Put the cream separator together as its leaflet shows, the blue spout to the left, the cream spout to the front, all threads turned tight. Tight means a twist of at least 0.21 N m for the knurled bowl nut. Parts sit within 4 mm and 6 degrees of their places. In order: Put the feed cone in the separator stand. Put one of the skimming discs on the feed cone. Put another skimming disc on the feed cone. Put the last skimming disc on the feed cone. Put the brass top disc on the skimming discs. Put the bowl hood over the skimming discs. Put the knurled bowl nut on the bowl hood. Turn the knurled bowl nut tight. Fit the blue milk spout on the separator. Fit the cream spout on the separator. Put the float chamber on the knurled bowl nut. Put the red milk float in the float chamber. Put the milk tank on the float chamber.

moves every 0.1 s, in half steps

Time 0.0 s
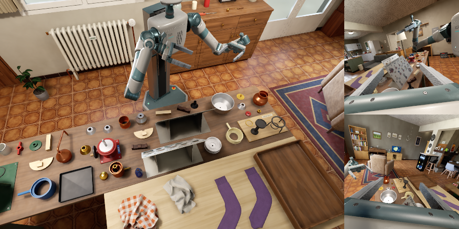C556 R534685480595529486485499401128e438736457 L610731548431507428428506569128e620784646

R499498503 L498498501
R498492501 L498492501
R498480501e503484501 L498480501e501482497
R498460501e502466499 L499460503e501462497
R497444504e502448499 L497444504e502446499
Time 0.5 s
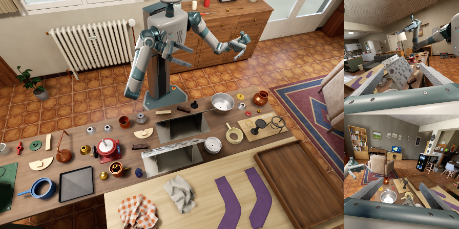C556 R534681480595529486485499401128e438733457 L610726547431507428428506569128e620781646

R497436504e504440498 L497436504e505442497
R497440504e504442498 L497438504e505444497
R498444501e502450499 L498444501e503448496
R498458501e497462504 L498458501e495454498
R498474501e498480505 Le493470499
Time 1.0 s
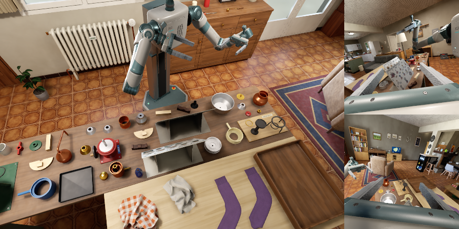C556 R534669480595529486485499401128e438721457 L610715548431507428428506569128e621769646

L499490503
hold
hold
R499496503
hold
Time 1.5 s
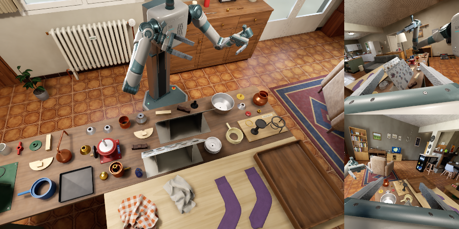C556 R534669480595529486485499401128e438720457 L610714548431507428428506569128e620768646

hold
B501495497
B502486492
B503475486
B504465481
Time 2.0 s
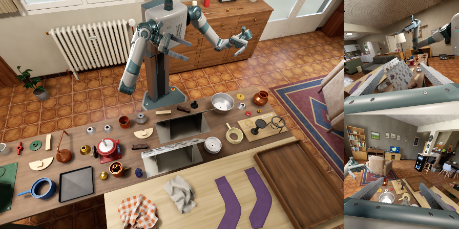C556 R526669475594529483483498402128e431720455 L604715540429507430430506571128e617768640

B505455475
B505447471
B506441467
B506436464
B507431461
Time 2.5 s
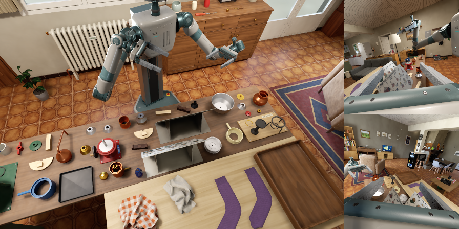C556 R489669450592529472471499404128e395720442 L574714506422507438439506579128e600768607

B507429460
B507428460
B506429460
B506431461
B506436464
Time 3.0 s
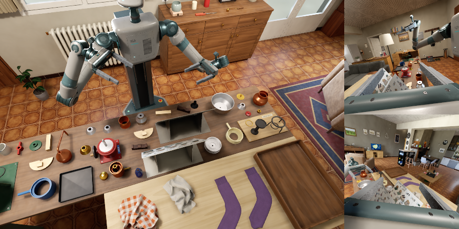C556 R438669427587529460458499409128e345720432 L531714470414507450450506587128e571768566

B506442467
B505449471
B505458476
B504467481
B503477487
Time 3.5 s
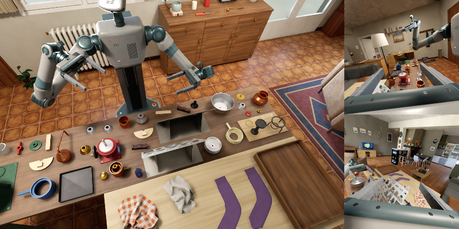C556 R406669416583529452450499413128e311720430 L502714451410507458458506591128e549768541

B502487493
hold
hold
hold
hold
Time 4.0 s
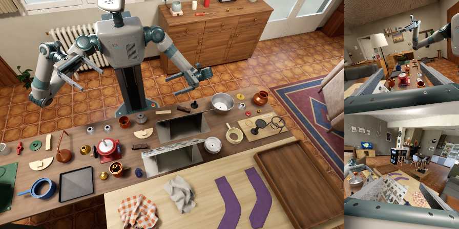C556 R404669415582529452450499414128e307720429 L501714450409507458459506591128e546768537

hold
hold
L498496501
L497488504496502502500e505496497
L493478504493502504500e511490499
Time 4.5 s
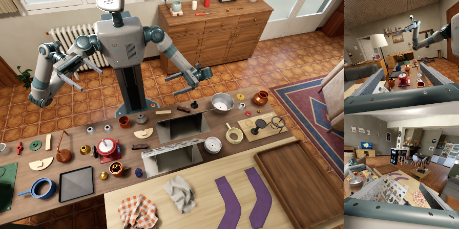C556 R404669415582529451450499414128e306720430 L500713449409506459459507591128e546768537

L487466505489504506500e517484502
L480454506486506508500e522478504
L477442508484506509500e527472504
L475432509482506512500e532466505
L475422509482506517500e538460507
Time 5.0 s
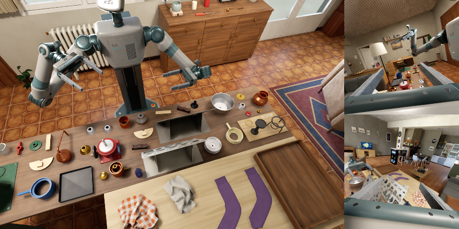C556 R404669415582529451450499414128e306720430 L495702450407496463462514592128e551763538

L476416506481504519500e542454511
L478412505483502523500e543450513
L482410501485500524500e547444516
L488412495487496527500e546438518
L497416486493492529500e549434524
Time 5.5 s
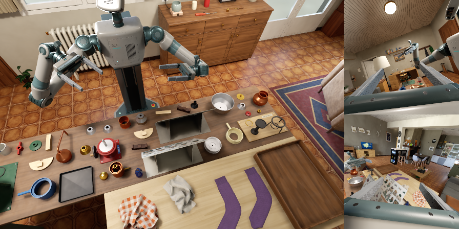C556 R404669415582529451450499414128e306720430 L491684450409477465460518590128e562751541

L505426475498484530500e546430527
L516438462504478529500e547426532
L529456448512470527500e544422535
L543476436518464525500e541420539
L559502428527458520500e537418544
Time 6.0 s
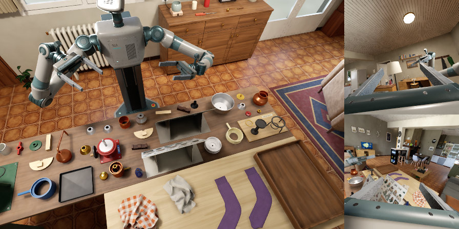C556 R404669415582529451450499414128e306720429 L496673440424463447442502581128e572734549

L572530423533452514500e534414547
L585558425539448509500e530416552
L598588434545444503500e525416555
L610614448551442498500e520416558
L621634467555442493500
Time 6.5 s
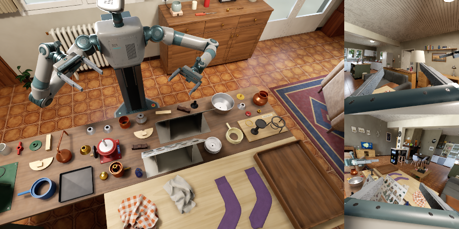C556 R404669415582529451450499414128e306720430 L517689424454482413415479549128e578716560

L625654492560444488500
L628664518562446485500e507424560
L627668546565450481500
L619666570567454480500
L613658592566460483500
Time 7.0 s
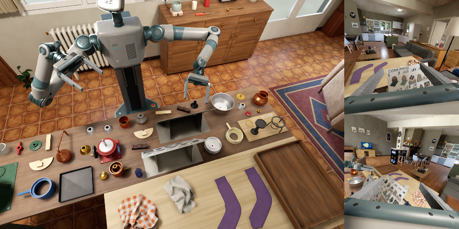C556 R404669415582529452450499414128e306720430 L541721428487524404403478507128e580700573

L599646608562466485500
L586630617560470486500
L571614621557474488500
L558596616552478490500
L545578605544484493500e493476529
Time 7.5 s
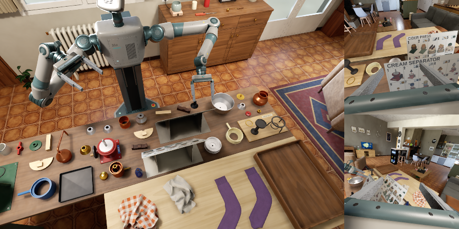C556 R404669415582529452450499414128e306720430 L562751454513565425403493476128e578688583

L533562591537488496500e493484522
L524544574528490497500e495492516
L515528553520492499500
L508514532512496498500
L501506515
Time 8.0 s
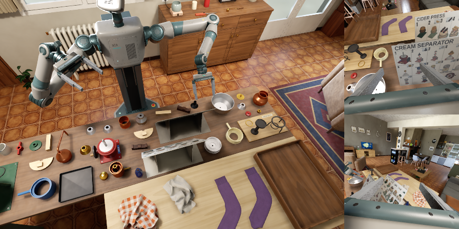C556 R404669415582529452450499414128e307720429 L567759467519576438405500470128e576685588

hold
hold
L498498501
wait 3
L497496504
hold
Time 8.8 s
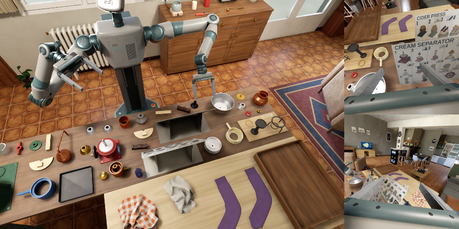C556 R404669415582529451450499414128e307720429 L567759467519577439405500470128e576685588

hold
hold
L492514515500500500460
L487532532500500500460
L482558555500500500460
L477576571500500500460
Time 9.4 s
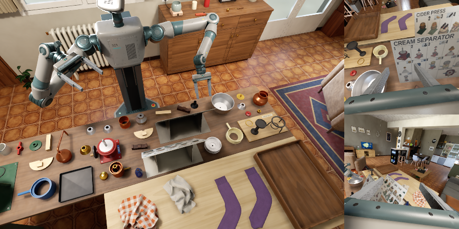C556 R404669415582529452450499414128e307720429 L565764472519577439405500470088e576683590

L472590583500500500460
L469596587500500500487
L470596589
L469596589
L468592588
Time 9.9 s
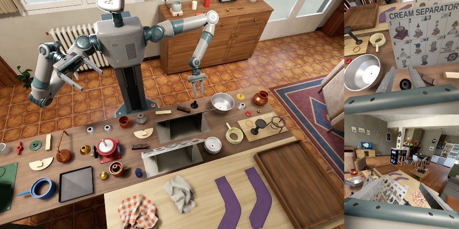C556 R404669415582529452450499414128e307720430 L560785490520576439405500470046e574681593

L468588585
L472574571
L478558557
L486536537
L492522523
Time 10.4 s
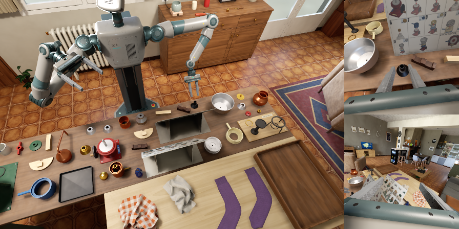C556 R404669415582529452450499414128e307720429 L555800504519576438405500470046e575686592

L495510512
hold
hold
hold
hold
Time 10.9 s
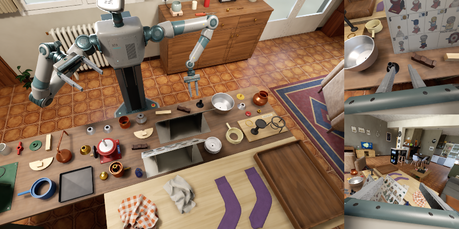C556 R404669415582529452450499414128e307720429 L554801506519577439405500470046e575686592

hold
hold
L521498505e495496512
L541498510
L559500514
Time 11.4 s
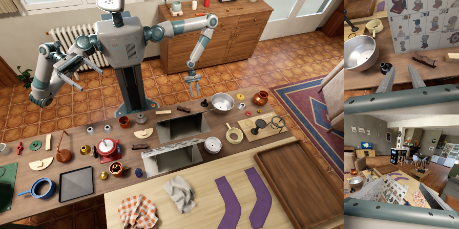C556 R404669415582529452450499414128e307720429 L557801506519577439405500470046e574685594

L560500515
L549500510
L531498506
L514498504
hold
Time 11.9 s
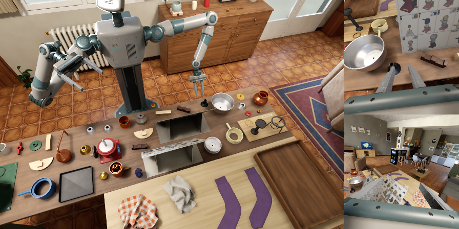C556 R404669415582529451450499414128e307720430 L567802508519577439405500470046e573682596

hold
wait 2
L504498503498492501500
L511498503498486501500
L518498504500476500500
L522498504500468500500
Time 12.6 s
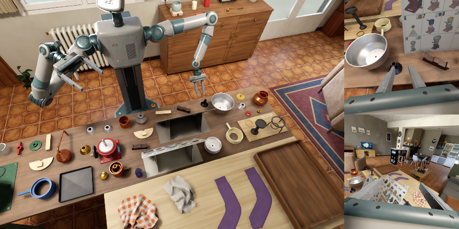C556 R404669415582529451450499414128e307720429 L569802508523576440407500463046e573682596

L525498505500464500500
L525498505500464500500
L522498504500470500500
L516498505500476500500
L511498503500484500500
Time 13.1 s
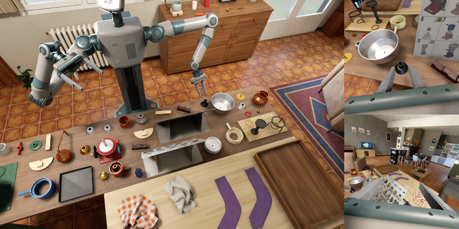C556 R404669415582529451450499414128e307720429 L574802509536577447418499442046e574685593

L506498503
L503498501500496500500
L501498502
hold
hold
hold
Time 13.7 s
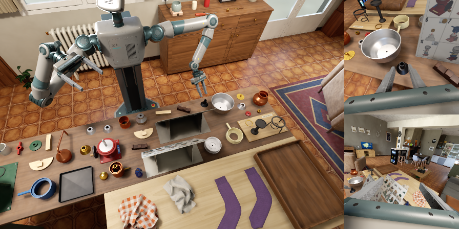C556 R404669415582529451450499414128e307720429 L575802509539577449421499439046e575686593

L503512494
L510528485501500497500
L515544476
L518548474
L516544475
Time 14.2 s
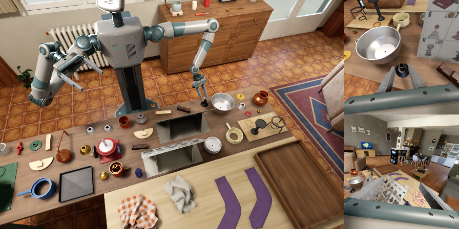C556 R404669415582529452450499414128e307720430 L578809505539577449421500439046e576692588

L515536481
L512528484
L510524485
L508520489
L505514493
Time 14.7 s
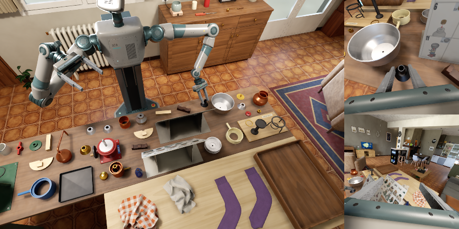C556 R404669415582529451450499414128e307720430 L580816501539577449421500439046e577698584

hold
hold
hold
L498498501500500500460
L498498501500500500460
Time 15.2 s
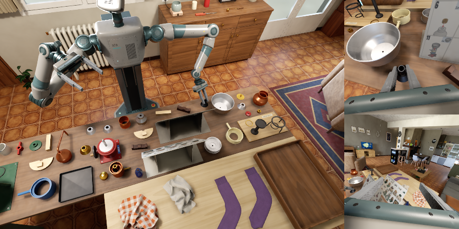C556 R404669415582529451450499414128e307720429 L581816501539577449421500439023e577698583

L498498501500500500469
hold
L498486501
L497464499
L489436488500504500500
L474416473503512501500
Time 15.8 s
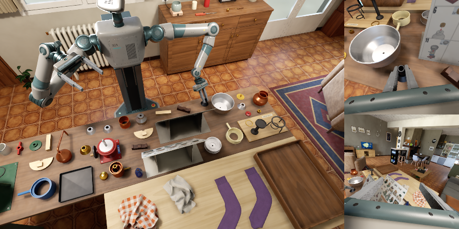C556 R404669415582529451450499414128e307720429 L581812500539577449421500439023e577695585

L454408452506520503500
L438410431507526505500
L427416419507530505500
L420422414507532505500
L413424415507534505500
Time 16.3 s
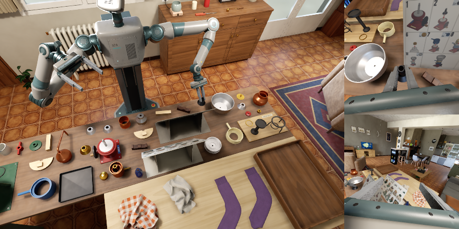C556 R404669415582529451450499414128e307720430 L568793486527581448411501455023e577691586

L411426418509534504500
L407426420509534504500
L404428422509534504500
L401432426508532502500
L400434427508532502500e515536410
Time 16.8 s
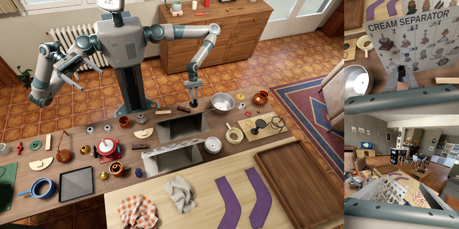C556 R404669415582529451450499414128e307720429 L548778469512585449402501478023e579698575

L399436429508532502500e511532394
L396436429507532501500e509526382
L392442433507530501500
L387448433504530500500
L383456438503528501500
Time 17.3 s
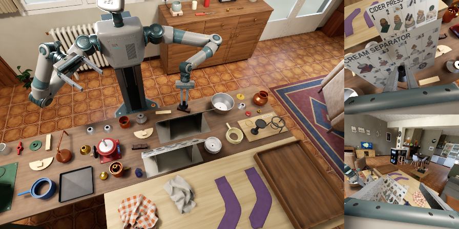C556 R404669415582529451450499414128e307720429 L525766454500588452400501501023e581704550

L380462437500528500500
L378466441498526501500
L374470443498524501500
L373476445496524502500
L370480447494522501500
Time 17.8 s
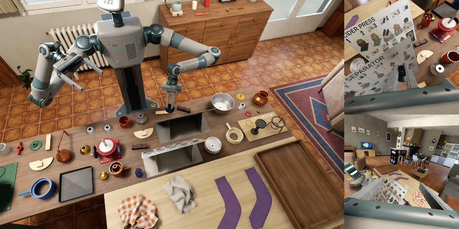C556 R404669415582529451450499414128e306720429 L498759441491588453402500520023e574709521

L371486449492522502500
L369488450492522502500
L368492453493520504500
L368494453491520505500
L369496450491520505500
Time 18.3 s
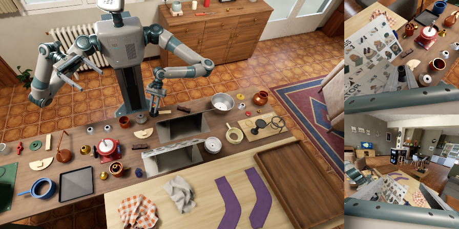C556 R404669415582529451450499414128e306720429 L470757430482585451407500535023e560714494

L371498446490520503500
L373498445493520504500
L373500445493520504500
L374502443491520505500
L377504439491520505500
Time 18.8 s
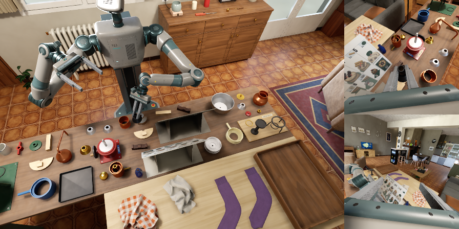C556 R404669415582529451450499414128e306720429 L442757418472582450413500549023e541717475

L378506438491520505500
L379506435493520504500e408516443
L383506434494518506500
L384508433494518506500
L396508438494516506500
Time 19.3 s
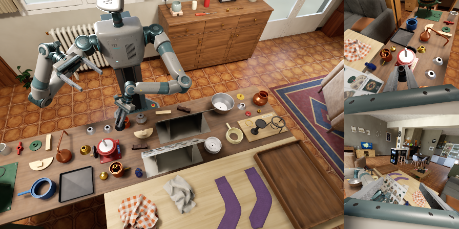C556 R403669415582529451450499414128e306720430 L415760404463579452421500561023e520720462

L413508447493516504500
L438504461495512503500
L462502475
L482500487497504504500
L493498495
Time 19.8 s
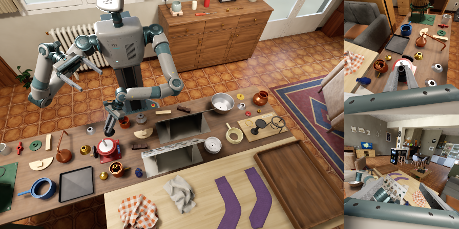C556 R403669415582529451450499414128e307719429 L401761396457577453426500568023e509720458

hold
hold
hold
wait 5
L505498504
hold
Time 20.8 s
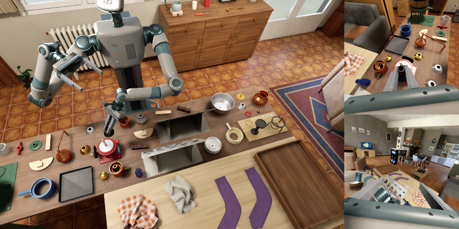C556 R404669415582529452450499414128e306720429 L401761395456577453427500568023e509720458

hold
hold
hold
L487496489499498498500
L473496471
L460498455
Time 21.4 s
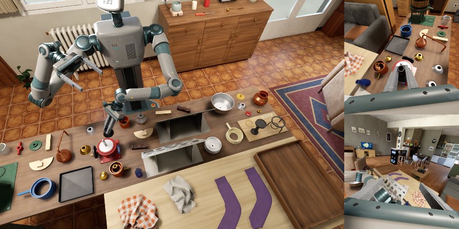C556 R404669415582529451450499414128e306720429 L399761394457577453426500568023e506720457

L456500448502500499500
L463502456
L474504469
L487512484e476512497
L496520493e486522503
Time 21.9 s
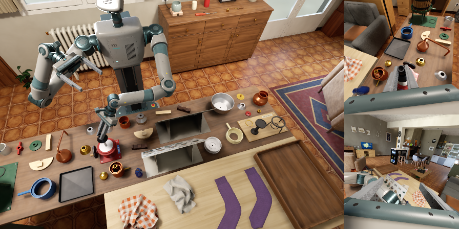C556 R403669415582529451450499414128e307719429 L392763385458578454426500568023e496718454

L500528500
L501534502
L500540504
L502542504
L502542504
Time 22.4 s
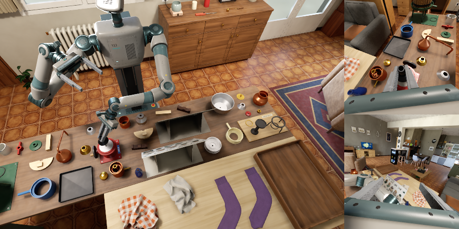C556 R403669415582529452450499414128e307719429 L391771384457577453426500568023e496724455

L504542503
L504542503
L502542504
L502542504
L502540504
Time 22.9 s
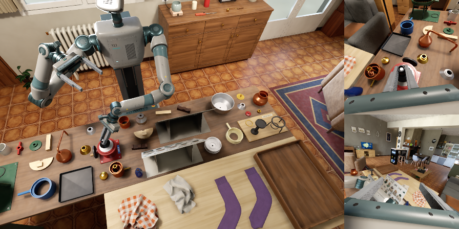C556 R403669415582529451450499414128e307719429 L391781384457577453426500568023e495729457

L504532503
L502524504
L504518503
L504514503
hold
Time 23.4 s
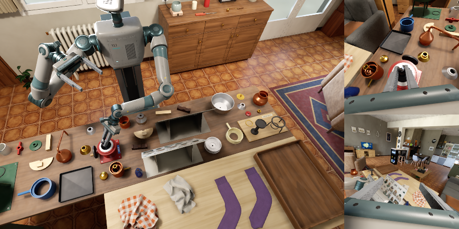C556 R403669415582529451450499414128e307719429 L391787384457577453426500568023e494732458

hold
L502498504499498498500
hold
hold
hold
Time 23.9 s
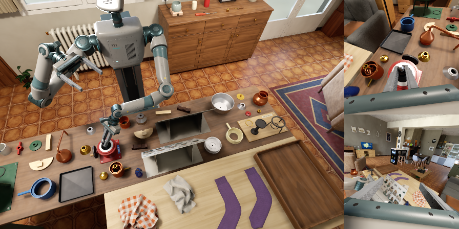C556 R403669415582529452450499414128e307719429 L391787384458577453426501567023e494733458

L504498503500500500523
hold
L502498504
hold
L500494504
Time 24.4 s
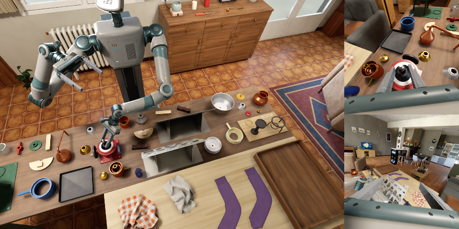C556 R404669415582529452450499414128e307719429 L392788384458577453426501567046e494733458

L509480513
L519460524
L537440535500498500500
L551428545502496499512
L570426555502492499500
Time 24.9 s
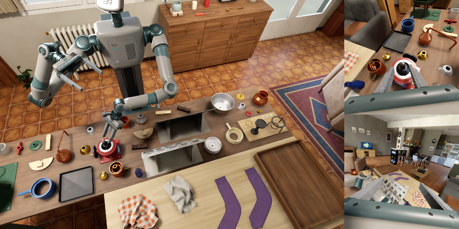C556 R404669415583529452450499414128e307720429 L398778390459577452425501566058e501729459

L588430562504486498500e580476518
L601440566504482498500e588482528
L608448567505478497500e585484532
L613452567505478497500
L615456566505476497500
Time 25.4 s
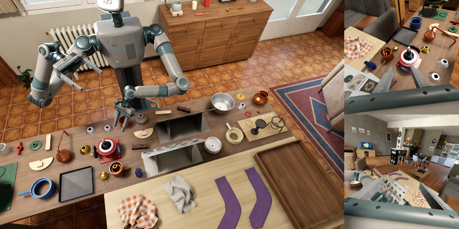C556 R404669415583529452450499414128e307720429 L420765403467579449416500555058e520725464

L618458564505476497500
L620462563505476497500
L623466561505476497500
L625470560505476497500e584480559
L627476559505474497500e583486567
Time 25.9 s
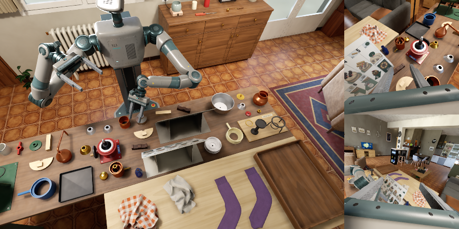C556 R404669415583529452450499414128e306720430 L446758416477581446408500539058e539719475

L629482558505474497500
L630486555504474498500
L632490552504476498500
L631494550504476498500
L633496549504476498500
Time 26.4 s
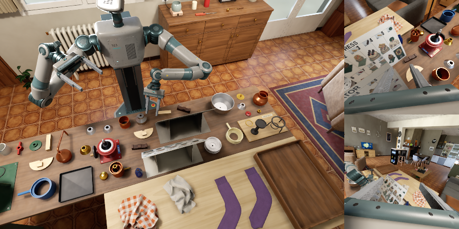C556 R404669415583529452450499414128e306720430 L474756426488583445402500521058e558716492

L632500547504474498500
L632500547502474499500
L631504546503474501500
L631504546503476501500
L632508547502476499500
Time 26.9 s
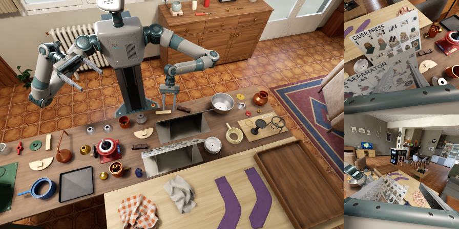C556 R404669415583529452450499414128e306720430 L503756435498584445400500503058e572711517

L631506546502476499500
L632506547502476499500
L632508547502474499500
L630510548502474499500
L628510549500474500500
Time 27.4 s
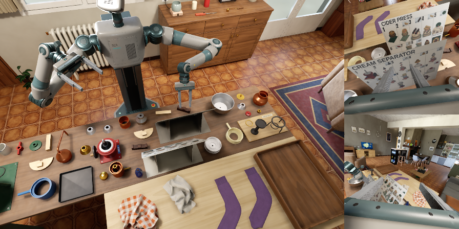C556 R404669415582529452450499414128e306720430 L532758445509584447401500484058e580705543

L628508549500476500500
L628508549499474498500
L629510551499474498500
L628512552499474498500
L628512552500474500500
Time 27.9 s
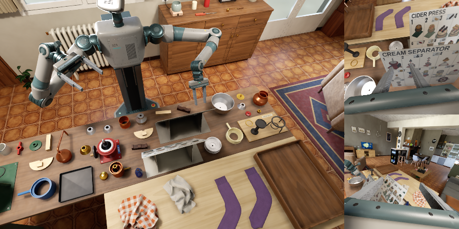C556 R404669415582529452450499414128e306720430 L560761455519584449406500466058e581698565

L626512553499474498500
L626512553499474498500
L625514556499474498500
L627516555499474498500
L626518557499474498500
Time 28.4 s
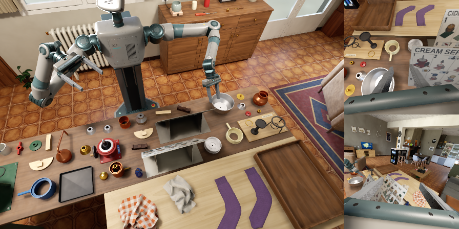C556 R404669415582529452450499414128e306720430 L588765466528584453414500448058e579692579

L625522556499472498500
L623526556499472498500
L622530557499472498500
L620534558499472498500
L615542558499472498500
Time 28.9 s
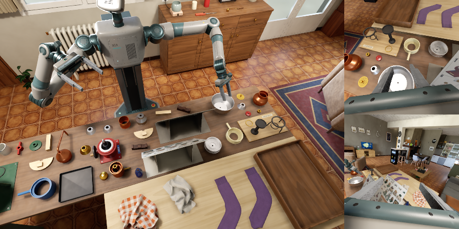C556 R404669415582529452450499414128e306720430 L615771477538583459427500432058e577689585

L613548558499472498500
L611554559499470498500
L608558558499470498500
L604564558499470498500
L598570556501472497500
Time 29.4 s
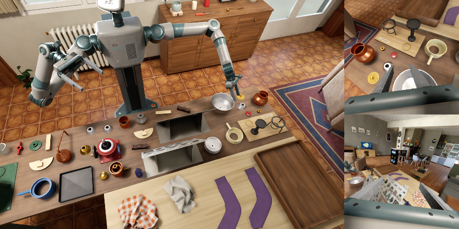C556 R404669415582529452450499414128e306720430 L639785489546583468443500418058e578692582

L594574556501470497500
L587576553501472497500
L572568545499476498500
L554558537500482500500
L534540525500486500500e505522468
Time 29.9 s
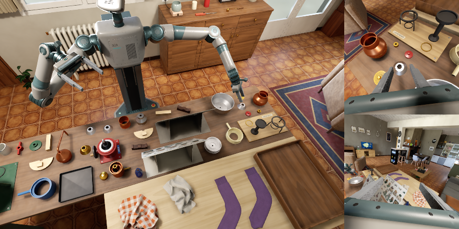C556 R404669415582529452450499414128e306720430 L656800499550583477458500409058e579700575

L520524516e502514478
hold
L502502504
hold
hold
hold
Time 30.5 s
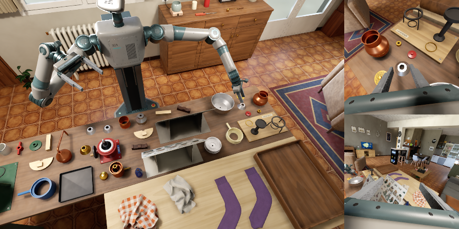C556 R404669415582529451450499414128e306720430 L658802500551583478461500408058e579702573

hold
hold
L496496500
L495494498
L495494498
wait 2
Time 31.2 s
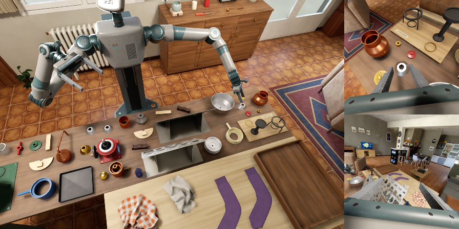C556 R404669415582529451450499414128e306720430 L658802500551583478461500408058e579702573

hold
R497500504
R501504506499496503500
R507514512498492505500e497502504
R515524519498484508500e487504509
R522536529497478511500e482504514
R527546538496472514500e475504518
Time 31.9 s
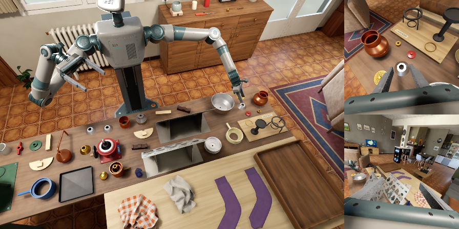C556 R407672418584533457456495410128e305720431 L658802500551583478461500408058e579702573

R530556547497466515500e470506521
R532564555497460515500e466504525
R530568564500454513500e465504528
R529572571501452511500e458502532
R525572577506450506500e455500535
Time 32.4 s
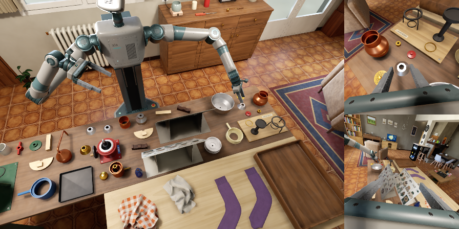C556 R415686429589542483486491401128e297721436 L658802500551583478461500408058e579701573

R521570582509450500500e451498540
R516562580512452493500e448496544
R512556573516458487500e443494546
R508548562519466481500e449488548
R504542546523476476500e448486551
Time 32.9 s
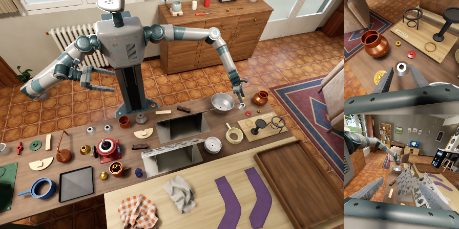C556 R419700445591537517519499402128e286719446 L658802500551583478461500408058e579702573

R502540524524486473500e444482553
R498542501526500472500e447480553
R491550475524514473500e446472556
R485562451523528479500e451472556
R475582432520538487500e451466556
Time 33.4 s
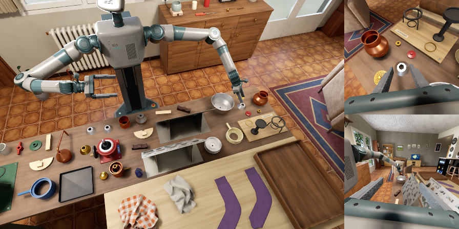C556 R419710445597514521519513403128e274714458 L658802500551583478461500408058e579702573

R461604419519546497500e456462553
R444628412515552508500e458456552 L498498501
R424652414512556518500e461452550
R403670420509556529500e463450549
R382682436508554541500
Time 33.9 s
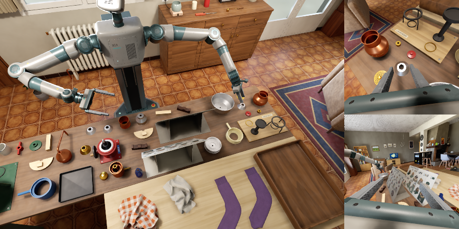C556 R407738426597519485481524405128e266706469 L658802500551583478461500408058e579702573

R363688456508550548500
R348686479510544553500
R337678501510536556500
R333664519512530557500
R335648536512524557500
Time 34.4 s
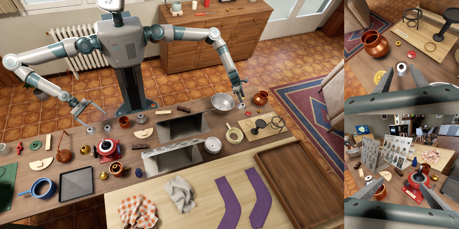C556 R376777421574554460445516418128e261695478 L658802500551583478461500408058e579702573

R344628547513518554500
R360604552514514547500
R378582552513510541500
R402562546511506533500
R425544538509504525500e495486512
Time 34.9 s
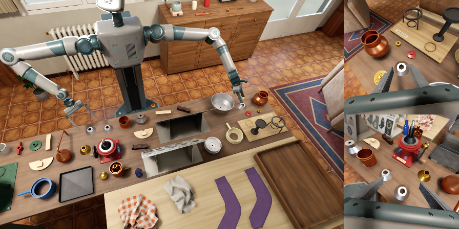C556 R347799431548578460433503426128e259688482 L658802500551583478461500408058e579702572

R451528526507502517500
R475512516
hold
R497500504
hold
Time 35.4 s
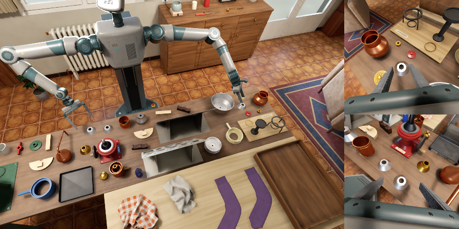C556 R341803435541583462433500426128e259686484 L658802500551583478461500408058e579702573

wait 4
R497498504
hold
hold
hold
R504514495500500500460 L496500505500498500500
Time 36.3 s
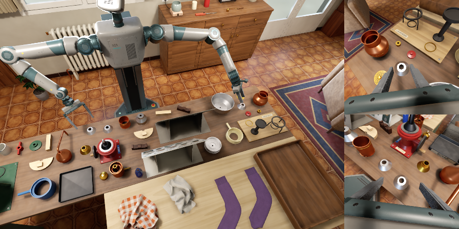C556 R341803435541583462433500426128e259686484 L658802500551583478461500408058e579702573

R512530489500500500460 L493502508
R520546482500500500460 L494502510
R521552480500502500470
R518548483
R515540485
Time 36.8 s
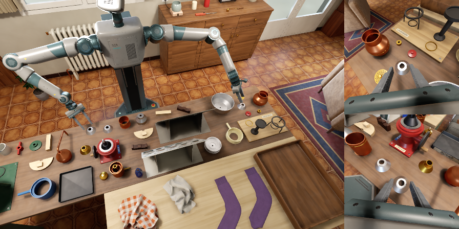C556 R345812432541583462432500427058e260697480 L657803501551583479462500408058e579702573

R512532489
R510528490
R510522493
R506516494
hold
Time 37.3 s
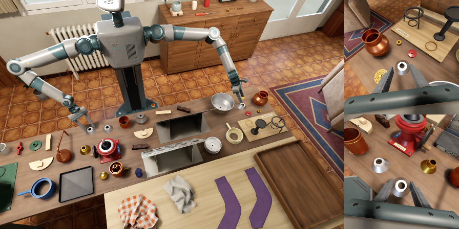C556 R347818429541583462432500427058e262704477 L657803501551583479462500408058e579702573

hold
hold
R498498501500500500460
R498498501500500500460
R498498501500500500460
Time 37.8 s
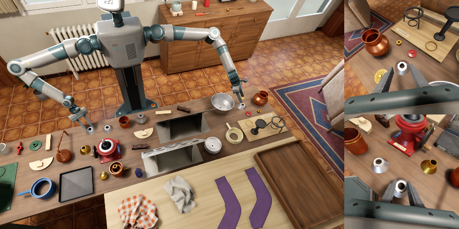C556 R348818429541583462432500427036e262704477 L657803501551583479462500408058e579702573

R498500501500500500490
R498496501500500500490
R498478501500500500490
R502456499
R511430492
R525412482499502498500
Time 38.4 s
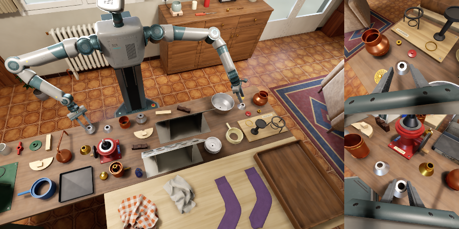C556 R349810428541583462432500427036e261700478 L657803501551583479462500408058e579702573

R541404467499506498500
R555404455500508500500
R566406444500508500500
R571408442500508500500
R571412442499510498500
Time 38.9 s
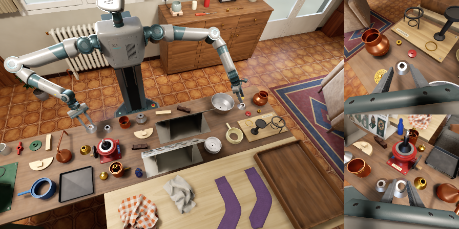C556 R361790417538583460428500431036e262700475 L657803501551583479462500408058e579702573

R571414442499510498500
R571414442499510498500e544536433
R573412441500510500500e549540426
R571414442498510501500e555534421
R566420446500508500500e559532423
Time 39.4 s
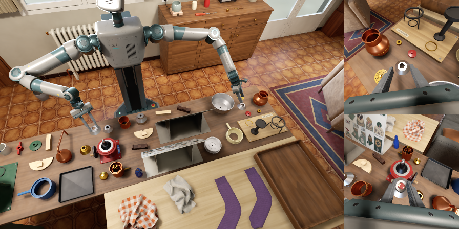C556 R377772404535583457423500437036e271708461 L657803501551583479462500408058e579701573

R555432455499508498500
R540446465
R524466478
R514480488498502501500
R506488494
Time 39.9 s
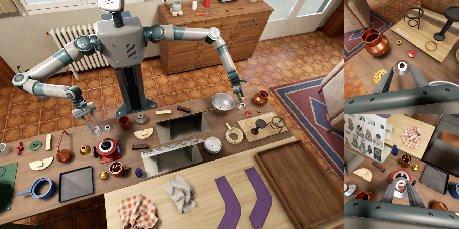C556 R384763397534583456421500439036e279711451 L657803501551583479462500408058e579701573

hold
hold
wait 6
R496500500
hold
hold
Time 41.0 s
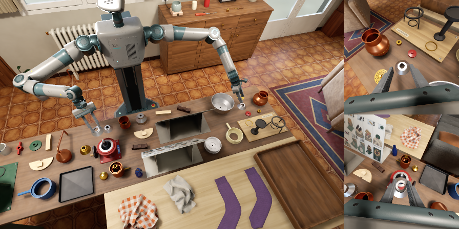C556 R384762397534583455421500439036e280711450 L657803501551583479462500408058e579702573

hold
R510500485
R524502469
R539504450
R544506442
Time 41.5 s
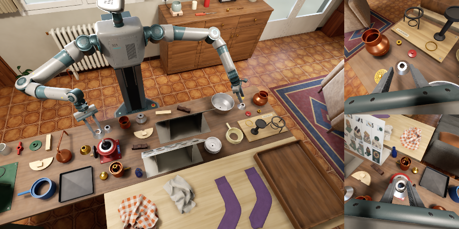C556 R389763391534583456421500439036e283713446 L657803501551583479462500408058e579702573

R538508448
R528510463
R515514478
R506518490
R500528496
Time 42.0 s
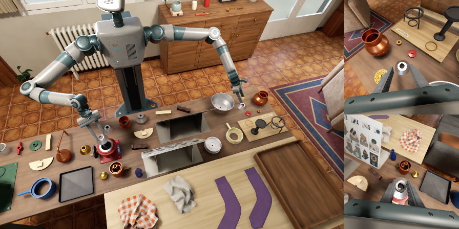C556 R394766384533583455421499439036e290717441 L657803501551583479462500408058e579701573

R500534500
R498540501
R498540501
R496542502
R499542503
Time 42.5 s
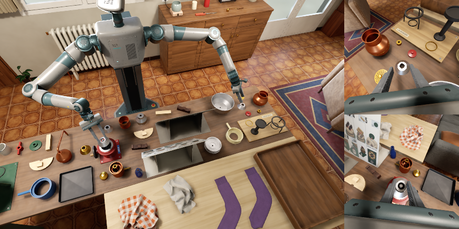C556 R394775384534583455421500439036e291721442 L657803501551583479462500408058e579701573

R496544502
R498544501
R498542501
R498540501
R496534502
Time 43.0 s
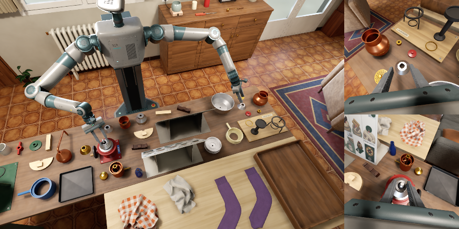C556 R394785384534583456421500439036e291725443 L657803501551583479462500408058e579701573

R496526502
R497520504
R499514503
R498508501
hold
hold
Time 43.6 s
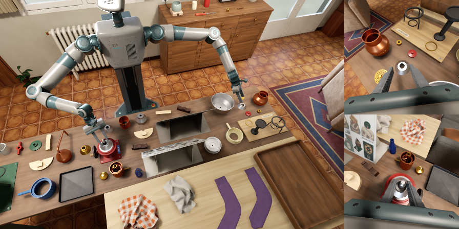C556 R394788384534583455421500439036e292727444 L657803501551583479462500408058e579701573

R496502502500500500521 L505512497
R496500502 L514526492499498498500
R491482509 L522544490
R483460518 L527548490
R468438533499502498500 L524544494
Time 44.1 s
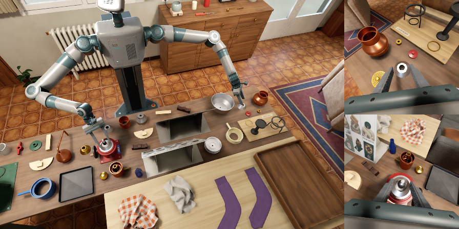C556 R393786385533583455421499439057e290726444 L661810499552583479462500407058e579707568

R452428546499506498500 L520536494
R429436558501516497500 L515528494
R407452563500524500500 L513524495
R387474556500530500500 L509520495
R374488540499532498500 L507514496
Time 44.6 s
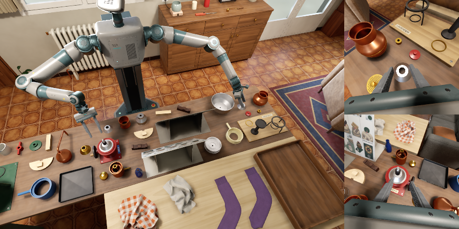C556 R378774397528582451414500449057e277715454 L665817498552583479462500407058e579713562

R365496520499534498500
R361502507499534498500
R360502498497534499500
R359504496497534499500 L498498501502500499460
R362502497497532499500 L498498501502500499460
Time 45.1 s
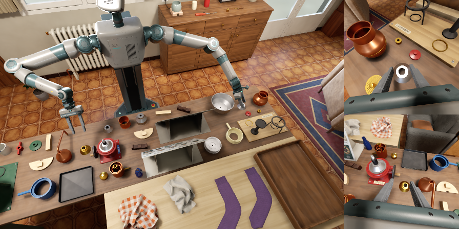C556 R349774399516581444404500473057e263698472 L665818497552583479462500407052e579714560

R368502500497530499500 L498498501500500500460
R389500500496526500500 L498498501500500500490
R412500502497522499500 L498494501500500500490
R442500502498514501500 L498474501500502500490
R463498499500508500500 L496450500
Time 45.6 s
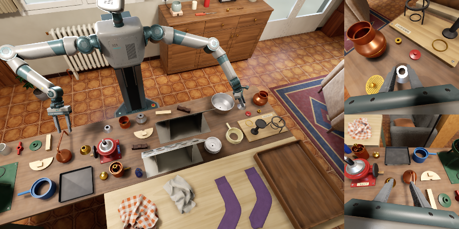C556 R326775399506580440400501491057e259685483 L665817497552583479462500407036e579714560

R482498501 L485420497500506500500
R490498503500502500500 L471400488500512500500
L453386480500520500500
L438384474500528500500
L428386468498532501500
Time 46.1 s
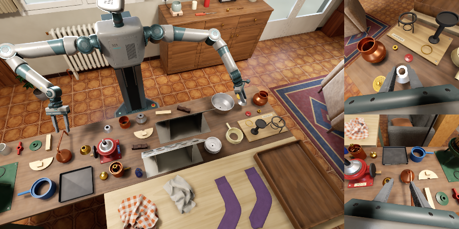C556 R324775399505580440400500493057e258684484 L659797495550582474453501412036e580701572

R500500500 L422390465499534503500
L412396463499534503500
L402406462501534502500
L392418460501532502500
L386428457501532502500
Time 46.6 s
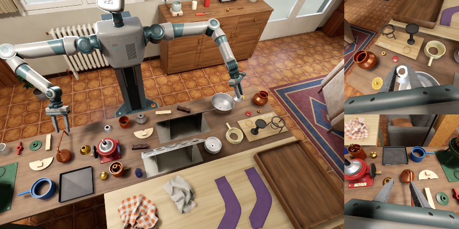C556 R324775399505580440400500493057e259684484 L640776487542583463433501426036e578690584

L381438455501530502500
L378444454501530502500
L375450453502528504500
L373456454502528504500
L371460454502526504500
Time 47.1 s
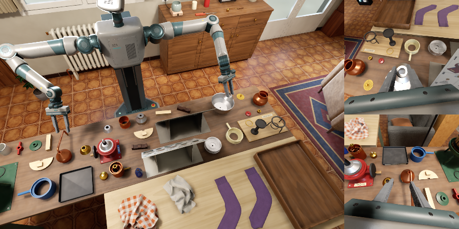C556 R324775399505580440400500493057e259684484 L614764477533584456419501441036e576687588

L369466454502526504500
L369468454501526502500
L370472456501526502500
L369474454501526502500
L371476454502524504500
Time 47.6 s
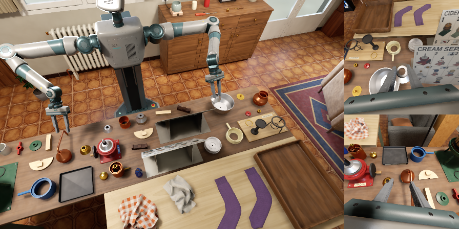C556 R324775399505580440400500493057e259684484 L586758468524584452409501458036e577689584

L371478454501524502500
L371478454501524502500e516528437
L369480454501524502500e516526428
L371480454501524502500e514524416
L371482454501524502500e511528406
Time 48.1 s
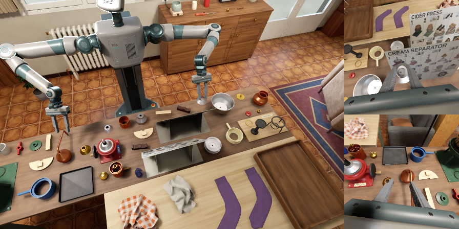C556 R324775399505580440400500493057e259684484 L561754459515585450404501473036e580694571

L370484452500526500500
L370486452500526500500
L371488454500524500500
L372488453501524502500
L371490454501524502500
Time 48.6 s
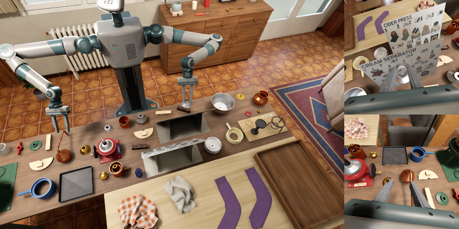C556 R324775399505580440400500493057e259684484 L530751448505585448400501492036e581701547

L372490451500524500500
L370492452500524500500
L372494451498524501500
L372494451498524501500
L372496451498524501500
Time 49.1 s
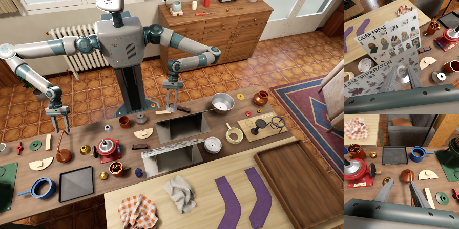C556 R324775399505580440400500493057e259684484 L502749437495586448401501510036e574707519

L372498451498524501500
L373502450498524501500
L375504449498524501500
L375506449498524501500
L373508450498524501500
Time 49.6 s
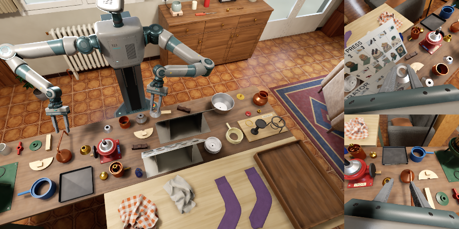C556 R324775399505580440400500493057e259684484 L474750426486585450404501528036e559711493

L375510449496522502500
L376510451496522502500
L378514450496522502500
L377514448496524502500
L377518448498524501500
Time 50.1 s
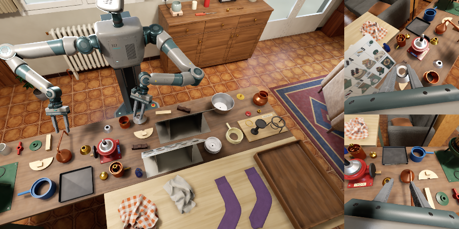C556 R324775399505580440400501493057e259684484 L446754415477585452410501544036e540714474

L379520447496524502500
L379522447496522502500
L380524446497522504500e402520448
L381526448497522504500e400520454
L387528450497522504500e404522461
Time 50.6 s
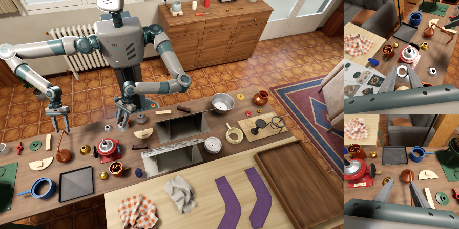C556 R324775399505580440400501493057e259684484 L422758404470584456418500557036e519717461

L401526455496518502500
L422520465496516502500
L453510480
L480504493
hold
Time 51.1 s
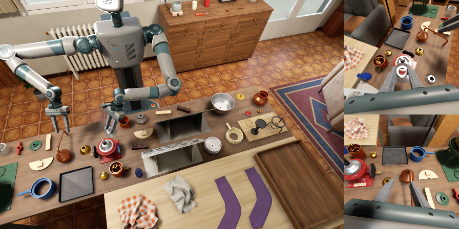C556 R324775399505580440400501493057e259684484 L403763396464583459425501567036e506719456

hold
hold
hold
hold
L504498503
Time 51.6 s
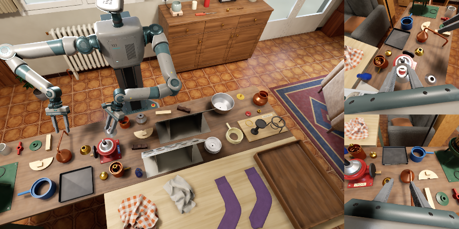C556 R324775399505580440400501493057e259684484 L403763396463583458425501567036e506719456

R505496504 L505498504
hold
hold
L504498503
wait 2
R502494504498500501500 L493492504
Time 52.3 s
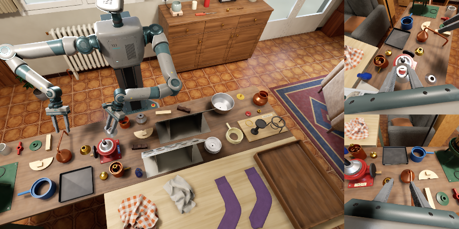C556 R324775399505580440400501493057e259684484 L404764396463583458425500567036e507719457

R502492504 L487488505499502503500
L487488505
hold
L499496503500502500500
hold
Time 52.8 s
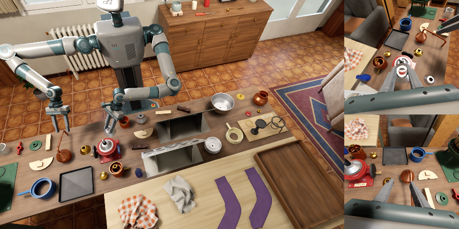C556 R324774399505580440400500493057e259684484 L402762396462583459426500567036e506719456

L502496504
hold
hold
hold
L486500487
L471502468
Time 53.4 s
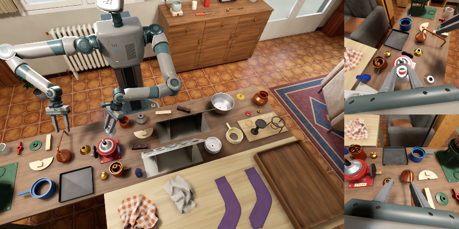C556 R325774399505580440400500493057e258684484 L402762396462583459426500568036e505718456

L455504449
L449506443498500501500
L456506451
L468508465
L483514482
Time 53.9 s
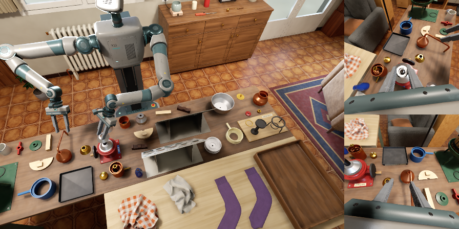C556 R324774399505580440400500493057e259684484 L392764385462583459427500568036e493717453

L494522492
L497530499
L500536500
L501540502
L502542504
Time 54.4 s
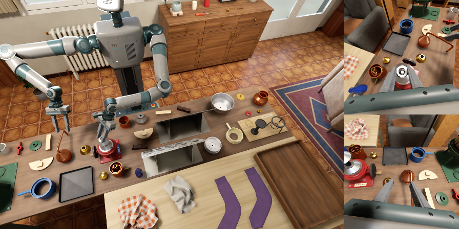C556 R325774399505580440400500493057e259684484 L391771384462583459427500568036e491721453

L502544504
L502544504
L502544504
L499542503
L501534502
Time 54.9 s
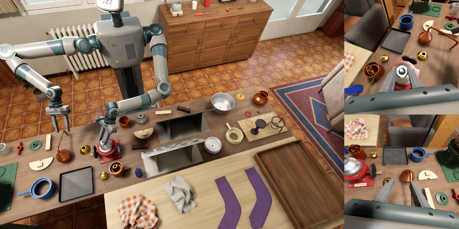C556 R324774399505580440400500493057e259684484 L391781384462583459427500568036e490726455

L501526502
L502520504
L502516504
hold
hold
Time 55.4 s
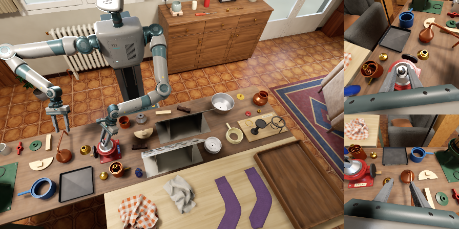C556 R324774399505580440400500493057e259684484 L391786384462583459427500568036e490729456

hold
R483502511498506501500 L502500504500500500522
R463508520498512501500 L502496504
R433516536498518501500 L508480511
R414524546498524501500 L516458521
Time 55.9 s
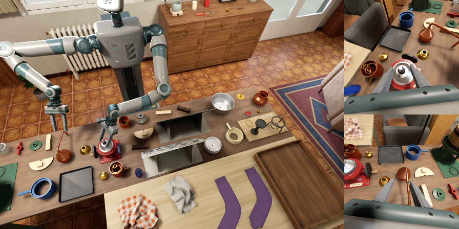C556 R317776403500579439400500500057e258681486 L391785385462583459427500568058e490729456

R397528553496528500500 L531434533500498500500
R392530556496532500500e494468540 L543422543501496502500
R388530558496532502500 L560418552500494500500e568474509
R390530557498532501500 L574420558498490501500
R392530556498532501500 L589428561498488501500
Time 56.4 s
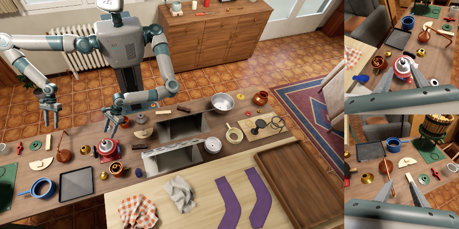C556 R294783415486578439403500523057e257673495 L403769394463582456424500564058e503723457

R399528552496530502500 L602438559501484502500
R417522544496524502500 L612446551501484502500
R437516534499518503500 L618452546500482500500
R458508523499512503500 L623456539500482500500
R476504515500508500500 L625458535500482500500e593480550
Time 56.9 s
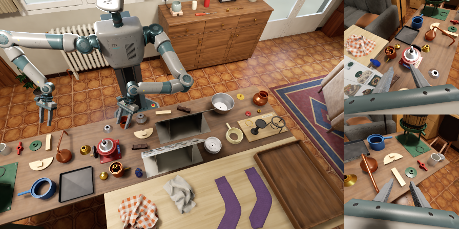C556 R278788423476577440407500537057e256670499 L427758404468581451416500554058e525719465

R490502510 L628458531500482500500e591482556
R496500505500502500500 L626458532500482500500
L627460534500482500500
R501498502 L626460532498482501500
L628460531498482501500
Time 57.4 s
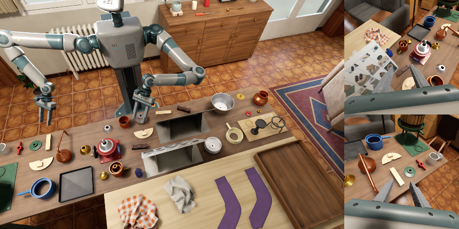C556 R277788423475577441408500538057e256669500 L454749410475580446409500543058e545714478

L626458532498482501500
L624460533500482500500
L616462531500482500500
L600468526500486500500
L577476520500488500500
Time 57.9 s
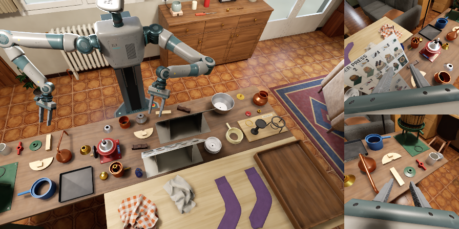C556 R278788423475577441408500538057e256670500 L478742415481580443405499532058e562708495

L550484514
L530490509
L514494506500498500500
hold
hold
hold
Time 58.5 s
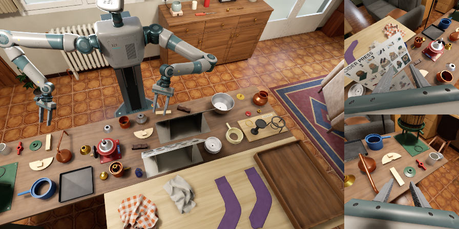C556 R278788423475577441408500538057e256670500 L484740416483580443404499528058e565706500

B500501500
B500505500
B500513500
B500524499
B500534499
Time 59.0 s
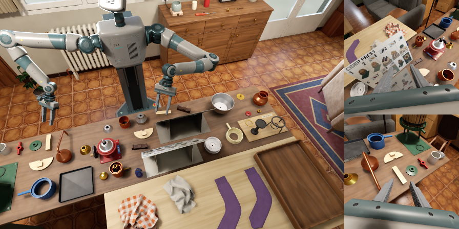C556 R283789425475577441408500539057e261670501 L490740418483580443404500528058e570706502

B500543499
B500551499
L501498502 B500558499
B500563499
B500568499
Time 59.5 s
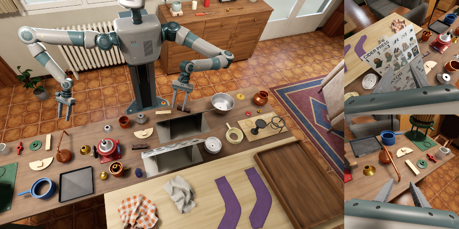C556 R310788435475577441408500539057e286670510 L517740427482580443404499529058e595706510

B501571498
B501573498
B500573499
B500571499
B500568499
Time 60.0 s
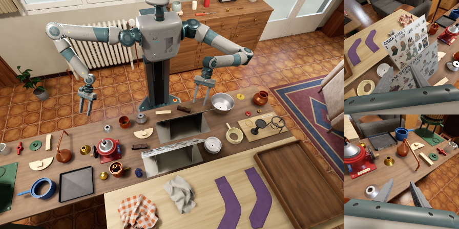C556 R345788447474577441408500539057e322670522 L552740438482580443404499529058e630706520

B500564498
B500559499
B500552499
B500544499
B500534499
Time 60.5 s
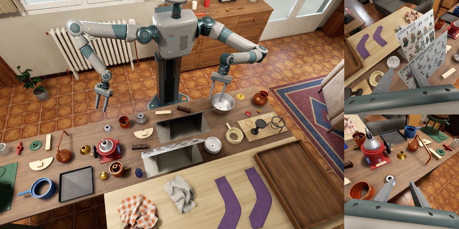C556 R371788456474576441408500540057e349670532 L578740446481580443405499530058e658706528

B500525500
B500515500
hold
hold
hold
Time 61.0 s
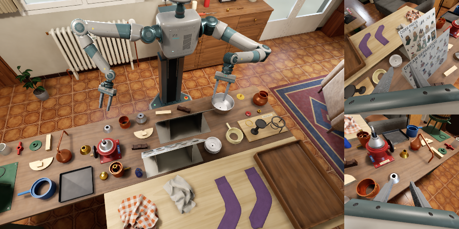C556 R376788457474577441408500540057e356670534 L583740447482580443405499530058e665706530

hold
hold
hold
hold
hold
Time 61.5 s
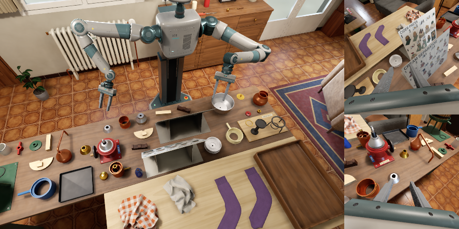C556 R376788457474577441408500540057e356670534 L583740447482580443404499530058e664706530

hold
R508512489
R515528474
R524550451500498500500
R527564440
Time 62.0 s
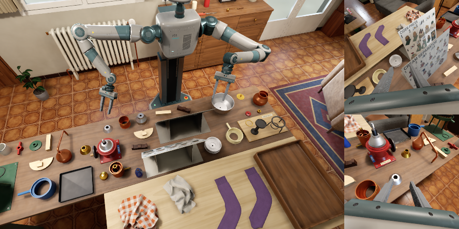C556 R378794452475577441408500539057e356675530 L583740447482580443404499530058e664706530

R526562443500498500500
R523550454
R514530472
R509516484
R506506494
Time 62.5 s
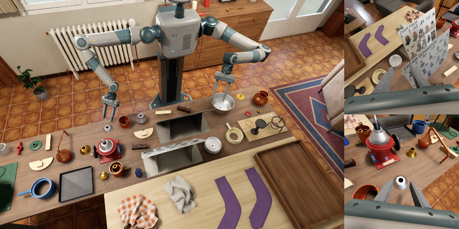C556 R381803443475577441408500539057e357687520 L582740447482580443405499530058e664706530

hold
hold
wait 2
R496512493
R493526483
R489542472500498500500
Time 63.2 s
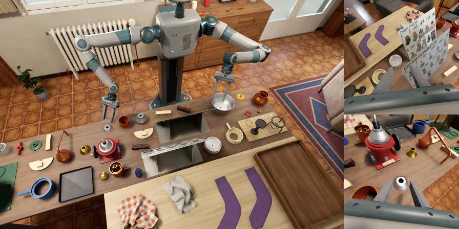C556 R381805441475577441408500539057e357689519 L583740447482580443404499530058e664706530

R489546467
R488542470
R492536477
R492528481
R494524485
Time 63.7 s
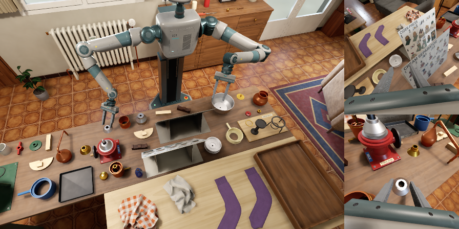C556 R379814436476577441407500538057e359696514 L582740447482580443405499530058e664706530

R496518488
R498512492
R498506496
hold
R501498502
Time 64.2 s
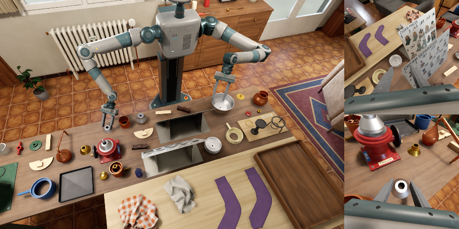C556 R378818433476577441407500538057e360699512 L582740447482580443404499530058e664706530

hold
R501496502498500501460
R501496502498500501460
R501498502500500500460
hold
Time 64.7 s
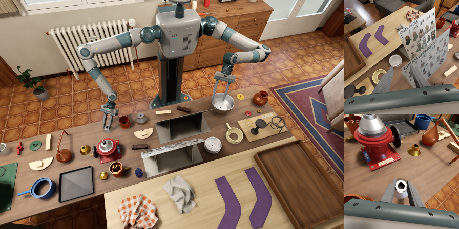C556 R378818433475576440407500538036e360699512 L582740447482580443404499530058e664706530

R501486502
R503464501
R506436494
R512410484498496501500
R521394468497494499500
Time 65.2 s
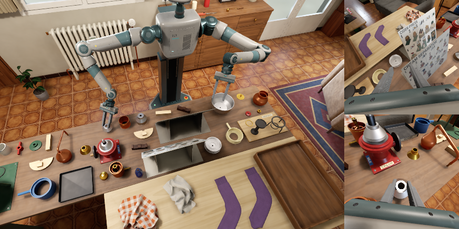C556 R378811432476577441407500538036e359694515 L582740447482580443405499530058e664706530

R531390452499492498500
R539390438500490500500
R543392432500488500500
R544392429500488500500
R544392429500488500500
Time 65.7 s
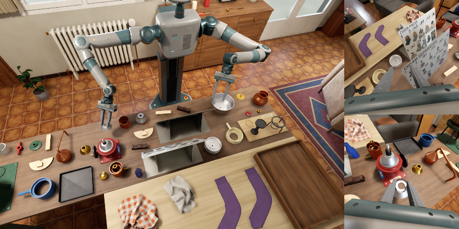C556 R386786419480577439405500531036e358687518 L583740447482580443404499530058e664706530

R545394428500488500500
R543398427498488501500
R538410435497490499500
R531426447497492499500
R523446463
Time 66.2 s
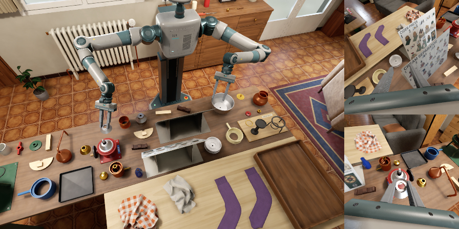C556 R394766404485577437403500523036e359689514 L583740447482580443404499530058e664706530

R515466478500496500500
R510480488
hold
R502494499498500501500
R501496502
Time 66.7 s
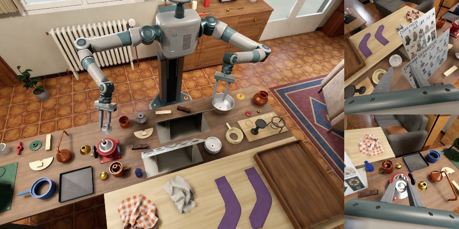C556 R396762400486577437402500521036e359690512 L582740447482580443405499530058e664706530

hold
hold
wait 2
R496498484
R492500464
R488502439
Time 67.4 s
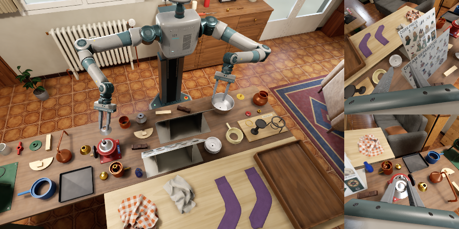C556 R395762398486576437402500521036e360691511 L583740447482580443404499530058e664706530

R486504428
R487506434
R490506451e519522463
R494510472
R497514486
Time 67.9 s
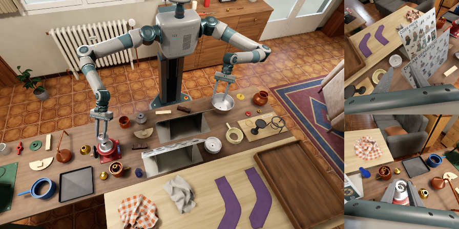C556 R392764385486577437402500522036e364697503 L582740447482580443405499530058e665706530

R500524496
R502530499
R501536502
R502538504
R502540504
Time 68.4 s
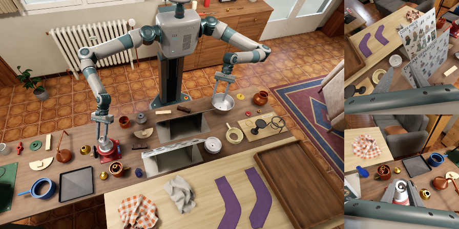C556 R392772384486576437402500521036e365699501 L583740447482580443404499530058e665706530

R502540504
R502540504500500500500
R502538504
R501532502
R501524502
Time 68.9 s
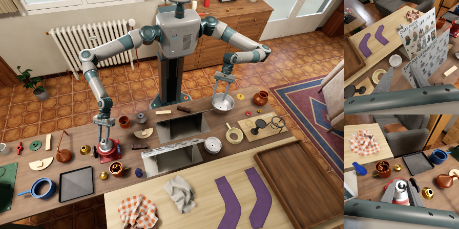C556 R392781384486576437402500522036e366702500 L582740447482580443404499530058e665706530

R500518504
R502512504
hold
hold
hold
hold
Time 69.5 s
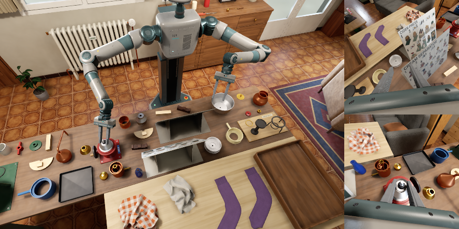C556 R392784384486576437402500522036e366704499 L583740447482580443404499530058e665706530

R501500502500500500522
hold
R501498502
hold
R501492506
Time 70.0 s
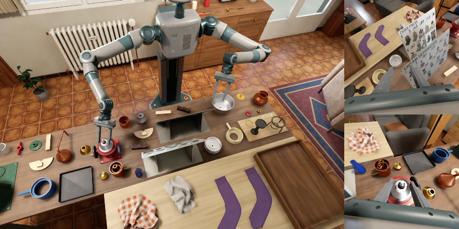C556 R392784384486577437402500522058e367704499 L582740447482580443405499530058e665706530

R503478514
R506460528
R508442548
R501432565500502500496
R485446583500506500500
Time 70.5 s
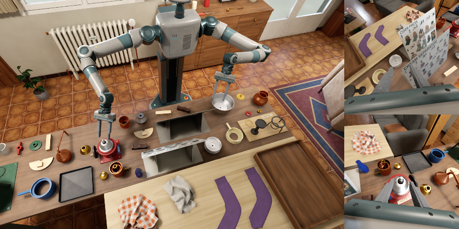C556 R393775392486576437402500522054e363698504 L582740447482580443405499530058e665706530

R461472589500508500500
R431510575502510499500
R406536553502510499500
R392554526502510499500
R388560510500510500500
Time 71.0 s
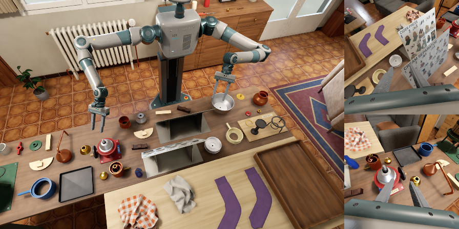C556 R376779404482577439404500529054e358689515 L582740447482580443405499530058e664706530

R392568497500510500500
R398570487500510500500
R406576478500510500500
R417576472501510502500
R435566471499508503500
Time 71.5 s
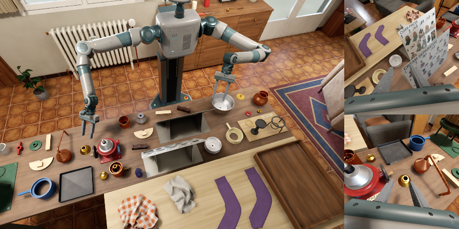C556 R355796400477577440407501536054e360694512 L582740447482580443404499530058e665706530

R453552475499506503500
R471532484498504501500
R484518491
R494506497500502500500
hold
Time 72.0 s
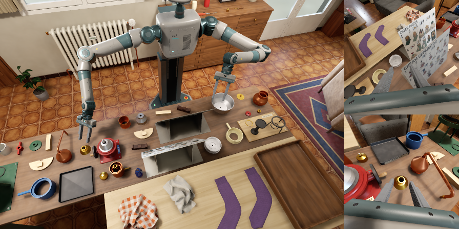C556 R349802397476577441408500538054e362701507 L582740447482580443405499530058e665706530

hold
hold
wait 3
R504494503
hold
hold
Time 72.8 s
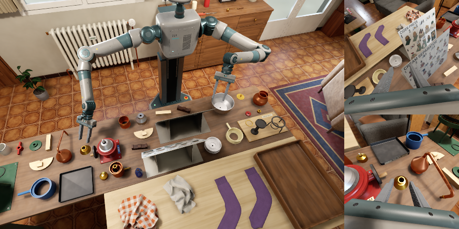C556 R349802397476577441408500538054e362701507 L583740447482580443404499530058e665706530

hold
R496510493
R492524481
R488540470498500501500
R488546465
R488542470
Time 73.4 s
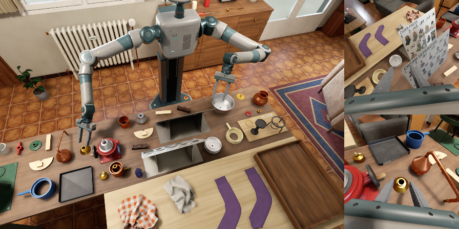C556 R347808393476577441408500538054e365707503 L582740447482580443404499530058e665706530

R491534475e528534463
R492526481e524528469
R495522482
R496518488
R498514492
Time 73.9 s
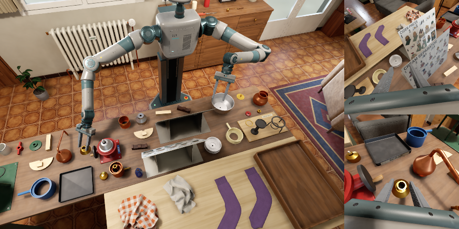C556 R346815387476577441408500538054e370713497 L583740447482580443404499530058e665706530

hold
hold
hold
R501496502500500500460
R502496504500500500460
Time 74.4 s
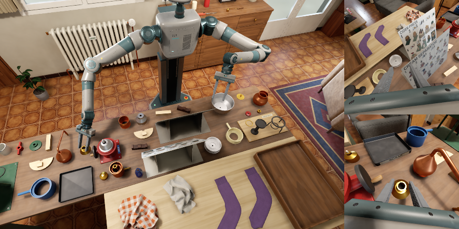C556 R345816387475577441408500538036e371714496 L582740447482580443404499530058e665706530

R501498502500500500464
R502498504
R502494504
R502478504
R503456505
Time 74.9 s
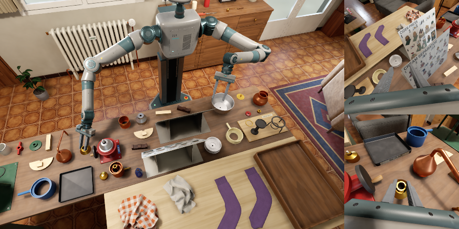C556 R345815387475577441408500538032e370714496 L582740447482580443404499530058e665706530

R507426517
R513408532500498500500
R521400552500494500500
R532400564500492500500
R546402568500492500500
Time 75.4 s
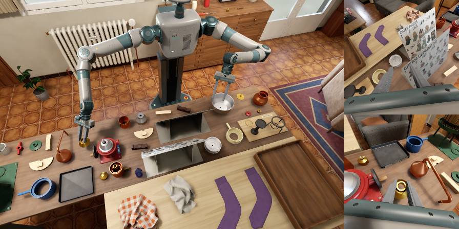C556 R349796395476576440407499536032e362700506 L582740447482580443405499530058e665706530

R561404563502492499500
R574408553501492497500
R583410541501490497500
R592416532499490498500
R600418521500490500500
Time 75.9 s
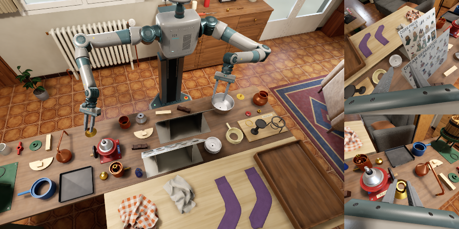C556 R365777405481577439405500530032e357686518 L583740447482580443404499530058e665706530

R607424509500490500500
R608430499500492500500
R610438489500492500500
R604446483500492500500
R588458482500492500500
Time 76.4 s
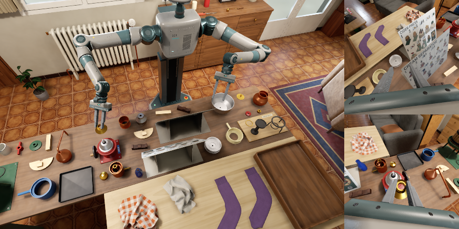C556 R388763403484577438403499524032e358687517 L583740447482580443404499530058e664706530

R567470485499494498500
R544480490499496498500
R528486494
hold
hold
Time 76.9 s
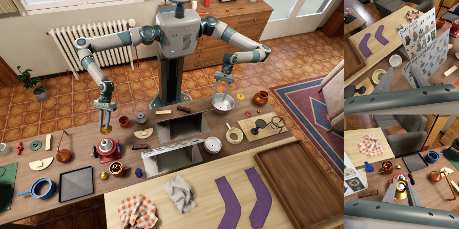C556 R396760400486577437402500522032e359690512 L582740447482580443405499530058e664706530

hold
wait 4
R497498481
R492498459
R487502434
R486502423
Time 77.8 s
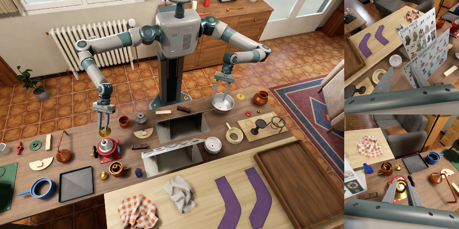C556 R394761394486577438402500522032e361693508 L583740447482580443404499530058e664706530

R488504431
R491506450
R495512473
R499518489
R499526498497500499500
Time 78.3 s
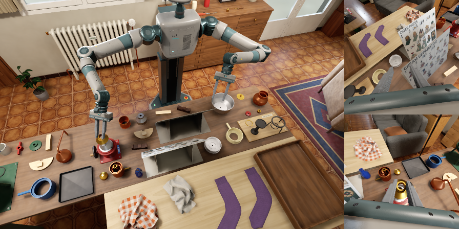C556 R392764383486577437402500522032e364698502 L582740447482580443404499530058e665706530

R498532501
R499538503
R502542504
R504542503e509512486
R503540501
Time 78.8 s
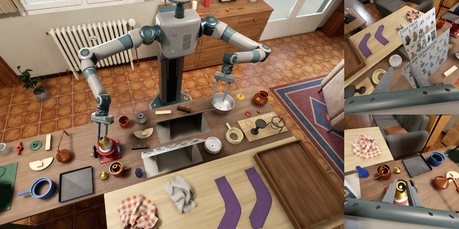C556 R392773383486576437402501522032e365701501 L582740447482580443404499530058e665706530

R501532502
R500526504
R500518504
R502514504
hold
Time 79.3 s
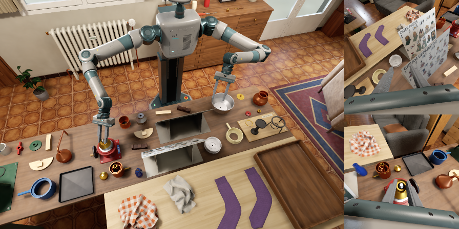C556 R392779383486576437402501522032e366702500 L582740447482580443404499530058e665706530

hold
hold
R501500502500500500522
hold
R501498502
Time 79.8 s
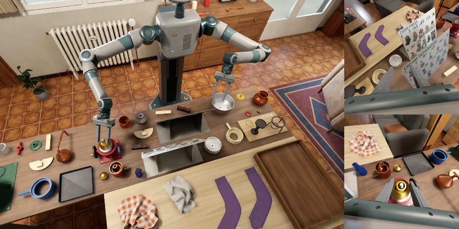C556 R392780383486576437402501522054e366703499 L583740447482580443404499530058e665706530

hold
R503486510
R505470522
R510452540500496500500
R519440560500492500500
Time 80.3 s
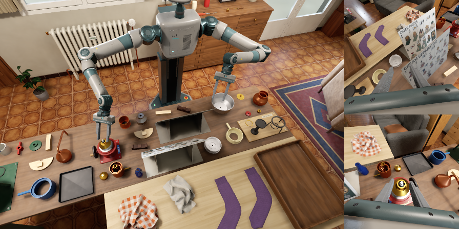C556 R393775387487576437402501521054e365700502 L582740447482580443405499530058e665706530

R534450580503484501518
R549476596503472501500
R561504606504464500500
R565526608506458499500
R568534606506456499500
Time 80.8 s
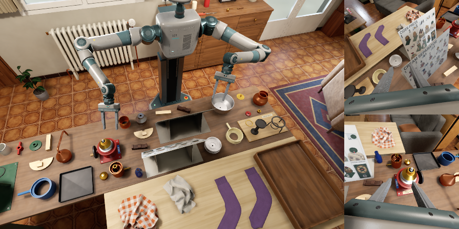C556 R404773407501578437400500499072e359690514 L583740447482580443405499530058e665706530

R568538606506454499500
R569538608505454502500
R569538608505454502500
R569538608505454502500
R567540607507454501500e494492519
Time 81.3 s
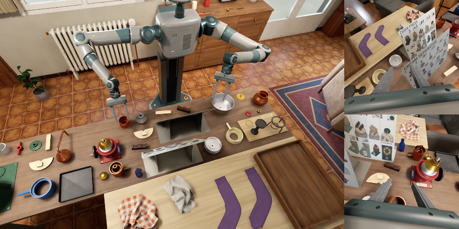C556 R419781429520580443406499466072e357683521 L583740447482580443405499530058e664706530

R567540607505454502500e496494514
R567538607504454500500
R567538607505454502500
R564536606505456502500
R557532594504462503500
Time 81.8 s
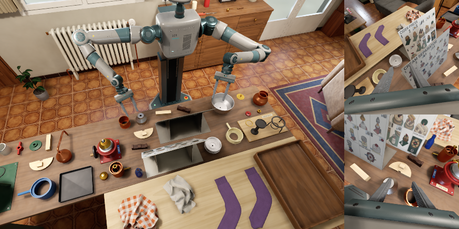C556 R433790451536582456423499436072e356681523 L582740447482580443404499530058e664706530

R547526579503468501500
R534518559503478501500
R521510539503486501500
R512506523501492502500
hold
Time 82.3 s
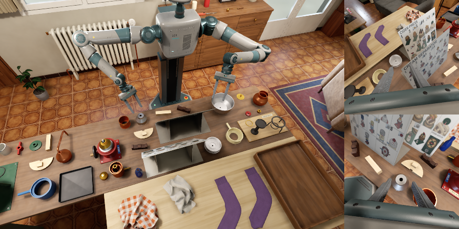C556 R439793461541583462432500426072e357682522 L582740447482580443404499530058e664706530

R503500505500498500500
hold
hold
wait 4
R501500502
hold
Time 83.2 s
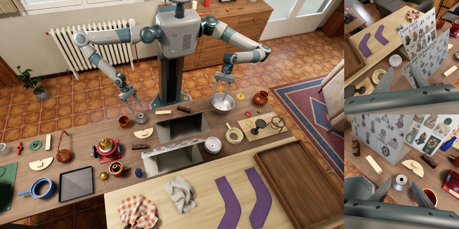C556 R439793461541583462433500426072e357682522 L582740447482580443405499530058e664706530

hold
hold
R508512498 L513504507502492499494
R516526491 L525510509502484499500
R524542485 L542520514504472500500
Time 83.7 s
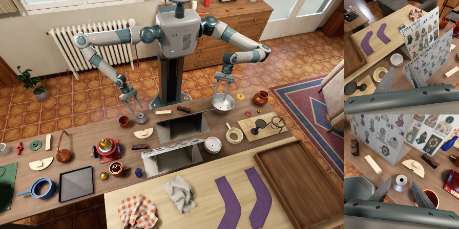C556 R440797460541583463433500426072e357685520 L585741448485581443403500524052e665706530

R525548480 L552526517506464499500
R523544483 L561532520509456500500
R519538485 L563532521511454499500
R517530489 L564532522509454500500
R514526492 L565532524509454500500
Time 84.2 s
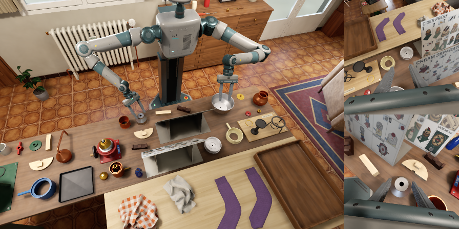C556 R445806456541583463433500426072e359695513 L598748451503584446400499492052e665708532

R511520494 L565532524509454500500
R508514498 L565532524510454502500
L562532523510454502500
R503502501500500500460 L562532523508454502500
R501500502500500500460 L562532523508452502500
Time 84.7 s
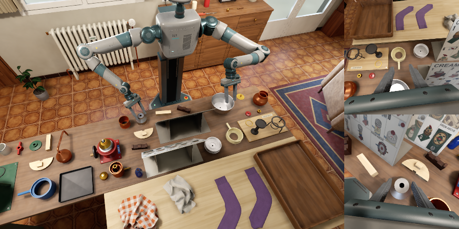C556 R446808455541583463433500426054e360698512 L611755456519588456409499459052e666711534

R501498502500500500460 L562532526509452504500
R501498502500500500490 L560532527509454504500
R501494502500500500490 L562532526507454505500
R501478502500500500490 L561532524507454505500
R500456500498502501500 L559532525506454506500
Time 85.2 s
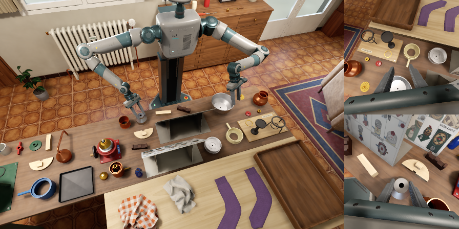C556 R446807455541583463433500426049e360698512 L624762460528591470429499430052e667714537

R496426488497508499500 L559532525506454506500
R492406477497516499500 L558532528506454506500
R485398458499528498500 L557532526506454506500
R478400446500536500500 L557532526504454507500
R468408436499540498500 L558532523504454507500
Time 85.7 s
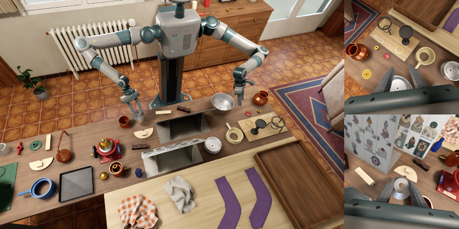C556 R443788447534583456421500439049e358689516 L637770465532594484457500410052e668716541

R458414430499542498500 L556532524503454510500
R445422427497544499500 L556532524503454510500
R435428426498544501500 L554532525502454508500
R427434423498544501500 L553532524502454508500
R419438421500544500500e498504501 L553532524500454509500
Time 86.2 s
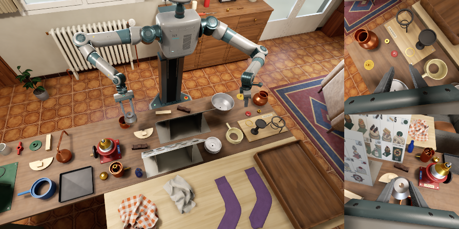C556 R429772431518583447405500467049e357685519 L649777470528596497490500400052e669719546

R414442419500544500500 L555532523500454509500
R412442420498542501500 L555532523499454507500
R411442423498542501500 L553530522498454508500
R414442424498542501500 L553532522498454508500
R415442425498542501500 L555530523496454509500
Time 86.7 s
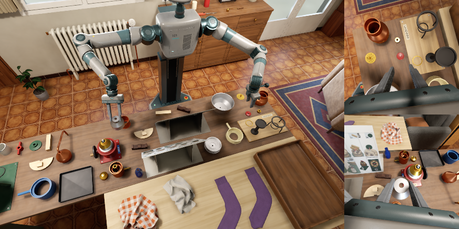C556 R410761414501583445400500499049e358686518 L660784474521598505525500403052e671721551

R419446430498540501500 L555530523498456508500
R432454441498534501500 L553532522496456509500
R450464457498526501500 L552532520495454507500
R467476472498518501500 L553532519495454507500
R481482485 L553530519495454507500
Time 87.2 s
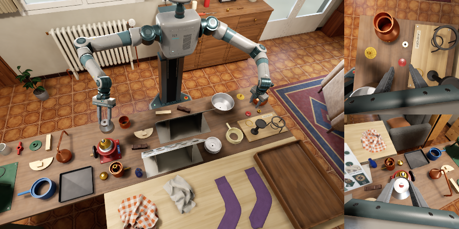C556 R397753403489583445402500520049e359689512 L672791477512599509556500417052e672723556

R490490494500506500500 L553530519494454506500
L553532519494454506500
L553532519492454506500
R501496502498500501500 L553532519492454506500
L555530518491454505500
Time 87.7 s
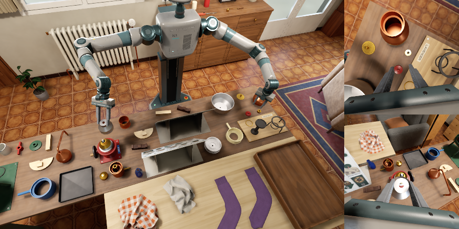C556 R396753402488583446402500522049e360689511 L684798481504600507581501442052e672725561

L555530518492456502500
L554530516490456503500
L551530516490456503500
L546526514492462502500
L538520511494468501500
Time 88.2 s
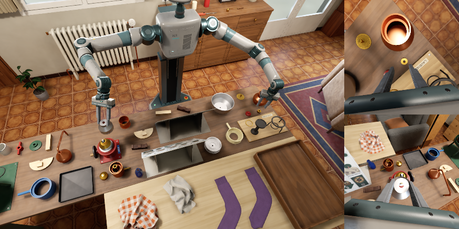C556 R396753402488583445402500522049e360689511 L694804484500600502595500468052e673727564

L525514509496478500500
L515508508497486499500
hold
L504500503
hold
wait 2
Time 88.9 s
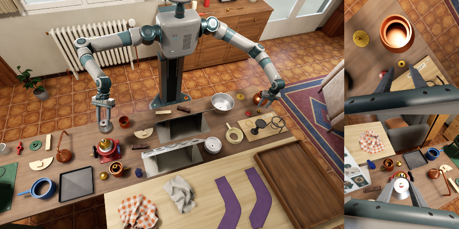C556 R396753402488583445402500522049e360689511 L698807484500600500598500478052e673727565

R495498482
R490498460
R486502431
R483504418500500500500
R484506424
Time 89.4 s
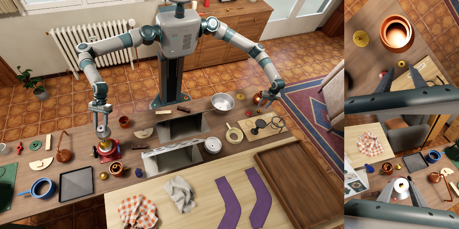C556 R394754390488583446402500522049e363694505 L698807484500600500598500478052e673727565

R488506443500500500500
R491508466
R495514482
R499524494
R500532500
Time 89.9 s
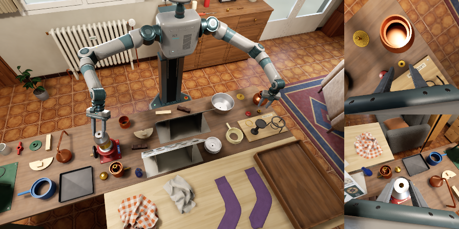C556 R392758384488583446402500522049e366698499 L698807484500600500598500478052e673727565

R499538503
R499540503
R499542503
R502542504
R502544504
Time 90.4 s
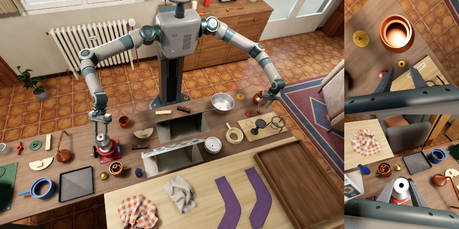C556 R392768384488583446402500522049e367700498 L698807484500600500598500478052e673727565

R502544504
R499542503
R499542503
R499534503
R500528504
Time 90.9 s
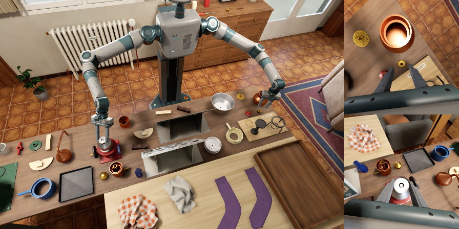C556 R392777384488583446402500522049e367703497 L698807484500600500598500478052e673727565

R502518504
R502514504
hold
hold
hold
R499500503500500500522 L499516503
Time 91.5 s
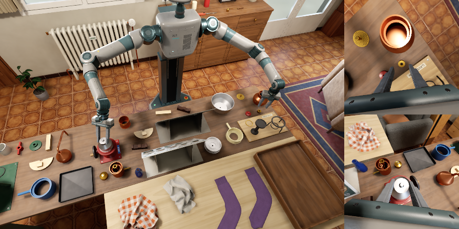C556 R392780384488583446402500522049e368704497 L698807484500600500598500478052e673727565

R500498504 L498534501
R501484511 L498552501
R504466520 L498558501e489520483
R507444539 L498554501498500501500
R508436557500498500500 L499544503
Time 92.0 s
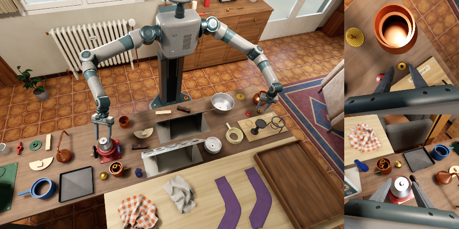C556 R393776386488583446402500522071e366702499 L697817484500600500598500478052e671731563

R509448581498494501500 L499536503
R509470597496492500500 L499532503
R509498611496490500500 L499526503
R511514614496488500500 L501518502
R512522612497488499500 L500508500
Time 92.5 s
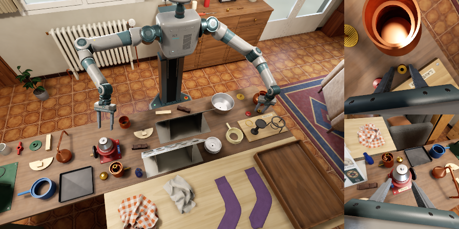C556 R395770406490581443401500516071e359689514 L697824485499600500598500478052e669734562

R510524604497488499500e483452557
R507518585497492499500e487466548
R505514565497494499500 L501498502500500500460
R502508542 L498498501500500500460
R503506526500496500500 L500498500500500500460
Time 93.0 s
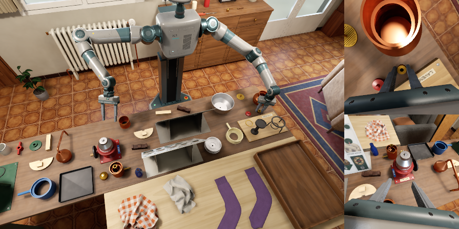C556 R397774423494580440401500510071e356680524 L697824484500600500598500478030e669734562

R500502513 L498498501500500500490
L501494502500500500490
L499474503500500500490
L496452502500504500500
L483432498500514500500
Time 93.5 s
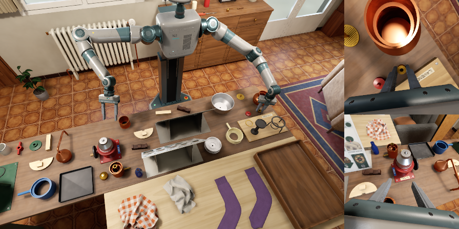C556 R397774425494580440400500509071e356680525 L697822484500600500598500478030e670733563

L469426496500526500500
L455434492500538500500
L448450492500544500500
L444462489501546502500
L442468490501546502500
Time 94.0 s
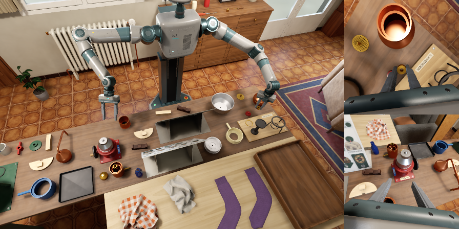C556 R397774425494580440400500509071e356680525 L688809483500600500588500453030e672728566

L443468492501546502500
L443468492500548500500
L443468492498548501500
L443468492498546501500
L443470492501546502500
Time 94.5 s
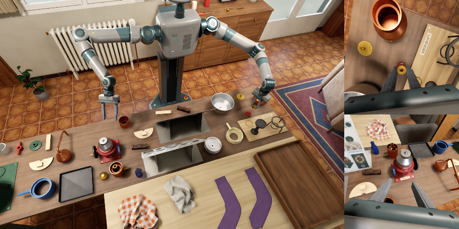C556 R397774425494580440400500509071e356680525 L677803481500600500569500428030e673727566

L444470489501546502500
L442470490501548502500
L444470489500546500500e500488484
L443470492500548500500
L443470492500546500500
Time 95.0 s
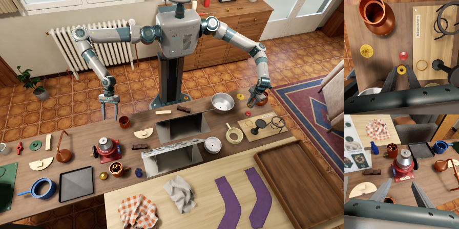C556 R397774425494580440400500509071e356680525 L665797478500600500540500408030e673725563

L443470492498546501500
L442472490498546501500
L444472489500548500500
L444472489501548502500
L444470489501548502500
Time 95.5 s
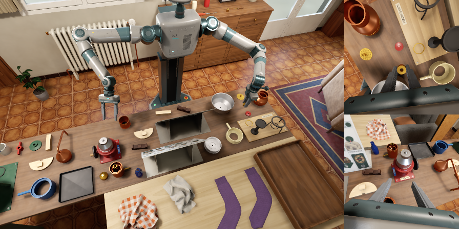C556 R397774425494580440400500509071e356680525 L651790476500600500502500400030e672724558

L443472492501546502500
L443470492500546500500
L443472492500546500500
L443470492500546500500
L442472490498548501500
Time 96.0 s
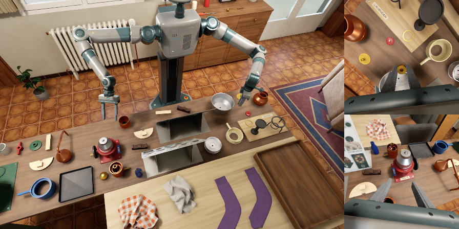C556 R397775425494580440400500509071e356680525 L639784474500600500467500406030e671723552

L443472492500546500500
L445472491500546500500
L445470491501546502500
L445470491501548502500
L443470492499548503500
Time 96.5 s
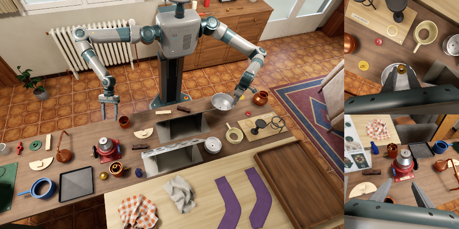C556 R397775425494580440400500509071e356680525 L627778471500600500436500423030e668722545

L443472492498546501500
L443472492500546500500
L445472491500546500500
L445472491500548500500
L445472491500548500500e486472457
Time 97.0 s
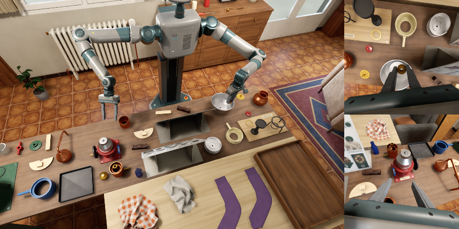C556 R397775425494580440400500509071e356680525 L615773469500600500413500450030e664721536

L443470492498546501500e488458456
L445470491498546501500
L443470492501546502500
L443472492501548502500
L445472491501546502500e477468453
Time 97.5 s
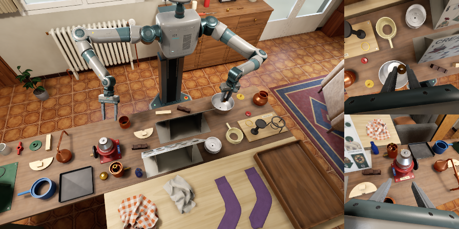C556 R397775425494580440400500509071e356679525 L602767467500600500401500483030e660714527

L445472491500546500500e477462453
L445470491498546501500e475462454
L443470492498548501500
L446470493498548501500
L446472493500546500500e469468455
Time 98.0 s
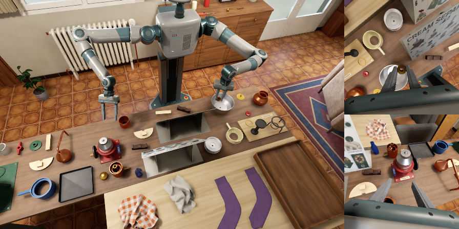C556 R397775425495580440400500509071e356679525 L590761465500600500402500519030e655708518

L445472491500546500500e469458455
L448472492500544500500e467458456
L453474493501540502500e472472465
L463478495499532503500
L474484498499522503500
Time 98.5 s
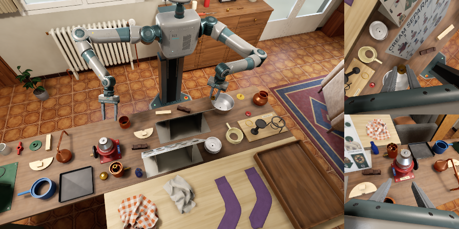C556 R397775425495580440400500509071e356679525 L579756463500600500412500548030e649701509

L484490500498514501500
hold
hold
hold
hold
B500499500
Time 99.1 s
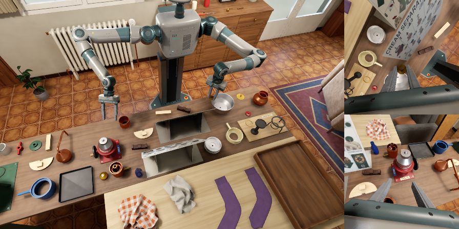C556 R397775425495580440400500509071e356679525 L577755462499600500416500554030e648700508

B500495500
B500490500
B500484500
B500478500
B500472500
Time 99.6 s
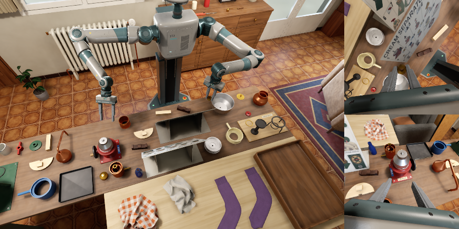C556 R392774423494580440400500509071e350679523 L571755461499600500416499554030e642700506

B500467500
B500462500
B500457501
B500453501
B500449500
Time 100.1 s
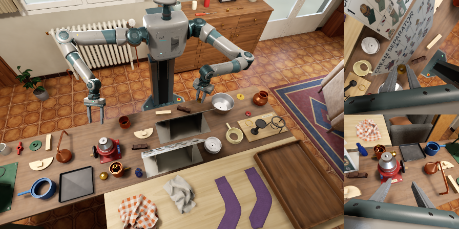C556 R372774417495580440400500509071e331679517 L552755455499600500415500553030e623700500

B500444499
B500440500
B500437501
B500435500
B500432500
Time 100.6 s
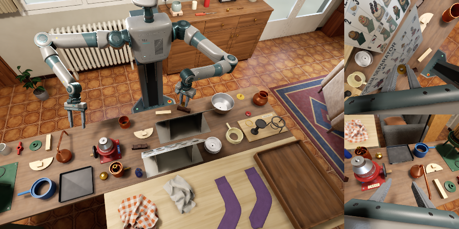C556 R346775408495580440400500509071e301679508 L525755446499600500415500553030e593700491

B500430500
B500429500
B500428500
B500426500
B500426501
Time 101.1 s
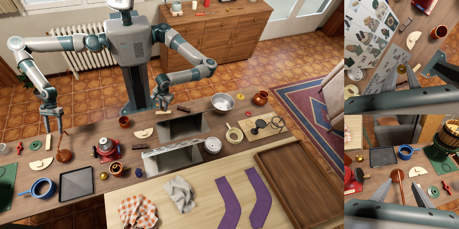C556 R307775396495580440400500509071e266679497 L487755434499600500415500553030e558700480

B500426500
B500427500
B500428500
B500429501
B500431500
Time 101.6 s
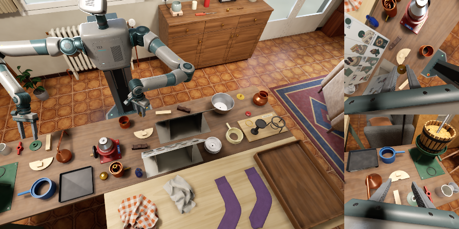C556 R272775385495580440400500509071e230679485 L451755423499600500415500553030e522700469

B500434500
B500437500
B500440500
B500443500
B500447500
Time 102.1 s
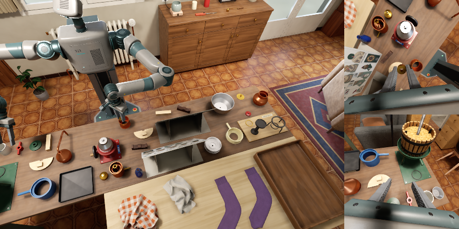C556 R241775375495580440400500509071e200679475 L420755413499600500415500553030e491700459

B500451500
B500456500
B500460500
B499465500
B499471500
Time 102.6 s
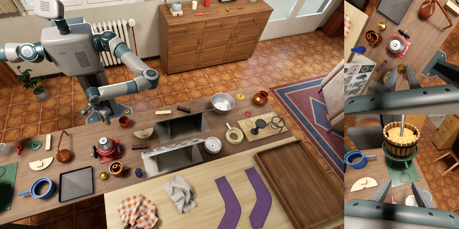C556 R221775369495580440400500509071e178679469 L401755407499600500415500553030e470700453

B500477501
B501482500
B500487500
B500493500
hold
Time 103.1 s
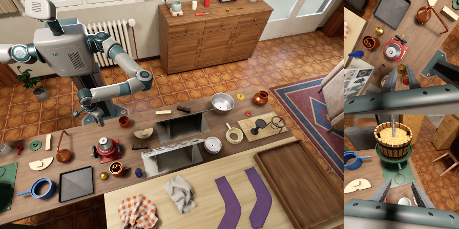C556 R212775366495580440400500509071e170679466 L391755404499600500415500553030e462700450

hold
hold
hold
hold
R512502496502508499540 L504512491
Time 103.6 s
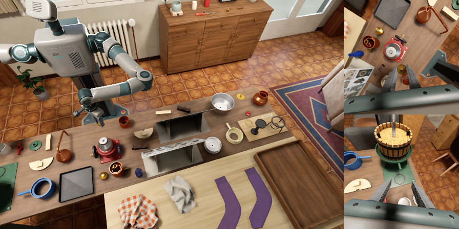C556 R212775366495580440400500509071e170679466 L391755404499600500415500553030e462700450

R526504489504516500540 L514530479
R545510478509528500538 L523554463
R556516472512536498500 L527566454
R564520468514540497500 L526562455499502498500
R569520468513542495500 L520548465
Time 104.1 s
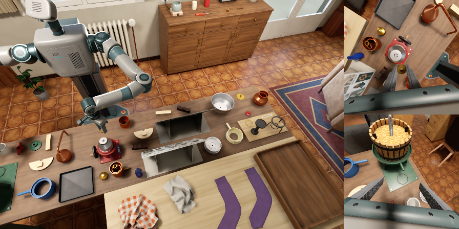C556 R220778361485584448404500528127e174692453 L395765396499600501415499553030e461706450

R570518469513544495500 L513530477
R570518469513544495500 L508518489
R572518468513544495500
R573518468512544493500
R574518469511544492500 L503498501
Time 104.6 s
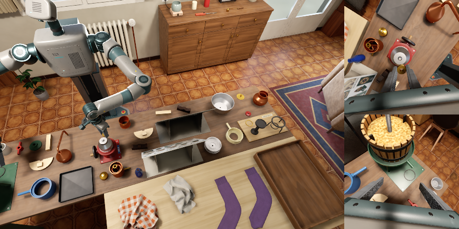C556 R235782353474590464418500558127e187709431 L396770393500600500416500554030e460708450

R574518469511544492500 L501498502
R574520469510544490500
R575518467510544490500
R574518469508544489500
R576518468508544489500
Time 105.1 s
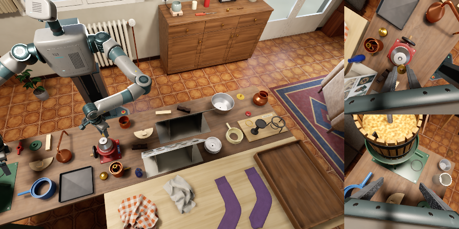C556 R249787346472594479439500580127e205721415 L396770392500600500416500554030e460708449

R576518468507544487500e588528444
R577518466506544486500
R577518466504544486500
R577518466504544486500
R579518465501544486500
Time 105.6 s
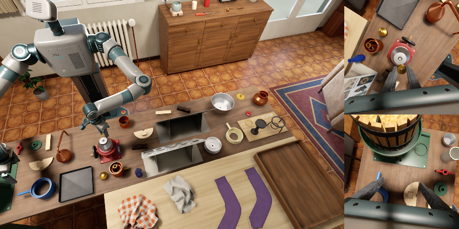C556 R267792337478597494472499596127e224726404 L396770392500600500416500554030e460708449

R579518465501542486500
R579518465500542487500
R579518465500542487500
R579516465499544485500
R578516463498544483500
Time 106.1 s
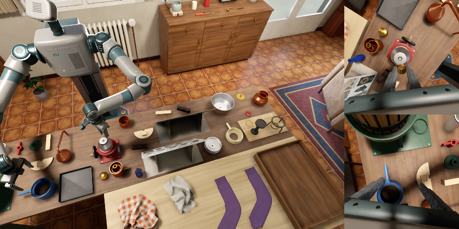C556 R284796329488599501505499600127e241730397 L397770393500600500416500554030e460708449

R578516463496544484500
R576516464495542487500
R565514470494536489500
R550510475495528491500
R533506485496518493500
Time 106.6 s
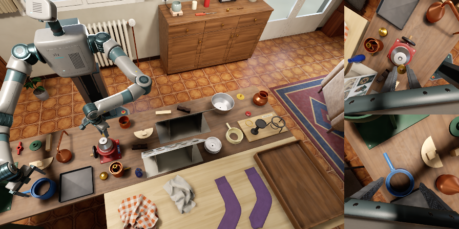C556 R299800321498600501534499594127e256731394 L397770392500600500416500554030e460708449

R520502491497510495500
hold
hold
hold
L490498485
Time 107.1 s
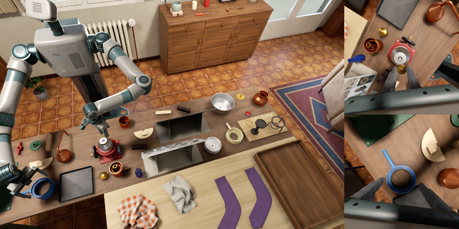C556 R301801319500600500538500592127e258731393 L397770393500600500416500554030e460708449

L481500469
L477502462
L480508467500498500500
L488514482
L494520494
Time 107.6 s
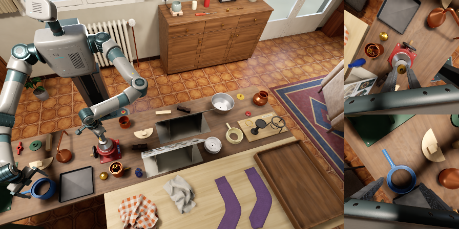C556 R301801319500600500538500593127e258731393 L392772386500600501415500553030e454708445

L500522500
L501518502
hold
hold
hold
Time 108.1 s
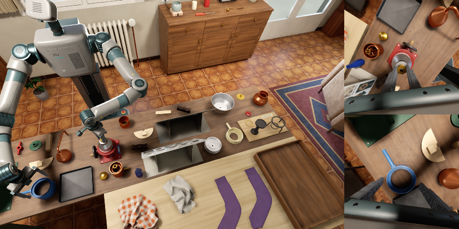C556 R301801319500600500538500593127e258731393 L393775386500600500415500553030e454710445

L502502504500500500512
L502502504500494500500
L502500504500456500500
L501498502500412500500
L501496502500380500500
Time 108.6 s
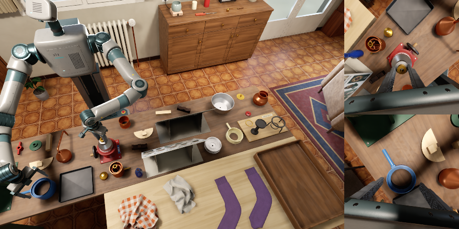C556 R301801319500600500538500593127e258731393 L393775386500600500403500525042e454711445

L501498502500368500500e492514498
L501498502499366498500
L499498503499366498500
L500500504500366500500
L500498504500366500500
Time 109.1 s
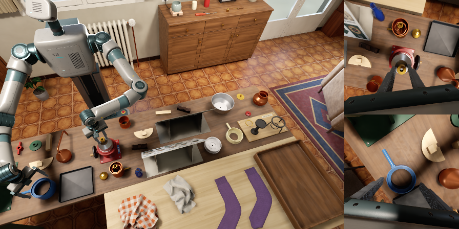C556 R301801319500600500538500593127e258731393 L393775386500600500427500432042e453715446

L502498504500366500500
L499498503500366500500
L501498502499366498500
L499498503500366500500
L499498503502366499500e487520498
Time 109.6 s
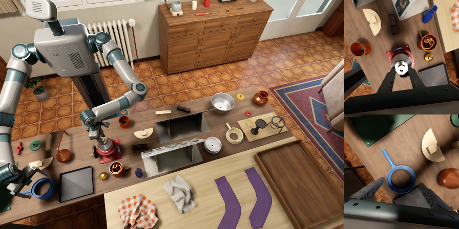C556 R301801319500600500538500593127e258731393 L393775386500600500518500402042e451721446

L499498503500366500500
L501498502502366499500
L501498502500366500500
L501498502500366500500
L500500504499366498500
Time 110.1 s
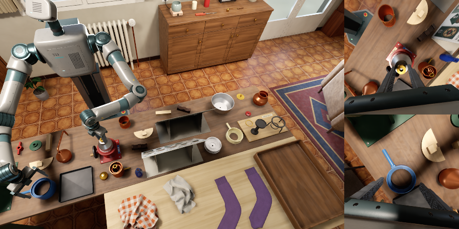C556 R301801319500600500538500593127e258731393 L393775386500600500593500463042e449726447

L499498503500366500500
L499500503500366500500
L501498502500364500500
L501500502502366499500e479528500
L501498502502366499500
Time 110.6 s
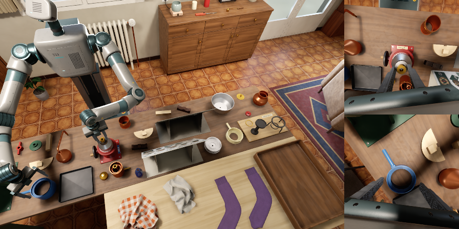C556 R301801319500600500538500593127e258731393 L393775386500600500581500559042e445733448

L499498503500366500500
L499498503499366498500
L500500504499372498500e479528502
L501498502500410500500
L501498502500460500460e504492498
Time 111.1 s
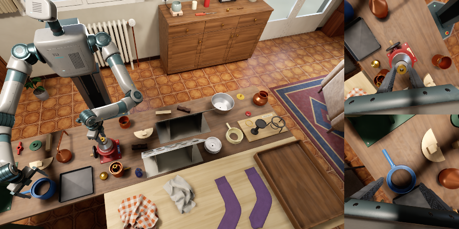C556 R301801319500600500538500593127e258731393 L393775386500600500507500600037e441740448

L501498502500532500460e535448493
L501498502500586500470e561396488
L501498502500620500500e562378485
L501498502500632500500
L501498502500636500500e521442493
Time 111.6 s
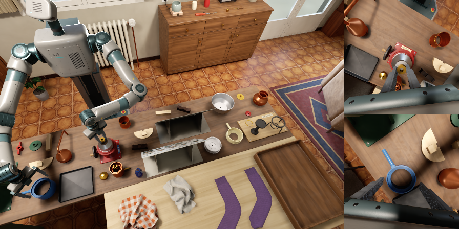C556 R301801319500600500538500593127e258731393 L393775386500600500568500574030e450723446

L501498502500636500500
L501498502500636500500
L501498502500634500500
L501498502500634500500
L501498502501634502500e505478497
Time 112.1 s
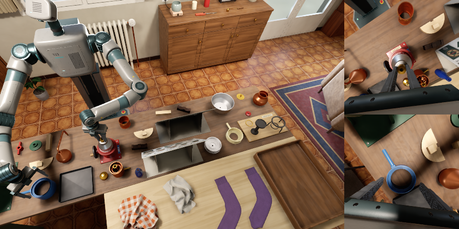C556 R301801319500600500538500593127e258731393 L393775386500600500598500482030e452717446

L501498502501634502500
L501498502501634502500
L501498502501634502500
L501498502501634502500e503478496
L501498502501634502500
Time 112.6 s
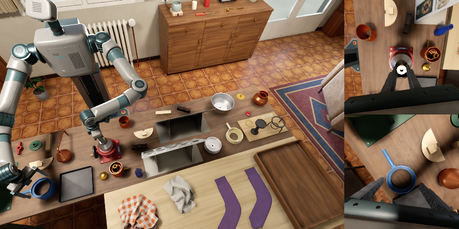C556 R301801319500600500538500593127e258731393 L393775386500600500537500407030e453712445

L501498502501634502500
L501498502501634502500
L501498502501634502500
L501498502500634500500
L501498502500634500500e500482496
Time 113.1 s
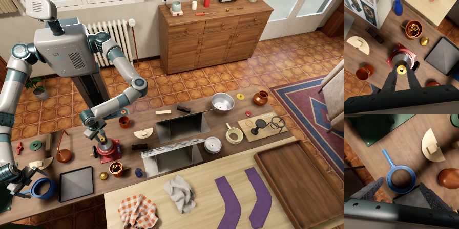C556 R301801319500600500538500593127e258731393 L393775386500600500442500419030e454709445

L501498502500636500500
L501498502500636500500
L501498502500634500500
L501498502500634500500
L501498502500634500500
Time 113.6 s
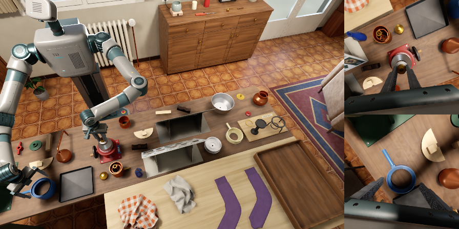C556 R301801319500600500538500593127e258731393 L393775386500600500400500506030e454706445

L501498502500628500500e497484495
L501498502500590500500
hold
L501498502500514500500
hold
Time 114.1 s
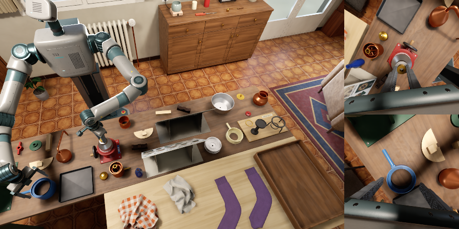C556 R301801319500600500538500593127e258731393 L393775386500600500415500553030e455703444

hold
L501498502500456500512
L501498502500410500500
L501498502500376500500
L501498502500368500500
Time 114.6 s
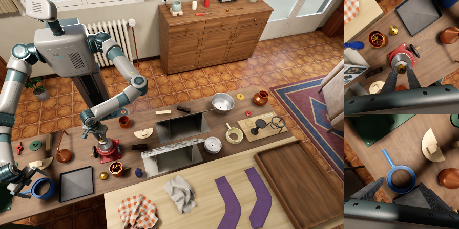C556 R301801319500600500538500593127e258731393 L393775386500600500400500506036e455705444

L501498502500366500500
L499498503500366500500e495512498
L499498503500366500500
L500498504500366500500
L500500504500364500500
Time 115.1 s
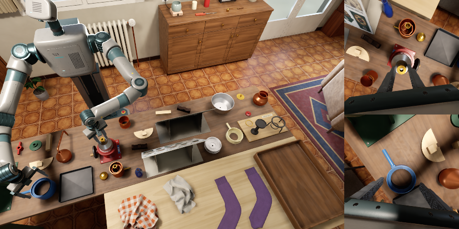C556 R301801319500600500538500593127e258731393 L393775386500600500442500419042e454708445

L502500504500364500500e495516498
L501498502500366500500
L501498502500366500500
L499498503502366499500
L499498503502366499500
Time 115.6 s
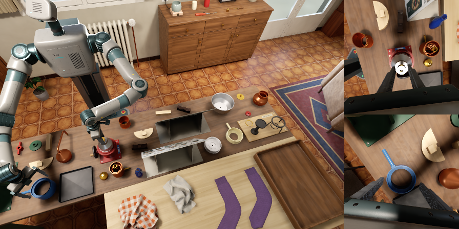C556 R301801319500600500538500593127e258731393 L393775386500600500538500407042e454712445

L501498502500366500500e492516498
L502498504500366500500
L502498504500366500500
L499498503500366500500
L499498503499366498500
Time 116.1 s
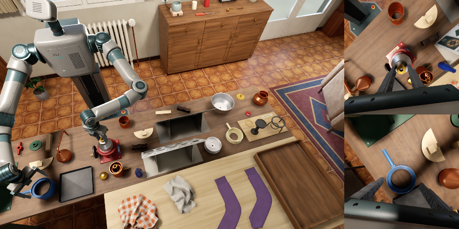C556 R301801319500600500538500593127e258731393 L393775386500600500598500482042e453716446

L499500503500366500500e490520498
L501498502500366500500
L501498502500366500500
L499498503500366500500
L499500503500366500500
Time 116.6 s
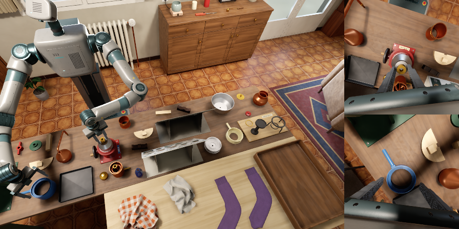C556 R301801319500600500538500593127e258731393 L393775386500600500568500574042e451720446

L501498502500366500500
L501500502500372500500e487524500
L501498502500410500500
L500498504500460500460e498496496
L500498504500530500460e511468494
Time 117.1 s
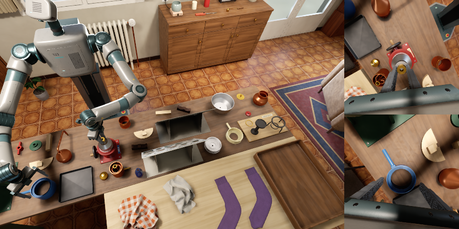C556 R301801319500600500538500593127e258731393 L393775386500600500506500600030e450725447

L501498502500586500469
L501498502500620500500e512458493
L501498502500632500500
L501498502498634501500
L501498502498636501500
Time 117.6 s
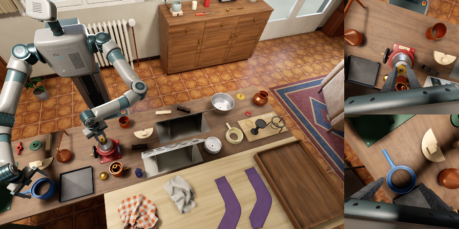C556 R301801319500600500538500593127e258731393 L393776386500600500581500558030e452717446

L501498502500636500500
L501498502500636500500e502476495
L501498502500634500500
L502498504500634500500
L502498504501634502500
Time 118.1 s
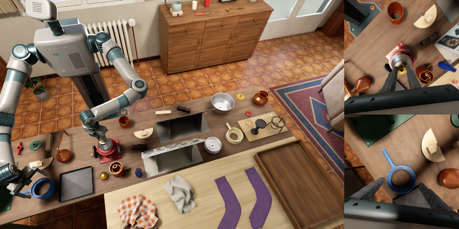C556 R301801319500600500538500593127e258731393 L393776386500600500592500462030e453713445

L502498504501636502500
L502498504501636502500e504480498
L502498504501634502500
L502498504501634502500
L502498504501634502500
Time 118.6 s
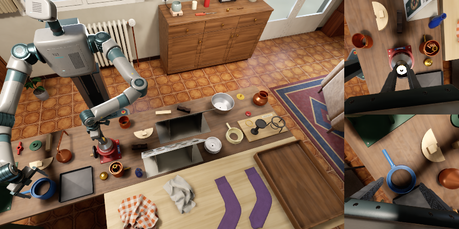C556 R301801319500600500538500593127e258731393 L393776386500600500517500401030e454709445

L501498502501636502500
L501498502500636500500
L501498502500634500500e497486495
L503498501500634500500
L503498501500634500500
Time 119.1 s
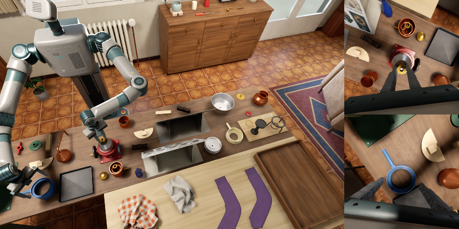C556 R301801319500600500538500593127e258731393 L393776386500600500433500426030e454706445

L503498501500636500500
R501498502 L503498501500636500500e497484495
L501498502500636500500
L501498502500634500500
L501498502500626500500
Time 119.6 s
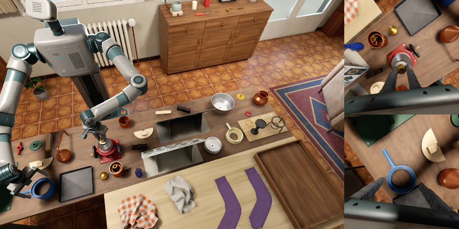C556 R301801319500600500538500593127e259731393 L393776386500600500402500518030e455703444

L501498502500590500500
hold
hold
hold
hold
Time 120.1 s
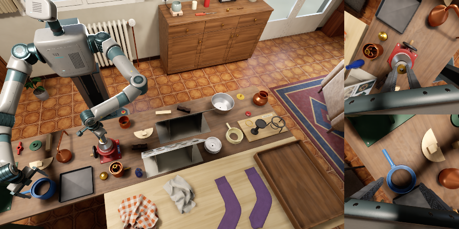C556 R301801319500600500538500593127e258731393 L393776386500600500416500554030e455703444

L501498502500456500512
L501498502500412500500e496504497
L501498502500376500500
L501498502500368500500
L499498503500366500500
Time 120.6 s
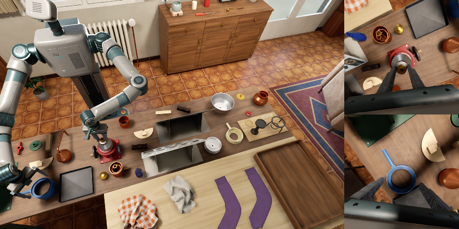C556 R301801319500600500538500593127e258731393 L393776386500600500401500487042e455703444

L499498503500366500500
L499498503500366500500e494512497
L500498504499366498500
L501498502499366498500
L499498503500366500500
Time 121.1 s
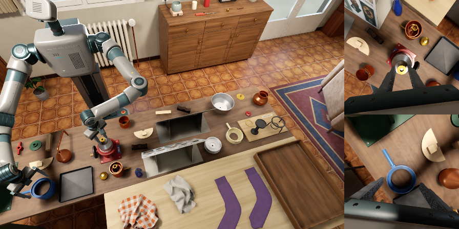C556 R301801319500600500538500593127e258731393 L393776386500600500458500409042e454706445

L499498503500366500500
L501498502500366500500e495514498
L502498504502366499500
L501498502500366500500
L499498503500366500500
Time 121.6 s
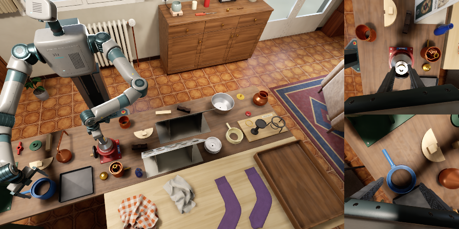C556 R301801319500600500538500593127e258731393 L393776386500600500554500416042e454710445

L499500503500366500500e492516498
L500500504500364500500
L501498502500364500500
L501498502500366500500
L501498502500366500500
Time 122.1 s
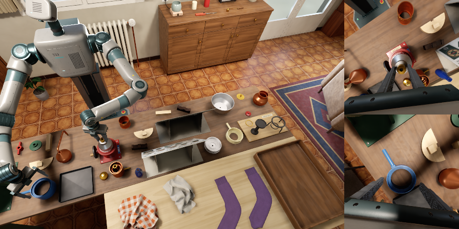C556 R301801319500600500538500593127e258731393 L393776386500600500600500501042e453714446

L501498502500366500500e493518499
L501498502500366500500
L500498504500366500500
L500500504500366500500
L499498503500366500500
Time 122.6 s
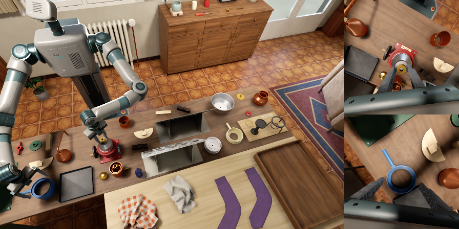C556 R301801319500600500538500593127e258731393 L393776386500600500553500585042e452718446

L499500503500372500500e488522499
L499498503500410500500
L501498502500460500460
L501498502500532500460
L501498502500586500470
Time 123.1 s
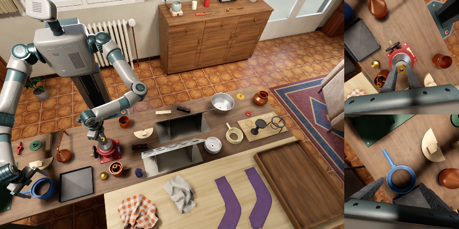C556 R301801319500600500538500593127e258731393 L393776386500600500519500598030e451721446

L501498502500620500500
L501498502500632500500
L501498502500634500500e507472496
L501498502500634500500
L501498502500634500500
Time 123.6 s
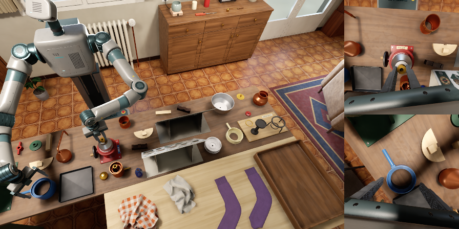C556 R301801319500600500538500593127e258731393 L393776386500600500592500539030e452716446

L502498504500634500500
L502498504500636500500
L502498504500636500500
L502498504501634502500e503480496
L502498504501634502500
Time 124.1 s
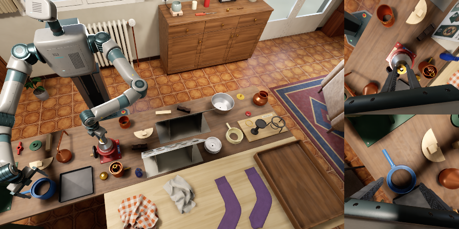C556 R301801319500600500538500593127e258731393 L393776386500600500582500443030e453712445

L502498504501634502500
L502498504500634500500
L502498504500634500500
L502498504500634500500e500482496
L502498504500634500500
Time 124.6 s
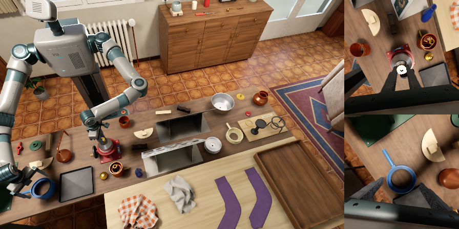C556 R301801319500600500538500593127e258731393 L392776386500600500496500400030e454709445

L504498503500634500500
L504498503500636500500
L503498501500636500500
L503498501500634500500e497484495
L503498501500634500500
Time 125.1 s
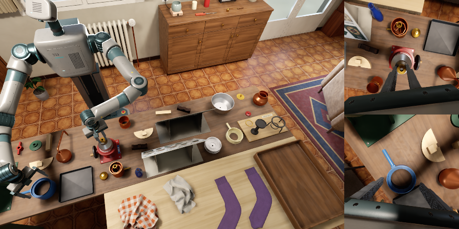C556 R301801319500600500538500593127e258731393 L393776386500600500413500450030e455705445

L503498501500634500500
L503498501500634500500
L503498501500634500500
L501498502500628500500
L501498502500590500500
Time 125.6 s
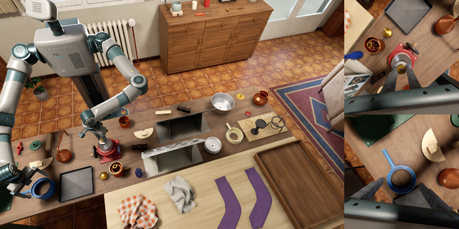C556 R301801319500600500538500593127e258731393 L393776386500600500410500544030e455703444

L501498502500548500500
hold
hold
hold
L501498502500454500512e495498496
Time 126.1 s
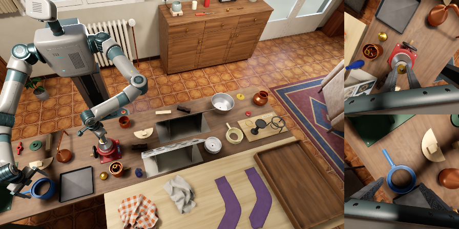C556 R301801319500600500538500593127e258731393 L393776386500600500416500555030e455703444

L501498502500410500500
L501498502502376499500
L499498503500368500500
L499498503500366500500
L499498503500366500500e494512497
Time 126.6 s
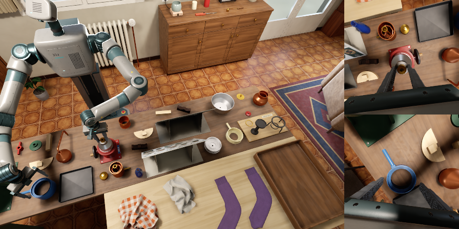C556 R301801319500600500538500593127e258731393 L393776386500600500405500468042e455704444

L501500502500366500500
L501500502500366500500
L501498502499364498500
L500498504502364499500e495512498
L499498503502366499500
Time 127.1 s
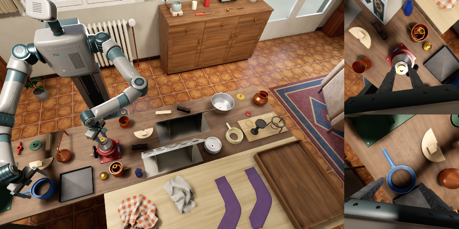C556 R301801319500600500538500593127e258731393 L393776386500600500477500403042e454707445

L499498503500366500500
L501498502499366498500
L502498504499366498500
L501498502500366500500e496516500
L499498503500366500500
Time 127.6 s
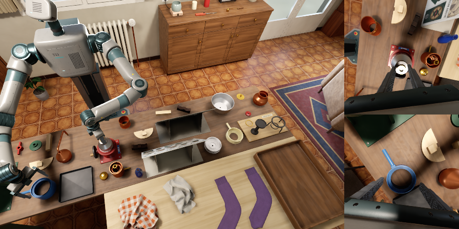C556 R301801319500600500538500593127e258731393 L393776386500600500570500428042e454710445

L501498502500366500500
L499498503500366500500
L501498502500366500500
L500500504500366500500e493518499
L501498502500366500500
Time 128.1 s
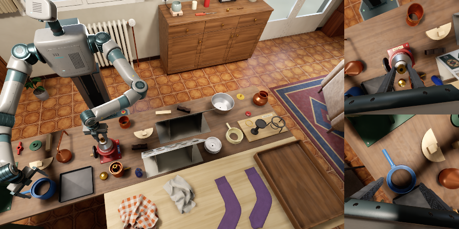C556 R301801319500600500538500593127e258731393 L393776386500600500598500521042e453715446

L501498502500366500500
L499498503500366500500
L500500504500366500500
L499498503500366500500e491520500
L499498503500372500500
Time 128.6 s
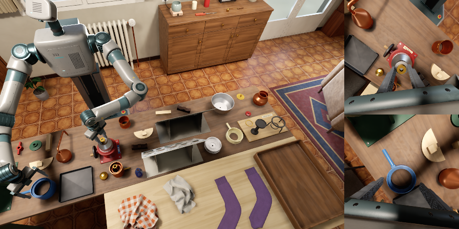C556 R301801319500600500538500593127e258731393 L393776386500600500535500594042e452720446

L501498502500410500500
L501498502500460500460
L501498502500530500460
L499498503500586500460
L499498503500620500500
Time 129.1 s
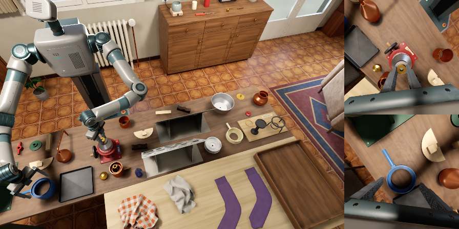C556 R301801319500600500538500593127e258731393 L393776386500600500527500596030e451720446

L499498503500632500500e503474494
L499498503500634500500
L499498503498634501500
L500498504500634500500
L500498504500634500500
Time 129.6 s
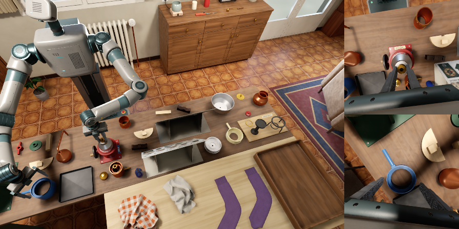C556 R301801319500600500538500593127e258731393 L393776386500600500598500520030e453715446

L502498504500634500500e502478495
L502498504501634502500
L502498504500634500500
L502498504500634500500
L502498504500636500500
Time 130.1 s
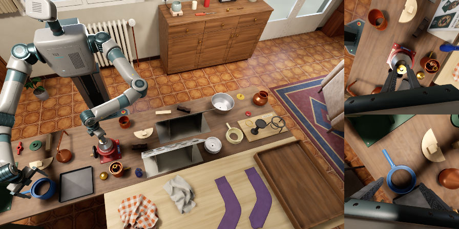C556 R301801319500600500538500593127e258731393 L392776386500600500570500428030e454711445

L502498504500636500500e499480494
L502498504500634500500
L504498503500634500500
L504498503500634500500
L504498503500634500500
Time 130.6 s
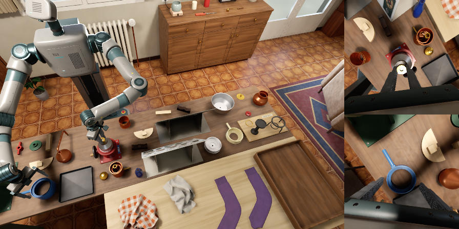C556 R301801319500600500538500593127e258731393 L392776386500600500476500403030e454708445

L504498503500634500500
L503498501500634500500e497484495
L503498501500634500500
L503498501500634500500
L503498501500634500500
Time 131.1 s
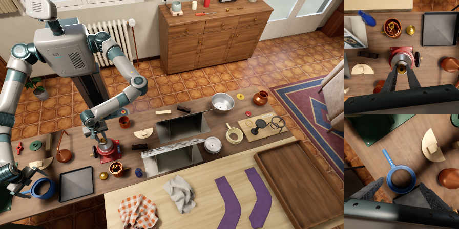C556 R301801319500600500538500593127e258731393 L393776386500600500405500468030e454705444

L503498501500634500500
L503498501500634500500e497484495
L503498501498626501500
L501498502498590501500
hold
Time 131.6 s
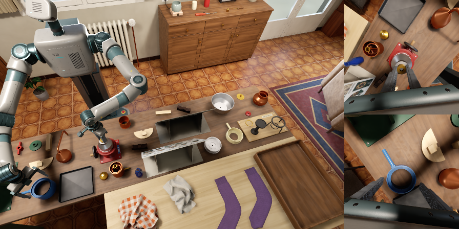C556 R301801319500600500538500593127e258731393 L393776386500600500414500552030e455702444

L501498502500514500500
hold
hold
L500498500500456500512
L500498500500412500500
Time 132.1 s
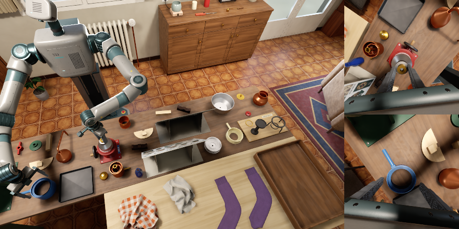C556 R301801319500600500538500593127e258731393 L393776386500600500410500543042e455702444

L501498502500376500500
L500498504500368500500
L502498504500366500500e497510499
L499498503500366500500
L501498502500366500500
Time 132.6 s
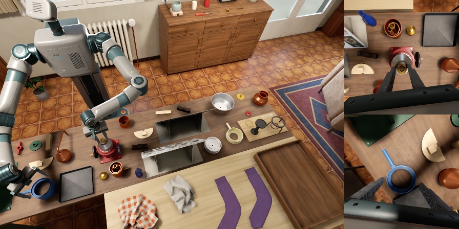C556 R301801319500600500538500593127e258731393 L393776386500600500414500449042e455704444

L499498503499366498500
L501500502499366498500
L499498503500366500500e495512498
L499498503500364500500
L501498502500364500500
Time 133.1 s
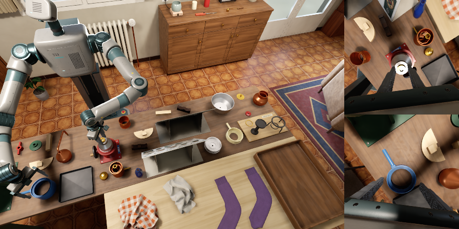C556 R301801319500600500538500593127e258731393 L393776386500600500487500401042e454707445

L501500502500366500500
L501498502500366500500
L500498504500366500500e495514498
L499498503500366500500
L499498503502366499500
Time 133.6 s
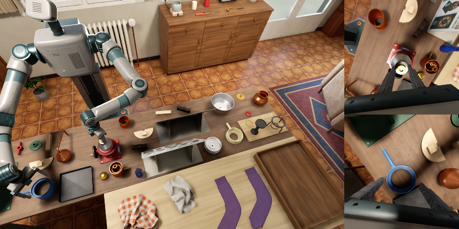C556 R301801319500600500538500593127e258731393 L393776386500600500577500436042e454711445

L501498502502366499500
L501498502500366500500
L502500504500366500500
L500498504500366500500e494518501
L501498502500366500500
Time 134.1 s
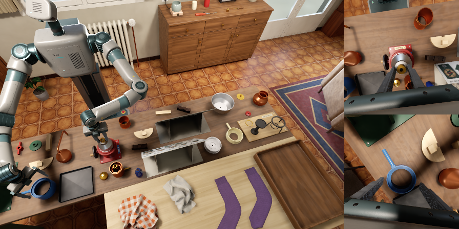C556 R301801319500600500538500593127e258731393 L393776386500600500595500531042e453716446

L499498503500366500500
L499500503500366500500
L499498503499366498500
L501498502499372498500e490520498
L499498503500410500500
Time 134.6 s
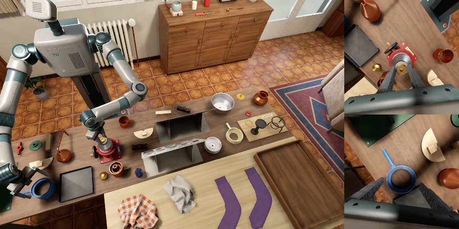C556 R301801319500600500538500593127e258731393 L393776386500600500517500599042e451720446

L501498502500460500460
L499498503500528500460
L501498502500582500469
L501498502500616500500
L501498502500628500500e505478497
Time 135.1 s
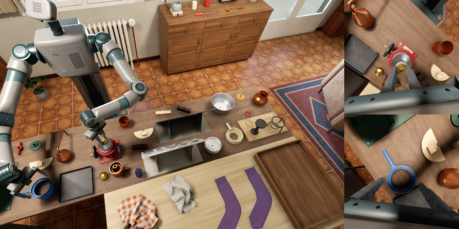C556 R301801319500600500538500593127e258731393 L393776386500600500551500586030e452719446

L501498502500628500500
L501498502500628500500
L501498502500628500500e504476495
L502498504501630502500
L502498504501630502500
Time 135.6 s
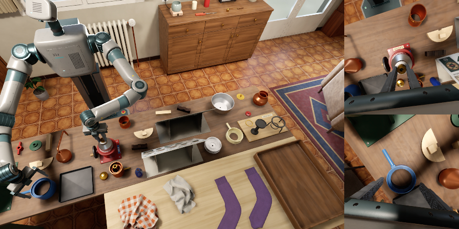C556 R301801319500600500538500593127e258731393 L393776386500600500600500507030e453714445

L502498504501630502500
L502498504500628500500
L502498504500628500500e500482496
L502498504500628500500
L502498504500630500500
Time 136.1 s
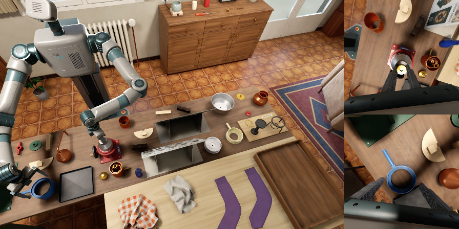C556 R301801319500600500538500593127e258731393 L393777386500600500570500428030e454711445

L502498504500630500500
L502498504501630502500
L502498504501628502500e500482496
L502498504500628500500
L504498503500628500500
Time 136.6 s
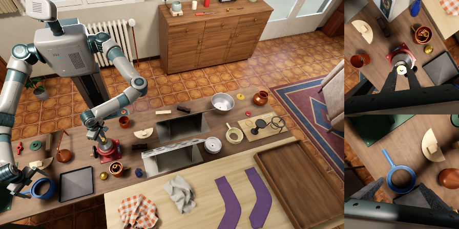C556 R301801319500600500538500593127e258731393 L392777386500600500471500404030e454707445

L503498501500626500500
L503498501500604500500
L503498501500578500500
L503498501500552500500
L503498501500538500500
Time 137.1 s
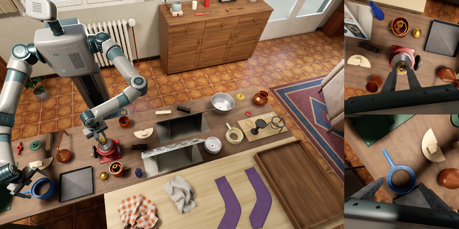C556 R301801319500600500538500593127e258731393 L393777386500600501419500442030e454706444

L503498501500528500500
L503498501500524500500
L503498501498520501500
L503498501498520501500e499492498
L503498501498518501500
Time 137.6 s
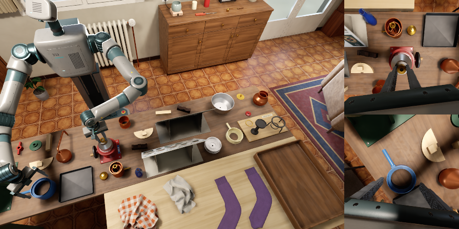C556 R301801319500600500538500593127e258731393 L393777386500600501410500456030e454705444

L503498501500520500500
L503498501500520500500
L501498502498520501500
L501498502498518501500
L503498501498518501500
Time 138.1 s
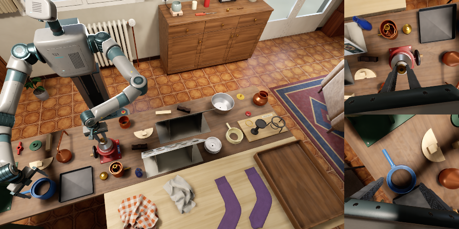C556 R301801319500600500538500593127e258731393 L393777386500600501404500472030e454704444

L503498501500520500500
L503498501500520500500
L501498502500520500500
L501498502500520500500
L501498502498520501500
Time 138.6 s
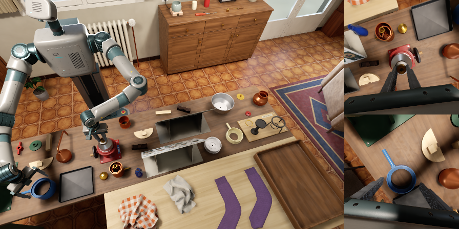C556 R301801319500600500538500593127e258731393 L393777386500600501401500487030e454704444

L501498502498520501500
L501498502498520501500
L501498502500520500500
L501498502500520500500
L501498502500518500500
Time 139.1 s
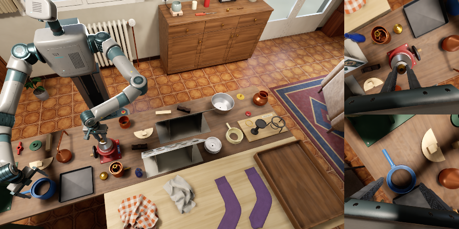C556 R301801319500600500538500593127e258731393 L393777386500600500400500500030e454703444

L501498502500514500500
hold
hold
hold
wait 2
L501498502500506500500
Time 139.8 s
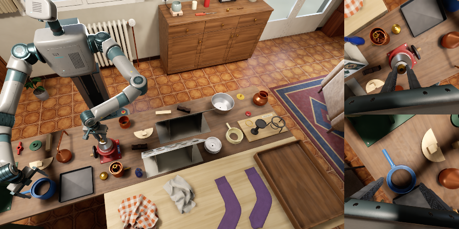C556 R301801319500600500538500593127e258731393 L393777386500600500400500506030e454703444

L501498502500512500500
L501498502500518500500
L501498502500520500500
L501498502500520500500
L501498502500520500500
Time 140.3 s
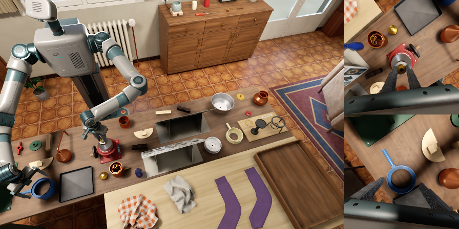C556 R301801319500600500538500593127e258731393 L393777386500600500402500519030e454703444

L501498502500520500500
L501498502500522500500
L501498502500518500500
L501498502500498500500
hold
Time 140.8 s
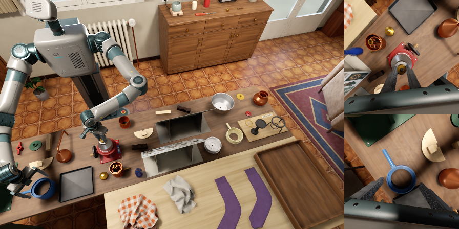C556 R301801319500600500538500593127e258731393 L393777386500600500404500529030e454703444

hold
hold
hold
L501498502500510500500
L501498502500520500500
L501498502500520500500
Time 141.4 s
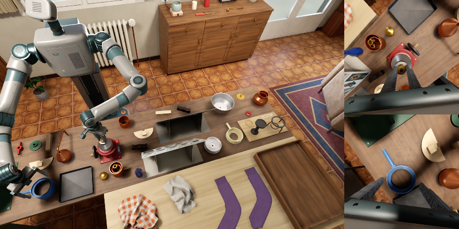C556 R301801319500600500538500593127e258731393 L393777386500600501405500531030e454703444

L501498502500514500500
hold
hold
hold
R499514503 L502498504500504500522
R498532501 L502496504
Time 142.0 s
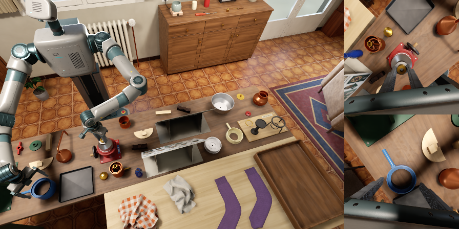C556 R301802319500600500538500593127e259731393 L393777386500600501406500534050e454703444

R498550501 L502482504
R498556501498502501500 L499468503
R498552501 L499460503
R499544503 L497462504
R499534503 L499470503
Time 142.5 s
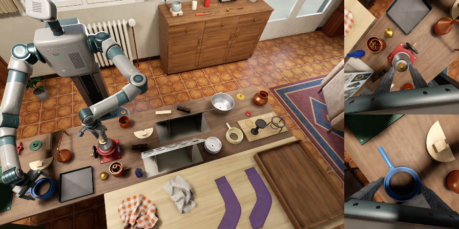C556 R301813318500600500539500592127e262735395 L393771386500600501406500535052e455700444

R499530503 L499478503500492500500
R499524503 L499488503500456500500
R499516503 L499494503500414500500
R502508504 L499498503500384500500e496504497
R500500504500500500460 L501498502500372500500
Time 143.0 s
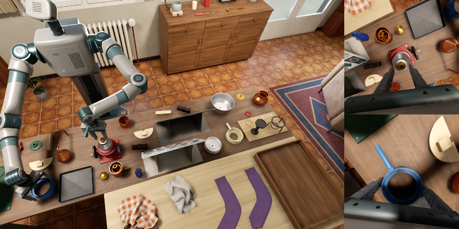C556 R301818318500600500539500592127e264737395 L393769386500600501400500496052e455700444

R499498503500500500460 L501498502500370500500
R499496503500500500460 L502498504498378501500
R499496503500500500490 L515490508496420497500
R499492503500500500490 L532480513492468493500
R500474504500498500490 L556466520486508487500
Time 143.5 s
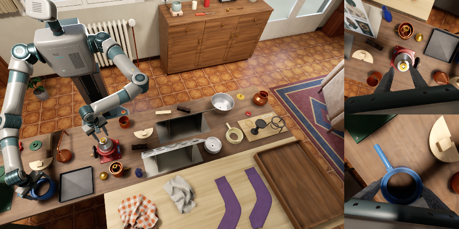C556 R301818318500600500539500592121e264737395 L396767387502600498428500431052e456700445

R501450506500496500500 L573456527482526483500
R508422511498486501500 L586448529476532481500
R514408522500476500500 L589446531476534481500e570460571
R521414530500464500500e476476493 L591448531475536484500
R522430533500458500500e480478493 L591450531475536484500
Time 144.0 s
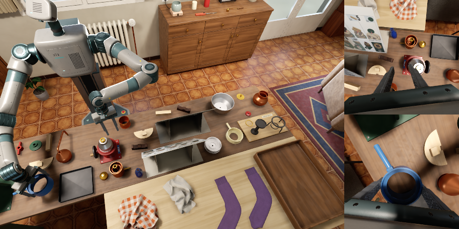C556 R303803322500600499524500597121e258734395 L414756392512597478413499450052e470692459

R525440534500454500500 L591452531474536485500
R526446536502454499500 L589454531473534487500
R527448538502454499500 L589454531471534488500
R530450539500454500500 L589454531472534490500
R532452539500454500500 L588454532472534490500
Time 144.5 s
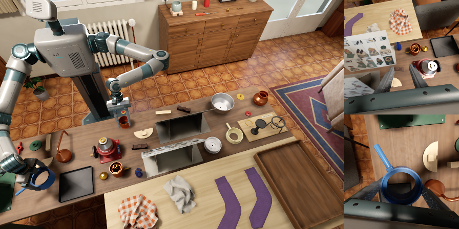C556 R309792329500600499489501599121e253730394 L434747398511589455403500474052e486689484

R535454540501454502500 L582456531471534493500
R536456542501454502500 L569462527475530495500
R539460543500454500500 L554470521480524497500
R539462543500454500500 L534478513487514498500
R539464543502454499500 L520486507493508499500
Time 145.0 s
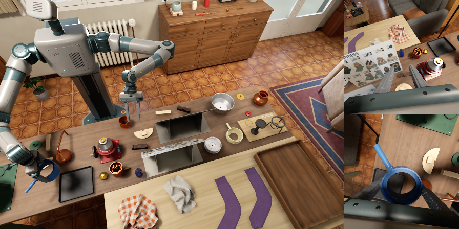C556 R318783338500600499456500590121e253728393 L447740402504580441400500493052e494690510

R541464544502454499500 L506492503496504500500
R543464543500454500500
R544464544500454500500 L499496503
R547466545500454500500
R547468545500454500500e519466485
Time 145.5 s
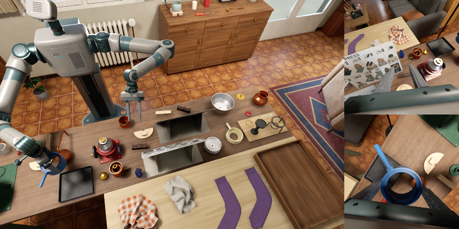C556 R328777347500600500428500569121e256726392 L448739403503580440400500494052e495690513

R545468546500454500500e517460484
R544466544500454500500
R545466546502454499500e523466488
R545468546502454499500e525462487
R547466545500454500500e527462488
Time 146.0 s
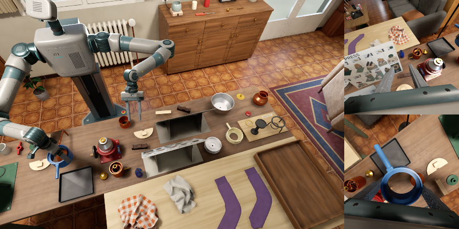C556 R338770356499600500408500540121e260718389 L448739403503580440400500494052e495689513

R545468546500454500500
R545468546500454500500
R544468544500454500500e533464489
R544468544499454498500e535458488
R544468544499454498500e531460490
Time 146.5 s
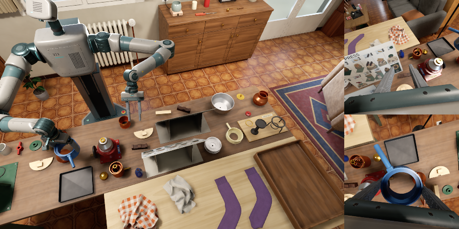C556 R349764365499600499400499506121e267710386 L448739403503580440400500494052e495690513

R545468546501454497500
R544470544502454499500
R543470543500454500500
R545474542500454500500
R545478542499454498500
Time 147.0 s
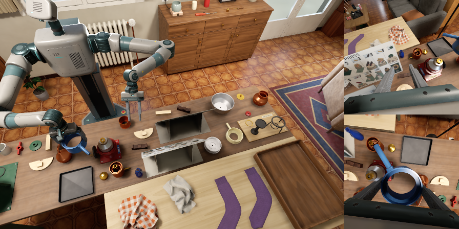C556 R359759374500600499404499471121e275706385 L448739403503580440400500494052e495690513

R544480540500454500500
R543484538500454500500
R542488536500454500500
R541494535501454497500
R541498535501454497500
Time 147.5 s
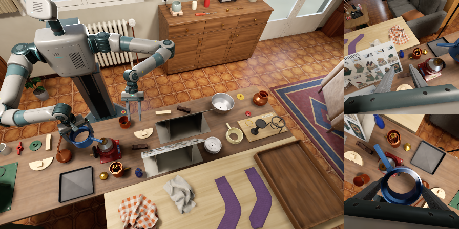C556 R369756382500600499420500440121e284704385 L448739403503580440400500494052e495690513

R540500533501454497500 L496498502
R542504532500454500500
R540508528500454500500
R542512527500456500500
R538514525500456500500
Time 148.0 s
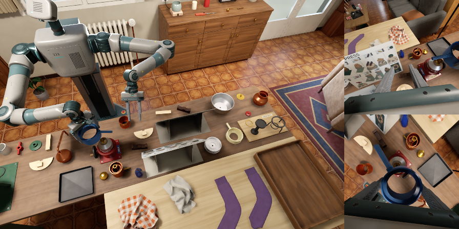C556 R379759388500600500445500416121e293704387 L448740403503580440400500494052e494690513

R532514521500462500500
R525512516499470498500
R515508510499480498500
R509506509499486498500
hold
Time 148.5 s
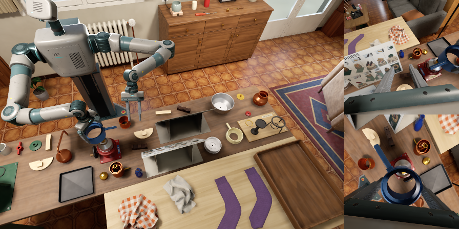C556 R384762390500600500463500407121e299705388 L448740403503580440400500494052e494690513

hold
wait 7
R494496501 L494496501
hold
hold
hold
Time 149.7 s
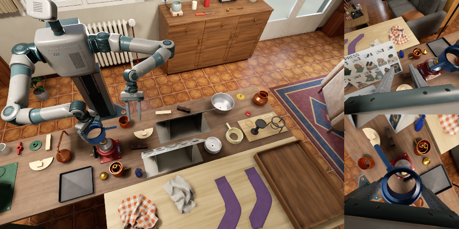C556 R383762390500600499463500407121e299705388 L448739403503580440400500494052e494690512

L496498502
hold
R500496500
R514498492
R533500485503500501500
R544504481
R545508483
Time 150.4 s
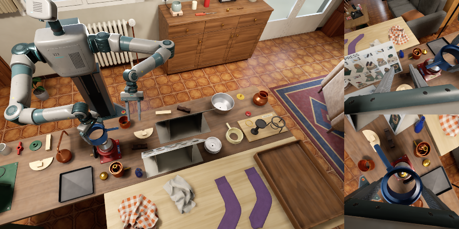C556 R387762388500600501463500407121e304705389 L447739403504580440400500494052e494690512

R532514487
R517518493
R505528497
R500534500
R498544501
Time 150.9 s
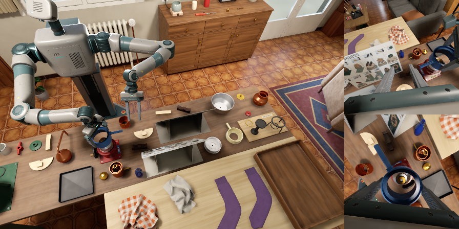C556 R392768386499600501463501407121e308707391 L447739403504580440400500494052e494690512

R498548501
R497554504
R497552504
R496554502
R498552501
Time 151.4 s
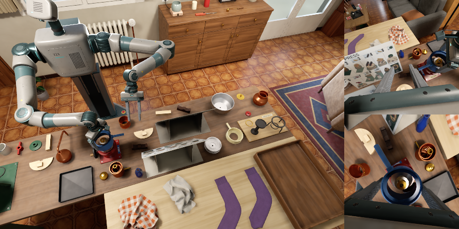C556 R393779386499600501463500407121e308714392 L448739403503580440400500494052e494690512

R496552502
R496552502e505526509
R496542502e504518507
R496532502
R496522502
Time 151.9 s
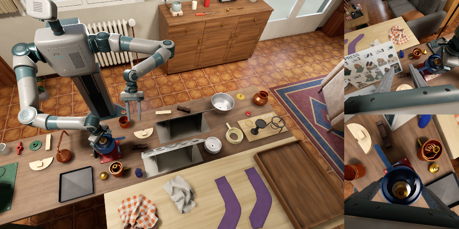C556 R392790386499600501463500407121e308719394 L448739403503580440400500494052e494689512

R498516501
R498508501
hold
hold
R496502502502500499510 L508508485497502499540
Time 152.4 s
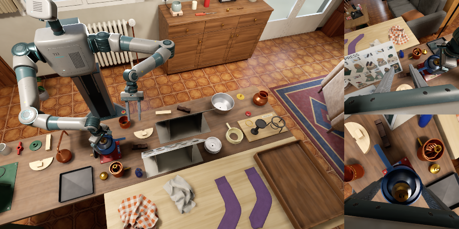C556 R392793386500600500463500407121e308720394 L448739403503580440400500494052e494689512

R496498502 L519518467495504498540
R496478502 L535532443490508498540
R498450501 L547540427486510499536
R490420498499502498500 L556546418484510500500
R479400495498504496500 L557548420484510500500
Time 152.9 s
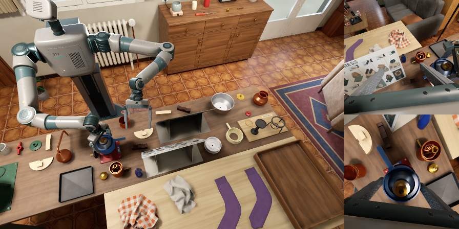C556 R392786386500600500463500407128e307717393 L455746390500575434400500500128e494694510

R461390491496510493500 L549540431486508499500
R441388484495514487500 L537530446488506499500
R422396478493518483500 L521516464490504498500
R406406473492520481500 L512508480
R397418469491522482500 L504502491
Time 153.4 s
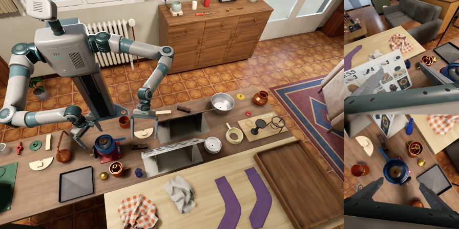C556 R382766383509600496455500411128e289708387 L463753379497570429400500504128e493698507

R391428466491524482500
R384436462490524481500
R382442461490522481500
R379444460489522483500
R379444460487522484500
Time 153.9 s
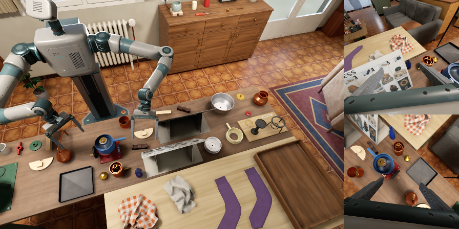C556 R358751375521597485440501420128e258705386 L463754378497570428400500504128e493698507

R379442460487522484500
R380444462487522484500
R379444460485522485500
R379442460485522485500
R379442460484522486500
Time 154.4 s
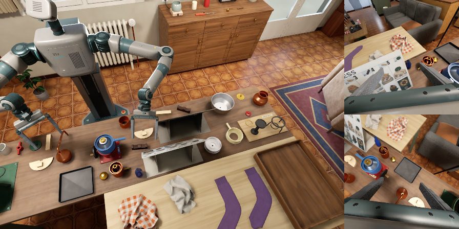C556 R332739367529591470428500431128e229701395 L463754378497570428400500504128e493698507

R379442460484522486500
R379442460484522486500
R384444462484522488500e398476568
R402452469485518490500
R423462475487514493500
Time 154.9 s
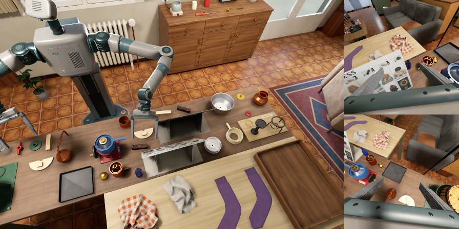C556 R305726358532583453417501445128e205696409 L463753378497570428400500504128e493697507

R449476484491510496500
R470484491
R485490497
hold
hold
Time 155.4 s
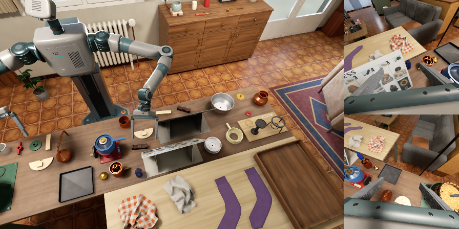C556 R298722355531580449414500448128e199695414 L463754378497570428400500504128e493697507

hold
hold
hold
R501500502
L501498502
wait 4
B500503500
B500509500
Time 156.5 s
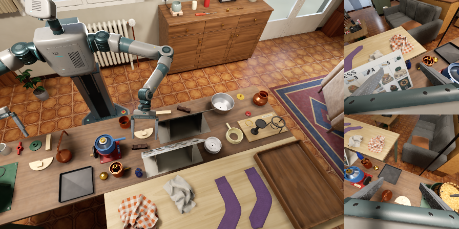C556 R298723355531580449414500448128e200695414 L464753378497570428400501504128e493697507

B500516500
B500523500
B500530500
B500537499
B500542499
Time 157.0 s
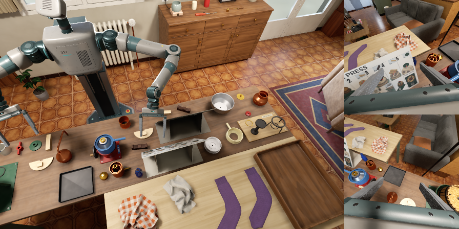C556 R312723360531580449414500448128e212695418 L478753383497570428400501504128e506697511

B500548499
B500553500
B500558500
B500562500
B500566499
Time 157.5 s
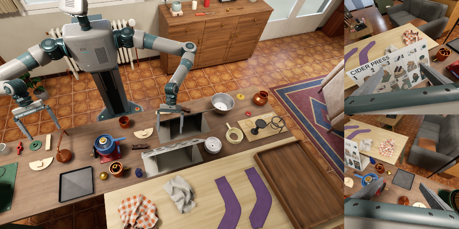C556 R339723369531580449414500448128e238695427 L505753391497570428400501504128e532697519

B500570499
B500572499
B500574500
B500576500
B500577499
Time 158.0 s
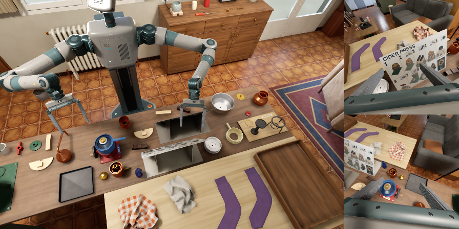C556 R375723380531580449414500449128e274695438 L541754402497570428400500505128e568697530

B500577499
B500577499
B500576499
R499498503 B500575499
B499572500
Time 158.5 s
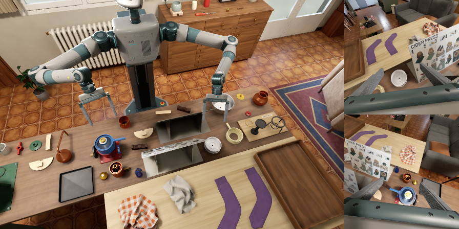C556 R413723392531580449414500449128e311695450 L578754414497570428400500505128e605697541

B499569500
B500566499
B501562499
B500558500
B500552500
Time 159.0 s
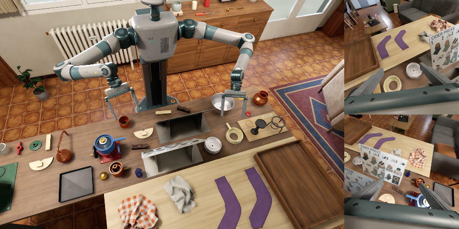C556 R444723402530580449414500449128e343695461 L610754423496570428400500505128e637697550

B500547499
B500541499
B500536500
B500530500
B500523500
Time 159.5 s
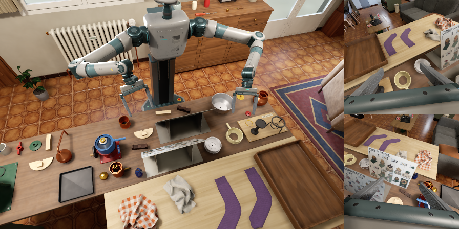C556 R462722408530580448414500449128e363695467 L627754428496570428400500505128e657697556

B500516500
B500508500
hold
hold
hold
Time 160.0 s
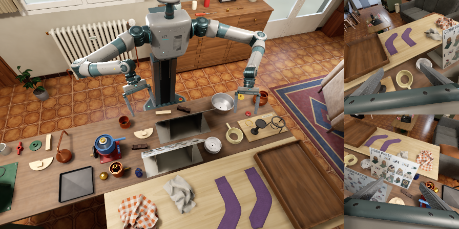C556 R464723408530580449414500449128e367695468 L630753429496570428400500505128e661697557

hold
hold
L502518504
L499540503
L497574504
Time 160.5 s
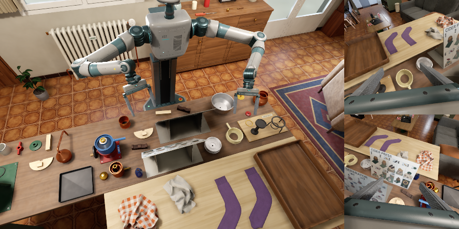C556 R464722408530580449414500449128e367695468 L630758429496570428400500505128e661699557

L500594504
L501614506
L502620508
L502624508
L501622506498498501500
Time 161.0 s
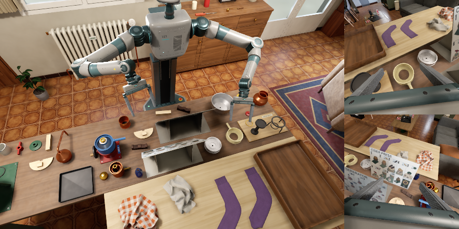C556 R464723408530580449414500449128e367695468 L630783430496570429400500506128e659709556

L501618506
L501610506
L499590507
L500568504
L499542503
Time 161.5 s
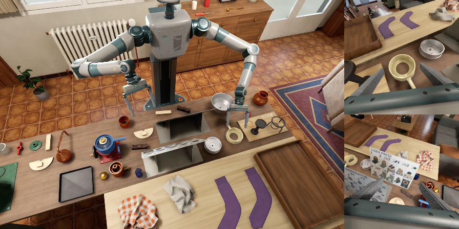C556 R464723408530580449414500449128e367695468 L631804431496569428400500505128e656720554

L499524503
L499512503
L499504503
hold
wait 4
L499510489
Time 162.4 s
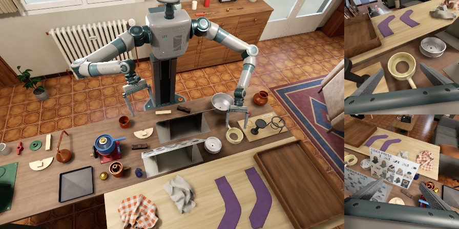C556 R464723408530580449414500449128e367695468 L631806431497569428400500505128e655722553

L499524478
L497538465500498500500
L497542461
L496540463
L498532471
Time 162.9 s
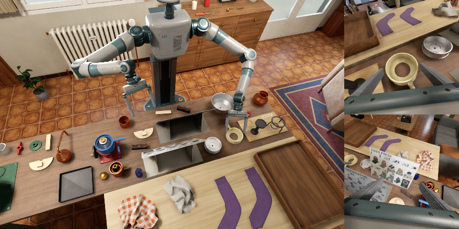C556 R464723408530580449414500449128e367695468 L630814424497570428400500504128e651727546

L499526478
L499522480
L499518485
L499512489
hold
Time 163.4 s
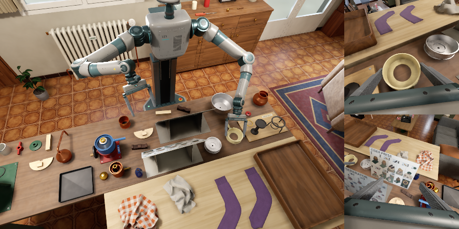C556 R464723408530580449414500449128e367695468 L630819419497569428400500504128e647730541

hold
hold
L498498501500500500460
L498498501500500500460
L498498501500500500490
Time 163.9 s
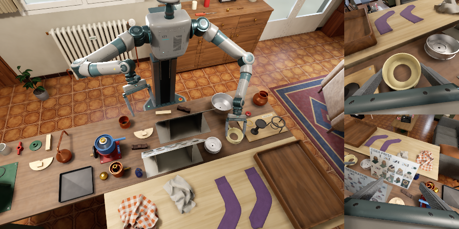C556 R464723408531580449414500449128e367695468 L630819419497570428400500504121e647730540

L498498501500500500490
L498486501500500500490
L499464503
L495432503
L487404505
L474384507
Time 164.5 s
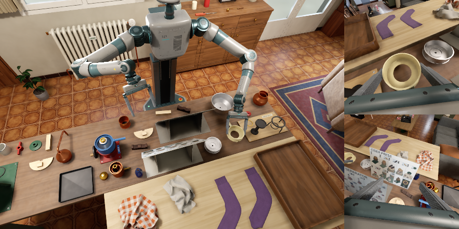C556 R464723408530580449414500449128e367695468 L629808419498570428400500504121e650725542

L464372508502502499500
L455368508
L450368509503504501500
L446372509
L441372509503504501500
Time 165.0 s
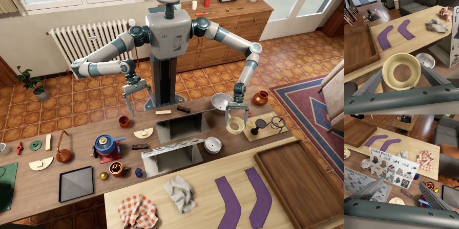C556 R464723408531580449414500449128e366695468 L619781421497570429400500505121e655712544

L434376508
L429378506
L423382505
L416386504
L407394504
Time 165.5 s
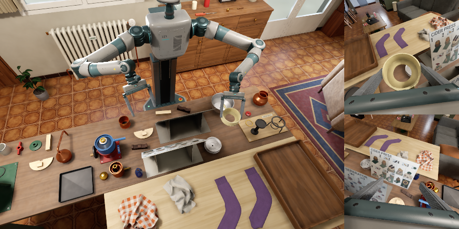C556 R464723408530580449414500449128e367695468 L603756422496571430400500506121e655702540

L397404507
L387420513
L380436517
R499498503 L372452519
L368466521
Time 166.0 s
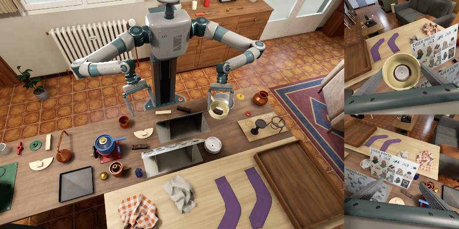C556 R464723408530580449414500449128e367695468 L578741425496571430400500506121e649696526

L366478524500500500500
L365488527498498501500
L365494527
L365500527
L366504524497500499500
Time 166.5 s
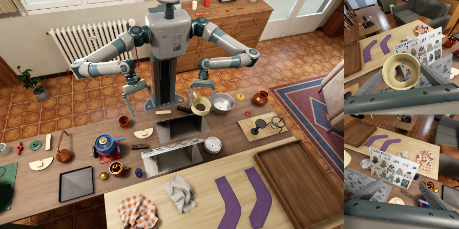C556 R464723408530580449414500449128e367695468 L549739431497570429400500505121e634697506

L364508525
L365510523
L365512523498498501500
L366514522
L365516520
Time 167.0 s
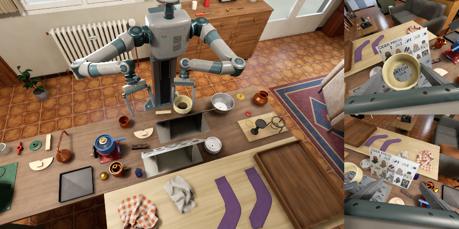C556 R464723408530580449414500449128e367695468 L523742435498570428400500504121e609701486

L369516518
L368520516
L380520514e375526462
L400516513
L428512509
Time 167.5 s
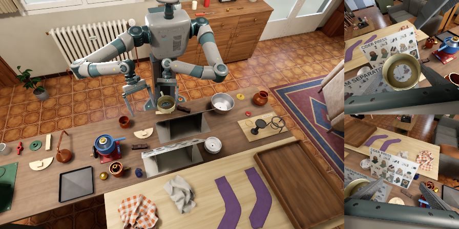C556 R463723408531580449414500449128e367695468 L494747438498570428400501503121e581705476

L456506507
L478502505
hold
L497498504
hold
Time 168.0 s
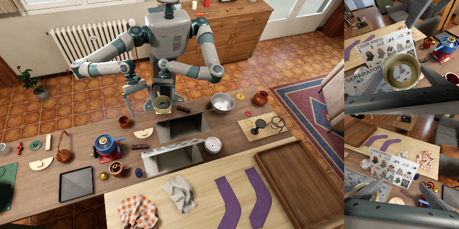C556 R464723408531580449414500449128e367695468 L489748439498569428400500504121e575706475

L499498503500498500500
hold
hold
L502496504
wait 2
L505496504
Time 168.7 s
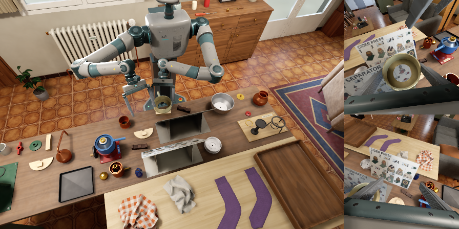C556 R464723408531580449414500449128e367695468 L489748439498570428400500503121e574706475

hold
hold
hold
hold
B500498500
B500492500
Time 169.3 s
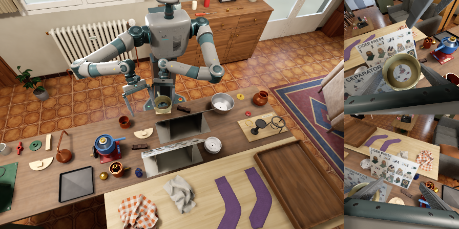C556 R463723408530580449414500449128e367695468 L489748439498570428400500503121e574706475

B500484500
B500475500
B500466500
B500458500
B500452500
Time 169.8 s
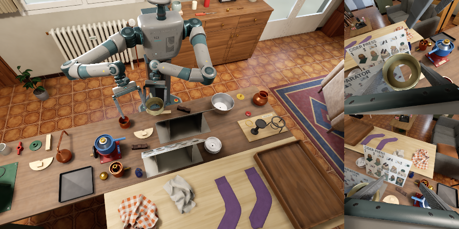C556 R448723403530580449414500449128e353695464 L474748434498570428400500503121e560706471

B499447499
B499442499
B500438500
B500435500
B500433500
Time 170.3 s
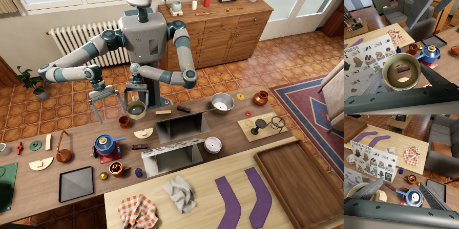C556 R418723394530580449414500449128e324695456 L444748425498570428400500503121e531706462

B499433499
B500434500
B500437500
B500440500
B499445499
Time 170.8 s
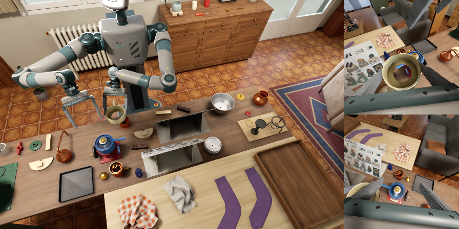C556 R386723385531580449414500449128e292695446 L412748416498570428400500503121e500706453

B499450499
B500457500
B500464500
B500472500
B500480500
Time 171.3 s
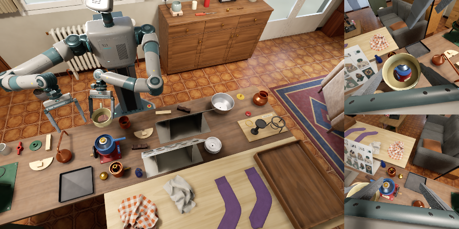C556 R367723380531580449414500449128e272695440 L393748410498570428400501503121e479706447

B500489500
hold
hold
hold
hold
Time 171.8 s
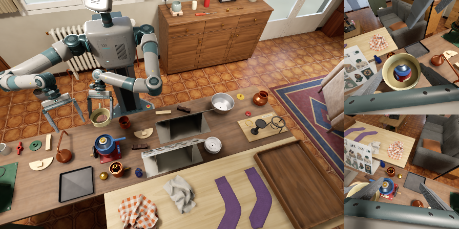C556 R366722380530580448414500449128e269695439 L392748410498570428400500503121e477706446

hold
L501512488
L504528473
R505496504 L508550452
L507562442
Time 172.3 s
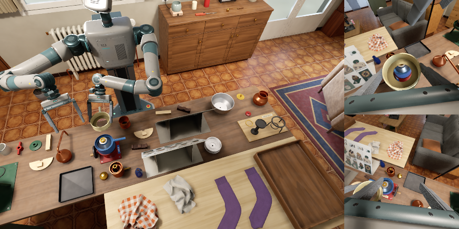C556 R366723379530580448414500450128e269695439 L392754404498570428400501503121e477708446

L506560444
L503548455
L503530471
L502518483
hold
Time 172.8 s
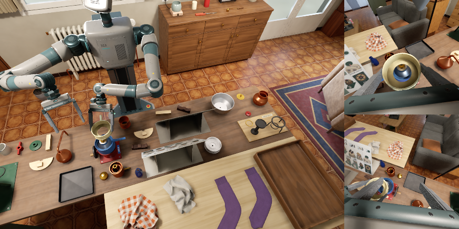C556 R366723379530580448414500450128e269695439 L393763396498570428400501503121e478713447

hold
hold
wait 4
L500498484
L501498463
L502500449499500503500
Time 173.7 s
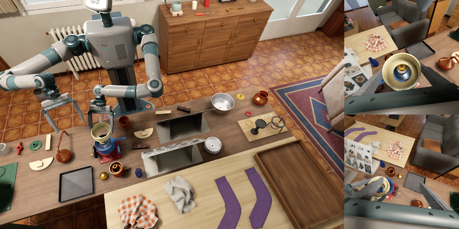C556 R366723379530580448414500450128e269695439 L392763391498570428400500503121e478713447

L502502449499500503500
L502506461
L502512474
L501518488
L501524497
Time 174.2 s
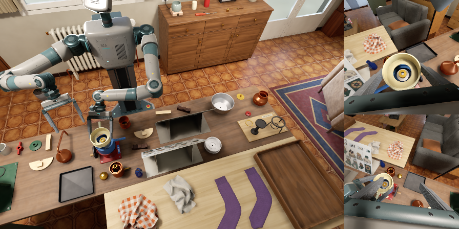C556 R366723379530580448414500450128e269695439 L392766384498570428400499503121e478713447

L501530502
L502536504
L502540504
L502538504
L501532502
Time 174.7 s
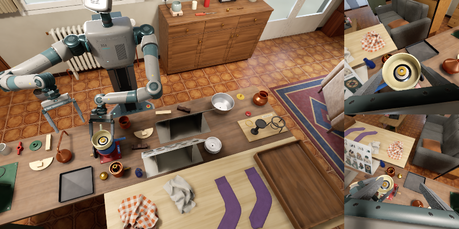C556 R366723379530580448414500450128e269695439 L392774384498569428400499503121e477718449

L500526504
L500518504
L502512504
hold
hold
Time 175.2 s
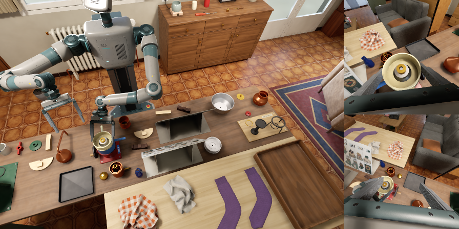C556 R366722379530580448414500450128e269695439 L392778384498569428400500503121e477721449

hold
R497504490500506500500 L501500502498500501510
R494512476500516500500 L500498504
R489522458500526500500 L501484515
R487530446497534499500 L503464530
R482534437497540499500 L509442547
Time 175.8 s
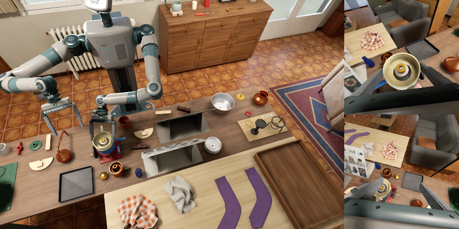C556 R364726373524580445408501461128e272697437 L392777386497569428400499503128e477720449

R480536433496544500500 L515426558502502499500
R479536432496544502500 L530414561504506500500
R480538433496544502500 L547410559506508499500
R480538433498544501500 L570412551506510499500
R480536433497544499500 L585420545506512499500
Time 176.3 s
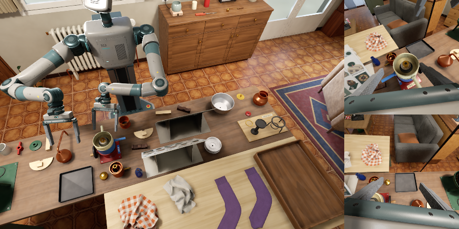C556 R359735358505579439400500492128e280702431 L400759397494571429400499507128e488710449

R478536434496544500500 L600432539508514498500
R478536434496544502500 L610444536508514498500
R478536434496544502500 L619456532508512498500e628466561
R478536434496544502500 L622466528508512498500e629470572
R479538436496544502500 L625472526506512499500
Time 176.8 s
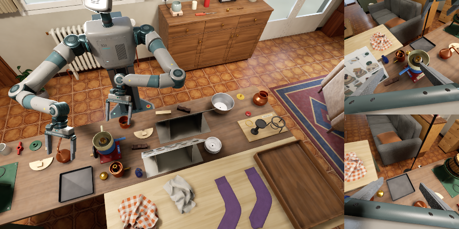C556 R354743343485579440403500525128e291706424 L423748404488574434401500517128e515700459

R479538436496544502500 L624474524506512499500
R478536437496544502500 L625476526506512499500
R478534437496544502500 L622474525508510498500
R479534439498544501500 L621476526508510498500
R480534438498544501500 L615476524506510499500
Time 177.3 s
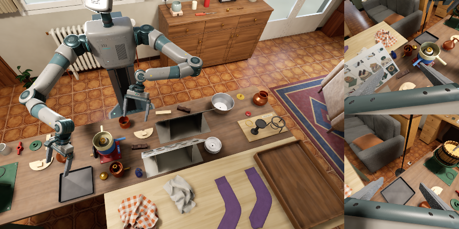C556 R349752329465578448417500555128e307710417 L450743408484578439403500526128e540693479

R481534440496544502500 L597480521506510499500
R483534443496540502500 L575484517
R484528454496534502500 L549488510
R487522466498524501500 L529494507502502499500
R490512478498516501500
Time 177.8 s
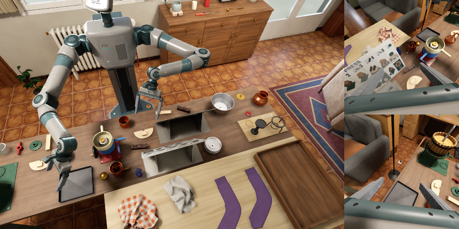C556 R345759317451577460436499577128e326710412 L466740411481579442405500530128e550690494

R495504487498510501500 L504498503
R497500495
hold
L499498503
hold
hold
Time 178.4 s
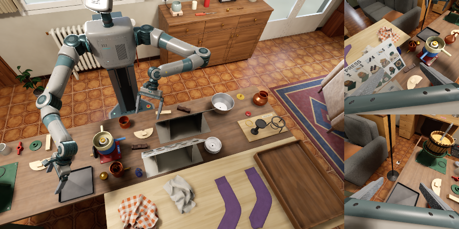C556 R345760315449577461439500579128e330710411 L466740411481580442405500531128e551690495

hold
hold
L498500501
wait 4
B500503500
B500507500
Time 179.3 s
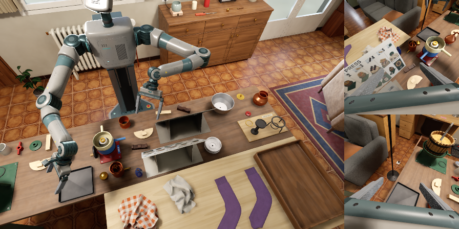C556 R345761315449577461439500579128e330710412 L466740411481580442405500531128e551690494

B500512500
B500517500
L502498504 B500522500
B500527500
B500532500
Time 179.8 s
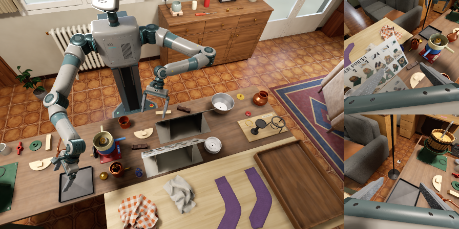C556 R355761318449577461439500579128e339710414 L476740414482580443405500530128e560690497

B500536500
B499540500
B499545501
B500550501
B500553500
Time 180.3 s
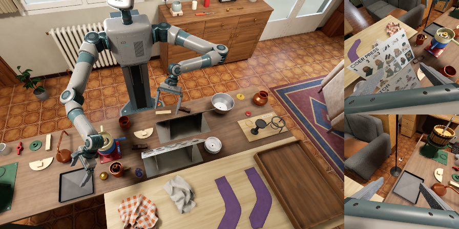C556 R377760325449577461439500579128e360710421 L498740421482580442405500530128e581690504

B500557500
B500560500
B500564500
B499566500
B499569501
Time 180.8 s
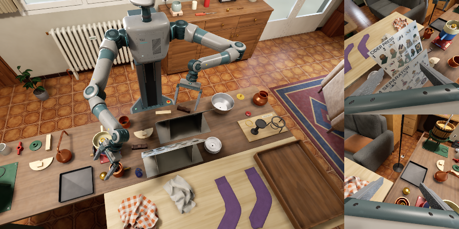C556 R408761334449577461439500579128e390710430 L529740430482580442405500530128e611690513

B500571501
B500574500
B500576500
B499577501
B500578501
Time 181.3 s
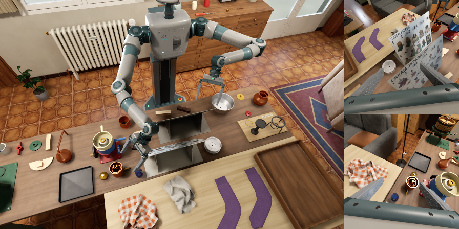C556 R446761346449577461439499579128e427710441 L567740442482580442405500530128e647690524

B500579500
B500579500
B499579500
L499498503 B499579500
B499579500
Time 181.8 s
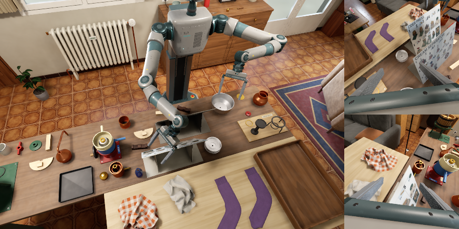C556 R485760358449576461439499579128e466710453 L606740454482580442405500530128e686690537

B500578501
B500577501
B500575500
B499573500
B500571501
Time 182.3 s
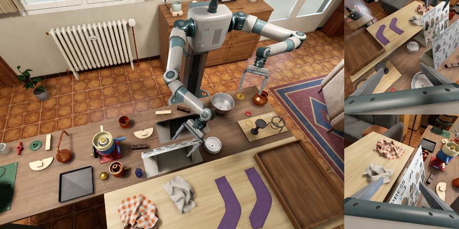C556 R523760369449576461439499579128e504710465 L644740466482580442405500530128e724690549

B500569501
B500566500
B499563500
B499559500
B500556500
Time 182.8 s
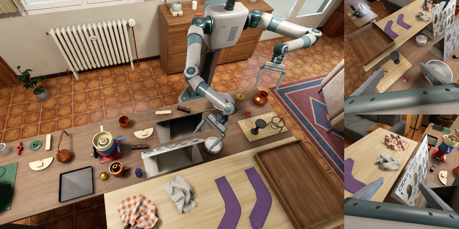C556 R554760379449576461439499579128e536710475 L675740476482580442405500530128e756690559

B500553500
B500549500
B500544500
B500540501
B500536501
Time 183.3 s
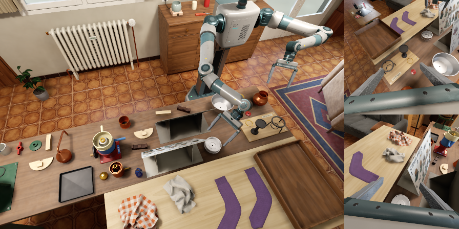C556 R577760386449576461439499579128e560710482 L698740483482580442405500530128e780690566

B499531500
B500526500
B500521500
B500516500
B500511500
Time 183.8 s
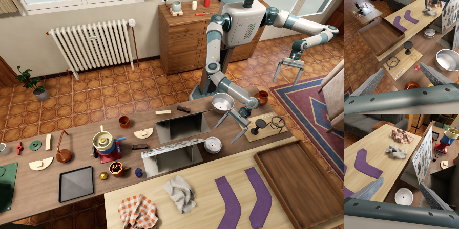C556 R588760390449576461439499579128e572710486 L709740487482580442405500530128e792690570

B500506500
hold
hold
hold
hold
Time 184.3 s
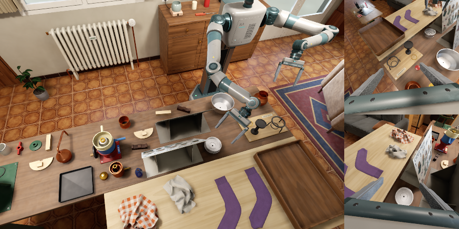C556 R589760390449577461439500579128e573710486 L709740487482580442405500530128e793690571

hold
hold
R501518511
R501544520
R503580530
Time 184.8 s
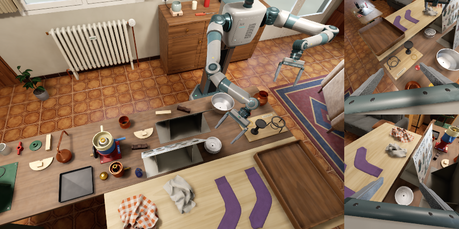C556 R589763391449577461439499579128e573712487 L709740487482580442405500530128e793690571

R505602536
R507620544
R507624546
R506624549
R504618546499502498500
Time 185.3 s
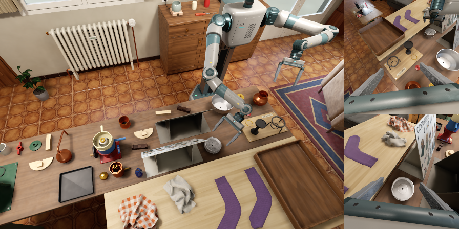C556 R591791400449576461439500579128e571726491 L709740487482580442405500530128e793690571

R504600541
R502576533
R501550522
R501530515
hold
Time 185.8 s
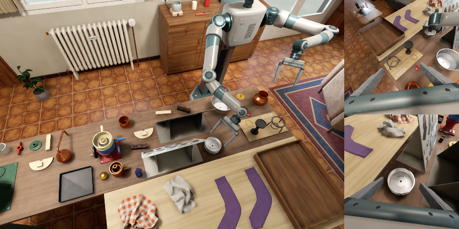C556 R591805406449577461439500580128e571735495 L709740487482580442405500530128e793690571

hold
hold
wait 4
R491512496
R482526487
R472542481
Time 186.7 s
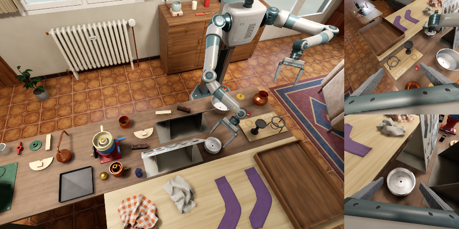C556 R590808404449577461440500580128e571735495 L709740487482580442405500530128e793690571

R470546478
R473544480500498500500
R478536485
R483530489
R484524491
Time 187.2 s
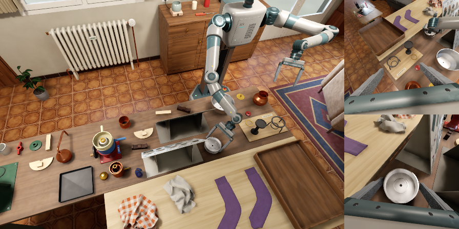C556 R584817400449577461439500579128e576738496 L709740487482580442405500530128e793690571

R490518494
R491512496
hold
hold
hold
R499498503500500500460
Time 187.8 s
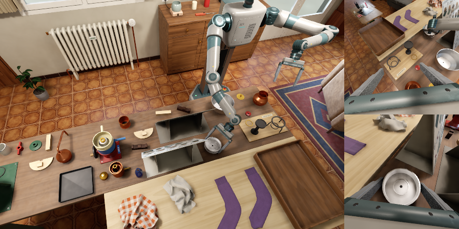C556 R583820399449577461439500579128e578739496 L709740487482580442405500530128e793690571

R499498503500500500460
R499498503500500500460
R499498503500500500490
R499494503500500500490
R499474503500500500490
R504450503500498500500
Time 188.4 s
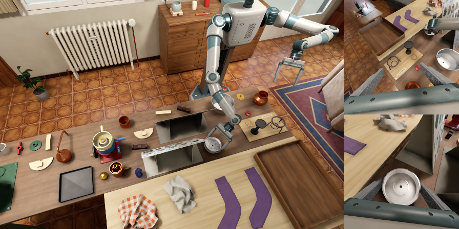C556 R583818399449577461439500579121e578738496 L709740487482580442405500530128e793690571

R517418502500492500500
R537398505500482500500e454460486
R558388507500472500500e452456487
R573388513500462500500e454456486
R574392524500456500500
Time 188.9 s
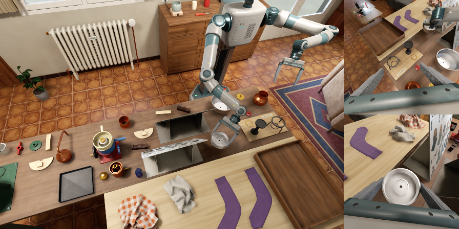C556 R593797400457577452426500567121e566731494 L709740487482580442405500530128e793690571

R567396537500454500500
R554396550500454500500
R545398562500454500500
R536402571500454500500
R530406577500454500500
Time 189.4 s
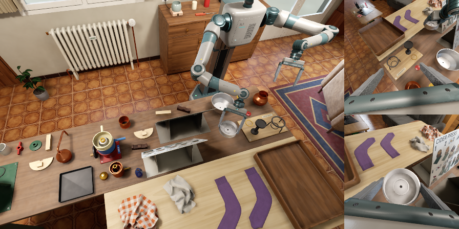C556 R604776412476576440407500537121e549723496 L709740487482580442405500530128e793690571

R525412580502452499500
R518416581502452499500
R515422583500452500500
R510428586500454500500
R505434586500454500500
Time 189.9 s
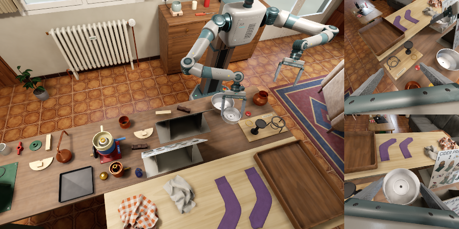C556 R608759429498576435400500503121e532714502 L709740487482580442405500530128e793690571

R501438586502452499500
R494444587500452500500
R491448589500452500500
R486452589500454500500
R482456589502454499500
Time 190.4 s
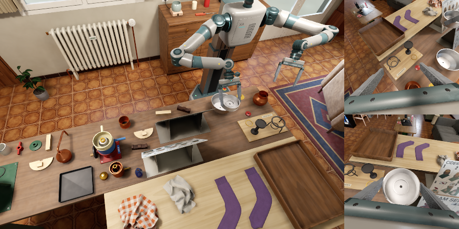C556 R607748447520576439405500468121e514706513 L709740487482580442405500530128e793690571

R477460589502454499500
R475466588500454500500
R475472577500460500500
R478478561500468500500
R485484540500480500500
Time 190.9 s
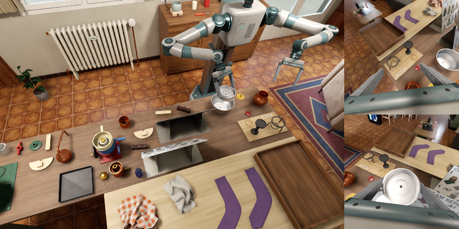C556 R602742464537577447418500442121e499697530 L709740487482580442405500530128e793690571

R493490524500488500500
R498494513
hold
hold
hold
R500492504 L500494504
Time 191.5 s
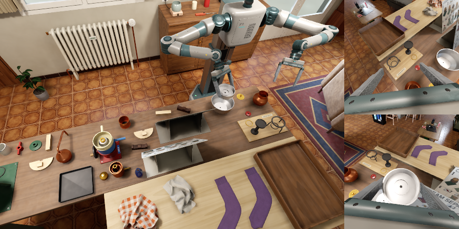C556 R601742465539577449421500439121e497696533 L709740487482580442405500530128e793690571

R499482503e501482497 L502482504e498486501
R499464503e501466497 L501466502e498470501
R501446502e503452496 L501446502e499454498
R502436504e503448496 L500438504e499444498
R502436504e503446496 L500436504e499442498
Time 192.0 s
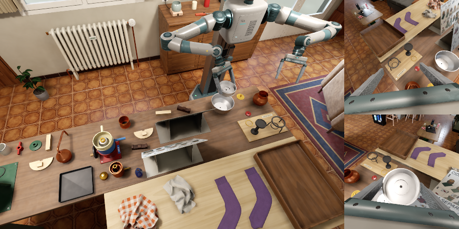C556 R601733465539577449420500439121e497689533 L709731487482580442405500530128e793683571

R502436504e503444496 L500438504e499442498
R502440504e501444497 L501442502e499446498
R502440504e501444497 L501444502e499446498
R501444502e501446497 L501446502e499446498
R499454503e502450499 L502456504e499452498
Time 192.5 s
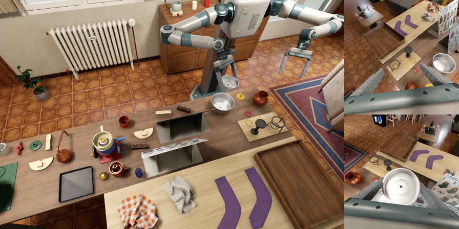C556 R601721465539577449421500439121e497676533 L709719487482580442405500530128e793670571

R499470503e502468499 L502470504
Re503482496
Re503496496 Le499500498
hold
hold
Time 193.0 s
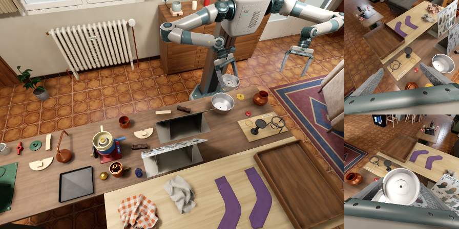C556 R601719465539577449420500439121e496672533 L709716487482580442405500530128e793666571

hold
hold
L500498504 B500498500
B500495500
B500489500
B500484500
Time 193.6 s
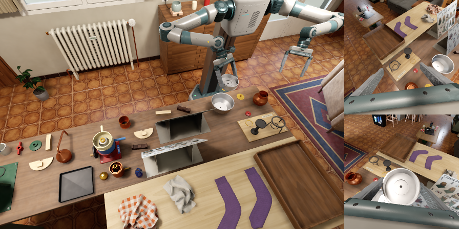C556 R599718465538577449420499439121e495672533 L707717486482580442405500530128e792666570

B500478500
B500473499
B500467499
B500463500
B500459500
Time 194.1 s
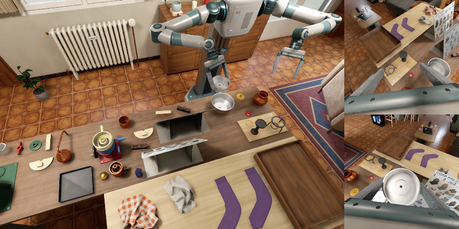C556 R583718460539577449420500439121e480672528 L691717481482580442405500530128e777666566

B500454499
B500450499
B500446499
B500442499
B500438499
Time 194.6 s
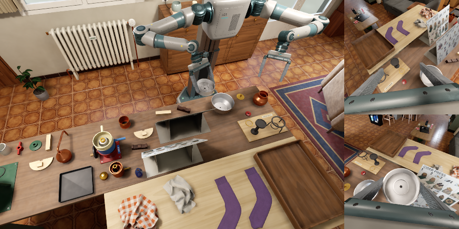C556 R556718452538577449420500440121e455672521 L665717473481580442405500530128e752666557

B500435500
B500433499
B500431499
B500429499
B500426499
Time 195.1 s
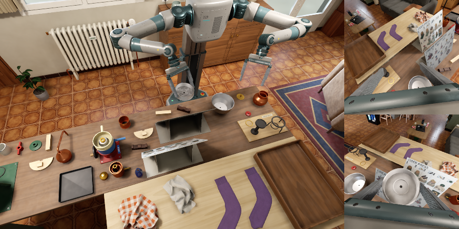C556 R522718442538577449420500440121e421672511 L630717462481580442405500530128e719666547

B500425499
B500424499
B500424499
R502496504 B500423499
B500423499
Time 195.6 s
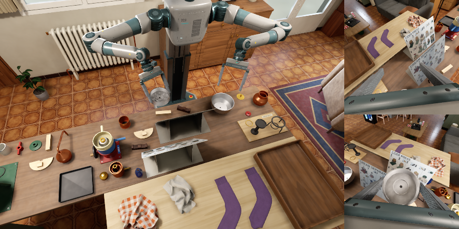C556 R483718431538577448420500440121e383672500 L592716451481580443405500531128e681666535

B500424499
B500425499
B501427499
B501428499
B500430499
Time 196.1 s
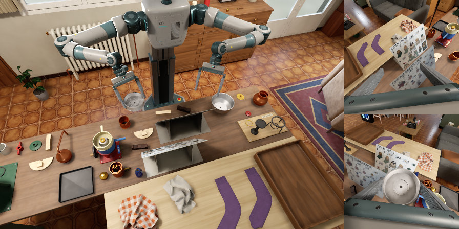C556 R446718420538577448420500441121e346672490 L554716439481580443405500531128e644666523

B500433499
B500436499
B500439499
B500442499
B500446499
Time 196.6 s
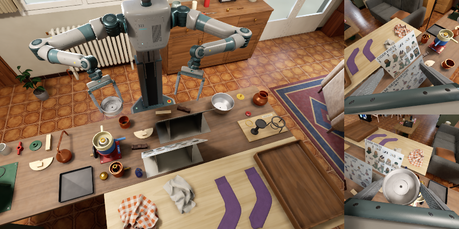C556 R415718411538577448419500441121e315672481 L523716430481580443405500531128e612666514

B500449500
B500453500
B500458499
B500463499
B500468500
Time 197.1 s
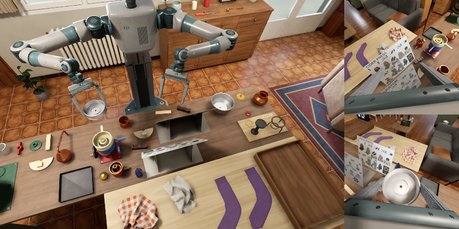C556 R393718405538577448419500441121e292672475 L502716424481580443405500532128e590666507

B500473500
B500479500
B500484500
B500489500
B500494500
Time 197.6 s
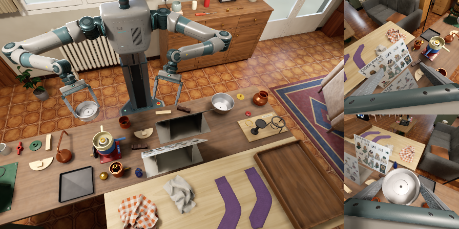C556 R384718402538577448419500441121e282672472 L493716421481580443405500532128e580666504

hold
hold
hold
hold
hold
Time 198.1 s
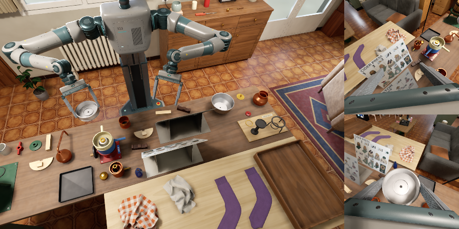C556 R385718402538577448419500441121e281672472 L493717421481580443405500532128e579666504

R498518501 L519506510500496500460
R501542497 L544516522500490500460
R502574495 L574528537500482500460
R503596494500498500500 L595536547498476501460
R501614493 L612542551498472501466
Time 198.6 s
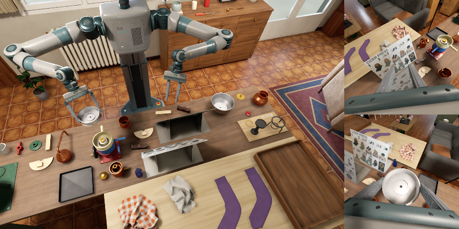C556 R384732400538577449420500440121e282675472 L506722427487579441402500521036e584669512

R500622491 L615546554498472501500
R499622489498498501500 L618546555500472500500
R497616490 L618546555499472498500
R498594492 L618546555499470498500
R500572496 L618546555499470498500
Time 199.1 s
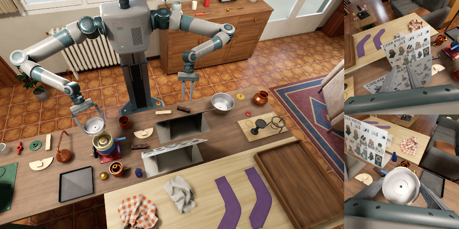C556 R384757398539577449420500439121e284684470 L531732437500579439400500500036e592674536

R499544498499500498500 L618548555500470500500
R498526501 L619548557500472500500
L618548555498472501500
R501502502 L618548555497470499500
R501498502 L618550555499470498500
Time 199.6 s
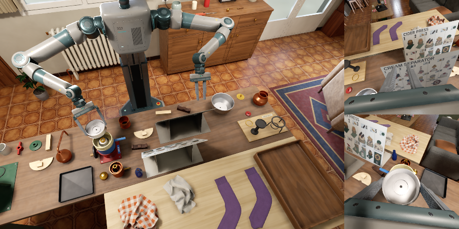C556 R384762398539576449420500439121e285687470 L557743448513578439402499478036e595674557

L617550553499470498500
L618552550499470498500
L617554549499470498500
L618556546499470498500
L617558544499470498500
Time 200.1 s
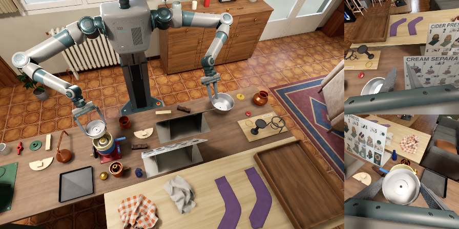C556 R384762397539576449420500439121e285687470 L583755458527578443410500457036e595674570

L616560542500470500500
L613562542500470500500
L615564541499470498500
L614566539499470498500
L613566537499472498500e501510486
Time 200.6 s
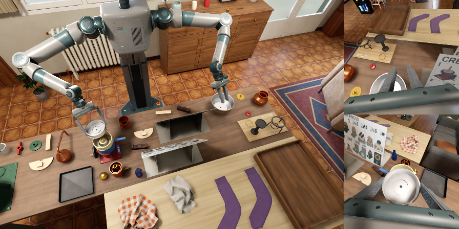C556 R384762397539576449420500439121e285687470 L608769466538578450421500438036e594675573

L612566535499472498500
L612566535499470498500
L611568534499470498500
L611568534499470498500
L610568532499470498500
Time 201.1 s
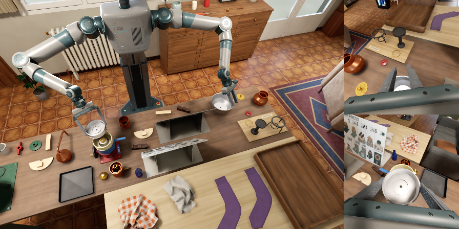C556 R384762397539576449420500439121e285687470 L633784473549577459436500423036e594679568

L611570534499470498500
L608570533499470498500
L608568533501470497500
L603566531501472497500
L587554523499476498500
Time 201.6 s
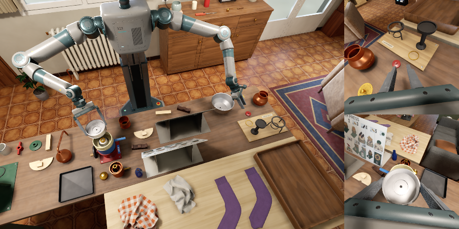C556 R384762397539576449420500439121e285687470 L657800479557577471454500411036e593689557

L568544520499482498500
L543526513499486498500
L525516509
L511506503
hold
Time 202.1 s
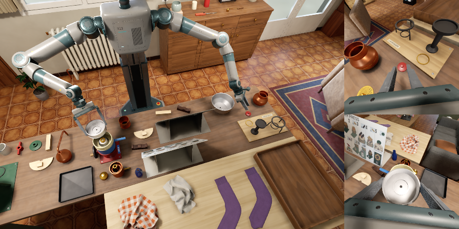C556 R384762397539576449420500439121e285687470 L665805481559577475461500408036e590696551

hold
hold
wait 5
R511498487 L496498502
R522500470
R539502450501500502500
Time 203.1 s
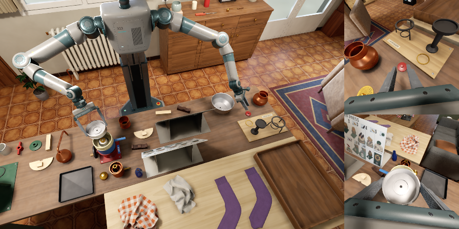C556 R386762395539576449421500439121e287688468 L665805481559576475461500408036e590696550

R543506441
R540506447
R529508462
R515510478
R508516489
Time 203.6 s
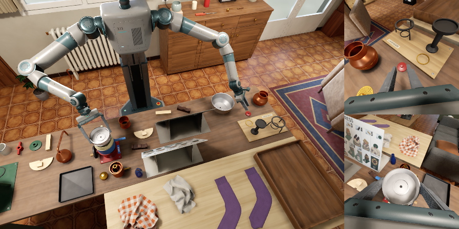C556 R394764385538577449421500439121e295693459 L665806481559576475461500408036e590696550

R503520496
R500520500 L498496501
R498518501
R498514501
hold
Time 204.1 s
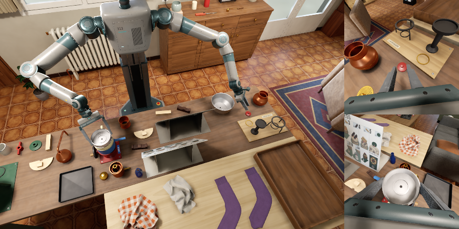C556 R394769384538577449420500439121e296695459 L665805481559576475461500408036e590696550

hold
R497500504
hold
hold
R496500502500498500510 L507510496500498500500
R497498504 L517526493
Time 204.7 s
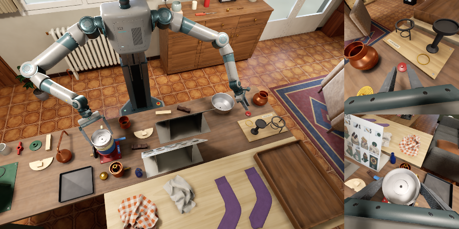C556 R394769384539577449421500439128e296696459 L666806480559577475462500408036e590696550

R490484510 L527544490
R484464520500500500500 L531548490
R471440534500502500500 L528544492
R458426545500506500500 L523534492502500499500
R442418552500512500500 L519528497
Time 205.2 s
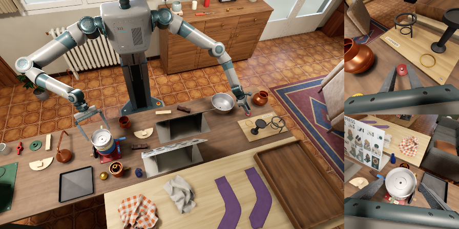C556 R389759390538577448420500441128e291690463 L672816478559577476462500408036e584707538

R426420556501520502500 L515522494
R408434554503528501500 L512516496
R394452552503534501500 L509510495
R381480545503538501500
R375502542504538503500
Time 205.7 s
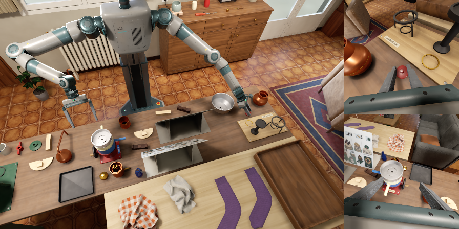C556 R371748400527577443409500458128e279678477 L674820477559577476462501408036e577716530

R370520538505538502500
R370528533505538502500 L496498502500500500464
R374532531503538501500
R380530530503536501500
R401524523503528501500
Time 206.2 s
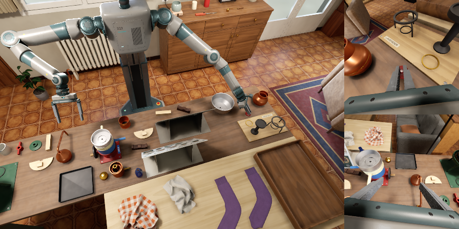C556 R341754408508579440401500487128e272668492 L674820477559577476462500408012e577717529

R424518518503522501500 L498494501
R450512513501514502500 L496478502
R468506508500510500500 L495458503
L484438504500504500500
L466428505498506501500
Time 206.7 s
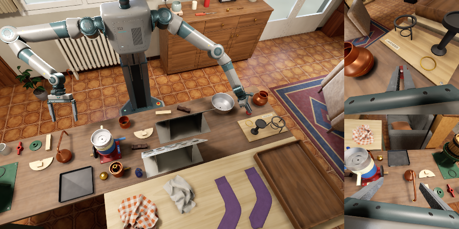C556 R332757410503580440400500496128e270664496 L673813477559577476461501408012e583708534

L449422502498510501500
L425420499499516503500
L405420496499520503500
L391420495499524503500
L385422493499524503500
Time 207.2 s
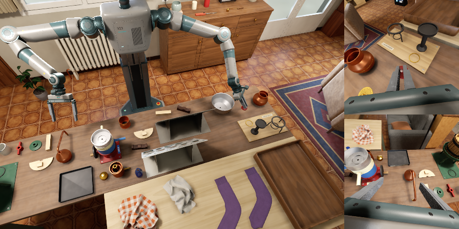C556 R332757410502580440400500496128e270664496 L658798477556577469452501412012e592690554

L384422494501526502500
L382424491501526502500
L379428490501526502500
L378430484499526503500
L376434480499528503500
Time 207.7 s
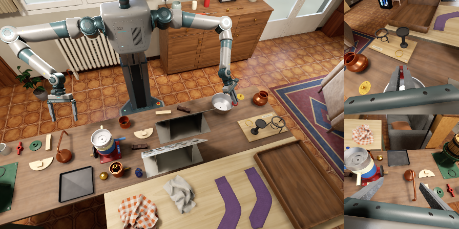C556 R332757410502580440400500496128e270664496 L630781474548577459435500424012e594678569

L375438478501528502500
L373442475501528502500
L374442472501528502500
L372444469501528502500
L372448469501528502500
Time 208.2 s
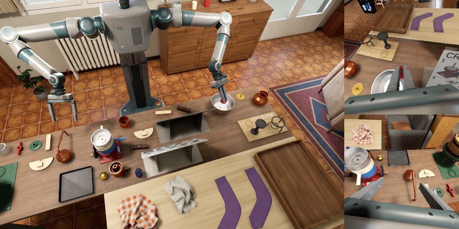C556 R332757410502580440400500496128e270664496 L603768469539578450421500439012e594674575

L370452465501528502500
L372454464501528502500e504500473
L373456462500526500500e505502463
R499498503 L372456460500526500500
L371460458500526500500
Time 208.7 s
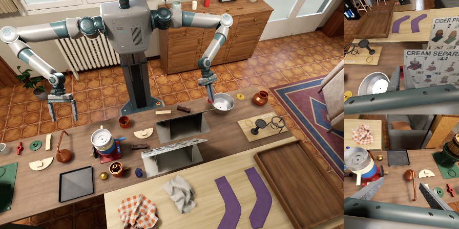C556 R332757410502580440400500496128e270664496 L575759461528578444410500456012e595675569

L371462458501528502500
L372466455501528502500
L371468454501528502500
L371470454500526500500
L371472454498526501500e489518399
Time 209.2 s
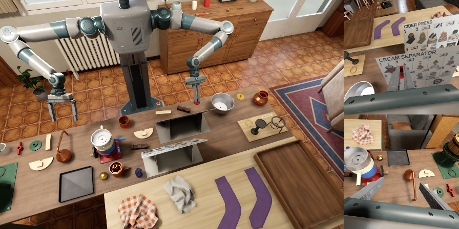C556 R332757410502580440400500496128e270664496 L547752451516578440403500475012e594679553

L372476451498526501500
L372478451498526501500
L371482449500526500500
L371482449500526500500
L371484446500526500500
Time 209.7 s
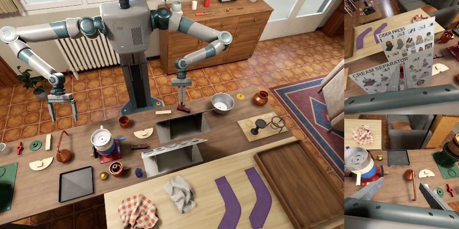C556 R332757410502580440400500496128e270664496 L519748440504578438400500494012e589683529

L373486445498524501500
L373490445498524501500
L374492447498524501500e439510385
L374494447498526501500e434504390
L373494445498526501500
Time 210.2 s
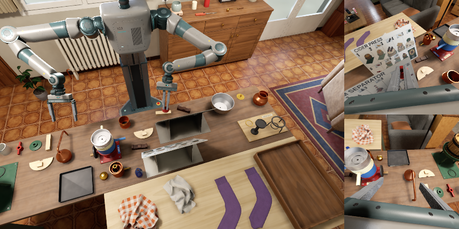C556 R332757410502580440400500496128e270664496 L494746430494578438401500510012e577686504

L373496445499524503500
L375498444499524503500
L376500446498524501500
L376500446498524501500
L374502447498524501500
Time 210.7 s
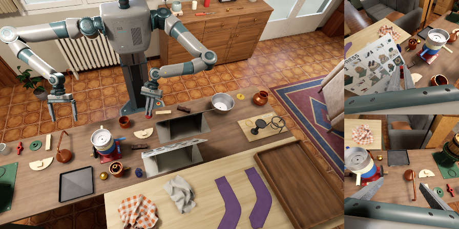C556 R332757410502580440400500496128e270664496 L464747416481578440404500530012e559687483

L372504448498524501500
L373506450498526501500
L373508450498526501500
L376510451498526501500
L376512451498524501500
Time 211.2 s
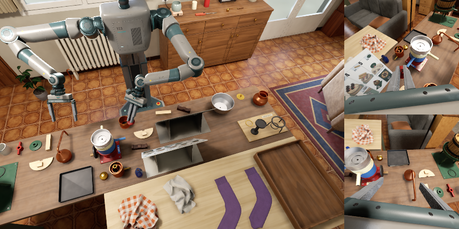C556 R332757410502580440400500496128e270664497 L436749405470578444412500547012e539687469

L376512451498524501500
L374514452498524501500
L377514452498524501500e393510462
L381516455499524503500e391506466
L398516462499520503500e403498472
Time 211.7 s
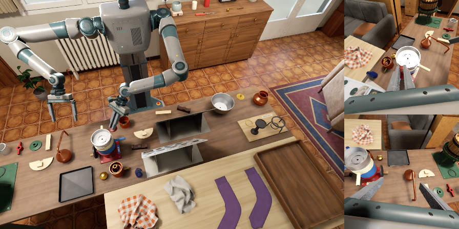C556 R332757410503580440400500496128e270664497 L408753394460577451422500562012e516688459

L418512469497516504500e421492479
R502498504 L452506483496510502500e448496487
hold
L498498501
L502498504500500500500
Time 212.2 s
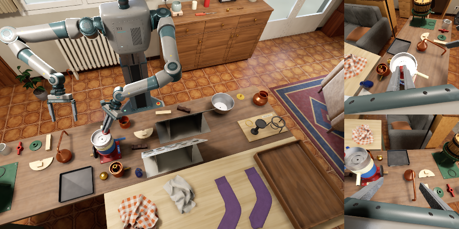C556 R332757410503580440400500496128e270664496 L400754391457576452425500567012e506687457

hold
L502498504
hold
hold
L505498504
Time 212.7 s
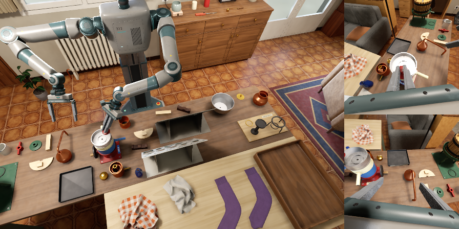C556 R332757410503580440400500496128e270664497 L400754391457577452425500566012e506687457

R504496503 L507498505
hold
hold
hold
hold
R503496505 L491500505500502500500
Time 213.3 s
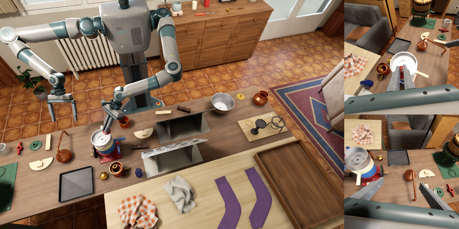C556 R332757410503580440400500496128e270664496 L400754391457577452425500566012e506687457

L483502507
L483502507500504500500
R502498504
hold
L502496504
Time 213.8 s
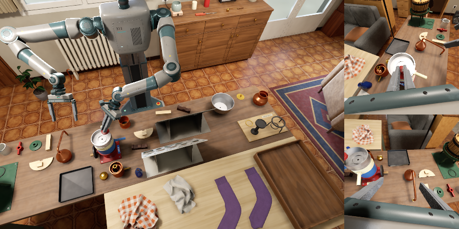C556 R332757411503580440400500496128e270664496 L398755392456577453427500568012e504687457

hold
hold
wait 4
L499498503
hold
hold
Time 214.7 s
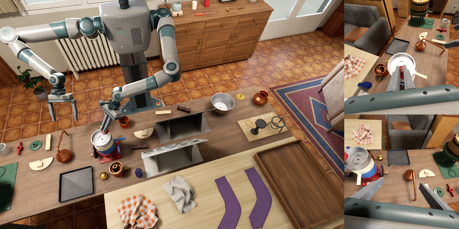C556 R332757411503580440400500496128e270664496 L398755392456577453427500568012e504687457

hold
hold
L489496488
L476498472499498498500
L468500461501498497500
L467504463
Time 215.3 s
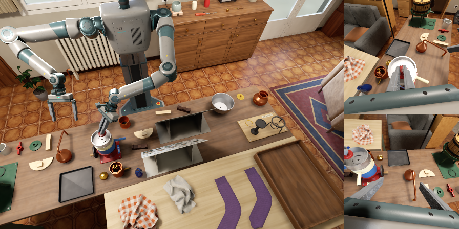C556 R333757411502580440400500496128e270664496 L393755387457578453426500567012e499686456

L477510474
L488516486
L499520494
L500520500
L501520502
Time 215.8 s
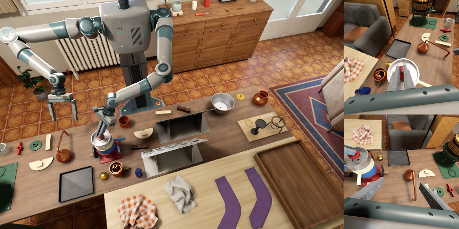C556 R333757411503580440400500496128e270664496 L391759384458578453426500567012e493688456

L500520504
L500520504
L502520504
L502520504
L502518504
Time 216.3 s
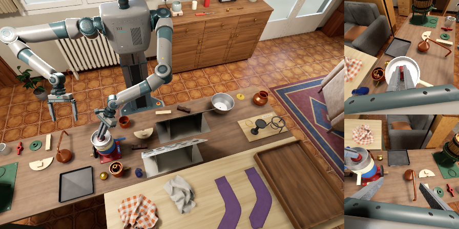C556 R332757411503580440400500496128e270664496 L391764384458578453426500567012e492691457

L502516504
L502514504
hold
hold
L502502504
hold
hold
L501498502500500500500
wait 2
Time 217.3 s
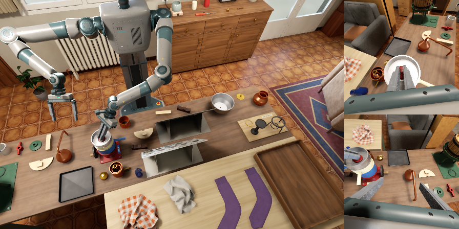C556 R333757411503580440400500496128e270664496 L391767384457577453426500567012e491693457

hold
hold
L502498504
hold
hold
L502498504500500500524
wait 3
L503492505
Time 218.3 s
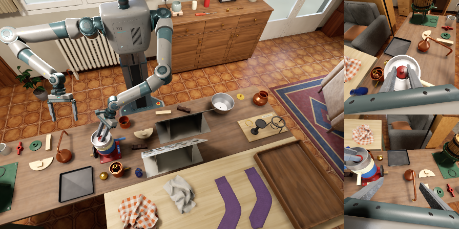C556 R332757411503580440400500496128e270664496 L391767384458577453426500567036e491693457

L511478512
L522462524
L539444538500498500500
L557438551500494500500
L581444559500488500500
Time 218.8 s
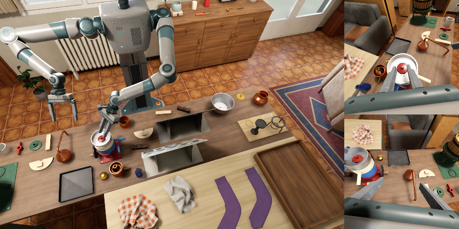C556 R332757411503580440400500496128e270664496 L396759389458577452425500566036e501689457

L600458564500482500500
L613474567500478500500
L618484568498474501500
L620492567498474501500
L622498566498474501500
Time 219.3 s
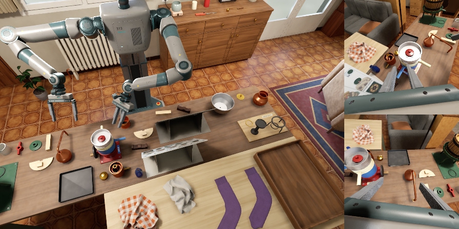C556 R333757411503580440400500496128e270664496 L420753402466576445415501553036e524688462

L624502565500474500500
L624506567500472500500e592524553
L626510566500472500500e588528559
L625514564500472500500
L624516563500474500500
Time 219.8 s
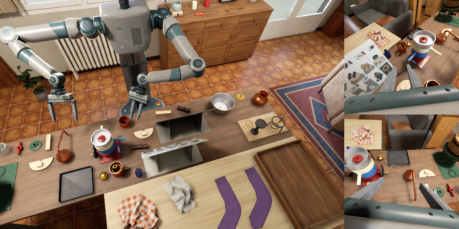C556 R332757411503580440400500496128e270664496 L446754415477576439407500536036e545692474

R502498504 L623520564500474500500
L623522564498474501500
L624524563497472499500
L624524563497472499500
L624526563499472498500
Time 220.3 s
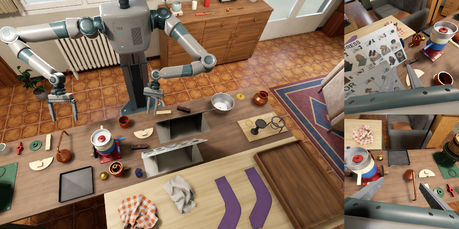C556 R333757411503580440400500496128e270664496 L470758427488575435402500519036e562697490

L623526564500474500500
L623526564500474500500
L623526564499474498500
L623524564497474499500
L622524566497474499500
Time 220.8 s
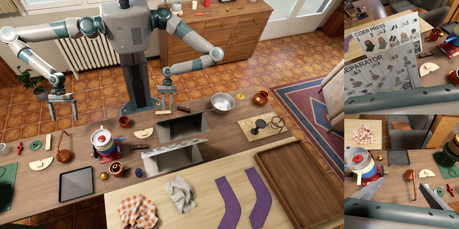C556 R333757411503580440400500496128e270664496 L497764439501575433400501499036e577699512

L622522566497472499500
L621524569499472498500
L620522567497472499500
L621522569497474499500
L621520569497474499500
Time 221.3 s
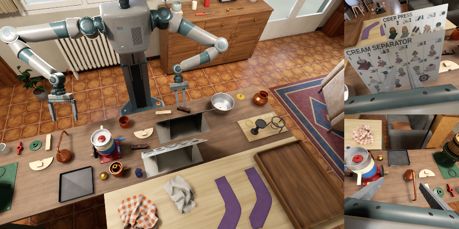C556 R333757411503580440400500496128e270664496 L526770454516573434403500477036e588696536

L622520571499474498500
L620518572499474498500
L618520573499472498500e520458592
L618518573497472499500
L618520573497472499500
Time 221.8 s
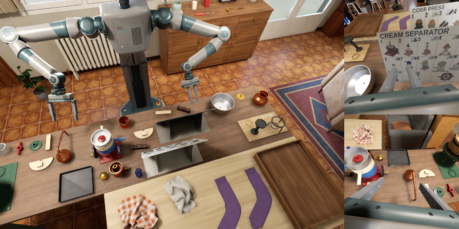C556 R333757411503580440400500496128e270664496 L552774469529572437409501458036e593688558

L618522575499474498500
L618522575499474498500
L618522575499474498500
L617522574497472499500
L615524575499472498500
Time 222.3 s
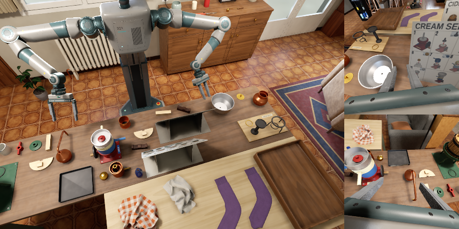C556 R333757411503580440400500496128e270664496 L578779484542571443419500441036e593680575

L616526576499472498500
L616526576499474498500
L614526577499474498500
L613526576499474498500
L610528575499472498500
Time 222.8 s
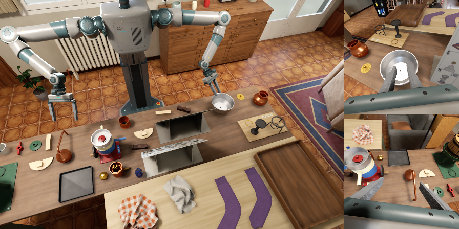C556 R333757411503580440400500496128e270664496 L603785500553570452432500426036e593675583

L607528572499474498500
L590526563499478498500
L572520550499482498500
L547512534
L527506522500492500500
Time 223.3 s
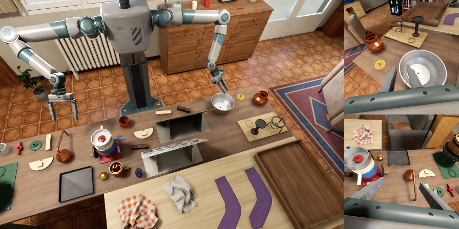C556 R333757411502580440400500496128e270664496 L621790511560569460444500417036e592673585

L513502511
hold
hold
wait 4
L498498501
L497498499
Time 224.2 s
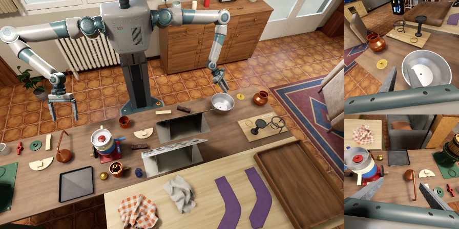C556 R333757411502580440400500496128e270664496 L624791513561570461446500416036e592673585

hold
hold
hold
L504516498
L509532495
L514552492
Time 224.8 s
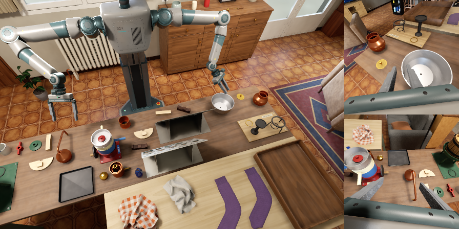C556 R333757411502580440400500496128e270664496 L624793512561569461446500416036e592675583

L517558489e504542457
L515554490
L515544490
L512534496
L509530495
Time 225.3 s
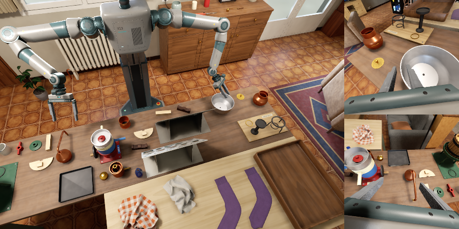C556 R333757411502580440400500496128e270664496 L628805510561569461446500416036e593683576

L508522498
L505516497
L502508499
hold
hold
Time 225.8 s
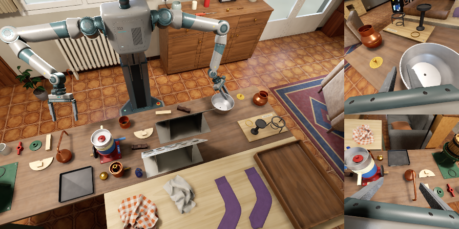C556 R333757411502580440400500496128e270664496 L629808509561570461446500416036e593686574

L501498502499500498464
hold
hold
L498498501
L499496503500500500500
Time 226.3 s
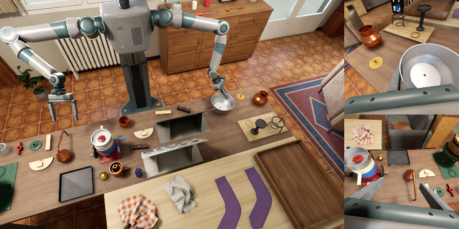C556 R333757411502580440400500496128e270664496 L629808509561569461446499416008e593686574

L496476502498500501500
L493452499496502502500
L482422496495508503500
L464404488491514505500
L439392483492520506500
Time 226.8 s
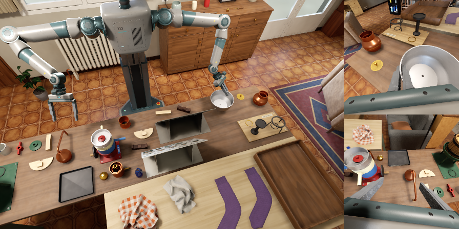C556 R333756411502580440400500496128e270664496 L625796508557570456442496418007e593678580

R496498502500502500500 L417390476494526506500
L405392471496530502500
L401396467496532502500
L399404459496534502500
L397410451497534504500
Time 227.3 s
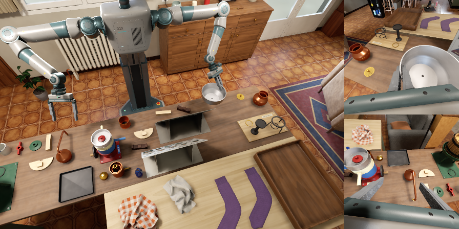C556 R333756411502580440400500497128e270664496 L605774502544570445425495434007e590665593

L395416443497536504500
L395424436499536503500
L395430427497536504500
L396436420497534504500
L396442415498534505500
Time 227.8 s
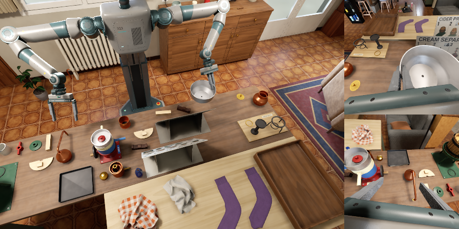C556 R333756411502580440400500497128e270664496 L583760487528572436411495455007e590661595

L396448413500532504500
L397452410500532504500
L397454410499532503500
L395456411499530503500
L395460414499530503500e516548419
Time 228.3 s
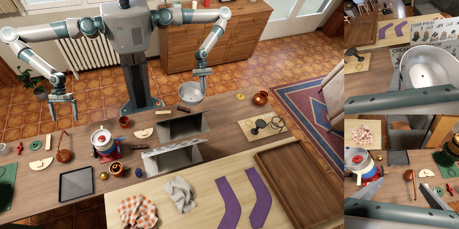C556 R333756411502580440400500497128e270664496 L561751468512573433403496478007e593670583

L391464415497528504500
R499500503 L390466418497526504500
L388468422498524505500
L384470424500524504500
L383472426498524505500
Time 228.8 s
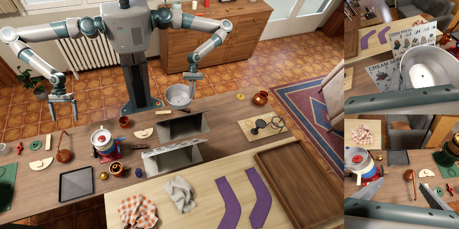C556 R333757411502580440400500497128e270664496 L537744450498574432400495497007e594680561

L383474429497522504500
L383474429496520505500
L382476432497520506500
L380478433498520505500
L379480435498520505500
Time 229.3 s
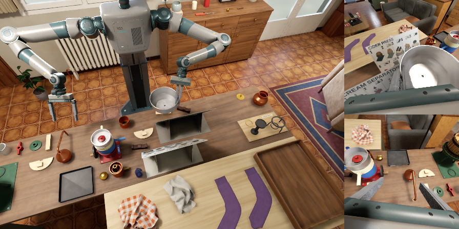C556 R333757411502580440400500497128e270664496 L511740435487573432401494512007e589689534

L377482436497518504500e448522369
L377484436497518504500
L378486438497518504500
L378488438497518504500
L378490438497518504500
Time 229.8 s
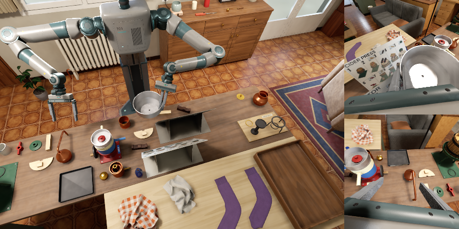C556 R333757411502580440400500497128e270664496 L487738422479572433403494524007e576694507

L378492438497518504500
L379496440497518504500
L378498441498518505500
L378500443498518505500
L378502443498518505500
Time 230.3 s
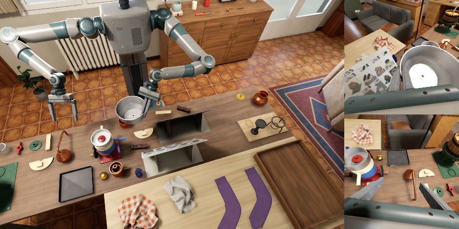C556 R333757411502580440400500497128e270664496 L457739407469570436408494538007e558696485

L380504442497518504500
L380506442497518504500e399508429
L381508443497518504500e400506436
L385510446500516504500e401504442
L400510454500514504500e411504452
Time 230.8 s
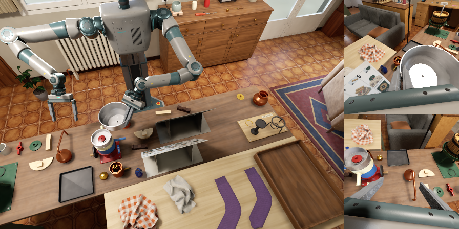C556 R332757411502580440400500497128e270664496 L431742394461570440413494549007e537697471

L421506463500512504500e427504464
L447502478e449504477
L468500487497506504500e467502486
Le482502492
hold
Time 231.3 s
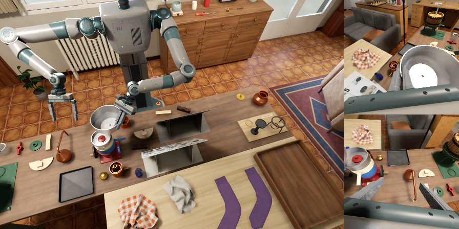C556 R333757411502580440400500497128e270664496 L421743389458569441416495554007e526698466

L500494504502500504500
hold
hold
L502496504
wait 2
L503496505504500503500
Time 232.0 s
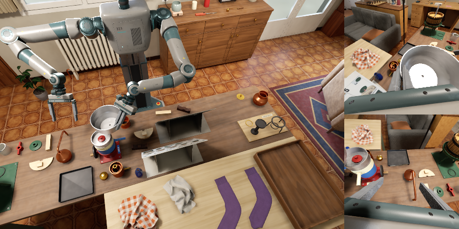C556 R332757411502580440400500497128e270664496 L421743389458569441416494554007e526697466

L499496503
L490494485
L476496463504500503500
L460496438505500504500
L449498423507500505500
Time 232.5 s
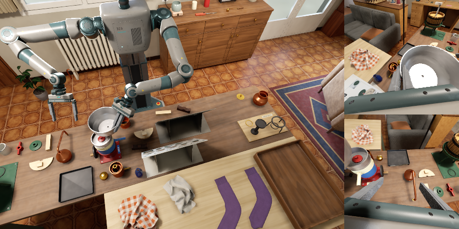C556 R333757411502580440400500497128e270664496 L417743384458570443416493554007e521696463

L450498424
L460500438505500504500
L474504460
L486510478
L495516491
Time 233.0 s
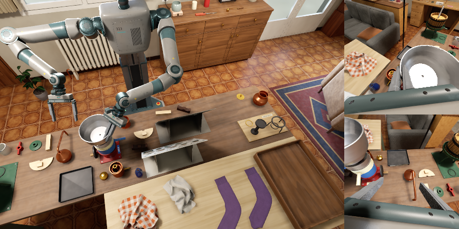C556 R332757411502580440400500497128e270664496 L408745370457571445416490553007e507693459

L500520500
L500518504
L500514504
hold
hold
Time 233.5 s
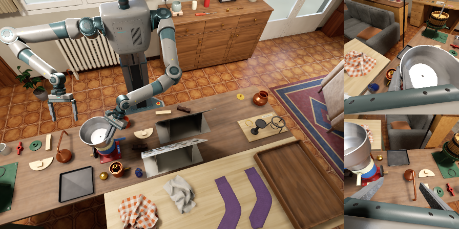C556 R333757411502580440400500497128e270664496 L408749370456571445416490553007e505696459

hold
L500502504502500499529
hold
hold
hold
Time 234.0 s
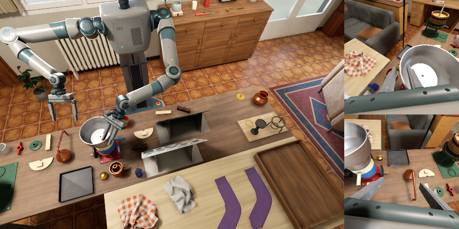C556 R332757411502580440400500497128e270664496 L408750370457572445416490553036e505696459

L506486508
L511468512
L519444522
L529426530e538470500
L544416540499498498540
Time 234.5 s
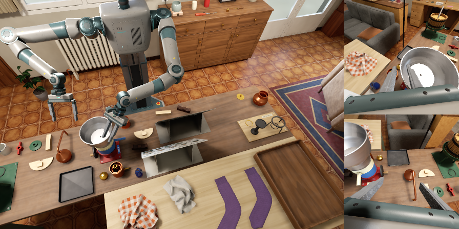C556 R333757411502580440400500497128e270664496 L411742372457571445416490553036e510692459

L560412549501496497540
L577418554503492496540
L589428561504492495515
L599442563503490494500
L606456566503490494500
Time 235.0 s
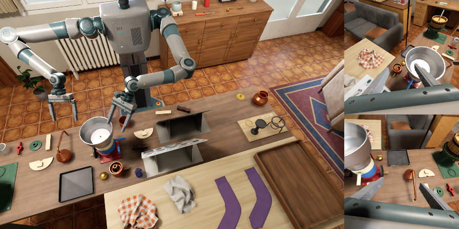C556 R333757411502580440400500497128e270664496 L427726383462573444413492549090e527683462

L611472568503490494500
L615482570503492494500
L615490570503492494500
L615494570505492493500
L615498570506492494500
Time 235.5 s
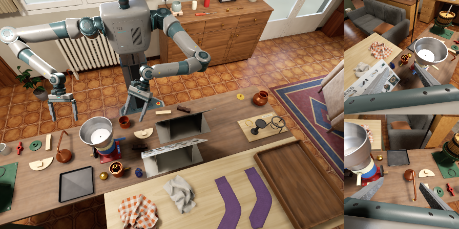C556 R333757411502580440400500497128e270664496 L451722397469575442410495543090e548679473

L616500569506492494500
L616502569504492495500
L616500569503490494500
L615500570503490494500
L611498568503492494500
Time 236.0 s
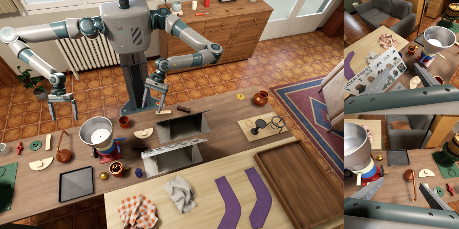C556 R333757411502580440400500497128e270664496 L476722411476578442407498536090e567677489

L598500561504492495500
L581500550504494495500
L558500537
L537498523
L521498514502498499500
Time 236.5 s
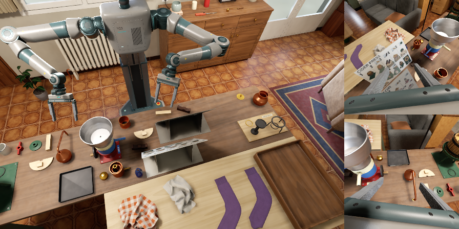C556 R333757411502580440400500497128e270664496 L492722421480580443406500533090e578675503

hold
hold
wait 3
L503498505
hold
hold
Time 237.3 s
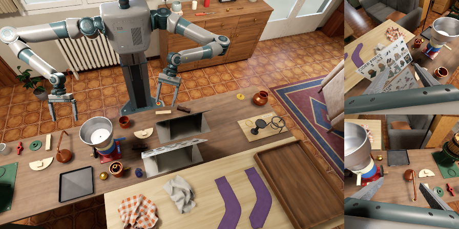C556 R333757411502580440400500497128e270664496 L493722421481580443405500532090e579674504

hold
L504500503
hold
hold
L502498504
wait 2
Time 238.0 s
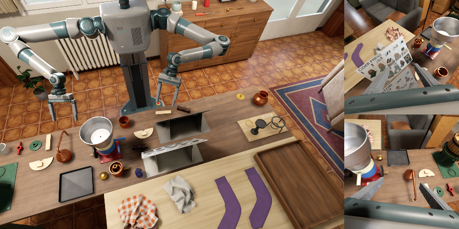C556 R333757411502580440400500497128e270664496 L494722421481580443405500532090e579674504

hold
hold
hold
hold
hold
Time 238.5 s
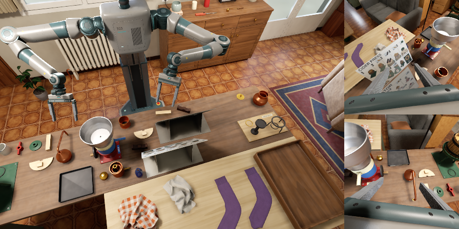C556 R333757411502580440400500497128e270664496 L494722421481580443405500532090e579674504

done
